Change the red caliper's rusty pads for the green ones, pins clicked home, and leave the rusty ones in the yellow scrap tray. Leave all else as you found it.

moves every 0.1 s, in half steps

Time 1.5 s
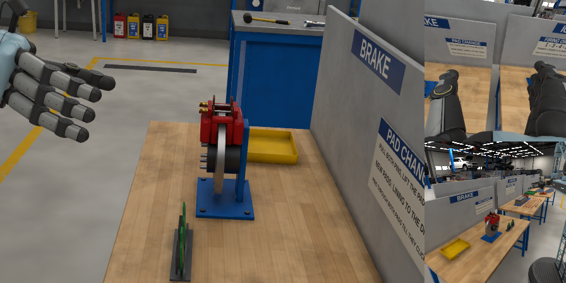C523 R456564438596529500502494400152t500408676i530590678m500590678r470590678e384429455

hold
Ri500503499r500503499
Ri500513494r500513494
Ri500520490r500520490
Ri500527483r500527483
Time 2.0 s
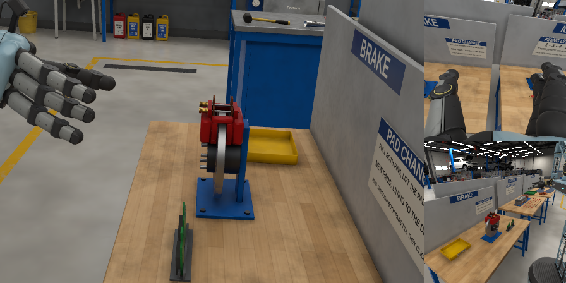C523 R456564438596529500502494400152t500408676i530606671m500590678r470606671e384429455

Ri500521485r500521485
Ri500513490r500513490
Ri500507494r500507494
hold
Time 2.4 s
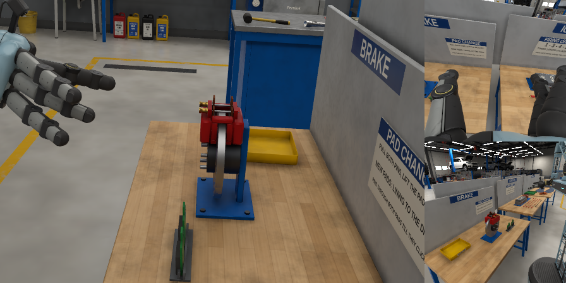C523 R456564438596529500502494400152t500407676i530624658m500590678r470624658e384429455

hold
R501502509496498501500t500504500m500497500
R506506523488496503500t500507500m500493500
R510510539480494506500t500510500m500490500
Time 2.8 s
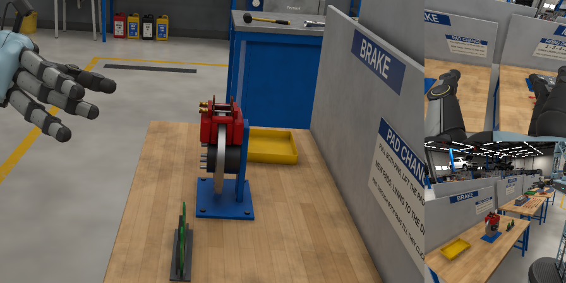C523 R457565441595530500504488401148t500413676i530625657m500584679r470625657e385429455

R515512555473490511500t500510499m500490499
R519512560467488512500t500509499m500490499
R522510565466488514500t500508500m500490500
R523510566467486512500t500507500m500490500
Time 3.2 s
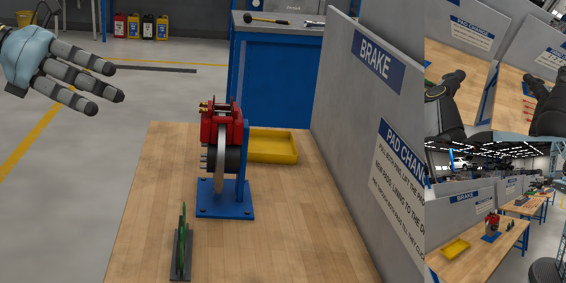C523 R461567455592539499514465407124t500424676i530625657m500571678r470625657e394425463

R523510566467484512500t500506500m500490500
R524510564466484511500t500507500m500489500
R525510565466484511500t500507500m500489500
R524510568467482512500t500508499m500489500e543484553
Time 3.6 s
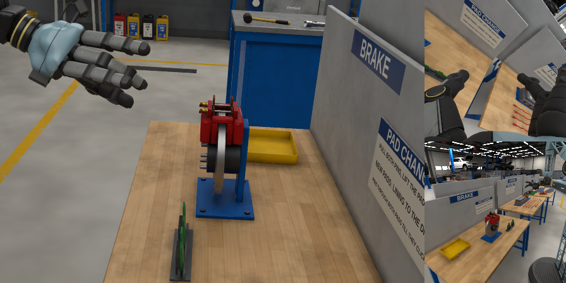C523 R466570469589546500529445422103t500432676i530625657m500558678r470625657e405422473

R524510568467482512500t500508499m500489500e540484555
R521510568469482511500t500509500m500489500
R521510568469482511500t500509500m500488500
R523512569469480511500t500509500m500488500
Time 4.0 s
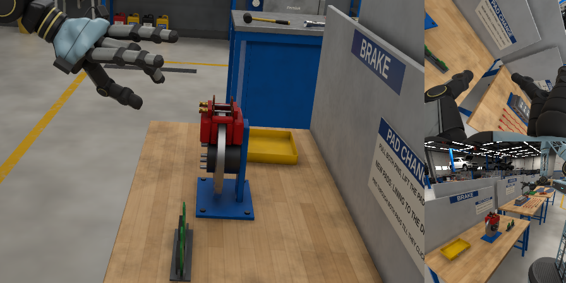C523 R471572483584554500544431442079t500441676i530625657m500544678r470625657e414420486

R521514570469480511500t500509500m500488500
R520514569469480511500t500509500m500489500
R518514570471478510500t500510500m500489500e538494571
R519516571471478510500t500511500m500489500e535496570
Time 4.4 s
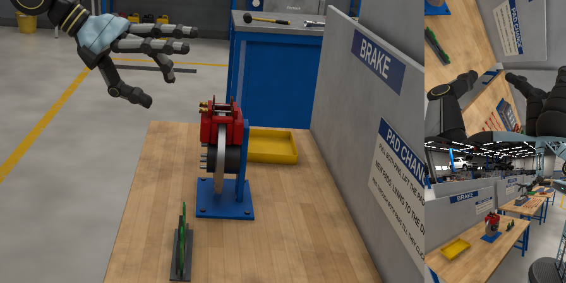C523 R476576499580560500557425467055t500452676i530625657m500530678r470625657e424419501

R518516570472478512500t500512500m500495500e535496577
R514514560475480510500t500512500m500495500e531496571
R511512548481484508500t500512500e524500561
R509510538484488506500t500512500m500497500e525502565
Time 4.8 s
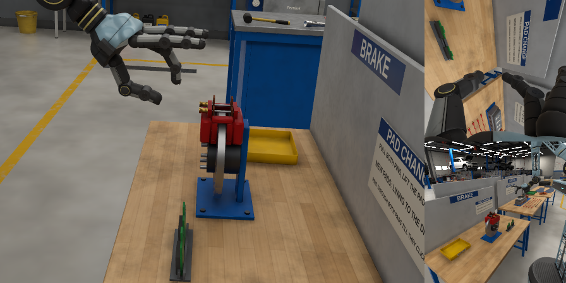C523 R479579511576565500565425489036t500465676i530625657m500524678r470625657e430418516

R508508533486488505500t500505500m500499500e528504580
R507510536486488505500t500508497i500497503m500485495r500497503e528508592
R509510538484488506500t500502500i500500501m500499500r500500501e524510597
R507510539484488506500t500504500e521510599
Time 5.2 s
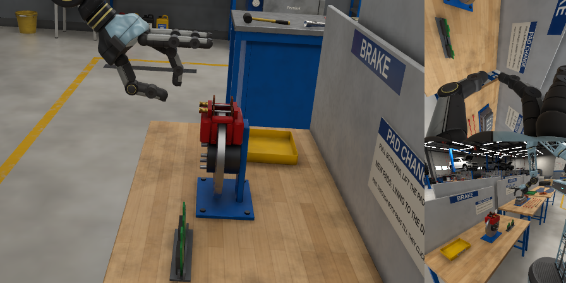C523 R480581519573568500568427503023t500472675i530624657m500518677r470624657e436420534

R507510539484486506500i500501499m500507502r500501499e517512600
R507512539484486506500t500505498i500499500m500492497r500499500e513516602
R509512542484486506500t500499500i500501499m500501500r500501499e510518604
R507512543484486506500t500500501i500503497m500503501r500503497e505520608
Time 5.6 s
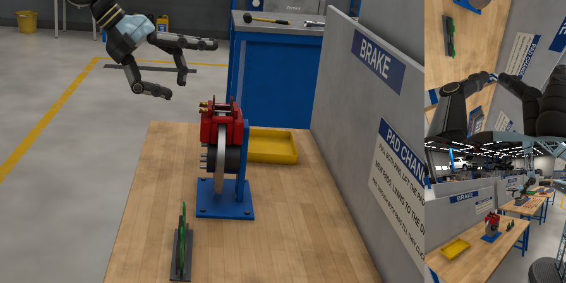C523 R482584526571571501570430517019t500475675i530621660m500517676r470621660e439423556

R509514545482484505500t500500501i500503497r500503497e499522609
R510514547482482505500t500501501i500504496r500504496e493526611
R508514548482482505500e490528613
R507516550480480506500e485530614
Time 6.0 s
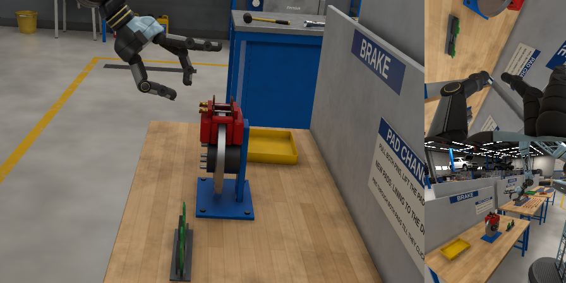C523 R484587538567574501569438537025t500475676i530621660m500523678r470621660e438428579

R510518554480480506500e478534614
R509518557480478506500e471536614
R509520559478476507500e465540616
R511520563478474507500e458542613
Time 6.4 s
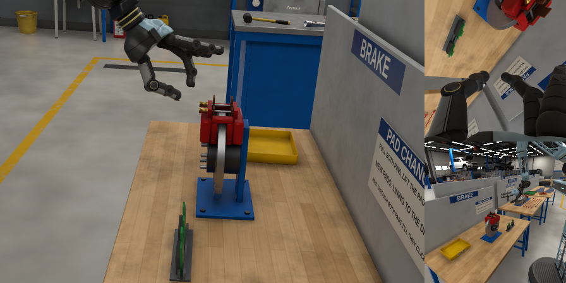C523 R486592551562578501563449558025t500475676i530621660m500523678r470621660e432436603

R510522565478472507500e453544609
R510524568476472507500e448548605
R508524569476472507500e442556607
R511524570478470507500e436566609
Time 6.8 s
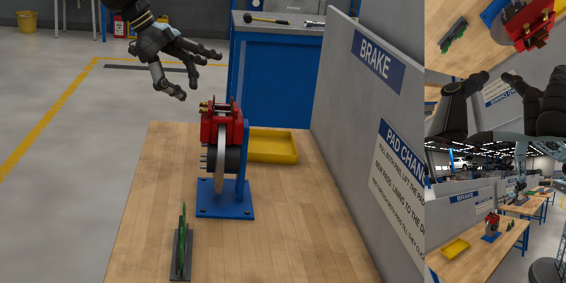C523 R488597566557582500551464578025t500475676i530621660m500523678r470621660e421446626

R510526568478468507500e433574601
R510526568478468507500e428576594
R509526567480468506500e427580588
R509526567480468506500e425582582
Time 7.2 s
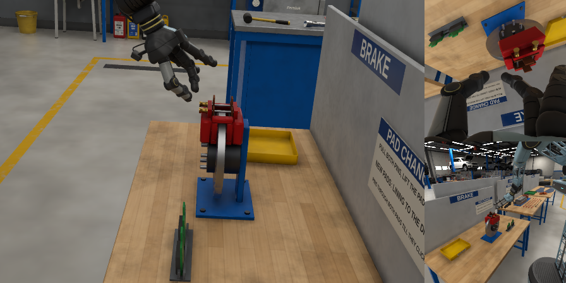C523 R490603580552585501531480593025t500475676i530621660m500523678r470621660e407462646

R509526567480468506500e426586572
R509526564482468505500e427588564
R508526558483470504500e435586551
R507524550483472504500e443576541
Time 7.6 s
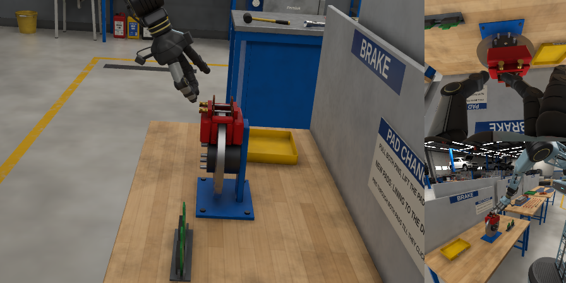C523 R492609594548588500509495599025t500475676i530621660m500523678r470621660e392480660

R506518534488478503500e460562527
R505514521494484502500e475546517
Re488526508
R503502501500498500500
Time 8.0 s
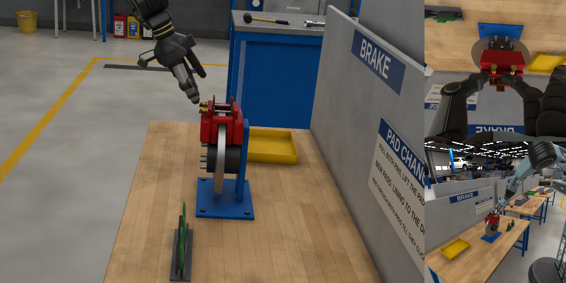C523 R492611598547588501499500600025t500475676i530621660m500523678r470621660e386490664

hold
hold
R506512498e493534507
R513526498e490570509
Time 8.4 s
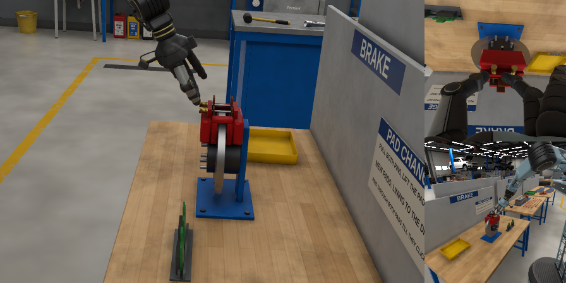C523 R493613598547588501499500600025t500475676i530621660m500523678r470621660e385493664

R519536497499500498500
R519536497
R517530496
R511524495
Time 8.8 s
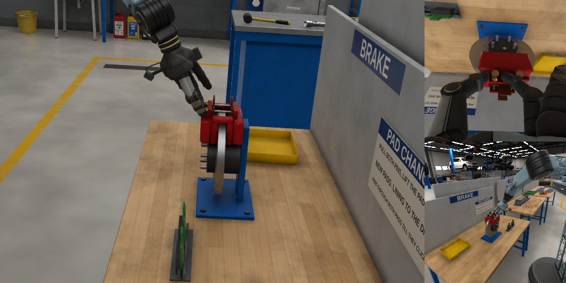C523 R497620597547588500499500600025t500475676i530621660m500523678r470621660e387504664

R507512500
R502504499
hold
hold
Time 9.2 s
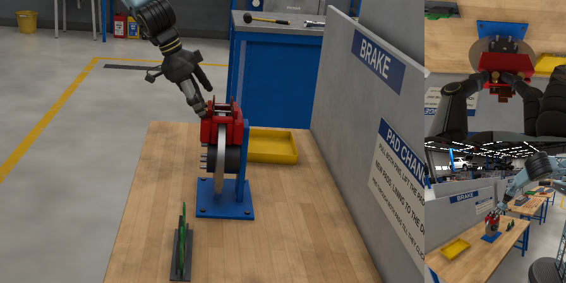C523 R498621597547588501499500600025t500475676i530621660m500523678r470621660e388505664

Rt500502500i500504497m500499500r500504497
Rt500505500m500495500
Rt500505500
Rt500505500m500495500
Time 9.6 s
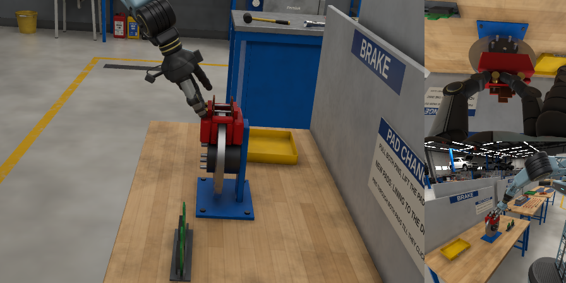C523 R498621597547588501499500600016t500479676i530624657m500519678r470624657e388505664

Rt500505500m500495500
Rt500505500m500495500
Rt500501500m500499500
Rt500509496i500497503m500486494r500497503
Rt500517491i500493506m500473486r500493506
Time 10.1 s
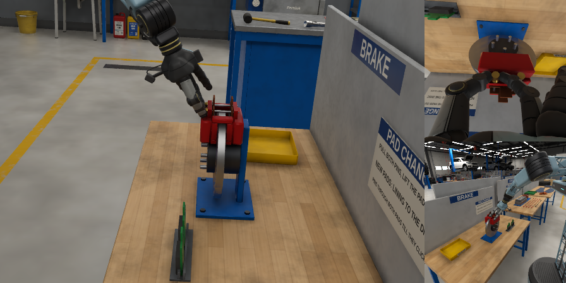C523 R498621597547588501499500600011t500482676i530624657m500516678r470624657e388505664

R500500500t500524488i500493506m500465480r500493506
Rt500522489i500492506r500492506
Ri500492506m500466481r500492506
R497498499i500492506r500492506
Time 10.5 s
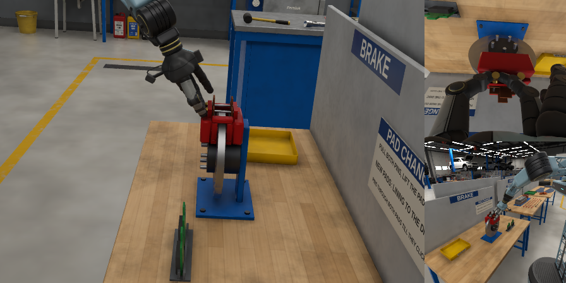C523 R498621597547588501499500600007t500484675i530615665m500515677r470615665e388506664

R487498499i500492505r500492505
R474498498i500492505r500492505
R457500497i500493504r500493504e457522515
R446500498i500492504r500492504e436544519
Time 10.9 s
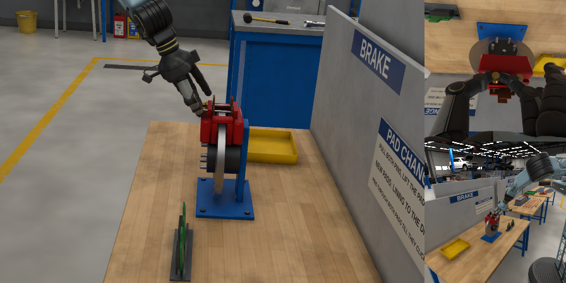C523 R495621597548588501499500600008t500484675i530605671m500515677r470605671e384508665

R431500498e431530520
R420500499i500494503r500494503e426518519
R412500499i500494503r500494503e409536518
R418496500e408538514
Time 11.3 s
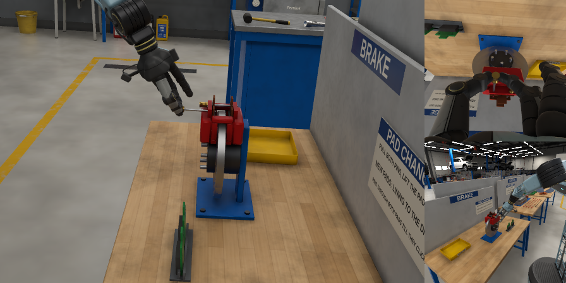C523 R479621597548588501499500600007t500484675i530597675m500515677r470597675e367515669

R430508506499498503500e426526509
R442520518501494504500e441514506
R457546536499490506500e457520500
R474568551500488507500t500517493i500498500m500472487r500498500e473528499
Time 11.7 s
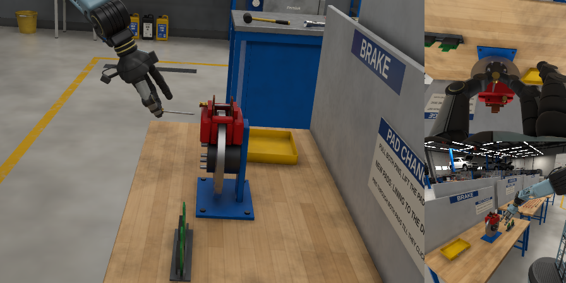C523 R466626601546589502494500600007t500484675i530595677m500515677r470595677e353521670

R493584561500488507500t500511496i500496501m500480492r500496501e488536496
R504588560500488507500t500509497i500498501m500484494r500498501e501538494
R509590559500486507500i500501500r500501500e516538492
R511592555501486509500t500511496m500482492e546516493
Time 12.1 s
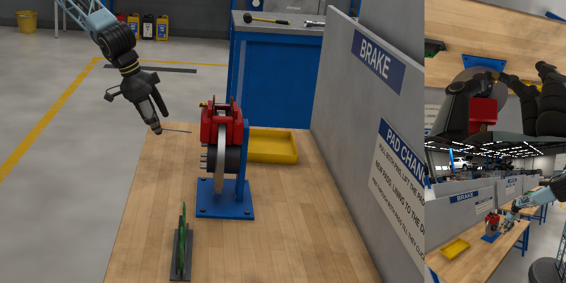C523 R465646614540591506485500599009t500483675i530592677m500515678r470592677e353529669

R517594554503486508500t500510496m500484493e566500494
R521594553503486508500i500501499r500501499e565512490
R520592551503486508500t500511495m500482492e565522485
R519592550504486507500i500501499e565526482
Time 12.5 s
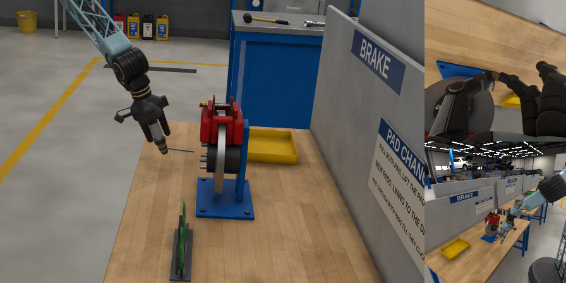C523 R469666626534593511475498597008t500483675i530593677m500515678r470593677e367531667

R521588541504488507500t500510496i500501500m500483493e570524479
R518582534504488507500t500512495m500480491r500501500e569520477
R511564524503490505500t500511496i500499501m500481492r500500501e556518479
R505548511t500509496i500499500m500484493e542514484
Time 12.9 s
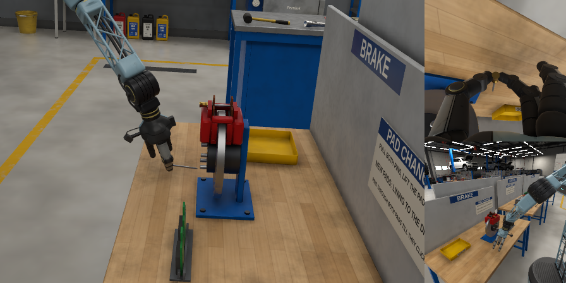C523 R473684634528595516467494594008t500484675i530594677m500515678r470595676e381536662

R502534503501498502500r500499500e524514489
R500526500i500501500e512516492
R499514498r500501499
hold
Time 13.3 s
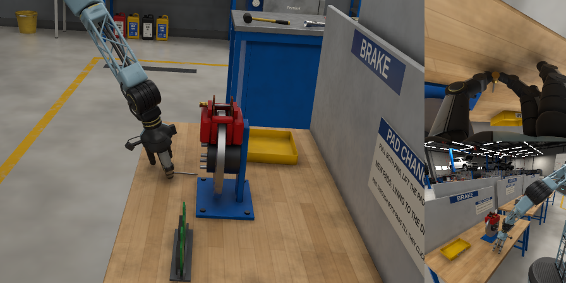C523 R473690635528595516466494594009t500483675i530595677m500515677r470594676e385539660

hold
hold
Rt500507497m500488495
Rt500502499m500496498
Rt500499500m500501500
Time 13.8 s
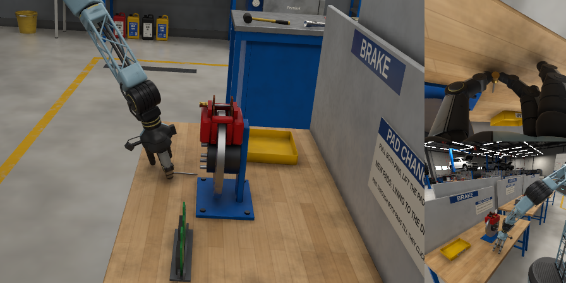C523 R473690635528595516466493594010t500482675i530595677m500516678r470594676e385539661

hold
Rt500499500
Rt500499500m500501500
Rt500497500m500503500
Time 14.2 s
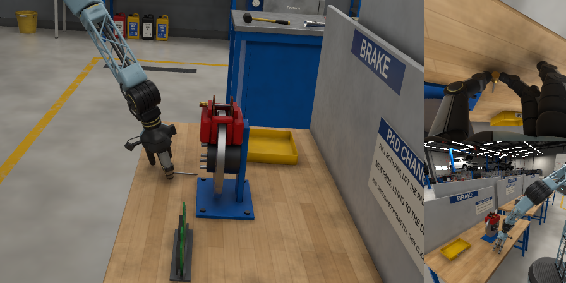C523 R473690635528595516466493594013t500481675i530595677m500517678r470594676e385539661

Rt500494500i500510495m500506500r500510495
Ri500517491r500517491
Ri500517490r500517490
Ri500514490r500516490
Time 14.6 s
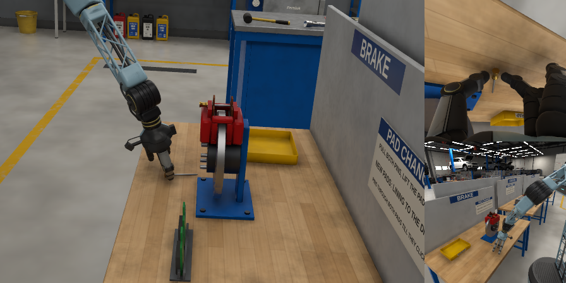C523 R473690635528595516466493594024t500475675i530611668m500523678r470611667e385539661

Ri500511491r500513491
R500498500i500511491r500510492
hold
R499496498i500505496r500503497
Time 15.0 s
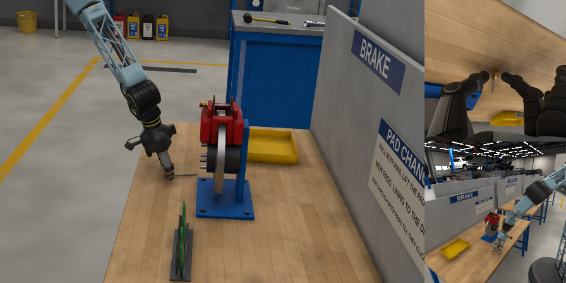C523 R473690635528595516466493594025t500475675i530623658m500523678r470623658e385539661

R496480498r500502498
R495458496e475484512
R497436492499504498500e453480520
R498422487499510496500e438480523
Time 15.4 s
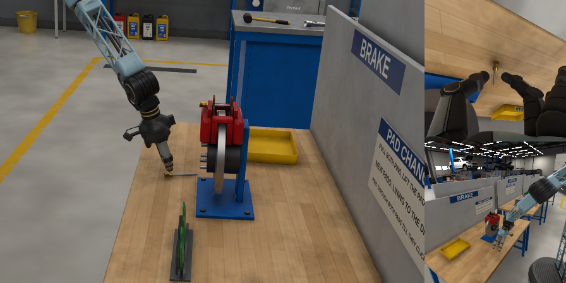C523 R472679633529594516468494595025t500475675i530625657m500523678r470624657e379536663

R502408477498514494500e435476522
R508400468497514492500e439474520
R514398464497514492500e455468516
R516398460497516492500e477454513
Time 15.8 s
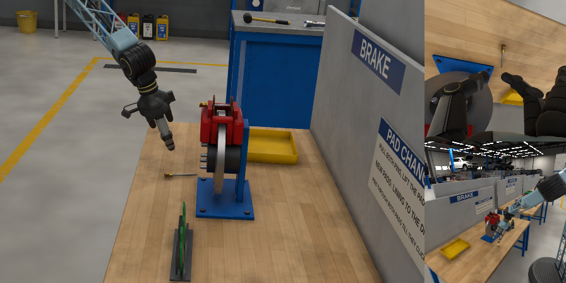C523 R474658627535593511478497597025t500475675i530625657m500523678r470624657e367530667

R520400458497516492500
R523400458497516492500
R527402458497514492500
R533404456497514492500
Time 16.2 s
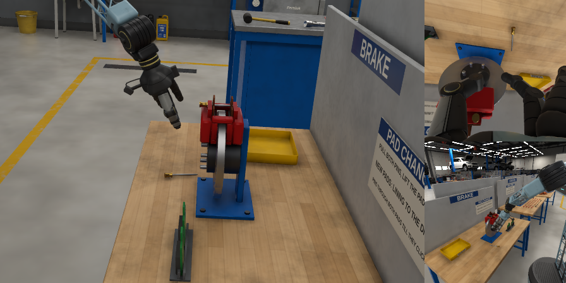C523 R479636617541591505489499599025t500475675i530625657m500523678r470624657e367517669

R541412458498514494500
R550422464500514493500
R558446475500512493500
R558472490498508494500
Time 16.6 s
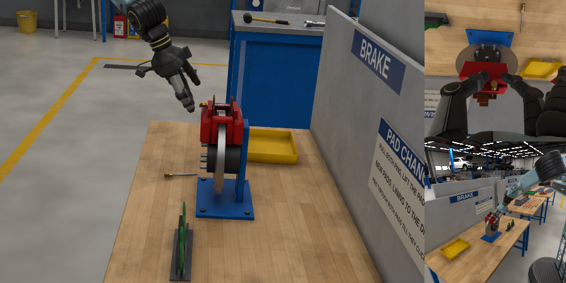C523 R491622611546589501498499600025t500475675i530625657m500523678r470624657e373506668

R551490497
R538498499499502498500
R521498498
hold
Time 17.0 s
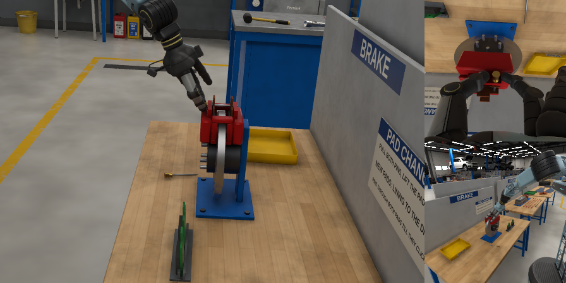C523 R498621610547588500499500600025t500475675i530625657m500523678r470624657e379505667

R500500500
hold
Rt500501500m500499500
Rt500504500m500495500
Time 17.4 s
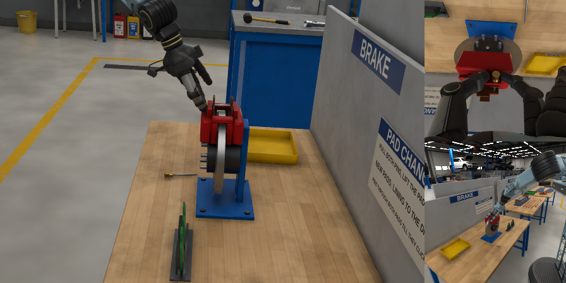C523 R498621610547588500499500600025t500475675i530625657m500523678r470624657e379506667

hold
Rt500504500m500495500
Rt500504500m500495500
Rt500504500m500495500
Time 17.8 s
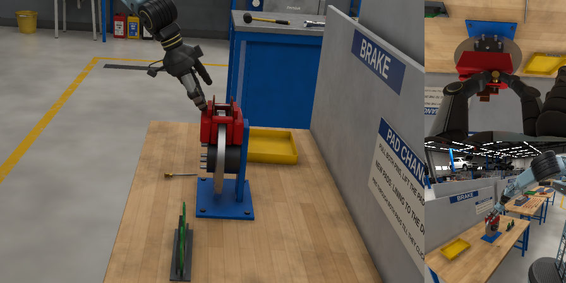C523 R498621610547588500499500600013t500480675i530625657m500517678r470624657e379506667

Rt500504500m500501500
Rt500499500m500499499
Rt500508497i500497503m500485494r500497503
Rt500516493i500493506m500471487r500493506
Rt500523489i500493506m500464481r500493506
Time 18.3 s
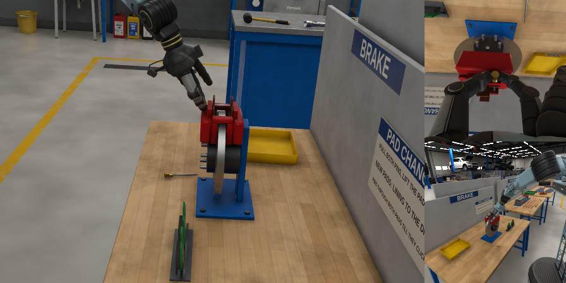C523 R498621611547588500499500600009t500482675i530622659m500514677r470622659e379506667

Ri500492506r500492506
R496498498i500492506r500492506
R486498497i500492506r500492506
R474500498i500492505r500492505
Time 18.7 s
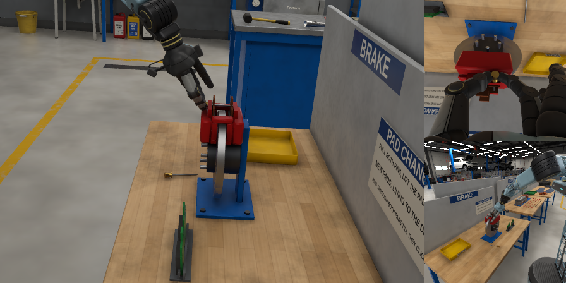C523 R497621611547588500499500600008t500483675i530612667m500514677r470612667e378506667

R460500498i500492505r500492505
R447500497i500492505r500492505
R431500498i500492504r500492505
R418500497
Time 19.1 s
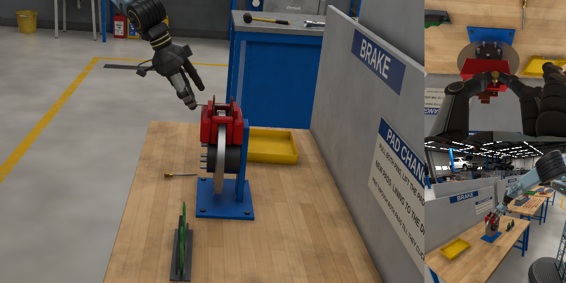C523 R488621610548588500499500600008t500483675i530602673m500514677r470602673e370506669

R411500497e435488510
R416500501i500495502r500499500e433488509
R429510509499498503500
R437524521499492506500
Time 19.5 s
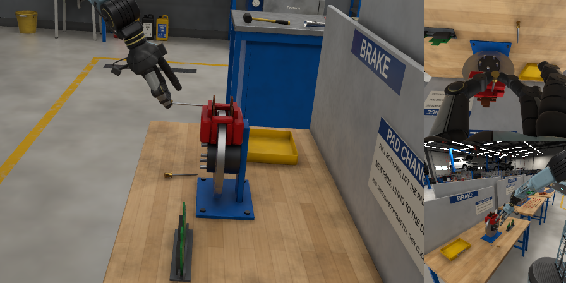C523 R471622611547588501498500600007t500483674i530596676m500514677r470599675e355505671

R448548540500488507500r500497501
R460570556500488507500
R476584562500488507500
R484588562501488509500e499540498
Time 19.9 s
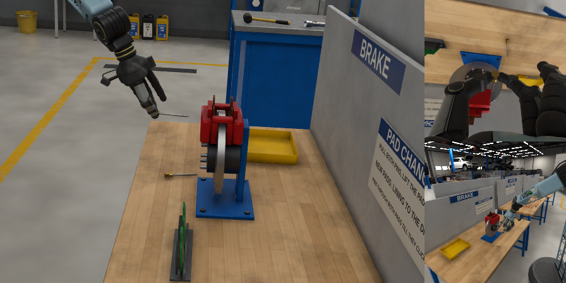C523 R462636622542590504489500599007t500483674i530595676m500514677r470596676e347513671

R490590560501488509500e505546497
R495592557502486506500e508554494
R498592557503486508500
R499592556503486508500
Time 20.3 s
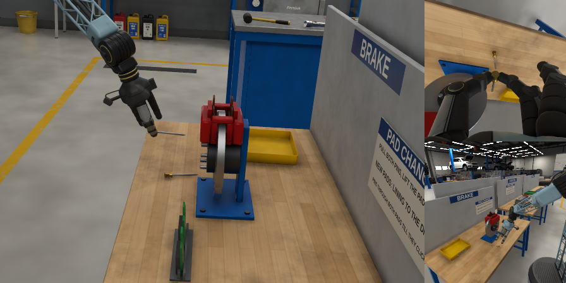C523 R460656635536593509480499598007t500483674i530595676m500514677r470596676e350524670

R501596555504486507500e539544490
R503594554504488507500e559524491
R504588548504488507500e577512489
R504580541503488505500e573514487
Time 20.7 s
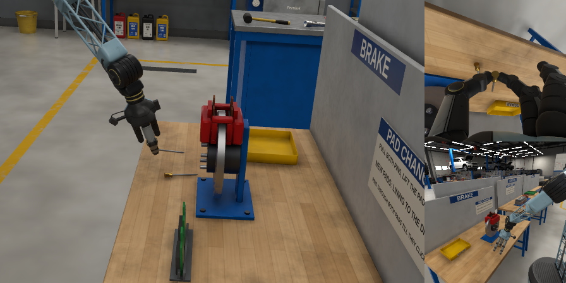C523 R460677647531594514471495596007t500483674i530595676m500514677r470596676e362530668

R503562529503490505500e554518487
R501546516502494503500e541516489
R501534504e535508491
R502526499e526506492
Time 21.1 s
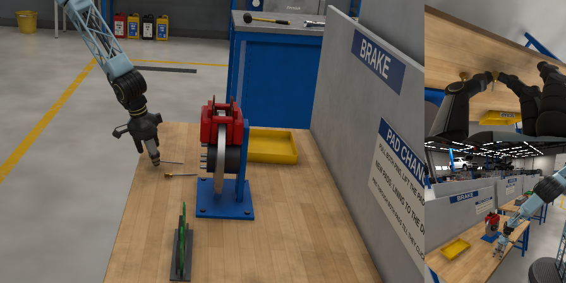C523 R461688651528595516466494594007t500483674i530595676m500514677r470596676e372533666

R499516498e514506495
hold
hold
hold
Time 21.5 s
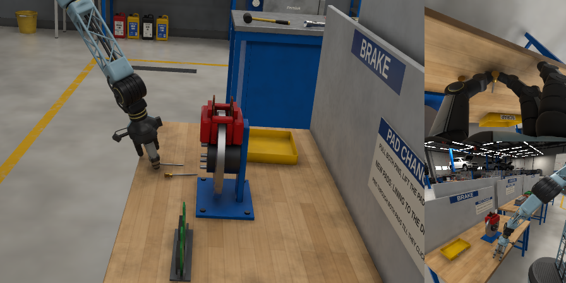C523 R461690651528595517467493594007t500483674i530595676m500514677r470596676e374534665

Rt500516493m500474487r500499500
R500498500t500506498m500491497
Rt500499500m500500501r500501500
Rm500500499r500501500
Rt500499500m500500499
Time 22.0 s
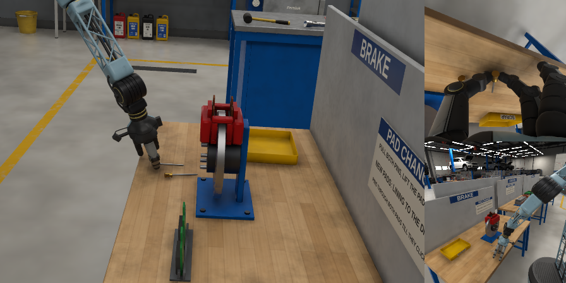C523 R461690651528595517467493594010t500482675i530595676m500516679r470596676e374534665

Rt500499500m500500499
Rt500497499m500502499
Rt500496499m500503499
Rt500497500i500507497m500504500r500507497
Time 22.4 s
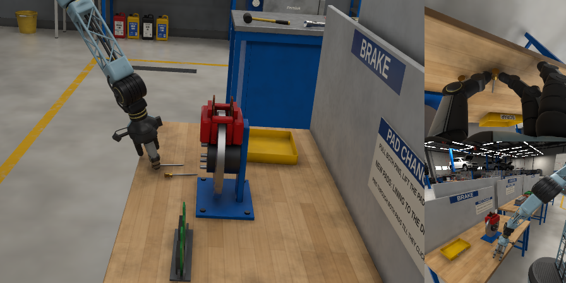C523 R461690651528595517467493594014t500480675i530595676m500517677r470596676e374534665

Rt500498501i500518490r500517490
Ri500520488m500502501r500516490
Rt500499501i500518488m500502501r500516489
Rt500499501i500513491r500513490
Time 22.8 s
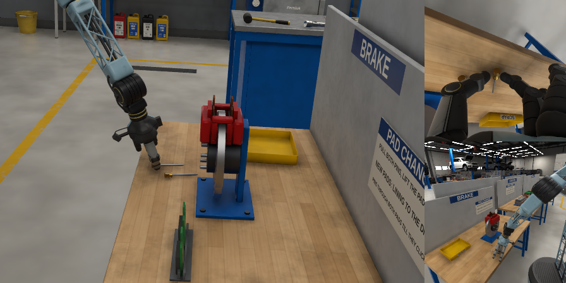C523 R461690651528595517467493594020t500477675i530615664m500521678r470614665e374534665

Ri500508493r500510492
R499496498i500504496r500506495
R496478498i500503497e477496506
R496458498500502500500i500503497e459490511
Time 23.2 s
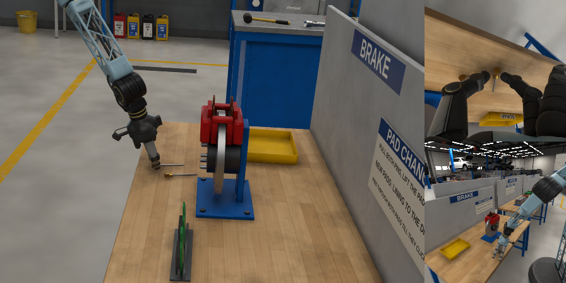C523 R460688651528595517466493594022t500476676i530620661m500521678r470624657e372533666

R497444495499512503500i500503497e463474513
R502440492497524507500i500503497e493446512
R510432486496532508500i500503497
R518424483494536506500i500503497
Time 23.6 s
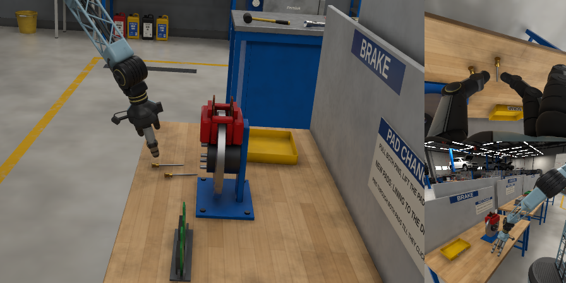C523 R461675649527596511482494598022t500476676i530618663m500521678r470624657e370522668

R520422479494538506500i500503497
R522422478494540506500i500504497
R525426476494538506500
R526428475493536504500
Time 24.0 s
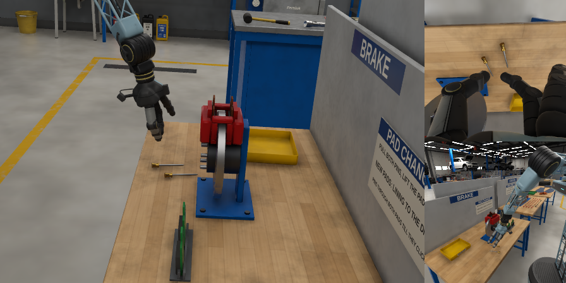C523 R465659645524597501510497599022t500476676i530618663m500521678r470624657e384497665

R526434478495534503500i500505496
R525440480494532502500i500505496e538432474
R524442479494530502500e500462493
R529436475493532500500i500502498e465490512
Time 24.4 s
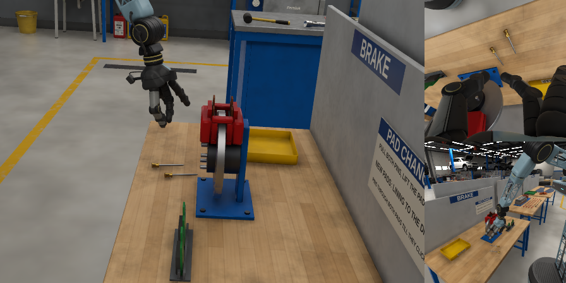C523 R471645640522597491534501594022t500476676i530623659m500521678r470624657e391482660

R529432471493536500500i500502498e447508521
R532430469493540497500e447514521
R535432467492540496500i500503497
R538432467492540496500
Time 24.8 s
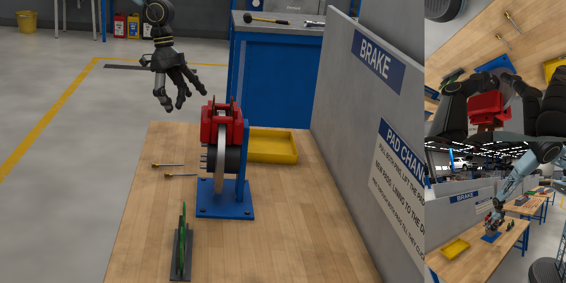C523 R477630633519596481559504581022t500476676i530622659m500521678r470624657e382483664

R538434467492538496500
R541436465491538494500e487528509
R542440462490538492500e491532508
R542442462490536492500e501530504
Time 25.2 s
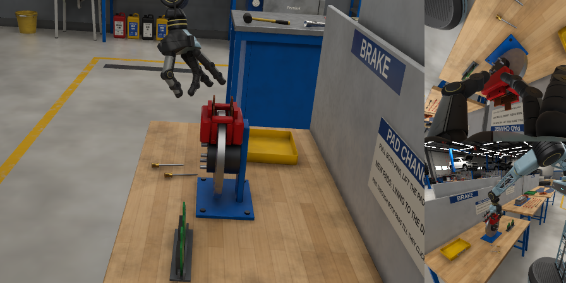C523 R486616625516594470580506560022t500476676i530622659m500521678r470624657e379487665

R545444460491536490500
R549450458491536490500
R550456456489536488500
R552466453489536488500e528546495
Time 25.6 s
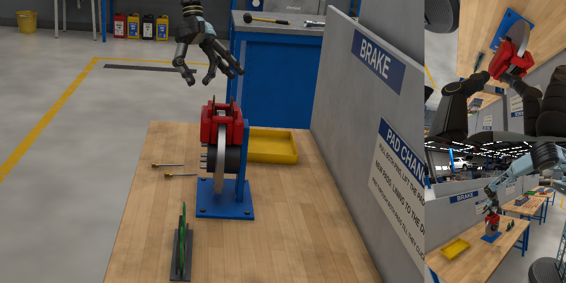C523 R496604615513590459593502536022t500476676i530622659m500521678r470624657e383493665

R552476453491534487500
R546500457491532487500
R535518467491528487500
R521526481493520490500
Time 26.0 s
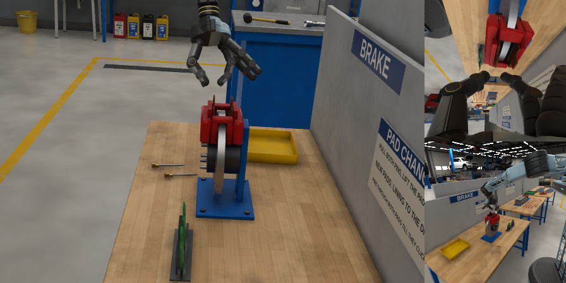C523 R506603606510586450599495512022t500476676i530622659m500521678r470624657e391504663

R508524494496512493500
R503514498
R502504499499500498500
R500500500
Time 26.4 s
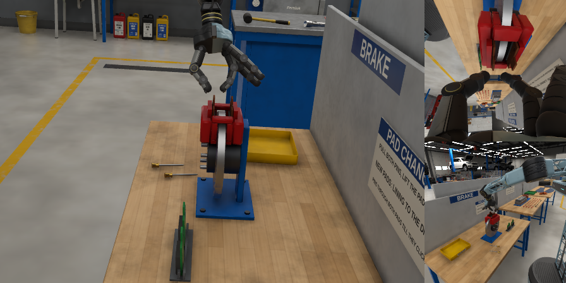C523 R507606605510584447599492506022t500476676i530622659m500521678r470624657e392509662

hold
R499504498t500502500i500503497m500498500e500508500
R497522499500502500500t500505500m500495500e502518499
R494538499503502501500t500505500m500495500e503522498
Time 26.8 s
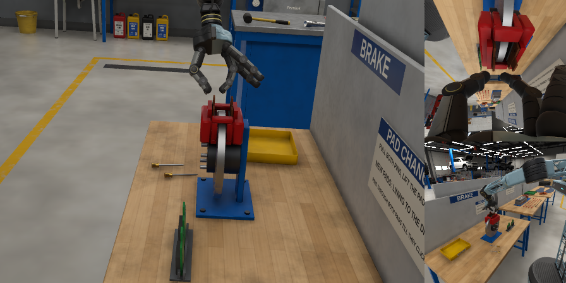C523 R507608605510584447599492506018t500478676i530622660m500520678r470624657e392511662

R496538498t500505500i500503497m500495500
R499528498t500505500m500495500
Rt500505500m500495500
R500504500t500505500m500495500
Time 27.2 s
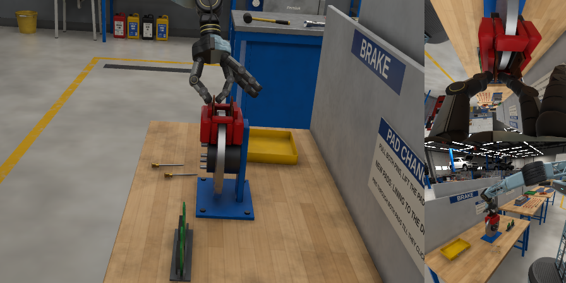C523 R506615605509585448600492505006t500484676i530621660m500514678r470624657e393514662

Rt500505500m500495500
Rt500505500m500498500
Rt500507497i500503497m500488495r500499501
Rt500518490i500499500m500470483r500493506
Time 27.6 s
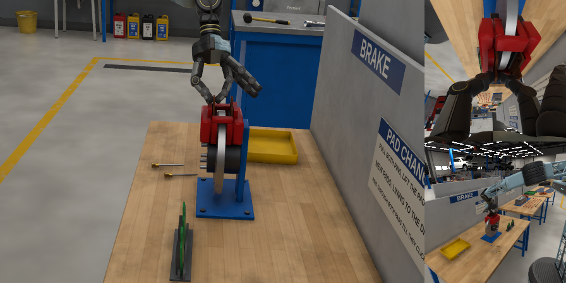C523 R506615605510585448600492505000t500488676i530620661m500511678r470624658e393514662

Rt500528483i500496503m500455469
Rt500530482i500494504m500454467r500492506
Ri500495503m500454467r500492506
Ri500497502r500492506
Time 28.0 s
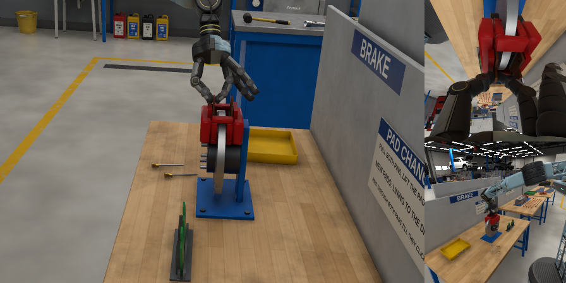C523 R506615605510585448600492505000t500489675i530609670m500510678r470615665e393514662

Rr500492505
R500496500i500502499r500492505
R500492500r500492505
R500484500r500492505
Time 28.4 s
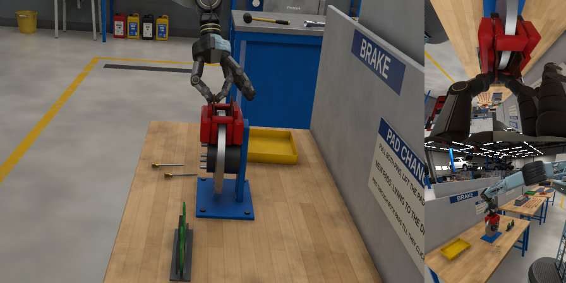C523 R506614605510585448600492505000t500489675i530607671m500510678r470604672e393514662

R500468500
R499452498
R499432498e492464506
R500418500e489462505
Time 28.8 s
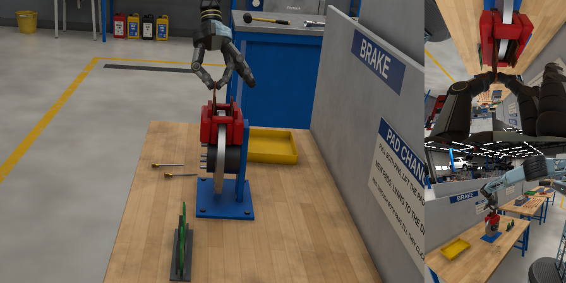C523 R506602605510585448600492506000t500489675i530608670m500510678r470599675e392507663

R502412499501500502500
R505416504504496502500
R513432520510486500500
R522448543516478502500e494436494
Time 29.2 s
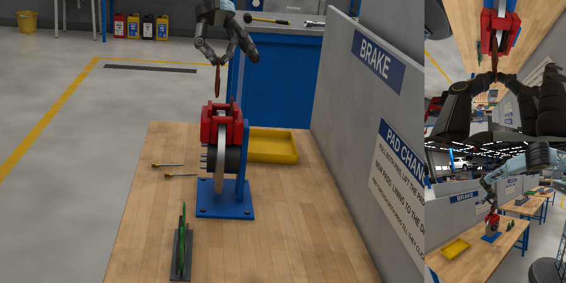C523 R508586608513588454599492512000t500489675i530608670m500510678r470599675e390494662

R530472566520474501500
R540494581522472500500
R544510586521470498500
R542524587519470497500e518478488
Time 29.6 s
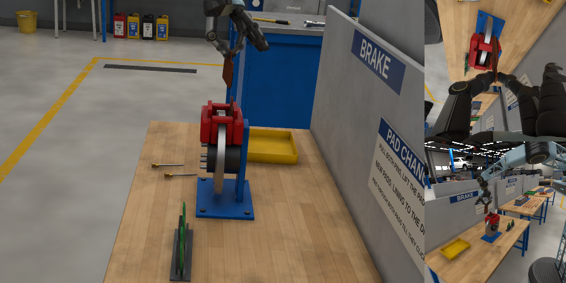C523 R517586626521594471594489532000t500489675i530608670m500510678r470599675e393483660

R540536589521468495500e521488488
R542544587522468493500e529490485
R542550583520468491500e529494485
R538554581521468488500e530496484
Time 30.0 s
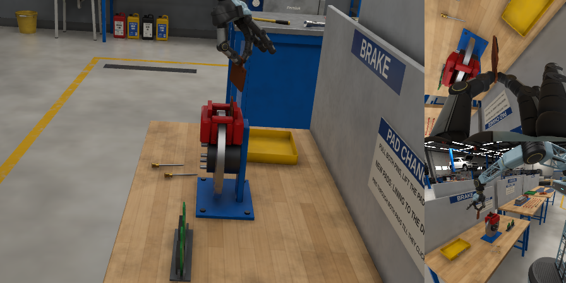C523 R526596645530595491583479551000t500489675i530608670m500510678r470599675e399482657

R536560579521468488500e538504481
R535564577520468487500
R536570572519468485500
R535570570518470483500e550518474
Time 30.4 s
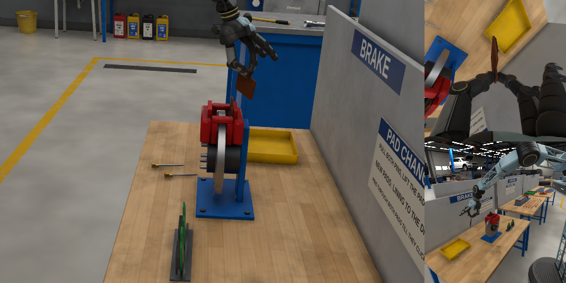C523 R535610662539592511567464565000t500489675i530608670m500510678r470599675e408485653

R533574570517470482500e553532474
R531576568517470482500e555538470
R530578562515472480500e553550471
R529576558515474480500e544564475
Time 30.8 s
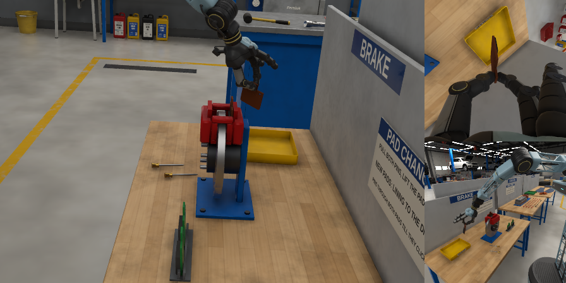C523 R542626677546584529546449573000t500489675i530608670m500510678r470599675e418494647

R524578554514474481500
R523578552513476479500
R522580548513476477500
R520582544513476477500e513620479
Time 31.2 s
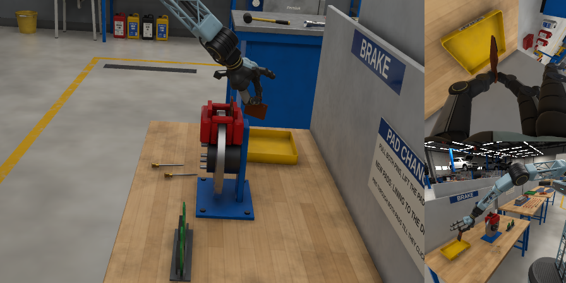C523 R547643689551574544524438575000t500489675i530608670m500510678r470599675e423514644

R520584540513478477500e525612462
R516584535513480477500e528612452
R512578521512482478500e518608452
R503558512509488482500e502592467
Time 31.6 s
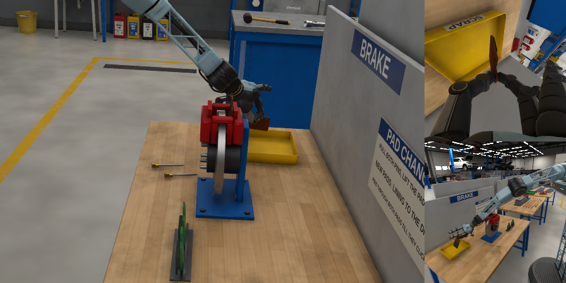C523 R551659696555562556503431572000t500489675i530608670m500510678r470599675e428537635

R499536506507492488500
R497518502
hold
R499500498502500499500
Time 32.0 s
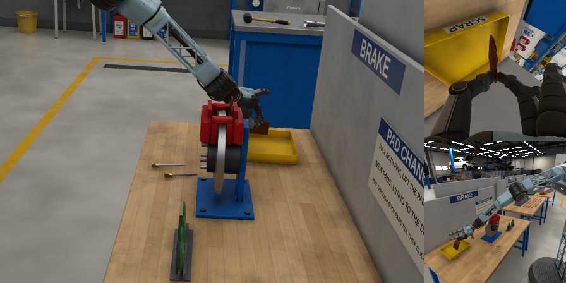C523 R551662696556559559499430571000t500489675i530608670m500510678r470599675e428545632

hold
hold
hold
Re513490494
Re519482489
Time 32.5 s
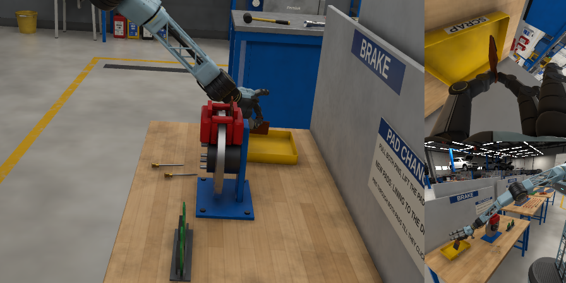C523 R551662696556558559499430571000t500489675i530608670m500510678r470599675e429544631

Re524480486
Re526484485
Re523484484
Re525486483
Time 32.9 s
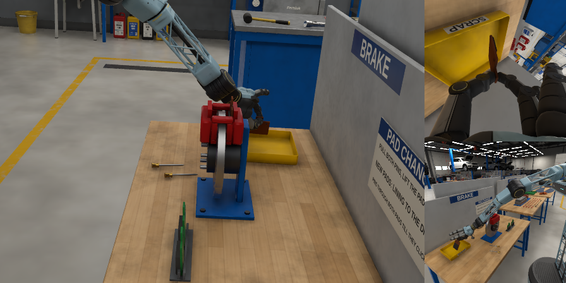C523 R551662696556558559499430571000t500489675i530608670m500510678r470599675e433541628

R499500498e523486480
Re517492486
hold
R498496501
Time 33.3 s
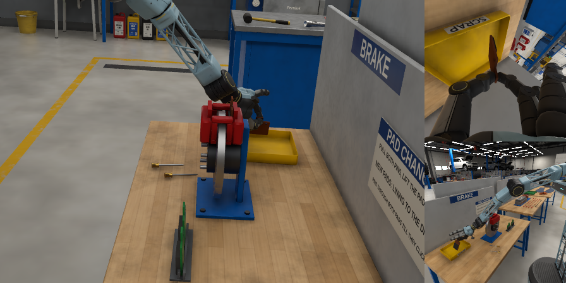C523 R551662696556558559499430571000t500489675i530608670m500510678r470599675e436539626

hold
hold
hold
R500502500
R500514500e500516500
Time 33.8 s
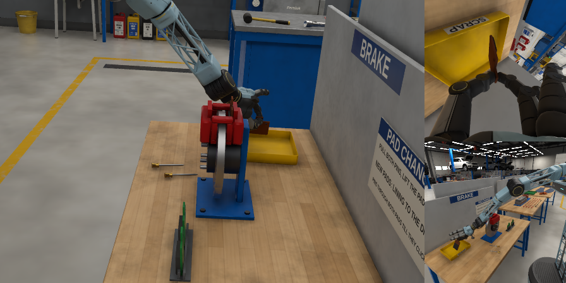C523 R551662696556558559499430571000t500489675i530608670m500510678r470599675e436539626

R499532498t500528484m500453466r500499500e500532500
R499542498e500542500
R500536500e500538500
R500524500r500497501e501526502
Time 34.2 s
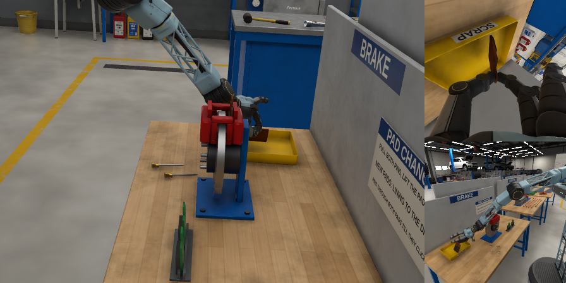C523 R551670696556558559499430571000t500489675i530608670m500510678r470598675e436547625

R500510500e501510502
Re501504502
hold
hold
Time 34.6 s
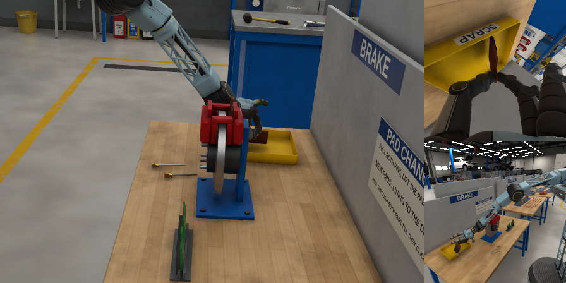C523 R551672696556558559499430571000t500489675i530608670m500510678r470595676e436549626

hold
R504502502502498499500
R506504506502496499500
R505510504
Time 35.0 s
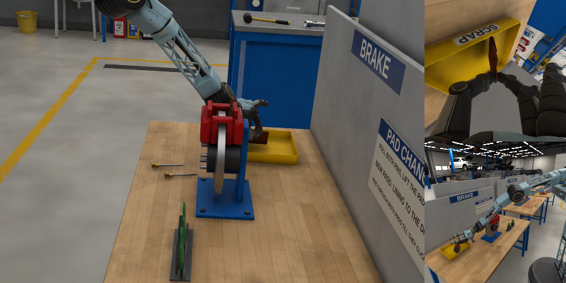C523 R551673697556558560498429571000t500489675i530608670m500510678r470595676e437551624

R503514501
R499510498
hold
hold
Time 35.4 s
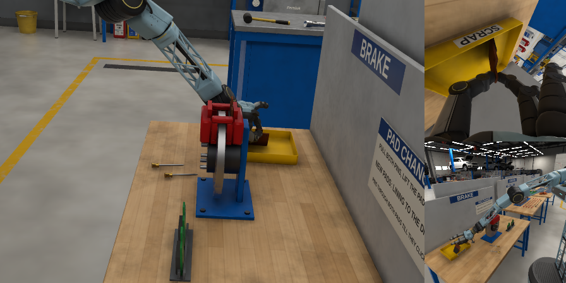C523 R552674697555558560497429571000t500489675i530608670m500510678r470595676e437554623

hold
R501502497t500515493m500473486
Rt500499500m500499500
Rm500501500
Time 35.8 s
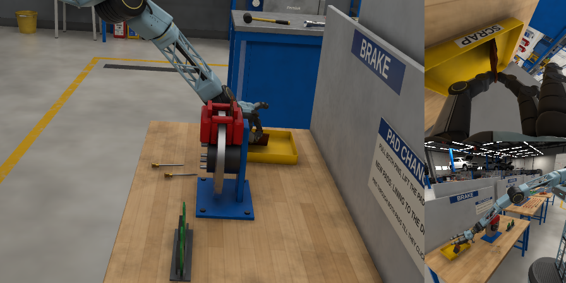C523 R552675697555558560497429571001t500488675i530608670m500511678r470595676e437554622

R499502496
R499510484t500500499m500500499
R497514471m500500499
R498512461t500496499i500501499m500504499r500502499
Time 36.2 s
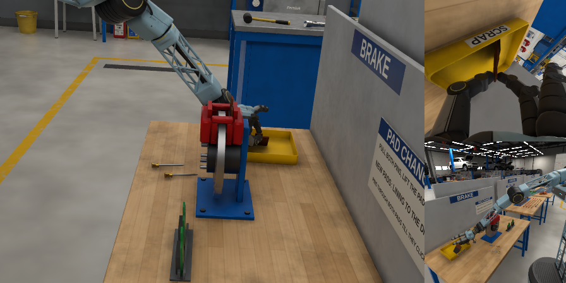C523 R551677692555558560497429570004t500486675i530608670m500513678r470595676e437554622

R500502457t500490500i500508494m500509500r500515492
R497490463502502506500t500487500m500509500r500517491
R493476476503504512500t500488501i500511492m500506501r500516490
R485454481506508520500t500496501i500510492m500502500r500514489
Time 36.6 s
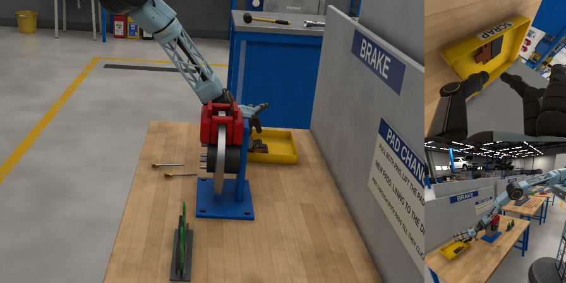C523 R550674685553560560503428569025t500474675i530618663m500522678r470613666e439547623

R478432481508512526500t500501501i500508493r500512491
R475418478510514529500r500509493
R474416472510516532500e516376499
R471414464508516533500i500504497
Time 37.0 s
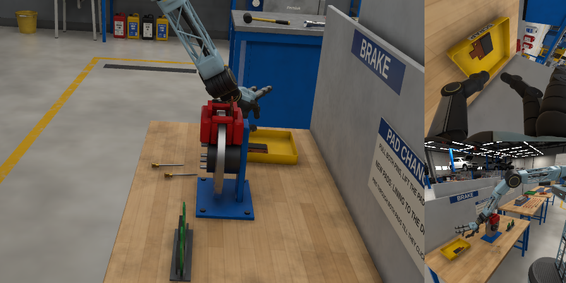C523 R545657680547565559526426562023t500476676i530621660m500522678r470624657e443523624

R468414459508516533500
R469414451508518533500i500503497
R470418445508518533500i500501499e524382443
R471422440508518533500
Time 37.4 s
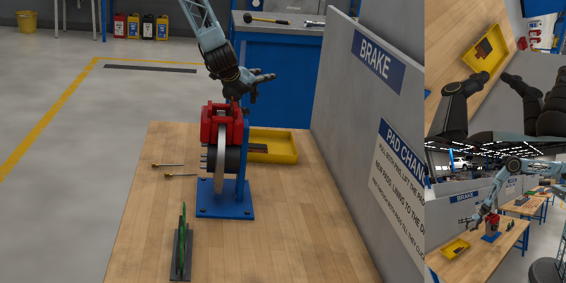C523 R538639669539572558551431551023t500476676i530625657m500522678r470624657e447496617

R471424432508518533500
R471428425508518533500
R473432421505520533500
R474438419505520533500
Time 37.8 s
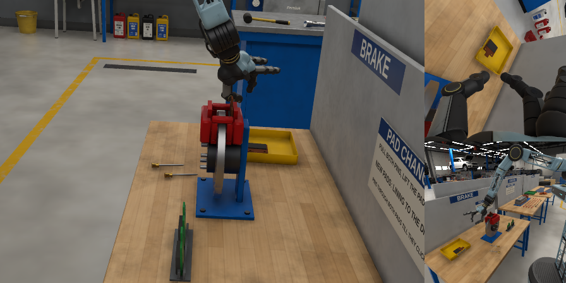C523 R531624653531577556572442538023t500476676i530625657m500522678r470624657e449475603

R475442416505520533500
R476448410505520533500e495440453
R476454407504522531500
R478458406504522531500
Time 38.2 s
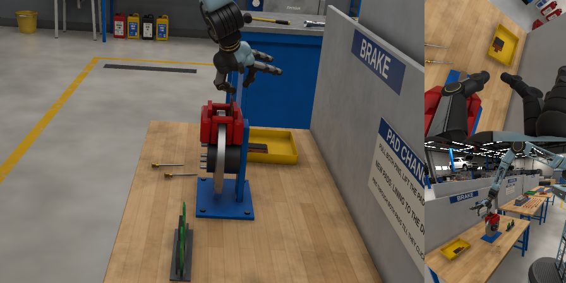C523 R526614634523580555588459523023t500476676i530625657m500522678r470624657e448461592

R480462405504522531500
R482470401501524531500
R483474403500524529500e497476473
R486482411502522528500e499484477
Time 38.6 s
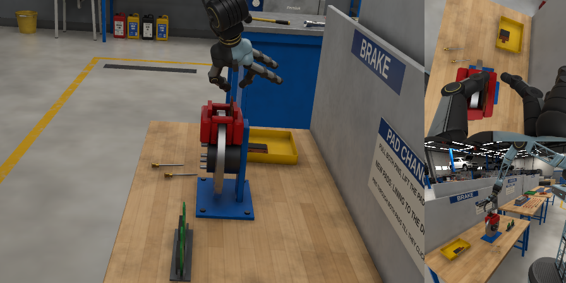C523 R521607614515583554598479506023t500476676i530625657m500522678r470624657e447454584

R488488421502520525500e504492478
R491498441501516519500
R497502463499510513500
R497504485
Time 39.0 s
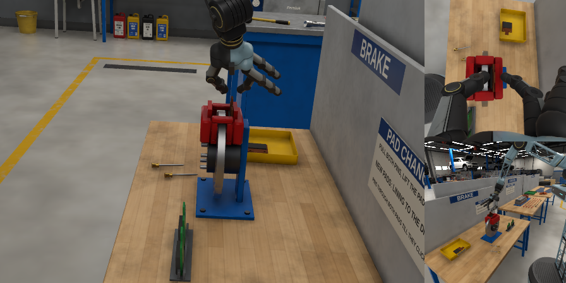C523 R519607603510584553600491495023t500476676i530625657m500522678r470624657e448453581

R499502496499502503500
hold
hold
R501518502498500497500t500502500m500499500
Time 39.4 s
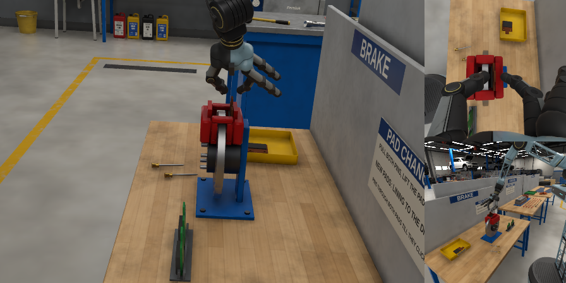C523 R519607602510584553600492495023t500476676i530625657m500522678r470624657e448453580

R501536502498498494500t500505500m500496500
R501538502t500505500
R502528499t500505500m500496500
R499514498t500505500m500496500
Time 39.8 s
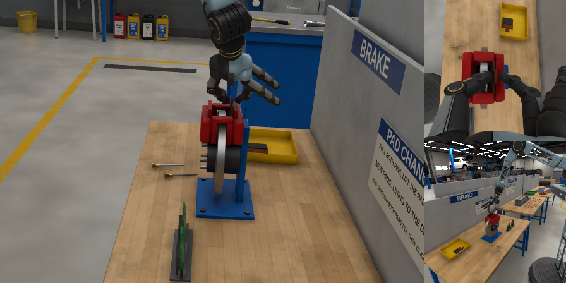C523 R520614602511584552599489496013t500481676i530625657m500517678r470624657e451458580

Rt500505500m500496500
Rt500505500m500496500
R500500500t500505500m500496500
Rt500505500m500496500
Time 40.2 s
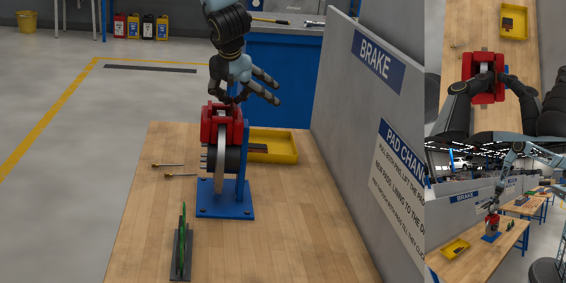C523 R520614602511584552599489496003t500487676i530625657m500513678r470624657e451458580

Rt500505500m500496500
Rt500506497i500498501m500491496
Rt500517491i500493506m500472485r500496503
Rt500527483i500493506m500458472r500493506
Rt500530482i500492506m500455469r500492506
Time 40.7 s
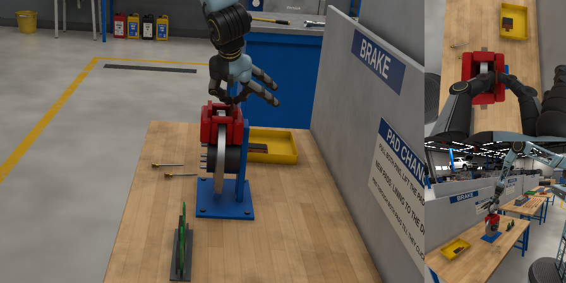C523 R520615603511584552599489496000t500490675i530620661m500511677r470621660e451458580

Ri500492506m500455469r500492506
R500496500i500492506r500492506
R500492500i500492505r500492505
R500484500i500492505r500492505
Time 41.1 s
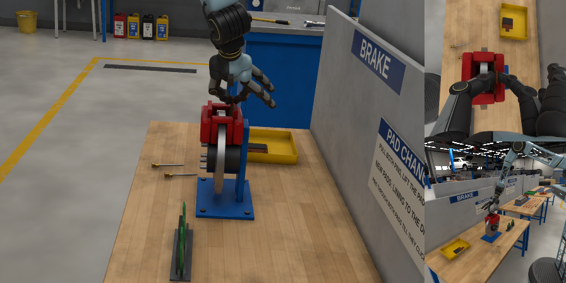C523 R520614603511584552599489496000t500490675i530610668m500511677r470611668e451458580

R500468500i500492505r500492505
R500450500i500492505r500492505e477466508
R499430498i500492504r500492505
R500416500
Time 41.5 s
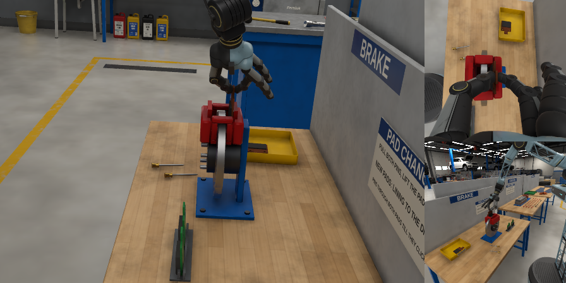C523 R520604603512584552599489496000t500490675i530600674m500511677r470601674e446451581

R498414501499500498500i500496502r500497501
R501422504501500497500i500497501r500499500
R508446523501498494500e474472508
R517474544502496492500r500497501e488494518
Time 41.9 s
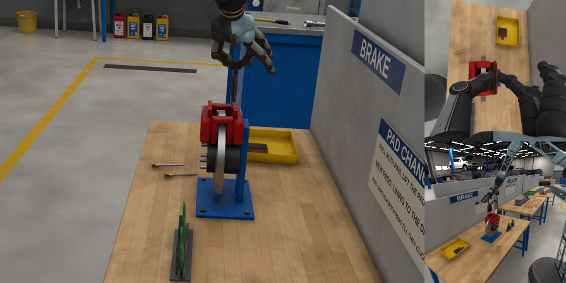C523 R520588604514584553599486496000t500490675i530595676m500511677r470598675e439440581

R527504569502494489500e503514522
R534524583504494485500e516532523
R537540591504494485500
R535548592503494483500
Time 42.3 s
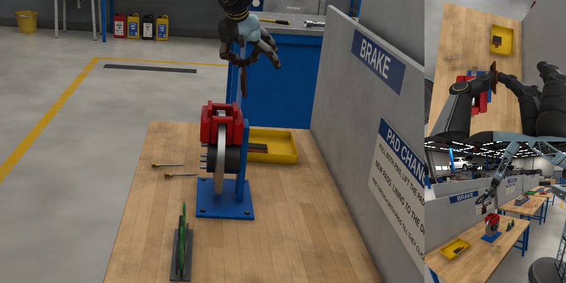C523 R527592622519581555597478500000t500490675i530595676m500511677r470595676e441446586

R537554591503496483500
R535558587505496482500
R535560587505496482500e527568530
R535562585502496482500e523570535
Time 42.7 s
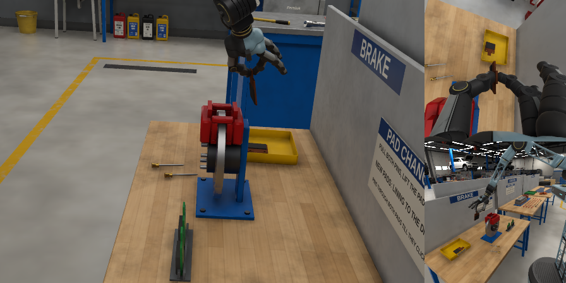C523 R535605641526577558594466503000t500490675i530595676m500511677r470595676e447460592

R534564586502496482500e523576535
R534564583504496481500e521580534
R534566583504496481500e518586534
R534568583503496483500e517592532
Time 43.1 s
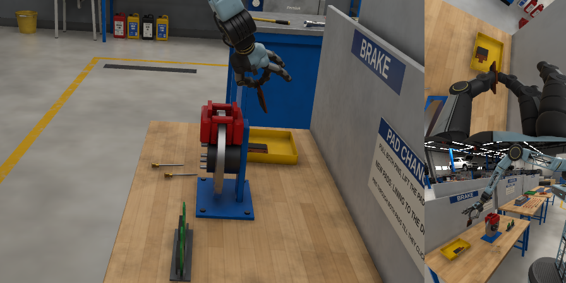C523 R543619660533573560589455506000t500490675i530595676m500511677r470595676e451477600

R533570581503496483500e512596533
R532570580502496482500e507602539
R531574578502498482500
R530574576504498481500
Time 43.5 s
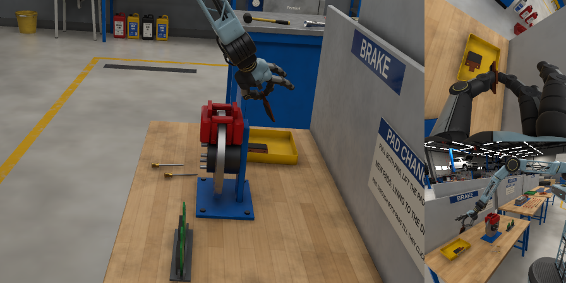C523 R550634677538568562583445509000t500490675i530595676m500511677r470595676e453499608

R529578572504498481500
R527578569502496482500
R524576556502496482500e498626497
R520574544502498482500e493624493
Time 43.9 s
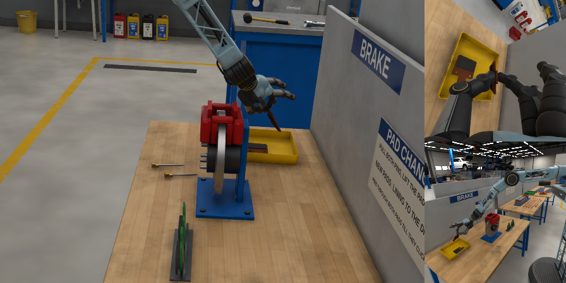C523 R556651692544562565575435511000t500490675i530595676m500511677r470595676e452526611

R515562526503500486500e489606495
R507548517500500490500
R504526507500500493500
R503510501
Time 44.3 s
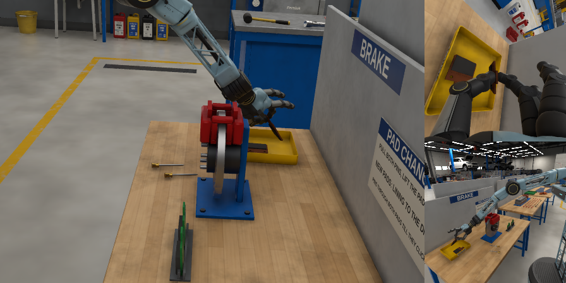C523 R558662697548559565571430511000t500490675i530595676m500511677r470595676e449543611

R503500498
hold
R499500498502500499500
R502510499
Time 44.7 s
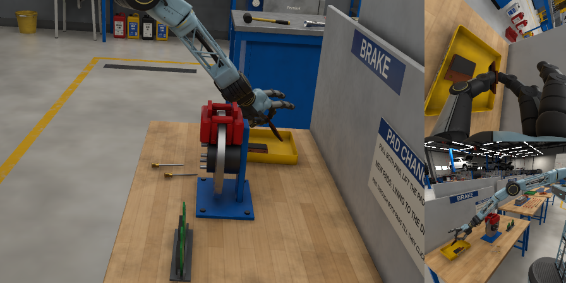C523 R558662697548558565570430511000t500490675i530595676m500511677r470595676e449543610

R502528499
R502540499
R502538499502498499500
R503532498
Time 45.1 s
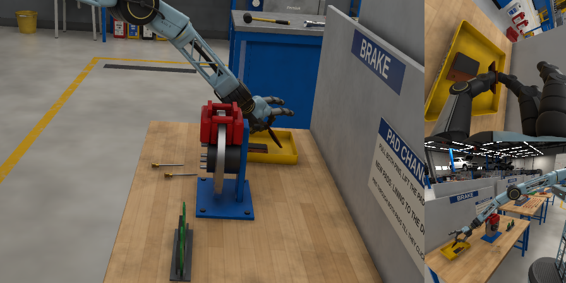C523 R558669696548558566570430511000t500490675i530595676m500511677r470595676e447555608

R502526499
R501514502
hold
hold
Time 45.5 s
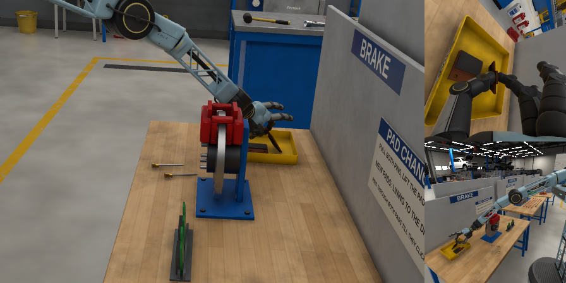C523 R559673696548558566570430511000t500490675i530595676m500511677r470595676e445562607

hold
R499500498t500526485m500458472
R499502498t500512494m500479490
R499500498t500499500m500499500
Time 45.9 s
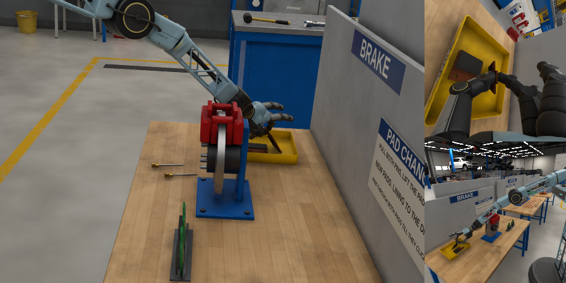C523 R558673696548558566570430511000t500490675i530595676m500511677r470595676e445562606

R494500499m500501500
R483506497
R471514493t500500499m500500499
R460514491t500499499m500500499
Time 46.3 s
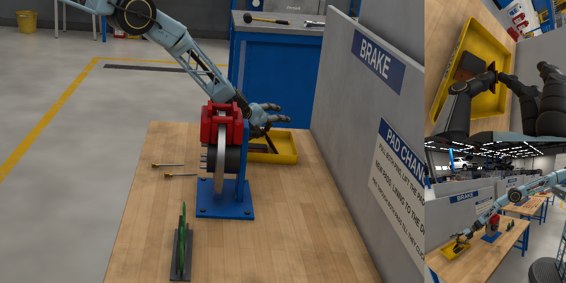C523 R555675695548558566570429511003t500488675i530595676m500514678r470595676e446558607

R451508488t500493500i500505497m500505500r500505497
R437500485499500503500t500488500i500517491m500509500r500516491
R422496480501500504500t500487500i500520488m500507500r500520488
R409494477502502506500t500491500i500516490m500504500r500519488
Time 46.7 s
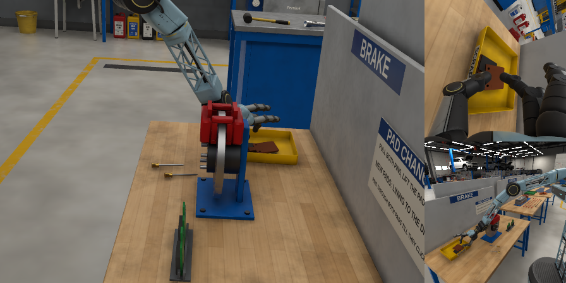C523 R542675692548558566570430510020t500478675i530609669m500521678r470608669e449543611

R402494469t500498501i500512491r500514490
R398490467500502507500i500509494r500509493
R396486464500502507500i500507495r500506495
R397482461500502507500i500504497
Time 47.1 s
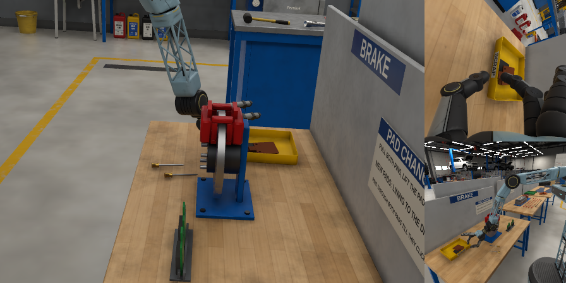C523 R520673685548559565573432507023t500475676i530623659m500522678r470623658e447526618

R400478459500502507500t500501500
R403474457501500509500i500501499
R404470451501500509500e498440501
R410466445500502507500e501438494
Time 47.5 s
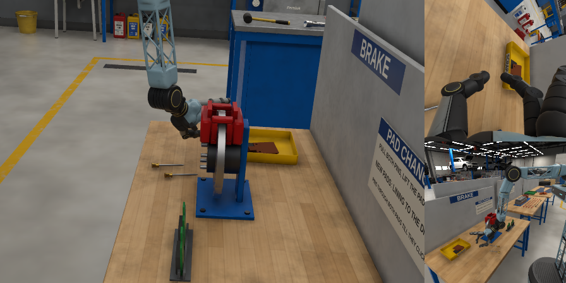C523 R499667675546561565576436506023t500476676i530624658m500522678r470624657e445512621

R413462443500502507500e502440492
R419458441501500509500
R423456436501500509500i500502498
R429452430501502509500
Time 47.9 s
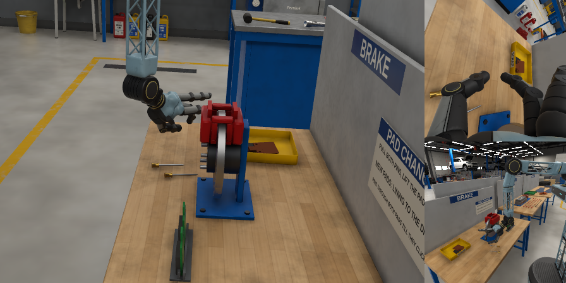C523 R481658662544563564579439504023t500476676i530623658m500522678r470624657e445499620

R434450427501502509500e508442473
R443448423500500510500e511444463
R450448418500500510500e510444462
R458448413500502510500e513446455
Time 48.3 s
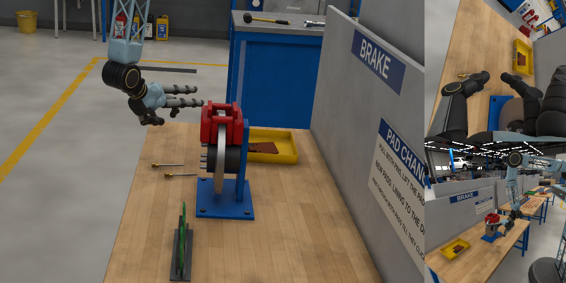C523 R470648648542565563582444503022t500476676i530623659m500522678r470624657e446486614

R464450411500502510500e516448448
R473452407500502510500e519450439
R482456401501502512500e521454431
R491460397501500512500
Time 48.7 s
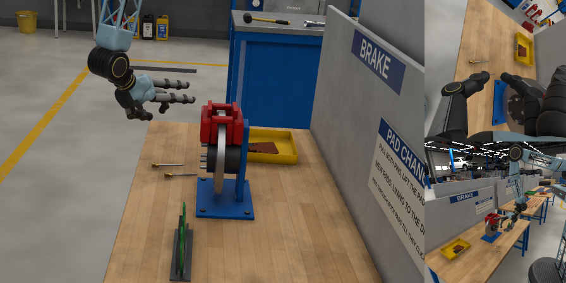C523 R462636625539569562587450502022t500476676i530623659m500522678r470624657e450475601

R499464395501500512500
R508472393501502512500
R517480392498502511500e521472416
R523492391498502511500
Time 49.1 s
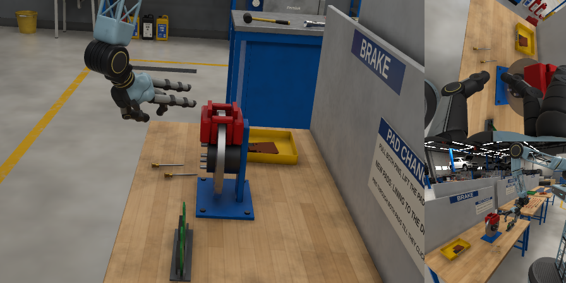C523 R463630602534572561590456501022t500476676i530623659m500522678r470624657e454468585

R528500392499502513500
R533510396497502514500
R540518398496502512500
R542530402496502512500
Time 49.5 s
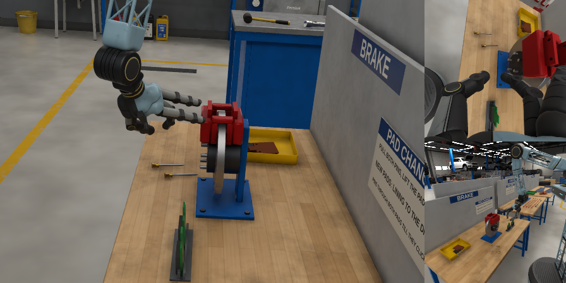C523 R470632580528575559594465500022t500476676i530623659m500522678r470624657e459468568

R543538406496504512500
R546544411496504512500
R547552415496504512500
R547560420496504512500
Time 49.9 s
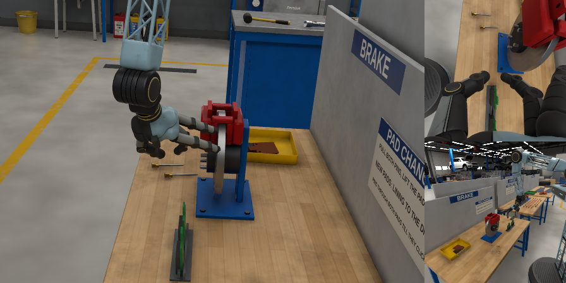C523 R480642560522579557597474498022t500476676i530623659m500522678r470624657e464476556

R545566427496504512500
R540566437495504511500
R536564447495504511500e515566487
R526552463494504509500e511556495
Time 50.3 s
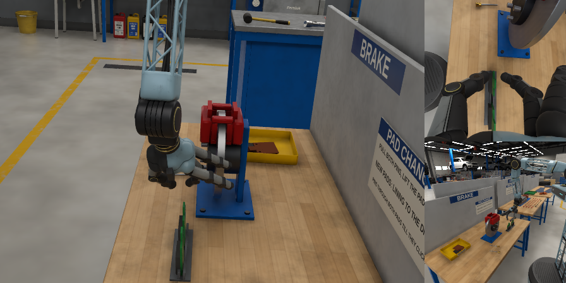C523 R488656545516582555599483497022t500476676i530623659m500522678r470624657e468491549

R515538480494504506500e506536498
R506520491497502502500
hold
hold
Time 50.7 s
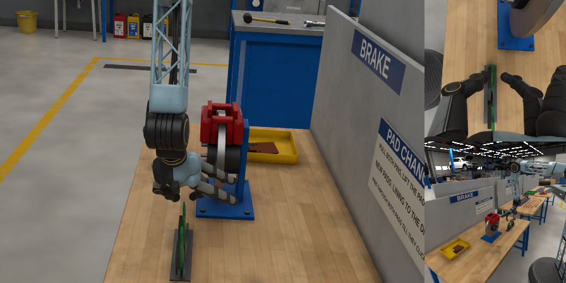C523 R490662543514584553599486496022t500476676i530623659m500522678r470624657e469496548

hold
hold
R502518499t500501500i500502498
R501538497499502498500t500505500m500496501
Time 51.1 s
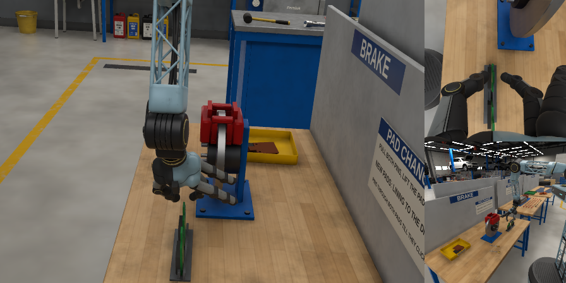C523 R490663543514584553599486496022t500476676i530623659m500522678r470624657e469497548

R499540498
R500528500t500505500m500495500
R498514501t500505500m500494500
Rt500505500m500494500
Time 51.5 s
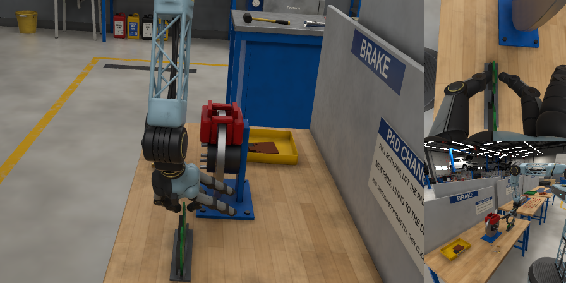C523 R490670542515584552599485495011t500482676i530622660m500516678r470624657e470503547

Rt500505500m500495500
R500500500t500505500m500494500
Rt500505500m500494500
Rt500505498m500491496
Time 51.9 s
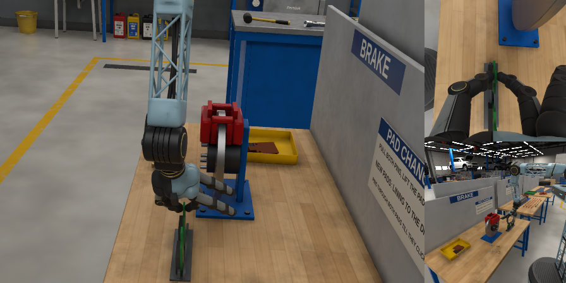C523 R490670542515584552599485495002t500486676i530622660m500511679r470624657e470503547

Rt500516492i500499500m500473485r500495505
Rt500527484i500496503m500459472r500493506
Rt500531481i500493506m500455467r500493506
Ri500494504m500454468r500492506
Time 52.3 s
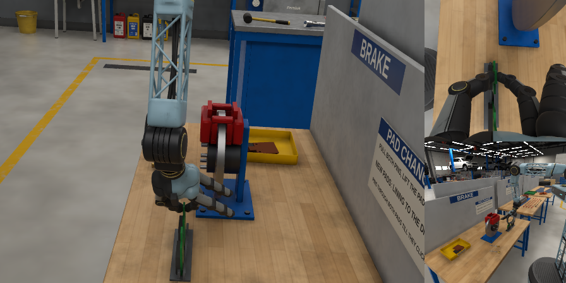C523 R490670542515584552599485495000t500488675i530614666m500509678r470618662e470503547

Ri500496503r500492506
R500496500i500496503r500492506
R500492500i500494504r500492505
R499484498i500497502r500492505
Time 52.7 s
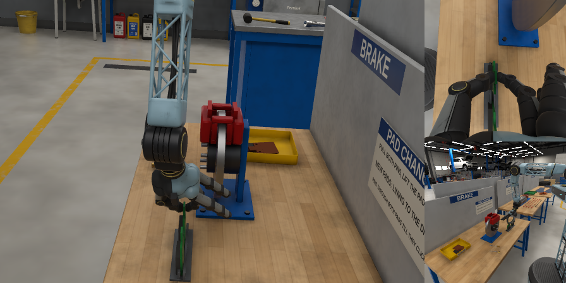C523 R490669542515584552599485495000t500489675i530609670m500509678r470609669e470503547

R497470499e497476507
R496456501i500499500r500494503e495462511
R494436506e491442511
R492416513501500502500i500497501r500496502e485424517
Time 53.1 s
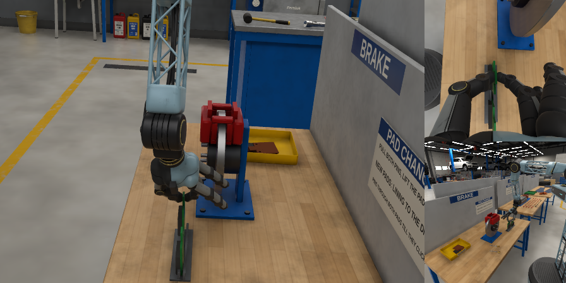C523 R490660543516584552599485495000t500489675i530606671m500509678r470601674e468494549

R490404524t500530483i500495503r500496502e479410529
R489400534i500494503r500496502e473406535
R492400542501500504500
R497402546
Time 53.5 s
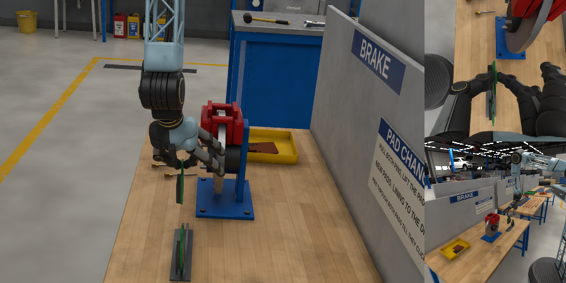C523 R488639550515584552599486494000t500489675i530600674m500509678r470597676e463474556

R501404548i500496502r500498500
R504404553501498502500e454416543
R509406557502498503500
R513410559
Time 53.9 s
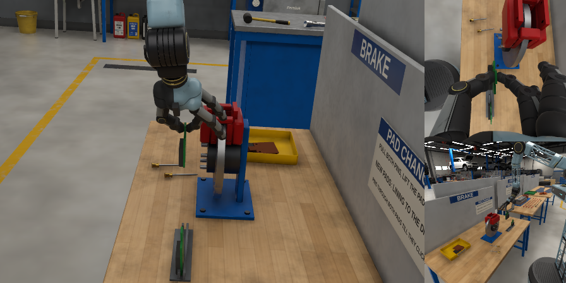C523 R489618561513584553599488495000t500489675i530596676m500509678r470595676e453455565

R519414560499500503500
R525416563499500503500
R533420567e451450542
R540426570502500503500
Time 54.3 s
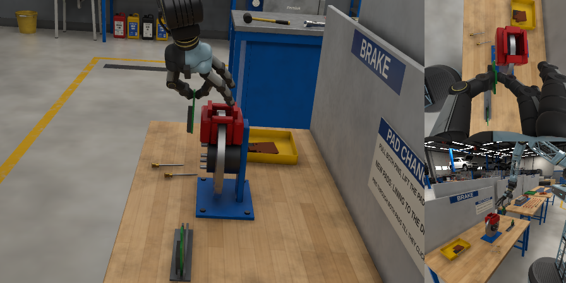C523 R494600574512584552599489495000t500489675i530596676m500510678r470595676e441440573

R548434571
R554442572
R562454574501498502500
R568470572499498503500e497514538
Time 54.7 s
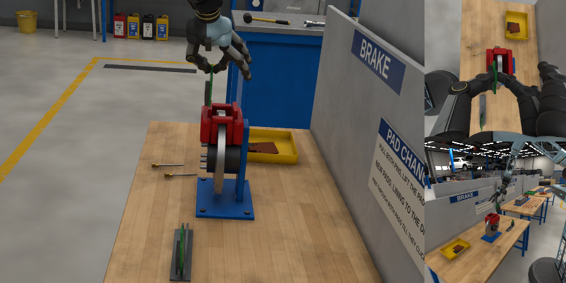C523 R505588590510584553600492495000t500489675i530596676m500509678r470595676e435436580

R570494564499500503500e513532537
R562514552e523540528
R541524532
R520526515
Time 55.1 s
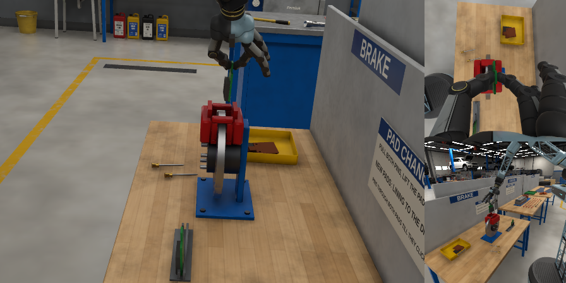C523 R518590602508585552600494496000t500489675i530596676m500510678r470595676e439444587

R505516504
hold
R499500496
hold
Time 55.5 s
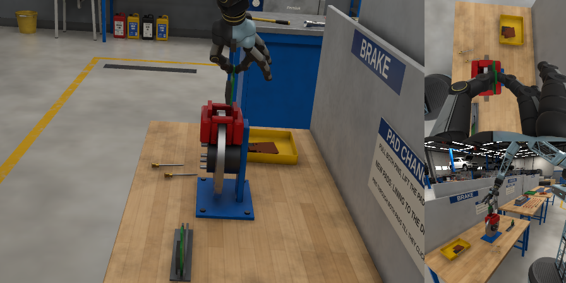C523 R519592603509585553600493495000t500489675i530596676m500509678r470595676e440445587

hold
hold
R497506499500502500500
R497514502501502497500
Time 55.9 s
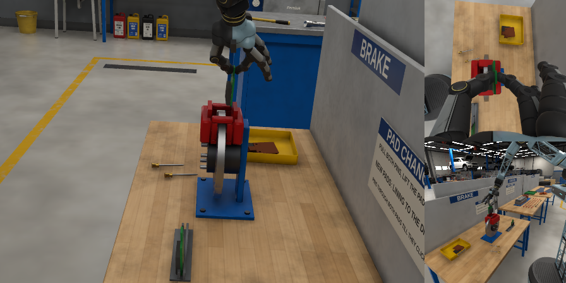C523 R519593602509585553600493494000t500489675i530596676m500510678r470595676e440446587

R498516501501502497500
R500516500
R504514499501500502500
R512514499
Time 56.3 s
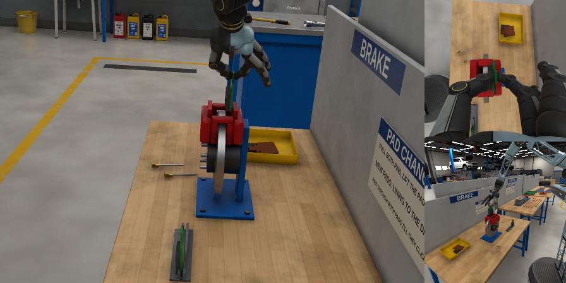C523 R519597603510584553599492494000t500489675i530596676m500509678r470595676e442448586

R514514500499500503500
R510514500499500503500
R504518499
R501522497e509518503
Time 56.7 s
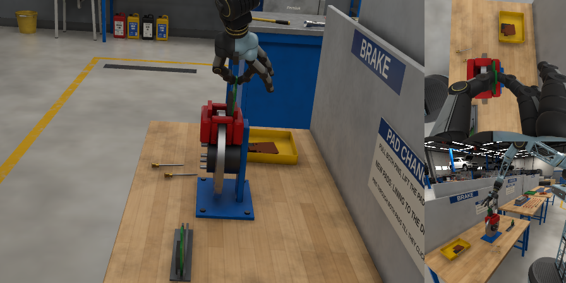C523 R521600603508585553600494494000t500489675i530596676m500509678r470595676e445452587

R496526498e508518504
R493530500499500496500e508514502
R493534500e511516498
R492538498501500494500e512520497
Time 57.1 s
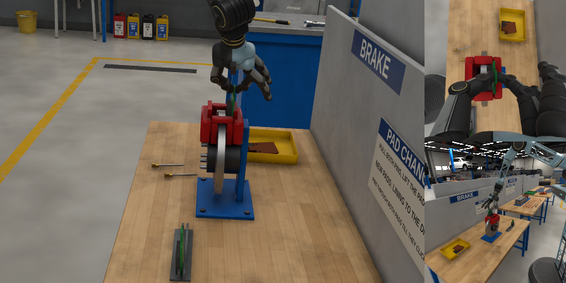C523 R520607603510584553599492494000t500489675i530596676m500510678r470595676e447456587

R494538499
R496530501
R498518501
R499512498
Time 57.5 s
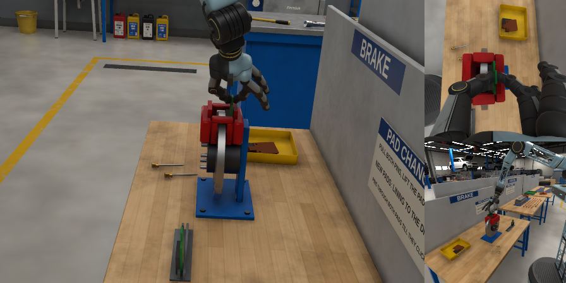C523 R520614603511584553599490494000t500489675i530596676m500510678r470595676e450460587

hold
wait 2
Rt500523488i500499500m500463477
R500498500t500508497m500486494
Rt500499500i500501500m500499500
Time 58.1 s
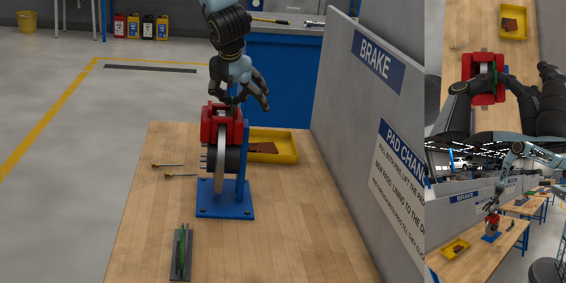C523 R520615603511584553599490494000t500488675i530595676m500510678r470595676e450461586

R500494500i500501500m500501500
R500476500t500500499
R498458497t500500499m500500499
R493454483t500498499i500502499m500502499r500502499
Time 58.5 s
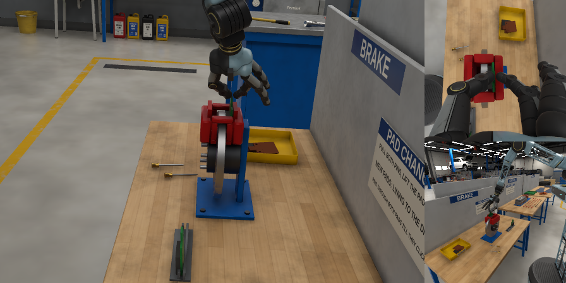C523 R519609602512584553599490494002t500487675i530596676m500512678r470595676e448457586

R489464466t500493500i500511494m500507499r500511495
R481488440500500500500t500490501i500516491m500510500r500516491e499482477
R474508419i500516490r500516490e509494467
R470524405i500514490r500515490e520508455
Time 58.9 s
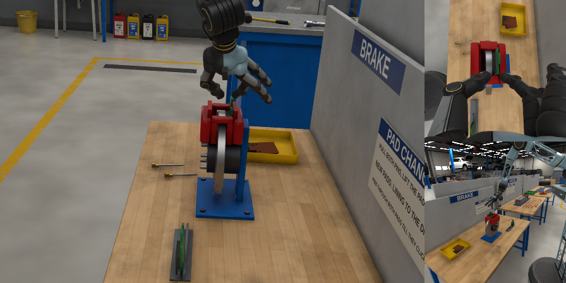C523 R515607588512584553599490494020t500478676i530613667m500521678r470612666e447453581

R469536400500500500500i500511491r500511493e526516449
R467544401499498498500i500509492r500508494e529524447
R470546405i500506495r500506495e529530447
R468548406500500500500e529536447
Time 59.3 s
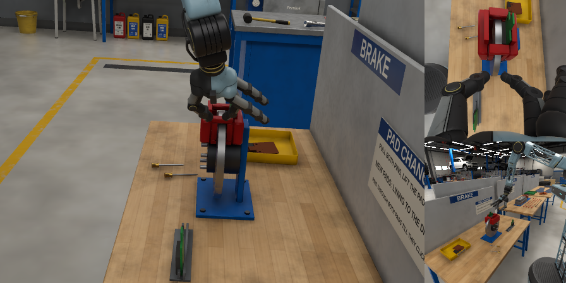C523 R508617567513584553599489494022t500476676i530624658m500522678r470623659e453457569

R468550406500500500500e530540444
R471554406e530544444
R472554408e529548442
R471556411500500500500e527552440
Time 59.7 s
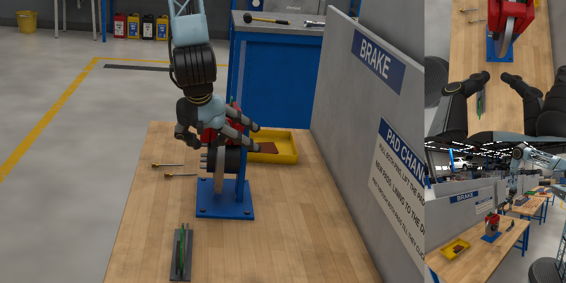C523 R501628546513584553599488495022t500476676i530624657m500522678r470624657e460467557

R471558411e525554437
R471562411499500498500e522558437
R473564414e520562436
R473568417e518566437
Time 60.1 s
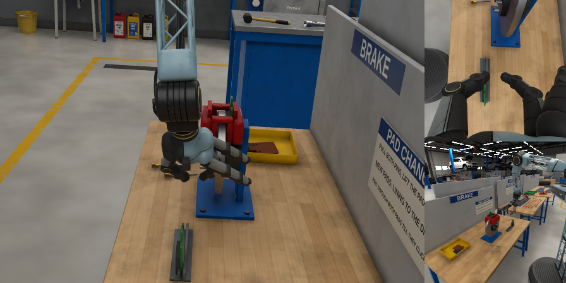C523 R495642528513584553599488495022t500476676i530624657m500522678r470624657e465480543

R473570421499500498500e515572437
R477572431e512572446
R482568445
R489556466
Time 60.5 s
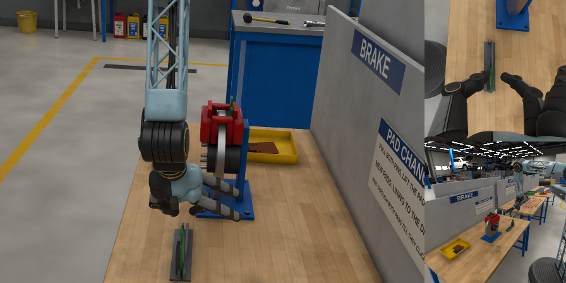C523 R491657514514584553599487495022t500476676i530624657m500522678r470624657e468495530

R494540484499500498500
R498522497
hold
hold
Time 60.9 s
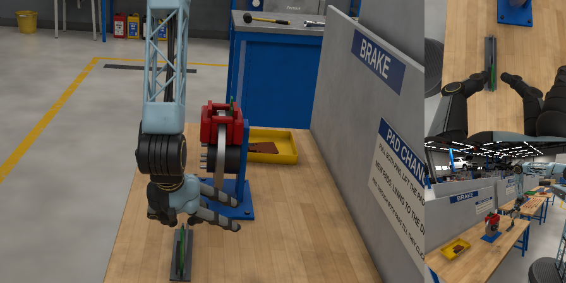C523 R490662513514584553599486495022t500476676i530624657m500522678r470624657e468500527

hold
hold
R499518498t500501500m500499500
R499538498t500505500m500496500
R499540498e503538493
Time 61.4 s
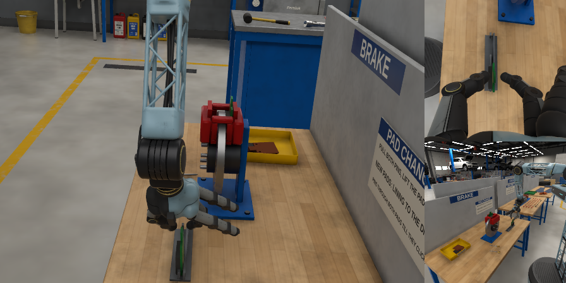C523 R490666512514584553599486495020t500478676i530624657m500521678r470624657e468504526

R500528500t500505500m500496500e502524499
R500514500499500498500t500505500m500496500e501512497
Rt500505500m500496500e500502500
Rt500505500m500496500
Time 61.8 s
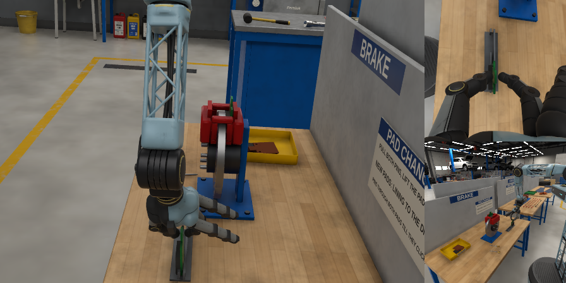C523 R490669512515584553599486495009t500484676i530624657m500516678r470624657e468507526

Rt500505500m500496500
Rt500505500m500496500
Rt500505500m500495500
Rt500505497i500499501m500491496r500499501
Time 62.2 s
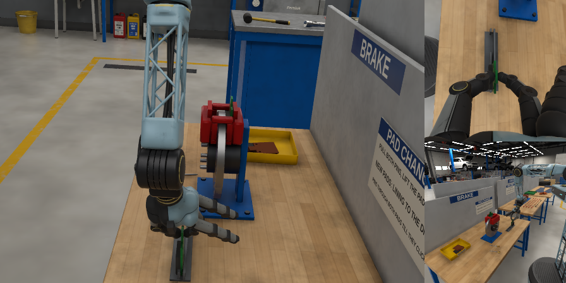C523 R490669512515584553599486495001t500488676i530624657m500513679r470624657e468507526

Rt500517491i500495504m500472485r500495505
Rt500527483i500493506m500458472r500493506
Rt500530482i500492506m500456469r500492507
Rt500530482i500492506m500455469r500491507
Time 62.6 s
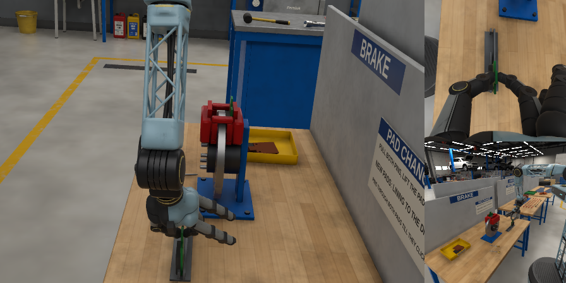C523 R490670512515584553599486495000t500490675i530616664m500511677r470616665e468507526

R500496500i500492506r500493505
R500492500i500492505
R498484501i500492505r500497502
R497468499i500492505r500496502
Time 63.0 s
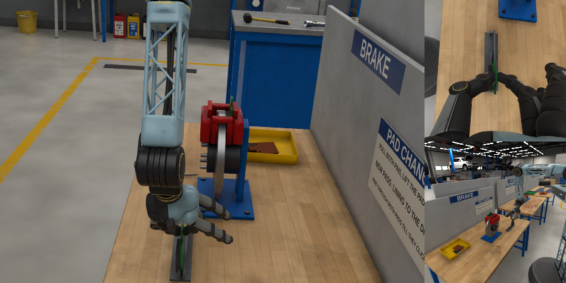C523 R490668513515584553599486495000t500490675i530608670m500511677r470609669e468506526

R497456499499498498500i500492505r500496502
R497448502494490494500i500492504r500496502e498456523
R500448507489482491500i500495502r500494503
R500448514485474488500i500496501r500494503
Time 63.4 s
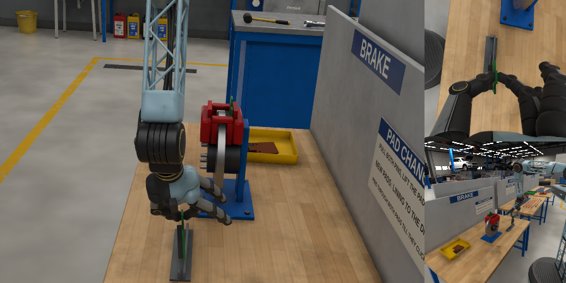C523 R490657513515586549598480506000t500490675i530598675m500511677r470602673e468496531

R501450519484470487500i500496501r500494503
R503450522484468487500r500495502
R504450524482468488500
R505450525483468490500r500496501e488448564
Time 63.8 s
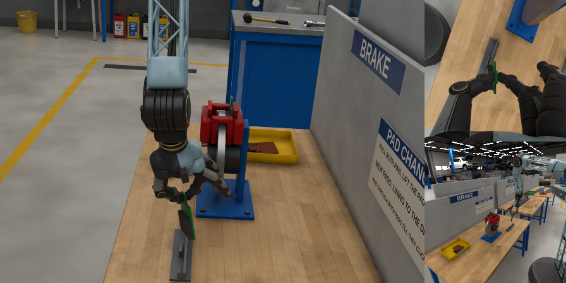C523 R490646518513590541591473531000t500490675i530594676m500511677r470596675e466483541

R505452528483468490500
R506454530483468490500
R506452530483466492500
R504452531483466492500
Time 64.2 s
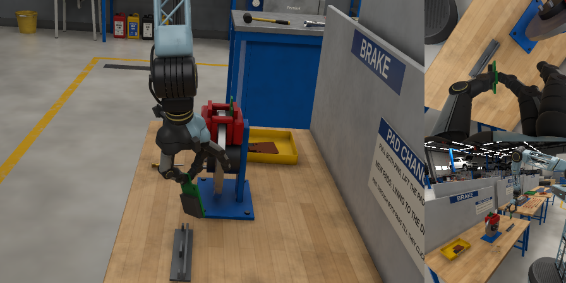C523 R492636524510594532578473556000t500490675i530594676m500511677r470594676e462472554

R506454534483466492500
R506456534484466494500e474460566
R506456534484466494500e473462567
R505456535484466494500e469462562
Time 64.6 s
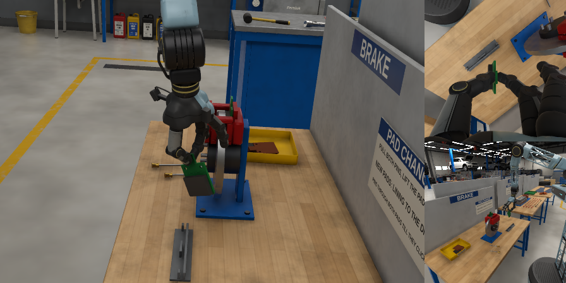C523 R493627532508597523559477577000t500490675i530594676m500511677r470594676e456463568

R507456536485466496500
R507458536483466497500
R509458538483466497500
R508458540484466498500
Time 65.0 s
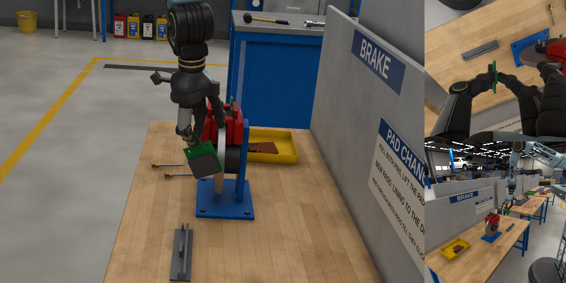C523 R495618540506599513536486592000t500490675i530594676m500511677r470594676e449455580

R507458539484466498500e464478561
R507460539486464500500e463482563
R508462540486464500500e462484562
R508464540486466500500
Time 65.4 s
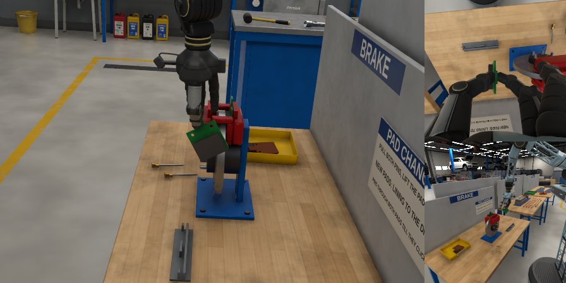C523 R496610548504600504510496599000t500490675i530594676m500511677r470594676e441450593

R508464540484466501500
R507462543485464503500
R509464545486464505500
R510466544486466505500e461502557
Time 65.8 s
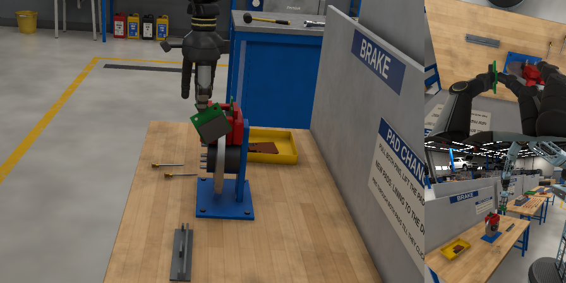C523 R498602557502600494483506598000t500490675i530594676m500511677r470594676e433448604

R509468542486466505500e463508559
R509468545487466506500e464506553
R510468547486466507500e465504548
R510470547486466507500e465506545
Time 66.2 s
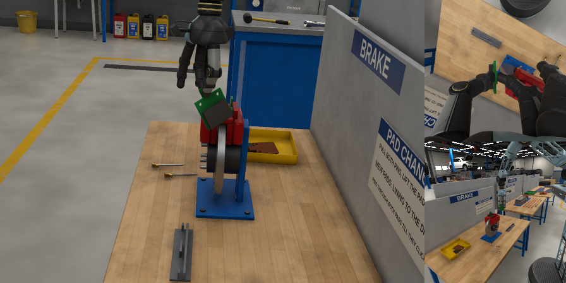C523 R500596565500599485461513591000t500490675i530594676m500511677r470594676e425449616

R510470547487466509500e466508542
R510472547487466509500e469510540
R510474547487466509500e472512538
R509478549488466511500e475512534
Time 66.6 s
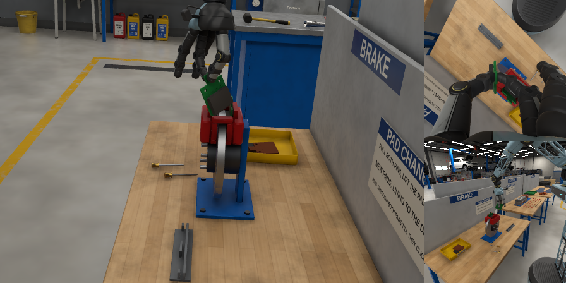C523 R502590575498597476437518576000t500490675i530594676m500511677r470594676e418451624

R509480549489466512500e480514531
R512480550489466512500
R512482550487466513500
R509486549488468515500
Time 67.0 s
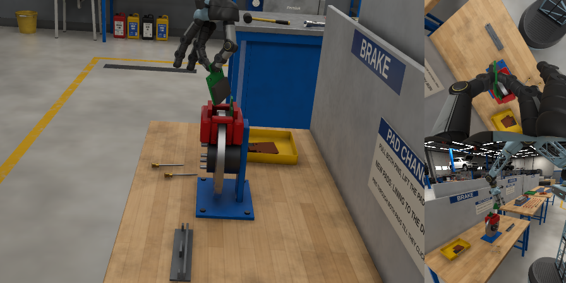C523 R504586587495594465416515553000t500490675i530594676m500511677r470594676e414454630

R509490552488468515500
R510492551488468515500e491526523
R510498551490468517500e496532522
R509508549491468518500e502534521
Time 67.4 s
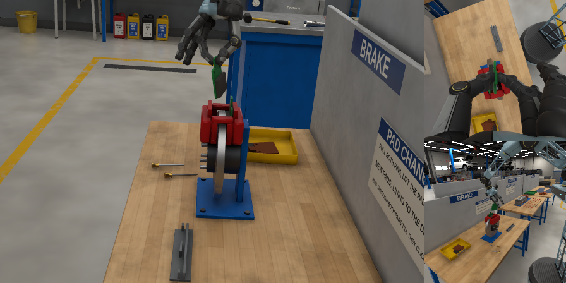C523 R506585598493590456405507530000t500490675i530594676m500511677r470594676e413459635

R510514544491468518500
R508522533490472517500
R505528525491476516500e518530502
R502526513495482513500e519516492
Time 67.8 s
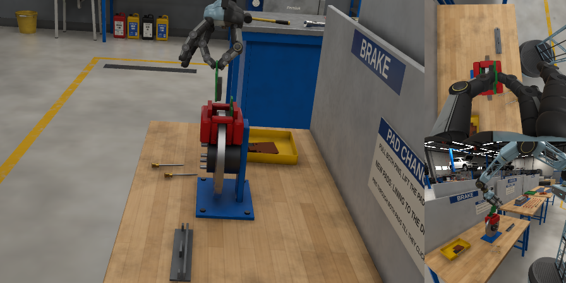C523 R508590605491585448401496509000t500490675i530594676m500511677r470594676e416467637

R502516503497488507500e515504490
R500506500499494503500
R498500501
hold
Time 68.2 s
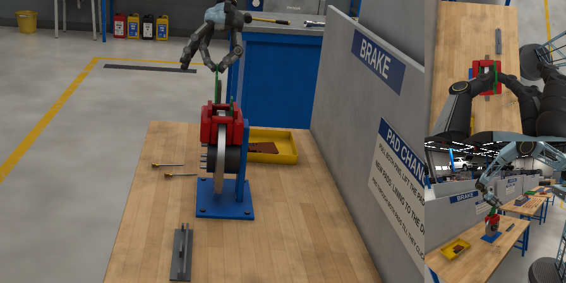C523 R508592605491585447400493505000t500490675i530594676m500511677r470594676e418468636

hold
R501506497
R501516497501500497500
R501520497
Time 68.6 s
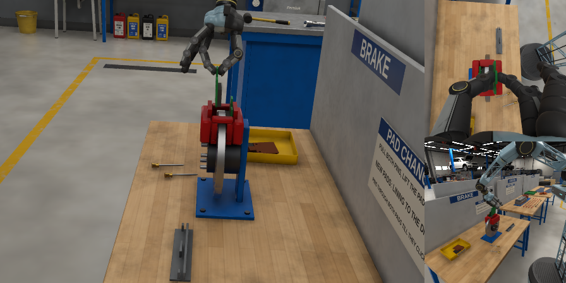C523 R508595605492585448400494506000t500490675i530594676m500511677r470594676e418469636

R497518499
R492514498
R488514501501500497500
R488512501
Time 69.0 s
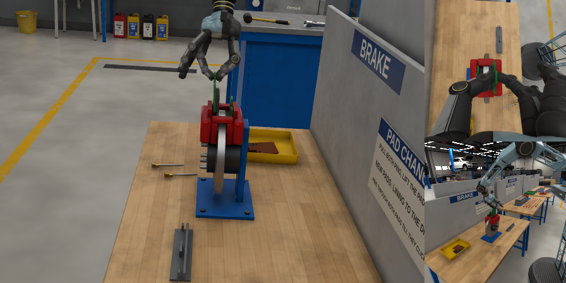C523 R507598605493585448400495506000t500490675i530594676m500511677r470594676e418470637

R488512501501500497500
R494518499
R499522498
R504526499499500503500e511526505
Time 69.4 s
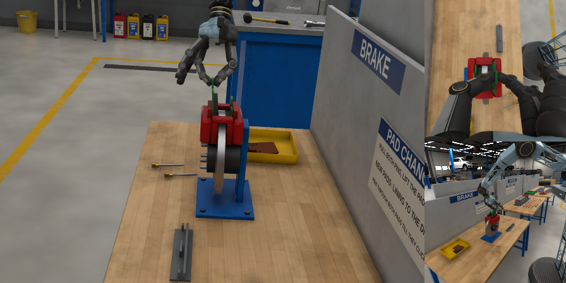C523 R505603605494585448400496506000t500490675i530594676m500511677r470594676e418471638

R507530500501500504500
R507536500501500504500
R507538500501500504500
R503536501
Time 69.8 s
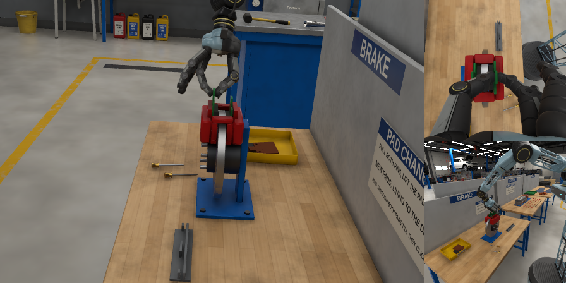C523 R507611605491585448400492506000t500490675i530594676m500511677r470594676e422479638

R503530501
R500520500500500500500
R500512500
hold
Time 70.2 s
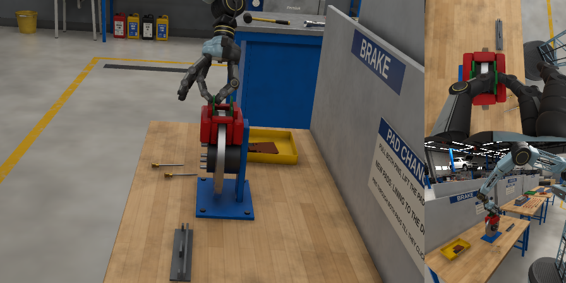C523 R507615605490585448400492506000t500490675i530594676m500511677r470594676e424482637

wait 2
Rt500522488m500464478
Rt500508497m500487495
R500498500t500499500m500499500
R500496500m500501500
R499488498t500500499
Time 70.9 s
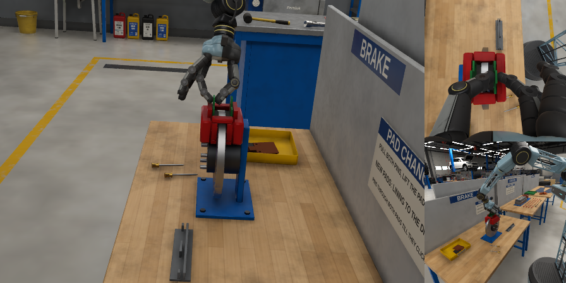C523 R507615605491585448400492506002t500487675i530594676m500513678r470594676e424482637

R499478498t500500499m500500499e491490504
R500474500t500497499i500504498m500502499r500504498
R500480500t500491500i500512494m500507500r500512494
R501488497t500488501i500516491m500510501r500516491
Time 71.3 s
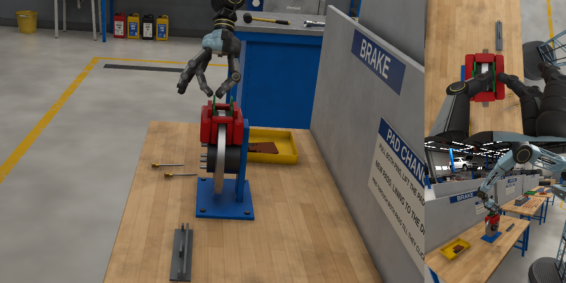C523 R507610605491585448400493506008t500484675i530599674m500515677r470599674e422479638

Rt500487501i500520488m500512501r500520488
Rt500487501i500514491m500512500r500514491
Rt500488500i500510493m500512500r500510493
R500500500t500490500i500508494r500508494
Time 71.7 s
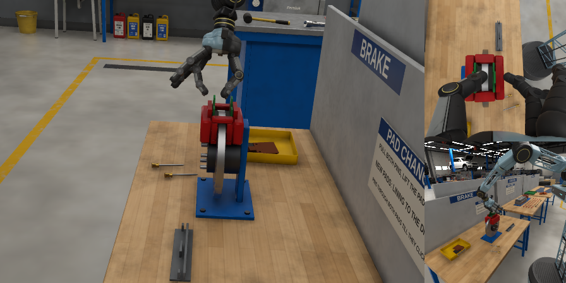C523 R507610605491585448400492506037t500469676i530618662m500530678r470618662e422479638

Ri500506495r500506495
Rt500495501m500503501
Rt500486504m500513503
Rt500467505i500501499m500532504r500501499
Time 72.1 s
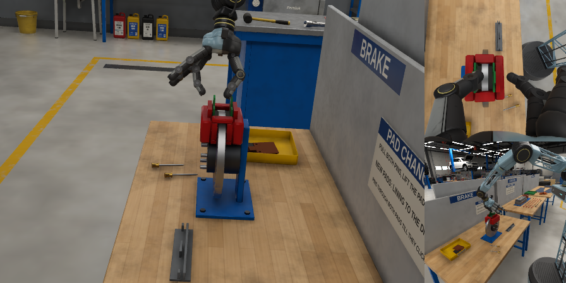C523 R507610605491585448400492506054t500461677i530624657m500538680r470624657e422479638

Rt500455502m500546501
Rt500452497m500542496
Rt500456494
Rt500457491
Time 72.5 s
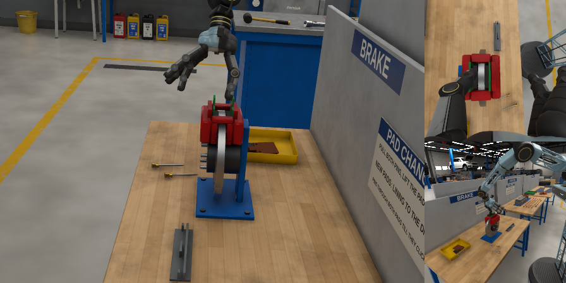C523 R504609606491585448400492506117t500446685i530624657m500587679r470624657e421478638

R523508494t500453487
Rt500447483
Rt500443479
Rt500440477
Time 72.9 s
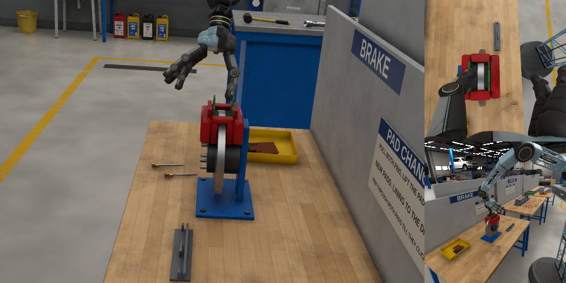C523 R503609606491585448400492506123t500444684i530624657m500590678r470624657e420478638

Rt500439476
Rt500438475
R531508496t500438474
R533508495
hold
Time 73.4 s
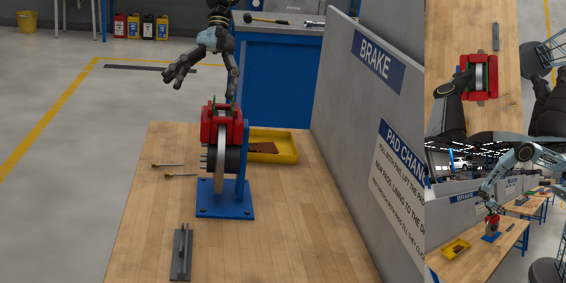C523 R502609606490585448401492506128t500439681i530624657m500590678r470624657e420478639

Rt500439475
hold
hold
Rt500439474
hold
Rt500439473
Rt500438473
hold
Rt500437472
hold
Rt500436471
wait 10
R528500498502502496500t500468490m500497500
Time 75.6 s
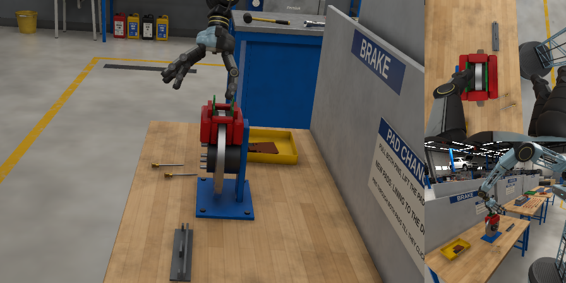C523 R502609606489585448401492507129t500438682i530624657m500590678r470624657e421478639

R515492504504506492500t500480493m500493500
R496486519507512488500t500487494m500490500
R470482537508518483500t500490496m500490500
R446496553508522483500t500498498m500490500e449474527
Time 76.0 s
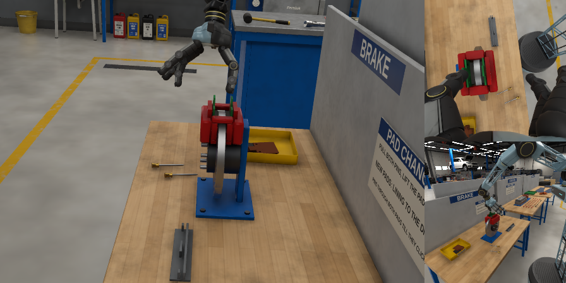C523 R498606611491588453402500518126t500428677i530624657m500577678r470624657e417472639

R437512560509524484500t500507499m500490500e445484532
R439528560510524486500t500508500m500490500e452494530
R443540555510524486500t500506500m500489500
R447552550511526488500t500504500m500489500
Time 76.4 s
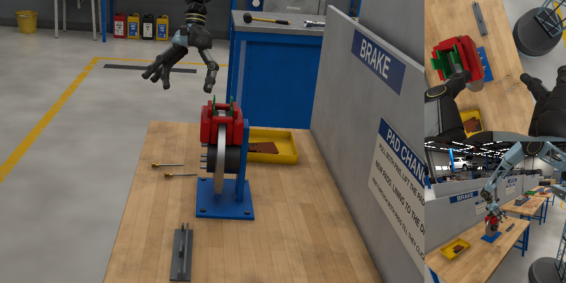C523 R485614624493592460407509536105t500436676i530624657m500564678r470624657e406471646

R453558549511526488500t500504500m500489500
R459564542511524488500t500505500m500489500e482522520
R460568541512524489500t500507500m500489500e486528519
R464572539513524491500t500508500m500489497e494532516
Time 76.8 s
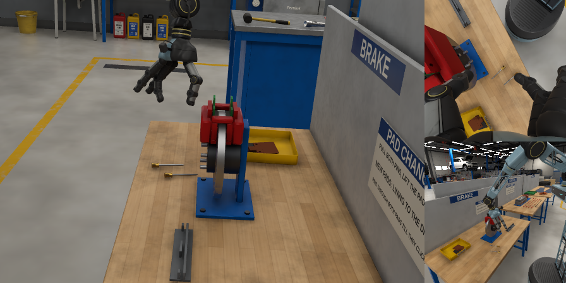C523 R476628634494595469417513554086t500441676i530624657m500551678r470624657e402476651

R467576537513524491500t500508500m500489492
R469578533510524491500t500508499m500489487
R471578532512524492500t500507498m500490485
R474580530512524492500t500509493m500490490e507540507
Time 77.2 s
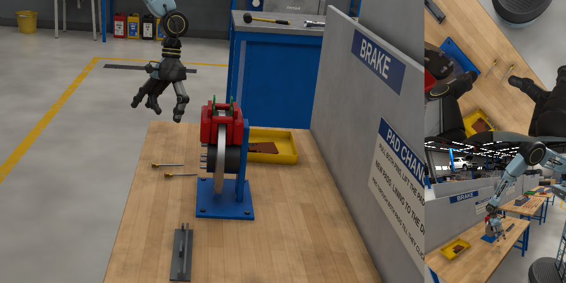C523 R469645642496597477429513570062t500450675i530624657m500535663r470624657e402484653

R477582527512524492500t500510489m500490495e512548507
R477584527514524493500t500511485m500491499e514544503
R478584525514524493500t500510488m500496500
R480584521513524494500t500509492m500497500
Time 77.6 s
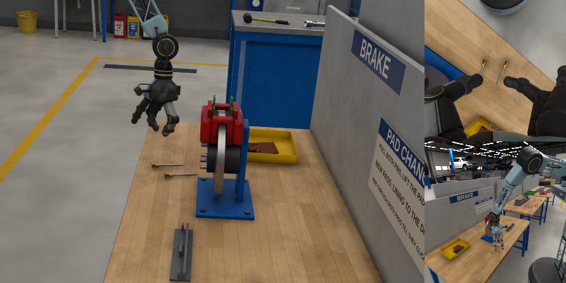C523 R465664648498599486445510583039t500465659i530624657m500527660r470624657e404495655

R485584520513524494500t500507497
R486586519514524495500t500505500e533550488
R486584519514524495500t500495504
R487576513512522497500t500503501
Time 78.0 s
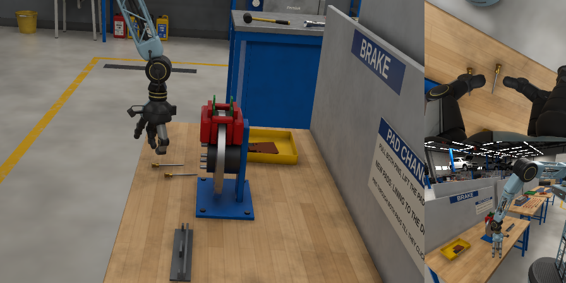C523 R461682652499600494461505592034t500468659i530624657m500525660r470624657e409508653

R492564510511518498500
R496546505509514499500
R499530503506510498500
R500514500
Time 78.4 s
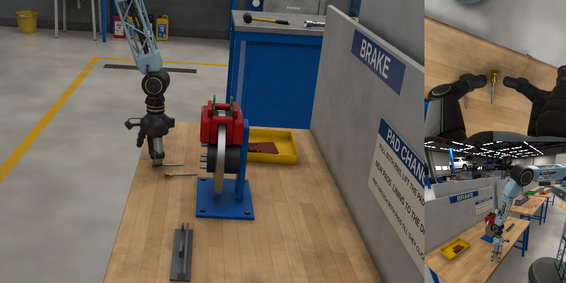C523 R461691653500600499471501596030t500472658i530624657m500525660r470624657e415515650

R500504500
hold
hold
R502502499503502501500t500502500m500498500
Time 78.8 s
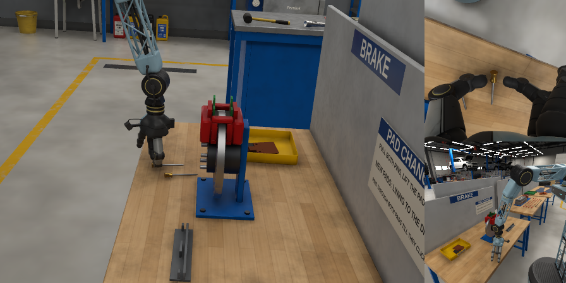C523 R461692653500600500471500596030t500472658i530624657m500525660r470624657e416515649

R503504498503504501500t500503499i500499501m500495498r500499501e506504498
R507508496501504502500t500501500i500501500m500498500r500501500e502508499
R502510499500502500500t500503498i500499502m500495498r500499501
R500512500t500501500i500501500m500501501r500501500
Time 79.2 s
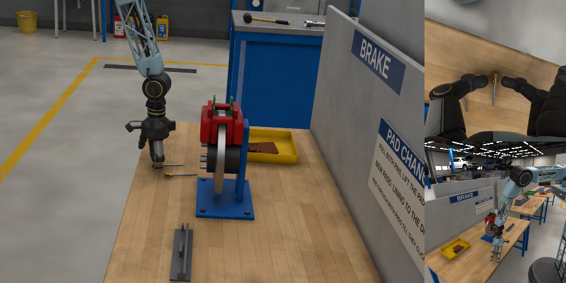C523 R461693653500600501473499596023t500475657i530625657m500521659r470624658e417517649

R500510500
R500510500
R500512500
R500512500
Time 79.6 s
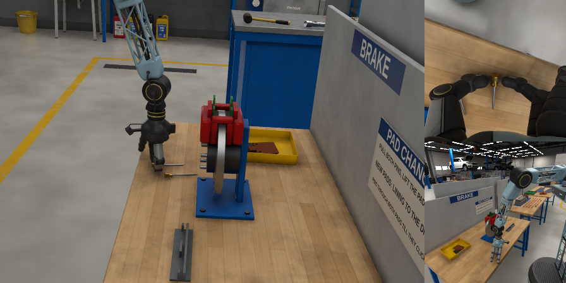C523 R461696653500600500473500596025t500475658i530625657m500523660r470625657e418519648

R500510500
R500510500
R500500500
Rt500499501m500501501
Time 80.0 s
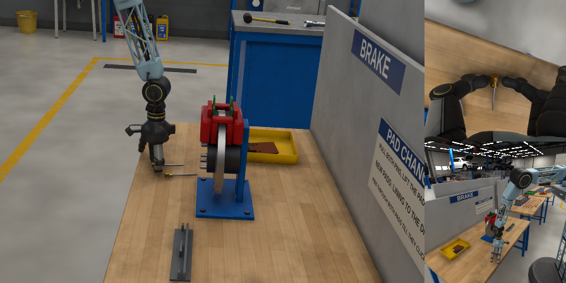C523 R461696653500600501473499596025t500475658i530625657m500523660r470625657e418520648

hold
hold
hold
hold
R499500498t500502500m500498500
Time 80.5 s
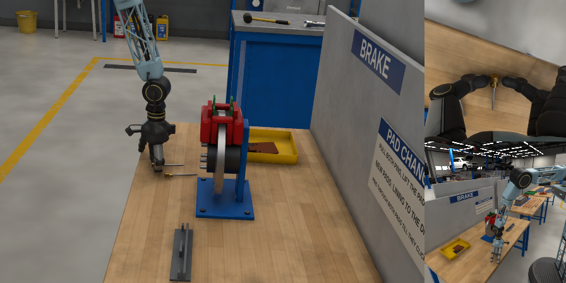C523 R461696653500600501473499596025t500475658i530625657m500523660r470625657e418520648

R499500496t500505500m500495500
R499502496
Rt500504500m500495500
Rt500503500m500495500
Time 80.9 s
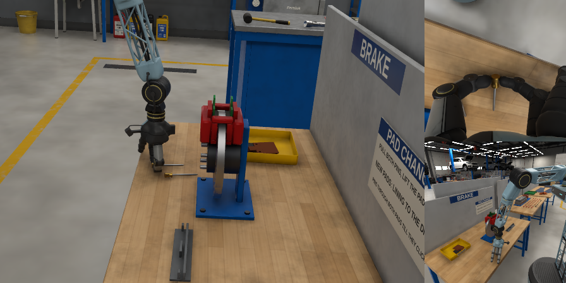C523 R461697652500600501473499596015t500479657i530625657m500518660r470625657e418520648

hold
Rt500503500m500495500
Rt500499500m500499500
Rt500505497i500496503m500491495r500496503
Rt500511493i500493506m500481488r500493506
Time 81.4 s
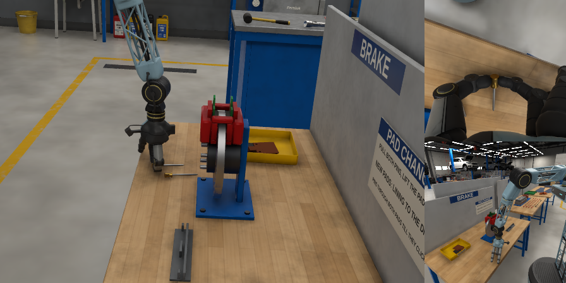C523 R461697652500600501473499596010t500481657i530624658m500514659r470624658e418520648

Rt500515491i500492506m500476484r500492506
R500498500i500492506r500492506
R499494498t500516492i500492506m500477486r500492506
R501486497i500492506r500492506
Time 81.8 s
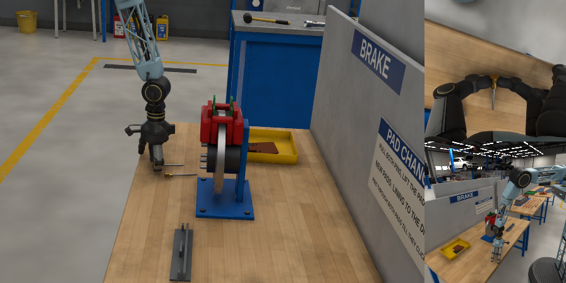C523 R461696653500600501473499596007t500482656i530616663m500512658r470616664e419519647

R500472500i500492505r500492505
R500452500500502500500i500492505m500476484r500492505
R497428492499506498500t500515491i500492505r500492505e486432507
R496408483499508498500i500492505r500492505e483410504
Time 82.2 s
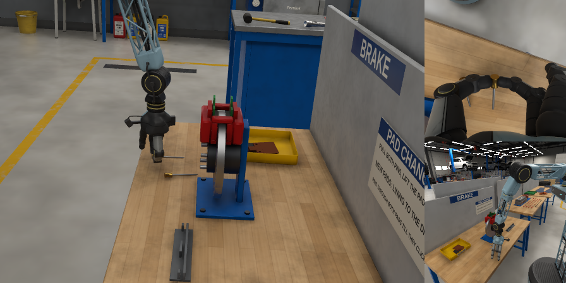C523 R461686652501600501475499597007t500483657i530606670m500513659r470606670e418509648

R491398472498508497500i500492505r500492505e492396491
R488398457499510496500i500491504r500492504e502390477
R484404444501510497500
R484410434499510498500
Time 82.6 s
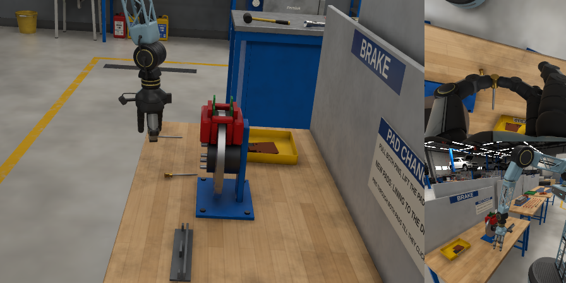C523 R459664643504600501482500598007t500483657i530596676m500513659r470597676e420484641

R486418425499510498500
R487422420499510498500
R496426416499510498500
R506426416501510497500
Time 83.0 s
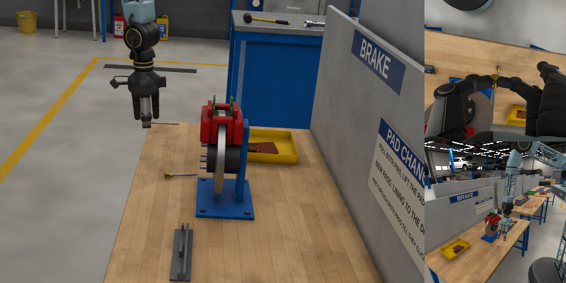C523 R456647627506600501489500599007t500483657i530595676m500513659r470596676e430464623

R523426424501510497500
R542428430501510497500e476440475
R557436452499510498500e451460524
R564446474499508498500e446480546
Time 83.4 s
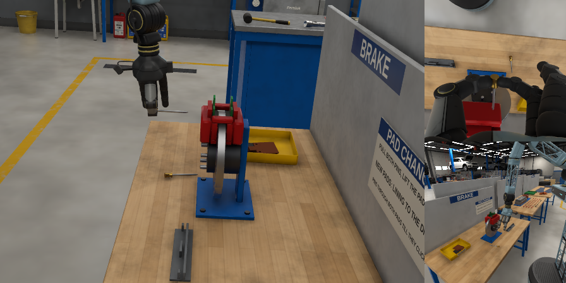C523 R465631612509600501497499600007t500483657i530595676m500513659r470596676e429450612

R556464486499506498500e456496546
R540478495499504498500e474502532
R521490498e486504519
hold
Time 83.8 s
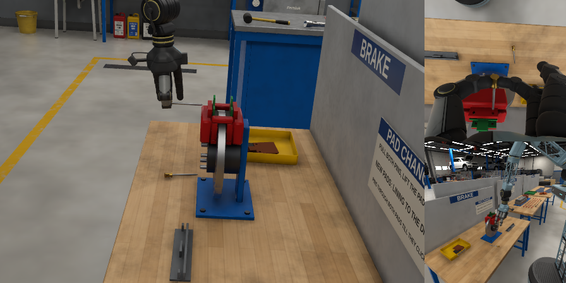C523 R474625611510600501499499600007t500483657i530595676m500513659r470596676e423449618

hold
hold
R503498501499502498500
R507496503
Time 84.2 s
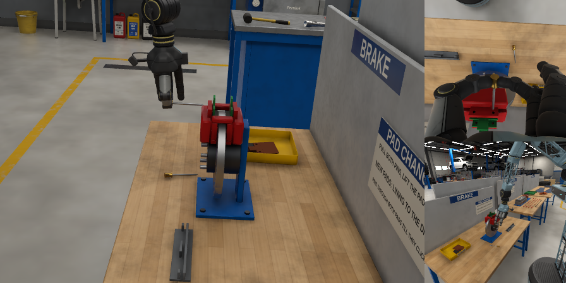C523 R474625611510599500500500600007t500483657i530595676m500513659r470596676e422450619

R511496502
R512498499
R513500498
R514500500502500499500
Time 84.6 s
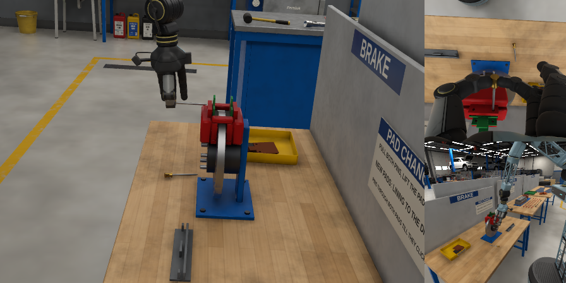C523 R477625611510599500500500600007t500483657i530595676m500513659r470596676e422451620

R514500500
R512498499
R506498501
hold
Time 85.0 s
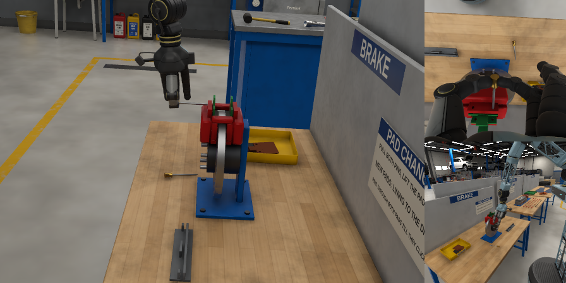C523 R479625611511599500500500600007t500483657i530595676m500513659r470596676e423451620

hold
R501500497
R502500499
R514500500
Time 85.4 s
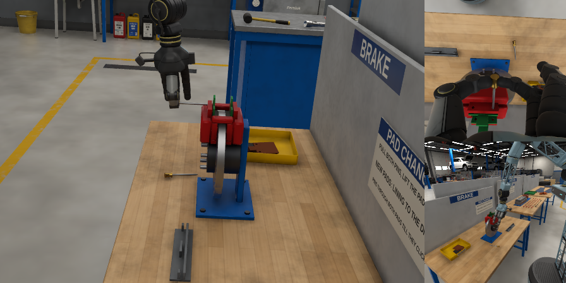C523 R479625611511599500500499600007t500483657i530595676m500513659r470596676e423451619

R529500500
R540500499
R546500500e501524519
R549498501e502524518
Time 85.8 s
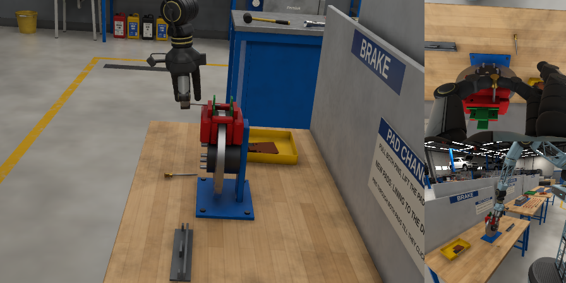C523 R488625611510599500500500600007t500483657i530595676m500513659r470596676e424455622

R549498501
R548498499
R547498498
R540498499
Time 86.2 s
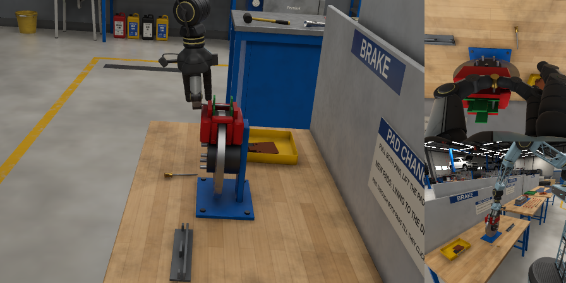C523 R496625611510599500500500600007t500483657i530595676m500513659r470596676e425459623

R536500500
R533500499
R531498499
R523498499
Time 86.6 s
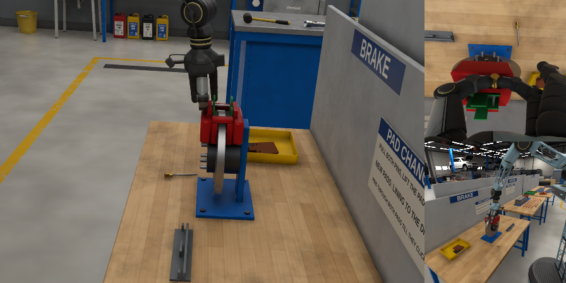C523 R500625611510599500500500600007t500483657i530595676m500513659r470596676e427462623

hold
hold
R514498500t500508496m500486493
R510498500t500500501m500499500
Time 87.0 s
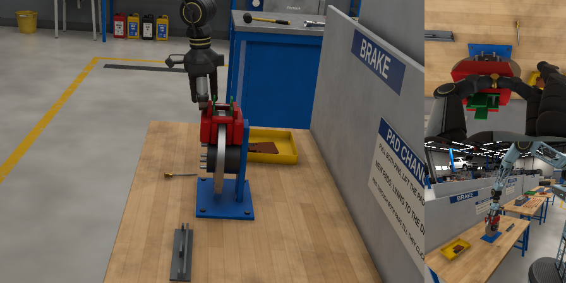C523 R500625611511599500501500600007t500483657i530595676m500513659r470596676e427461623

R506498498t500499500m500499500
R499498498m500500499
R480498499t500499499m500500499e489492505
R458498499t500499499i500502499m500501499r500502499
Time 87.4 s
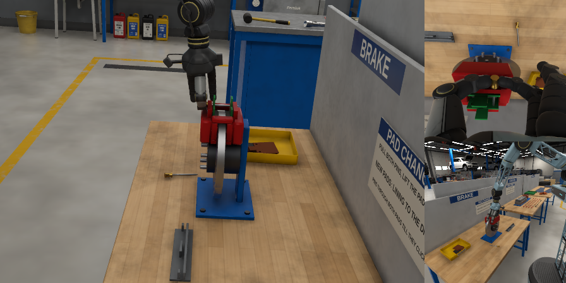C523 R498625611511599500501499600012t500480657i530595676m500516660r470596676e426460623

R441502501499498503500t500495500i500504498m500505500r500504498
R437512506499496503500t500491501i500516492m500509500r500515492
R443540519499492503500t500492501i500520489r500517490
R449568532498488504500t500496501i500516490r500516490e513536515
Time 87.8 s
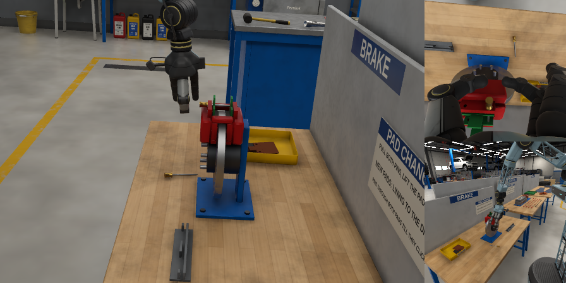C523 R485631614509600500496500600028t500473657i530612667m500524660r470611668e425457623

R460586537498488504500i500514490r500514489e517560525
R469594543499488506500i500510492r500510492
R477598542499488506500r500507494
R482598541501488504500i500502498
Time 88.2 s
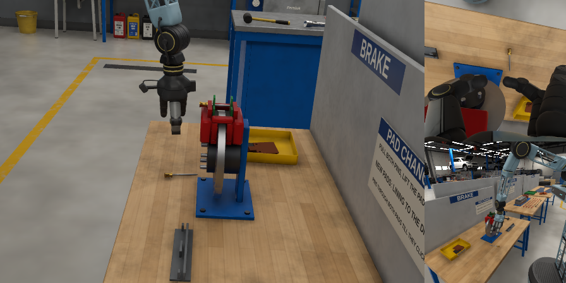C523 R478651623505600499487501599029t500472658i530621660m500525660r470623658e429473629

R484598540502488503500i500504496e523584516
R487598538501488502500r500501499e515592522
R487602538499486503500e512594518
R490602536501488504500e510598515
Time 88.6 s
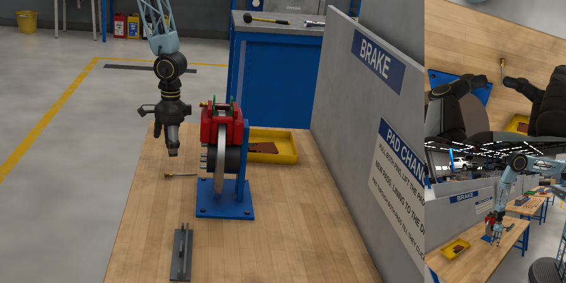C523 R475673631502600499478501597029t500472658i530622660m500525660r470624657e431493635

R493594529502490503500e510590508
R496584522501490502500
R499564513501492502500
R499542506501494502500
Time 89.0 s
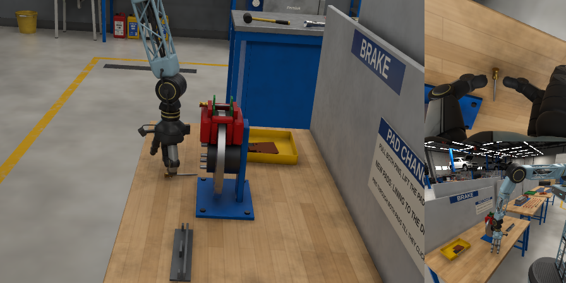C523 R474690635500600499471501596029t500473658i530622660m500525660r470624657e431512637

R501520502
hold
R500498500502500499500
hold
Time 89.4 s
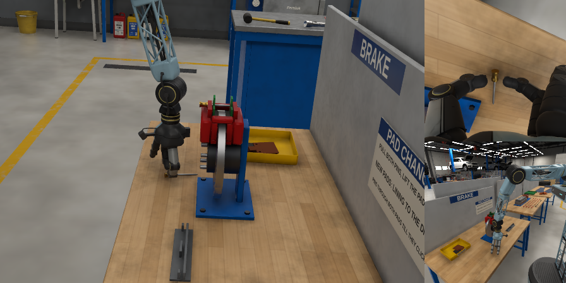C523 R474692635500600500470500596029t500473658i530622660m500525660r470624657e432514636

hold
R498512501t500502500i500503497m500499500
R497524499500502500500t500505500m500496500
R497526499
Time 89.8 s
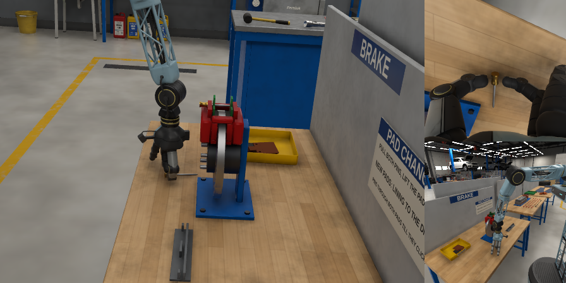C523 R474695635500600500471500596025t500475658i530621660m500523660r470624657e433516636

R500518500t500504500m500496500
R500510500t500503500m500496500
Rt500503500m500496501
Rt500503500m500496500
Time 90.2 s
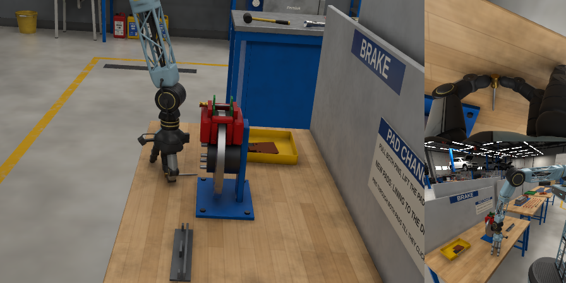C523 R474696635500600500471500596016t500479658i530621660m500518660r470624657e433519636

Rt500503500m500495500
Rt500503500m500495500
Rt500504500m500495500
Rt500501499i500503497m500496498r500500501
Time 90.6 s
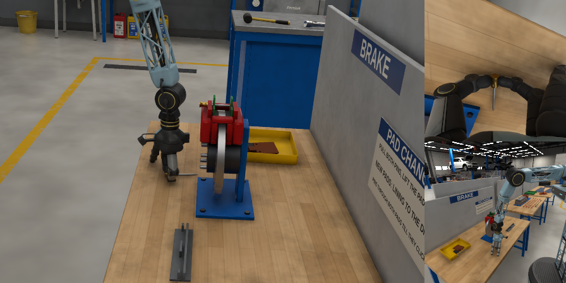C523 R474696636500600500471500596010t500481658i530621660m500515660r470624657e433519635

Rt500507495i500500499m500487492r500495504
Rt500513491i500497503m500478485r500493506
Rt500515491i500493505m500476484r500492506
R501494497t500516491i500491507m500476485r500492506
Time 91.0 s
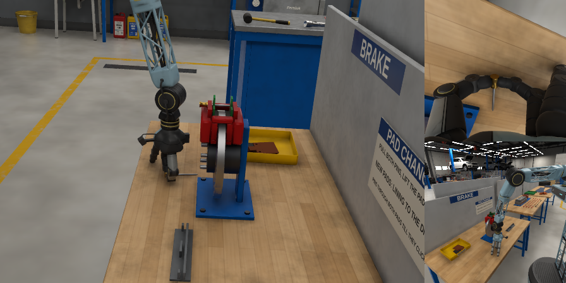C523 R474696636500600501471499596007t500482656i530619662m500512658r470618662e434519635

R501486497i500492506r500492506
R501472497i500492506r500492505
R499456498499502498500i500492505r500492505e491460508
R496430493503506498500i500493504r500492505e507424488
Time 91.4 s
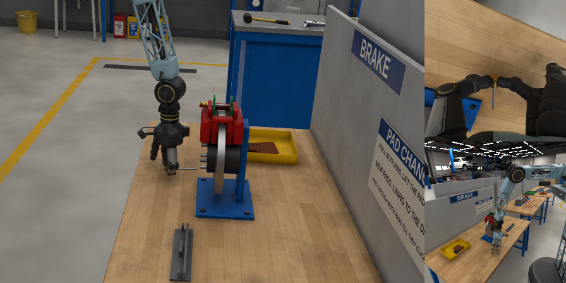C523 R474689635501600501472499596007t500483657i530608670m500513658r470608669e433513635

R491410487506508498500i500494503r500492505e523400465
R487400473508510497500i500494503r500492504e540384434
R477406462508510497500i500493504r500492504e551386408
R477424462507510500500i500493503r500493504e553410399
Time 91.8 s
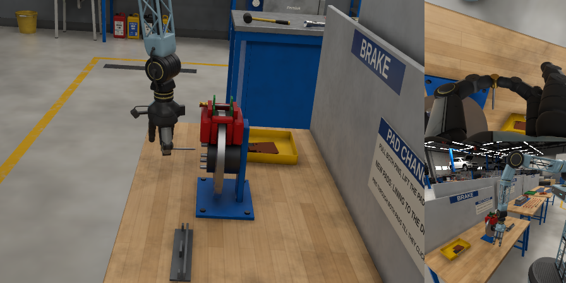C523 R470669629504600506479494598007t500483657i530600674m500513658r470598674e442489621

R479446466506508501500e548438400
R480456467506506501500i500496501e546454397
R480456467504506499500e542460394
R481454462506506498500e537462391
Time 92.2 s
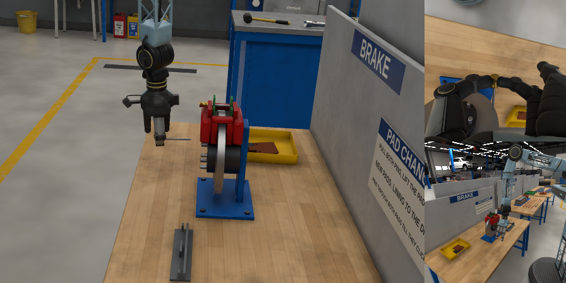C523 R466658622505599510484491598007t500483657i530595676m500513658r470595676e452477598

R480454456507506500500e529464393
R480448456507506500500
R479440444507508500500e513454390
R480432431509510499500e503444382
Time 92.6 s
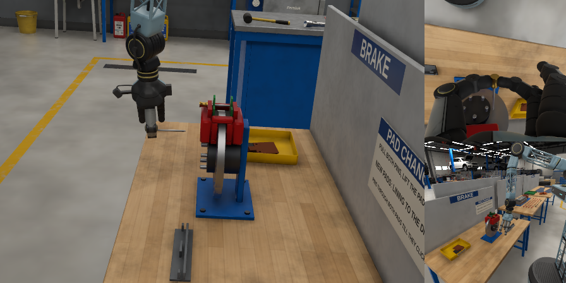C523 R462646612507599515489486598007t500483657i530595676m500513658r470595676e457468574

R495424428511510498500e490434386
R513422431512510499500e479432394
R537430448510510500500e475438416
R554440466508510502500e474450447
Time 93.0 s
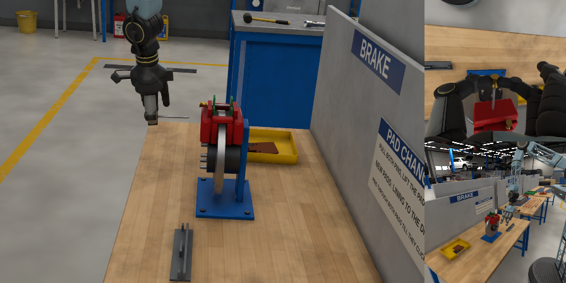C523 R466630599510597522497479598007t500483657i530595676m500513658r470595676e454454551

R554458483507508500500e479464476
R543474495504506499500e487480492
R523488499
hold
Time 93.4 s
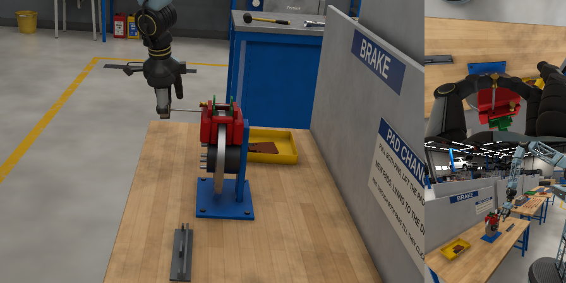C523 R474625597510597524500476597007t500483657i530595676m500513658r470595676e450448548

hold
hold
R506498501501500502500
R511496502499498503500
R514496503
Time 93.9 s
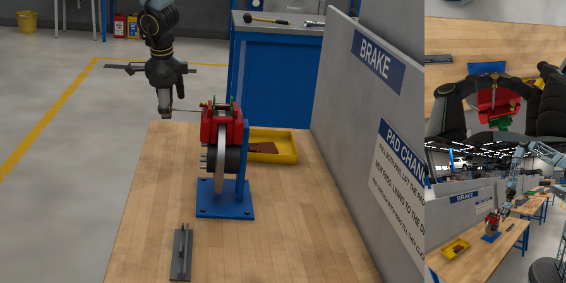C523 R475625597510597524500476597007t500483657i530595676m500513658r470595676e450448550

R511498502
R513498498
R515498497
R513500501
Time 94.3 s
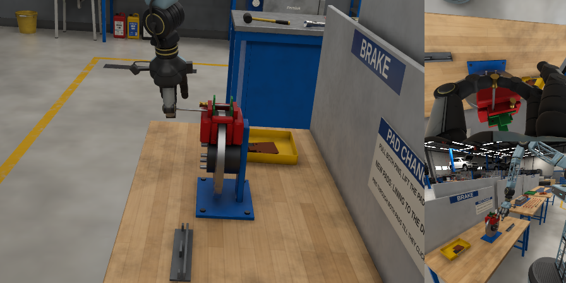C523 R478625597509597524500476597007t500483657i530595676m500513658r470595676e450448553

R511500502
hold
hold
hold
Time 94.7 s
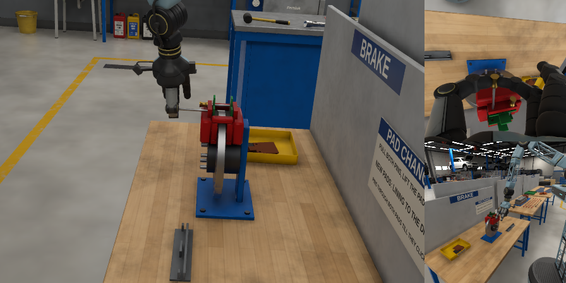C523 R480625597509597524500476597007t500483657i530595676m500513658r470595676e450448554

R514500500
R529500500
R539500500
R546500500
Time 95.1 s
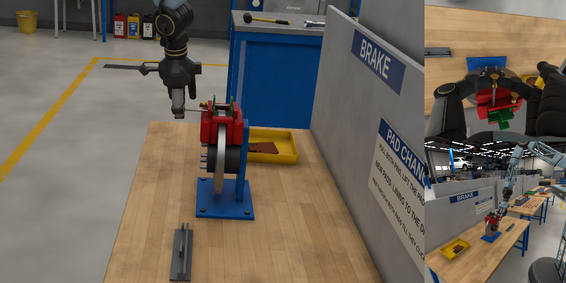C523 R484625597509597524500476597007t500483657i530595676m500513658r470595676e450448556

R549498501
R552498501
R550500500
R549500498
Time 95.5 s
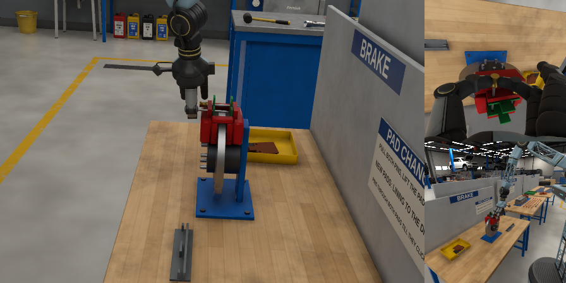C523 R494625598509597524499476597007t500483657i530595676m500513658r470595676e450450561

R542500498
R538498499
R534498501
R535498498
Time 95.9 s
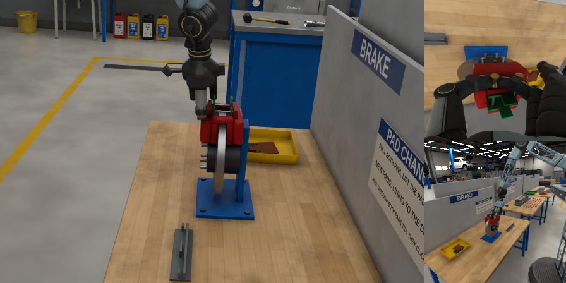C523 R500625598509597524500476597007t500483657i530595676m500513658r470595676e451452563

R525500498
hold
hold
R516498499t500508496m500487493
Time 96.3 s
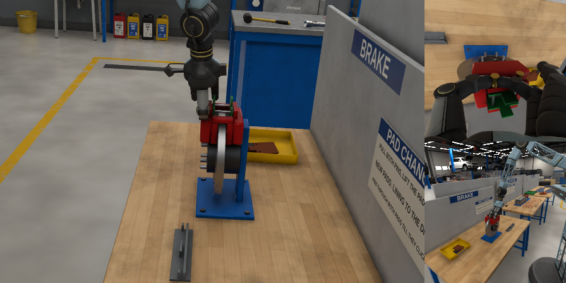C523 R500625598509597524500476597007t500483656i530595676m500513658r470595676e451452563

R512498499t500500501m500499500
R506500498t500499500m500499500
R501498497m500500499
R494484494501500502500t500499499m500500499
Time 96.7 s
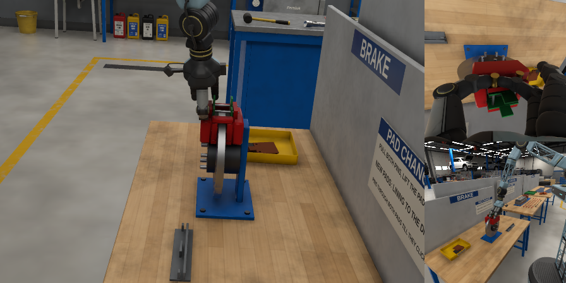C523 R500624598509597524500476597010t500481657i530595676m500514659r470595676e451451562

R486468490500500500500t500499499i500502499m500501499r500502499
R478456488496500493500t500495500i500504498m500505500r500504498
R473450492491502487500t500492501i500516492m500510501r500516491
R474442501488502479500t500489501i500520489m500512501r500519489
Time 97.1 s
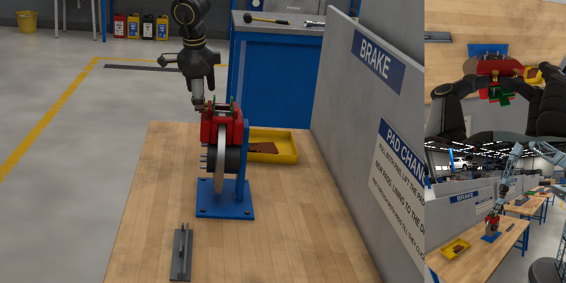C523 R496616596514597521499479598019t500477657i530601673m500519659r470601673e445442562

R479432505485502474500t500488501i500516490m500512501r500518488
R481428508481504472500t500488503i500514490m500512502r500514490
R483430511481504472500t500489507i500510492m500512507r500510492e422440577
R483436511483502475500t500493505e427450566
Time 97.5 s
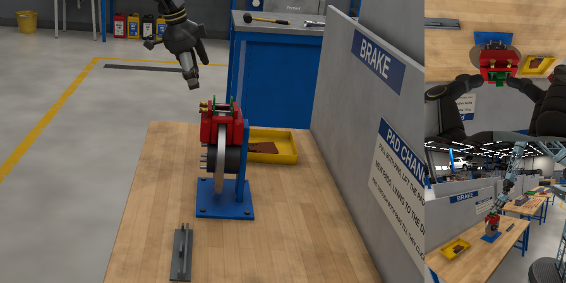C523 R493601597534593509498491600047t500464660i530622659m500534662r470622659e430428572

R484446506485502478500i500502498r500502498
R488460503489504483500i500504496m500501501r500503497
R491474504492502488500
R496488501496500493500
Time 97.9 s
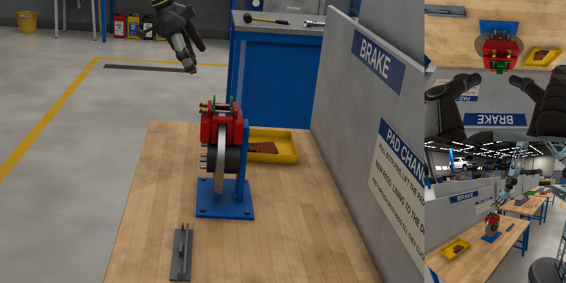C523 R490591598546589501499499600056t500460664i530621660m500539666r470622659e419422582

Rt500499500i500503497
Rr500504496
hold
hold
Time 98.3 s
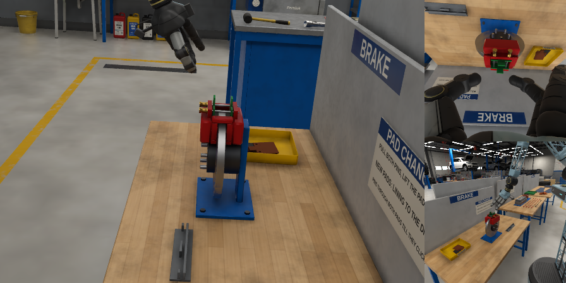C523 R490591598547588501499500600056t500459664i530621661m500539666r470622659e419422582

Ri500503497
hold
hold
Ri500503497
hold
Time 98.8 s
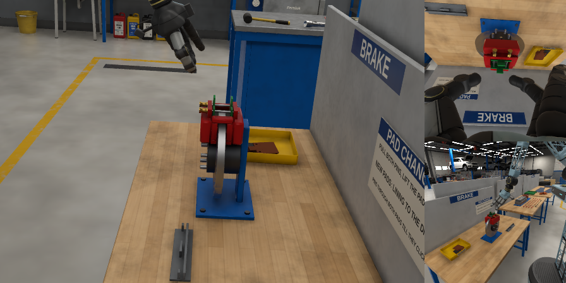C523 R490591598547588501499500600056t500459664i530619662m500539666r470622659e419422582

Ri500503497
Ri500503497
Ri500503497
hold
Ri500505496
hold
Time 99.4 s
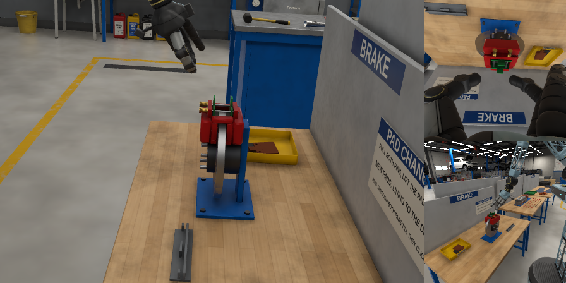C523 R490591598547588501499500600056t500459664i530617663m500539666r470622659e419422582

Ri500506495
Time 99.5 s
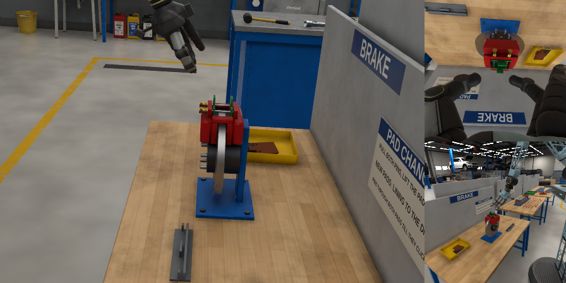C523 R490591598547588501499500600056t500459664i530620662m500539666r470622659e419422582

Ri500505496
Ri500504496
Ri500503497
done
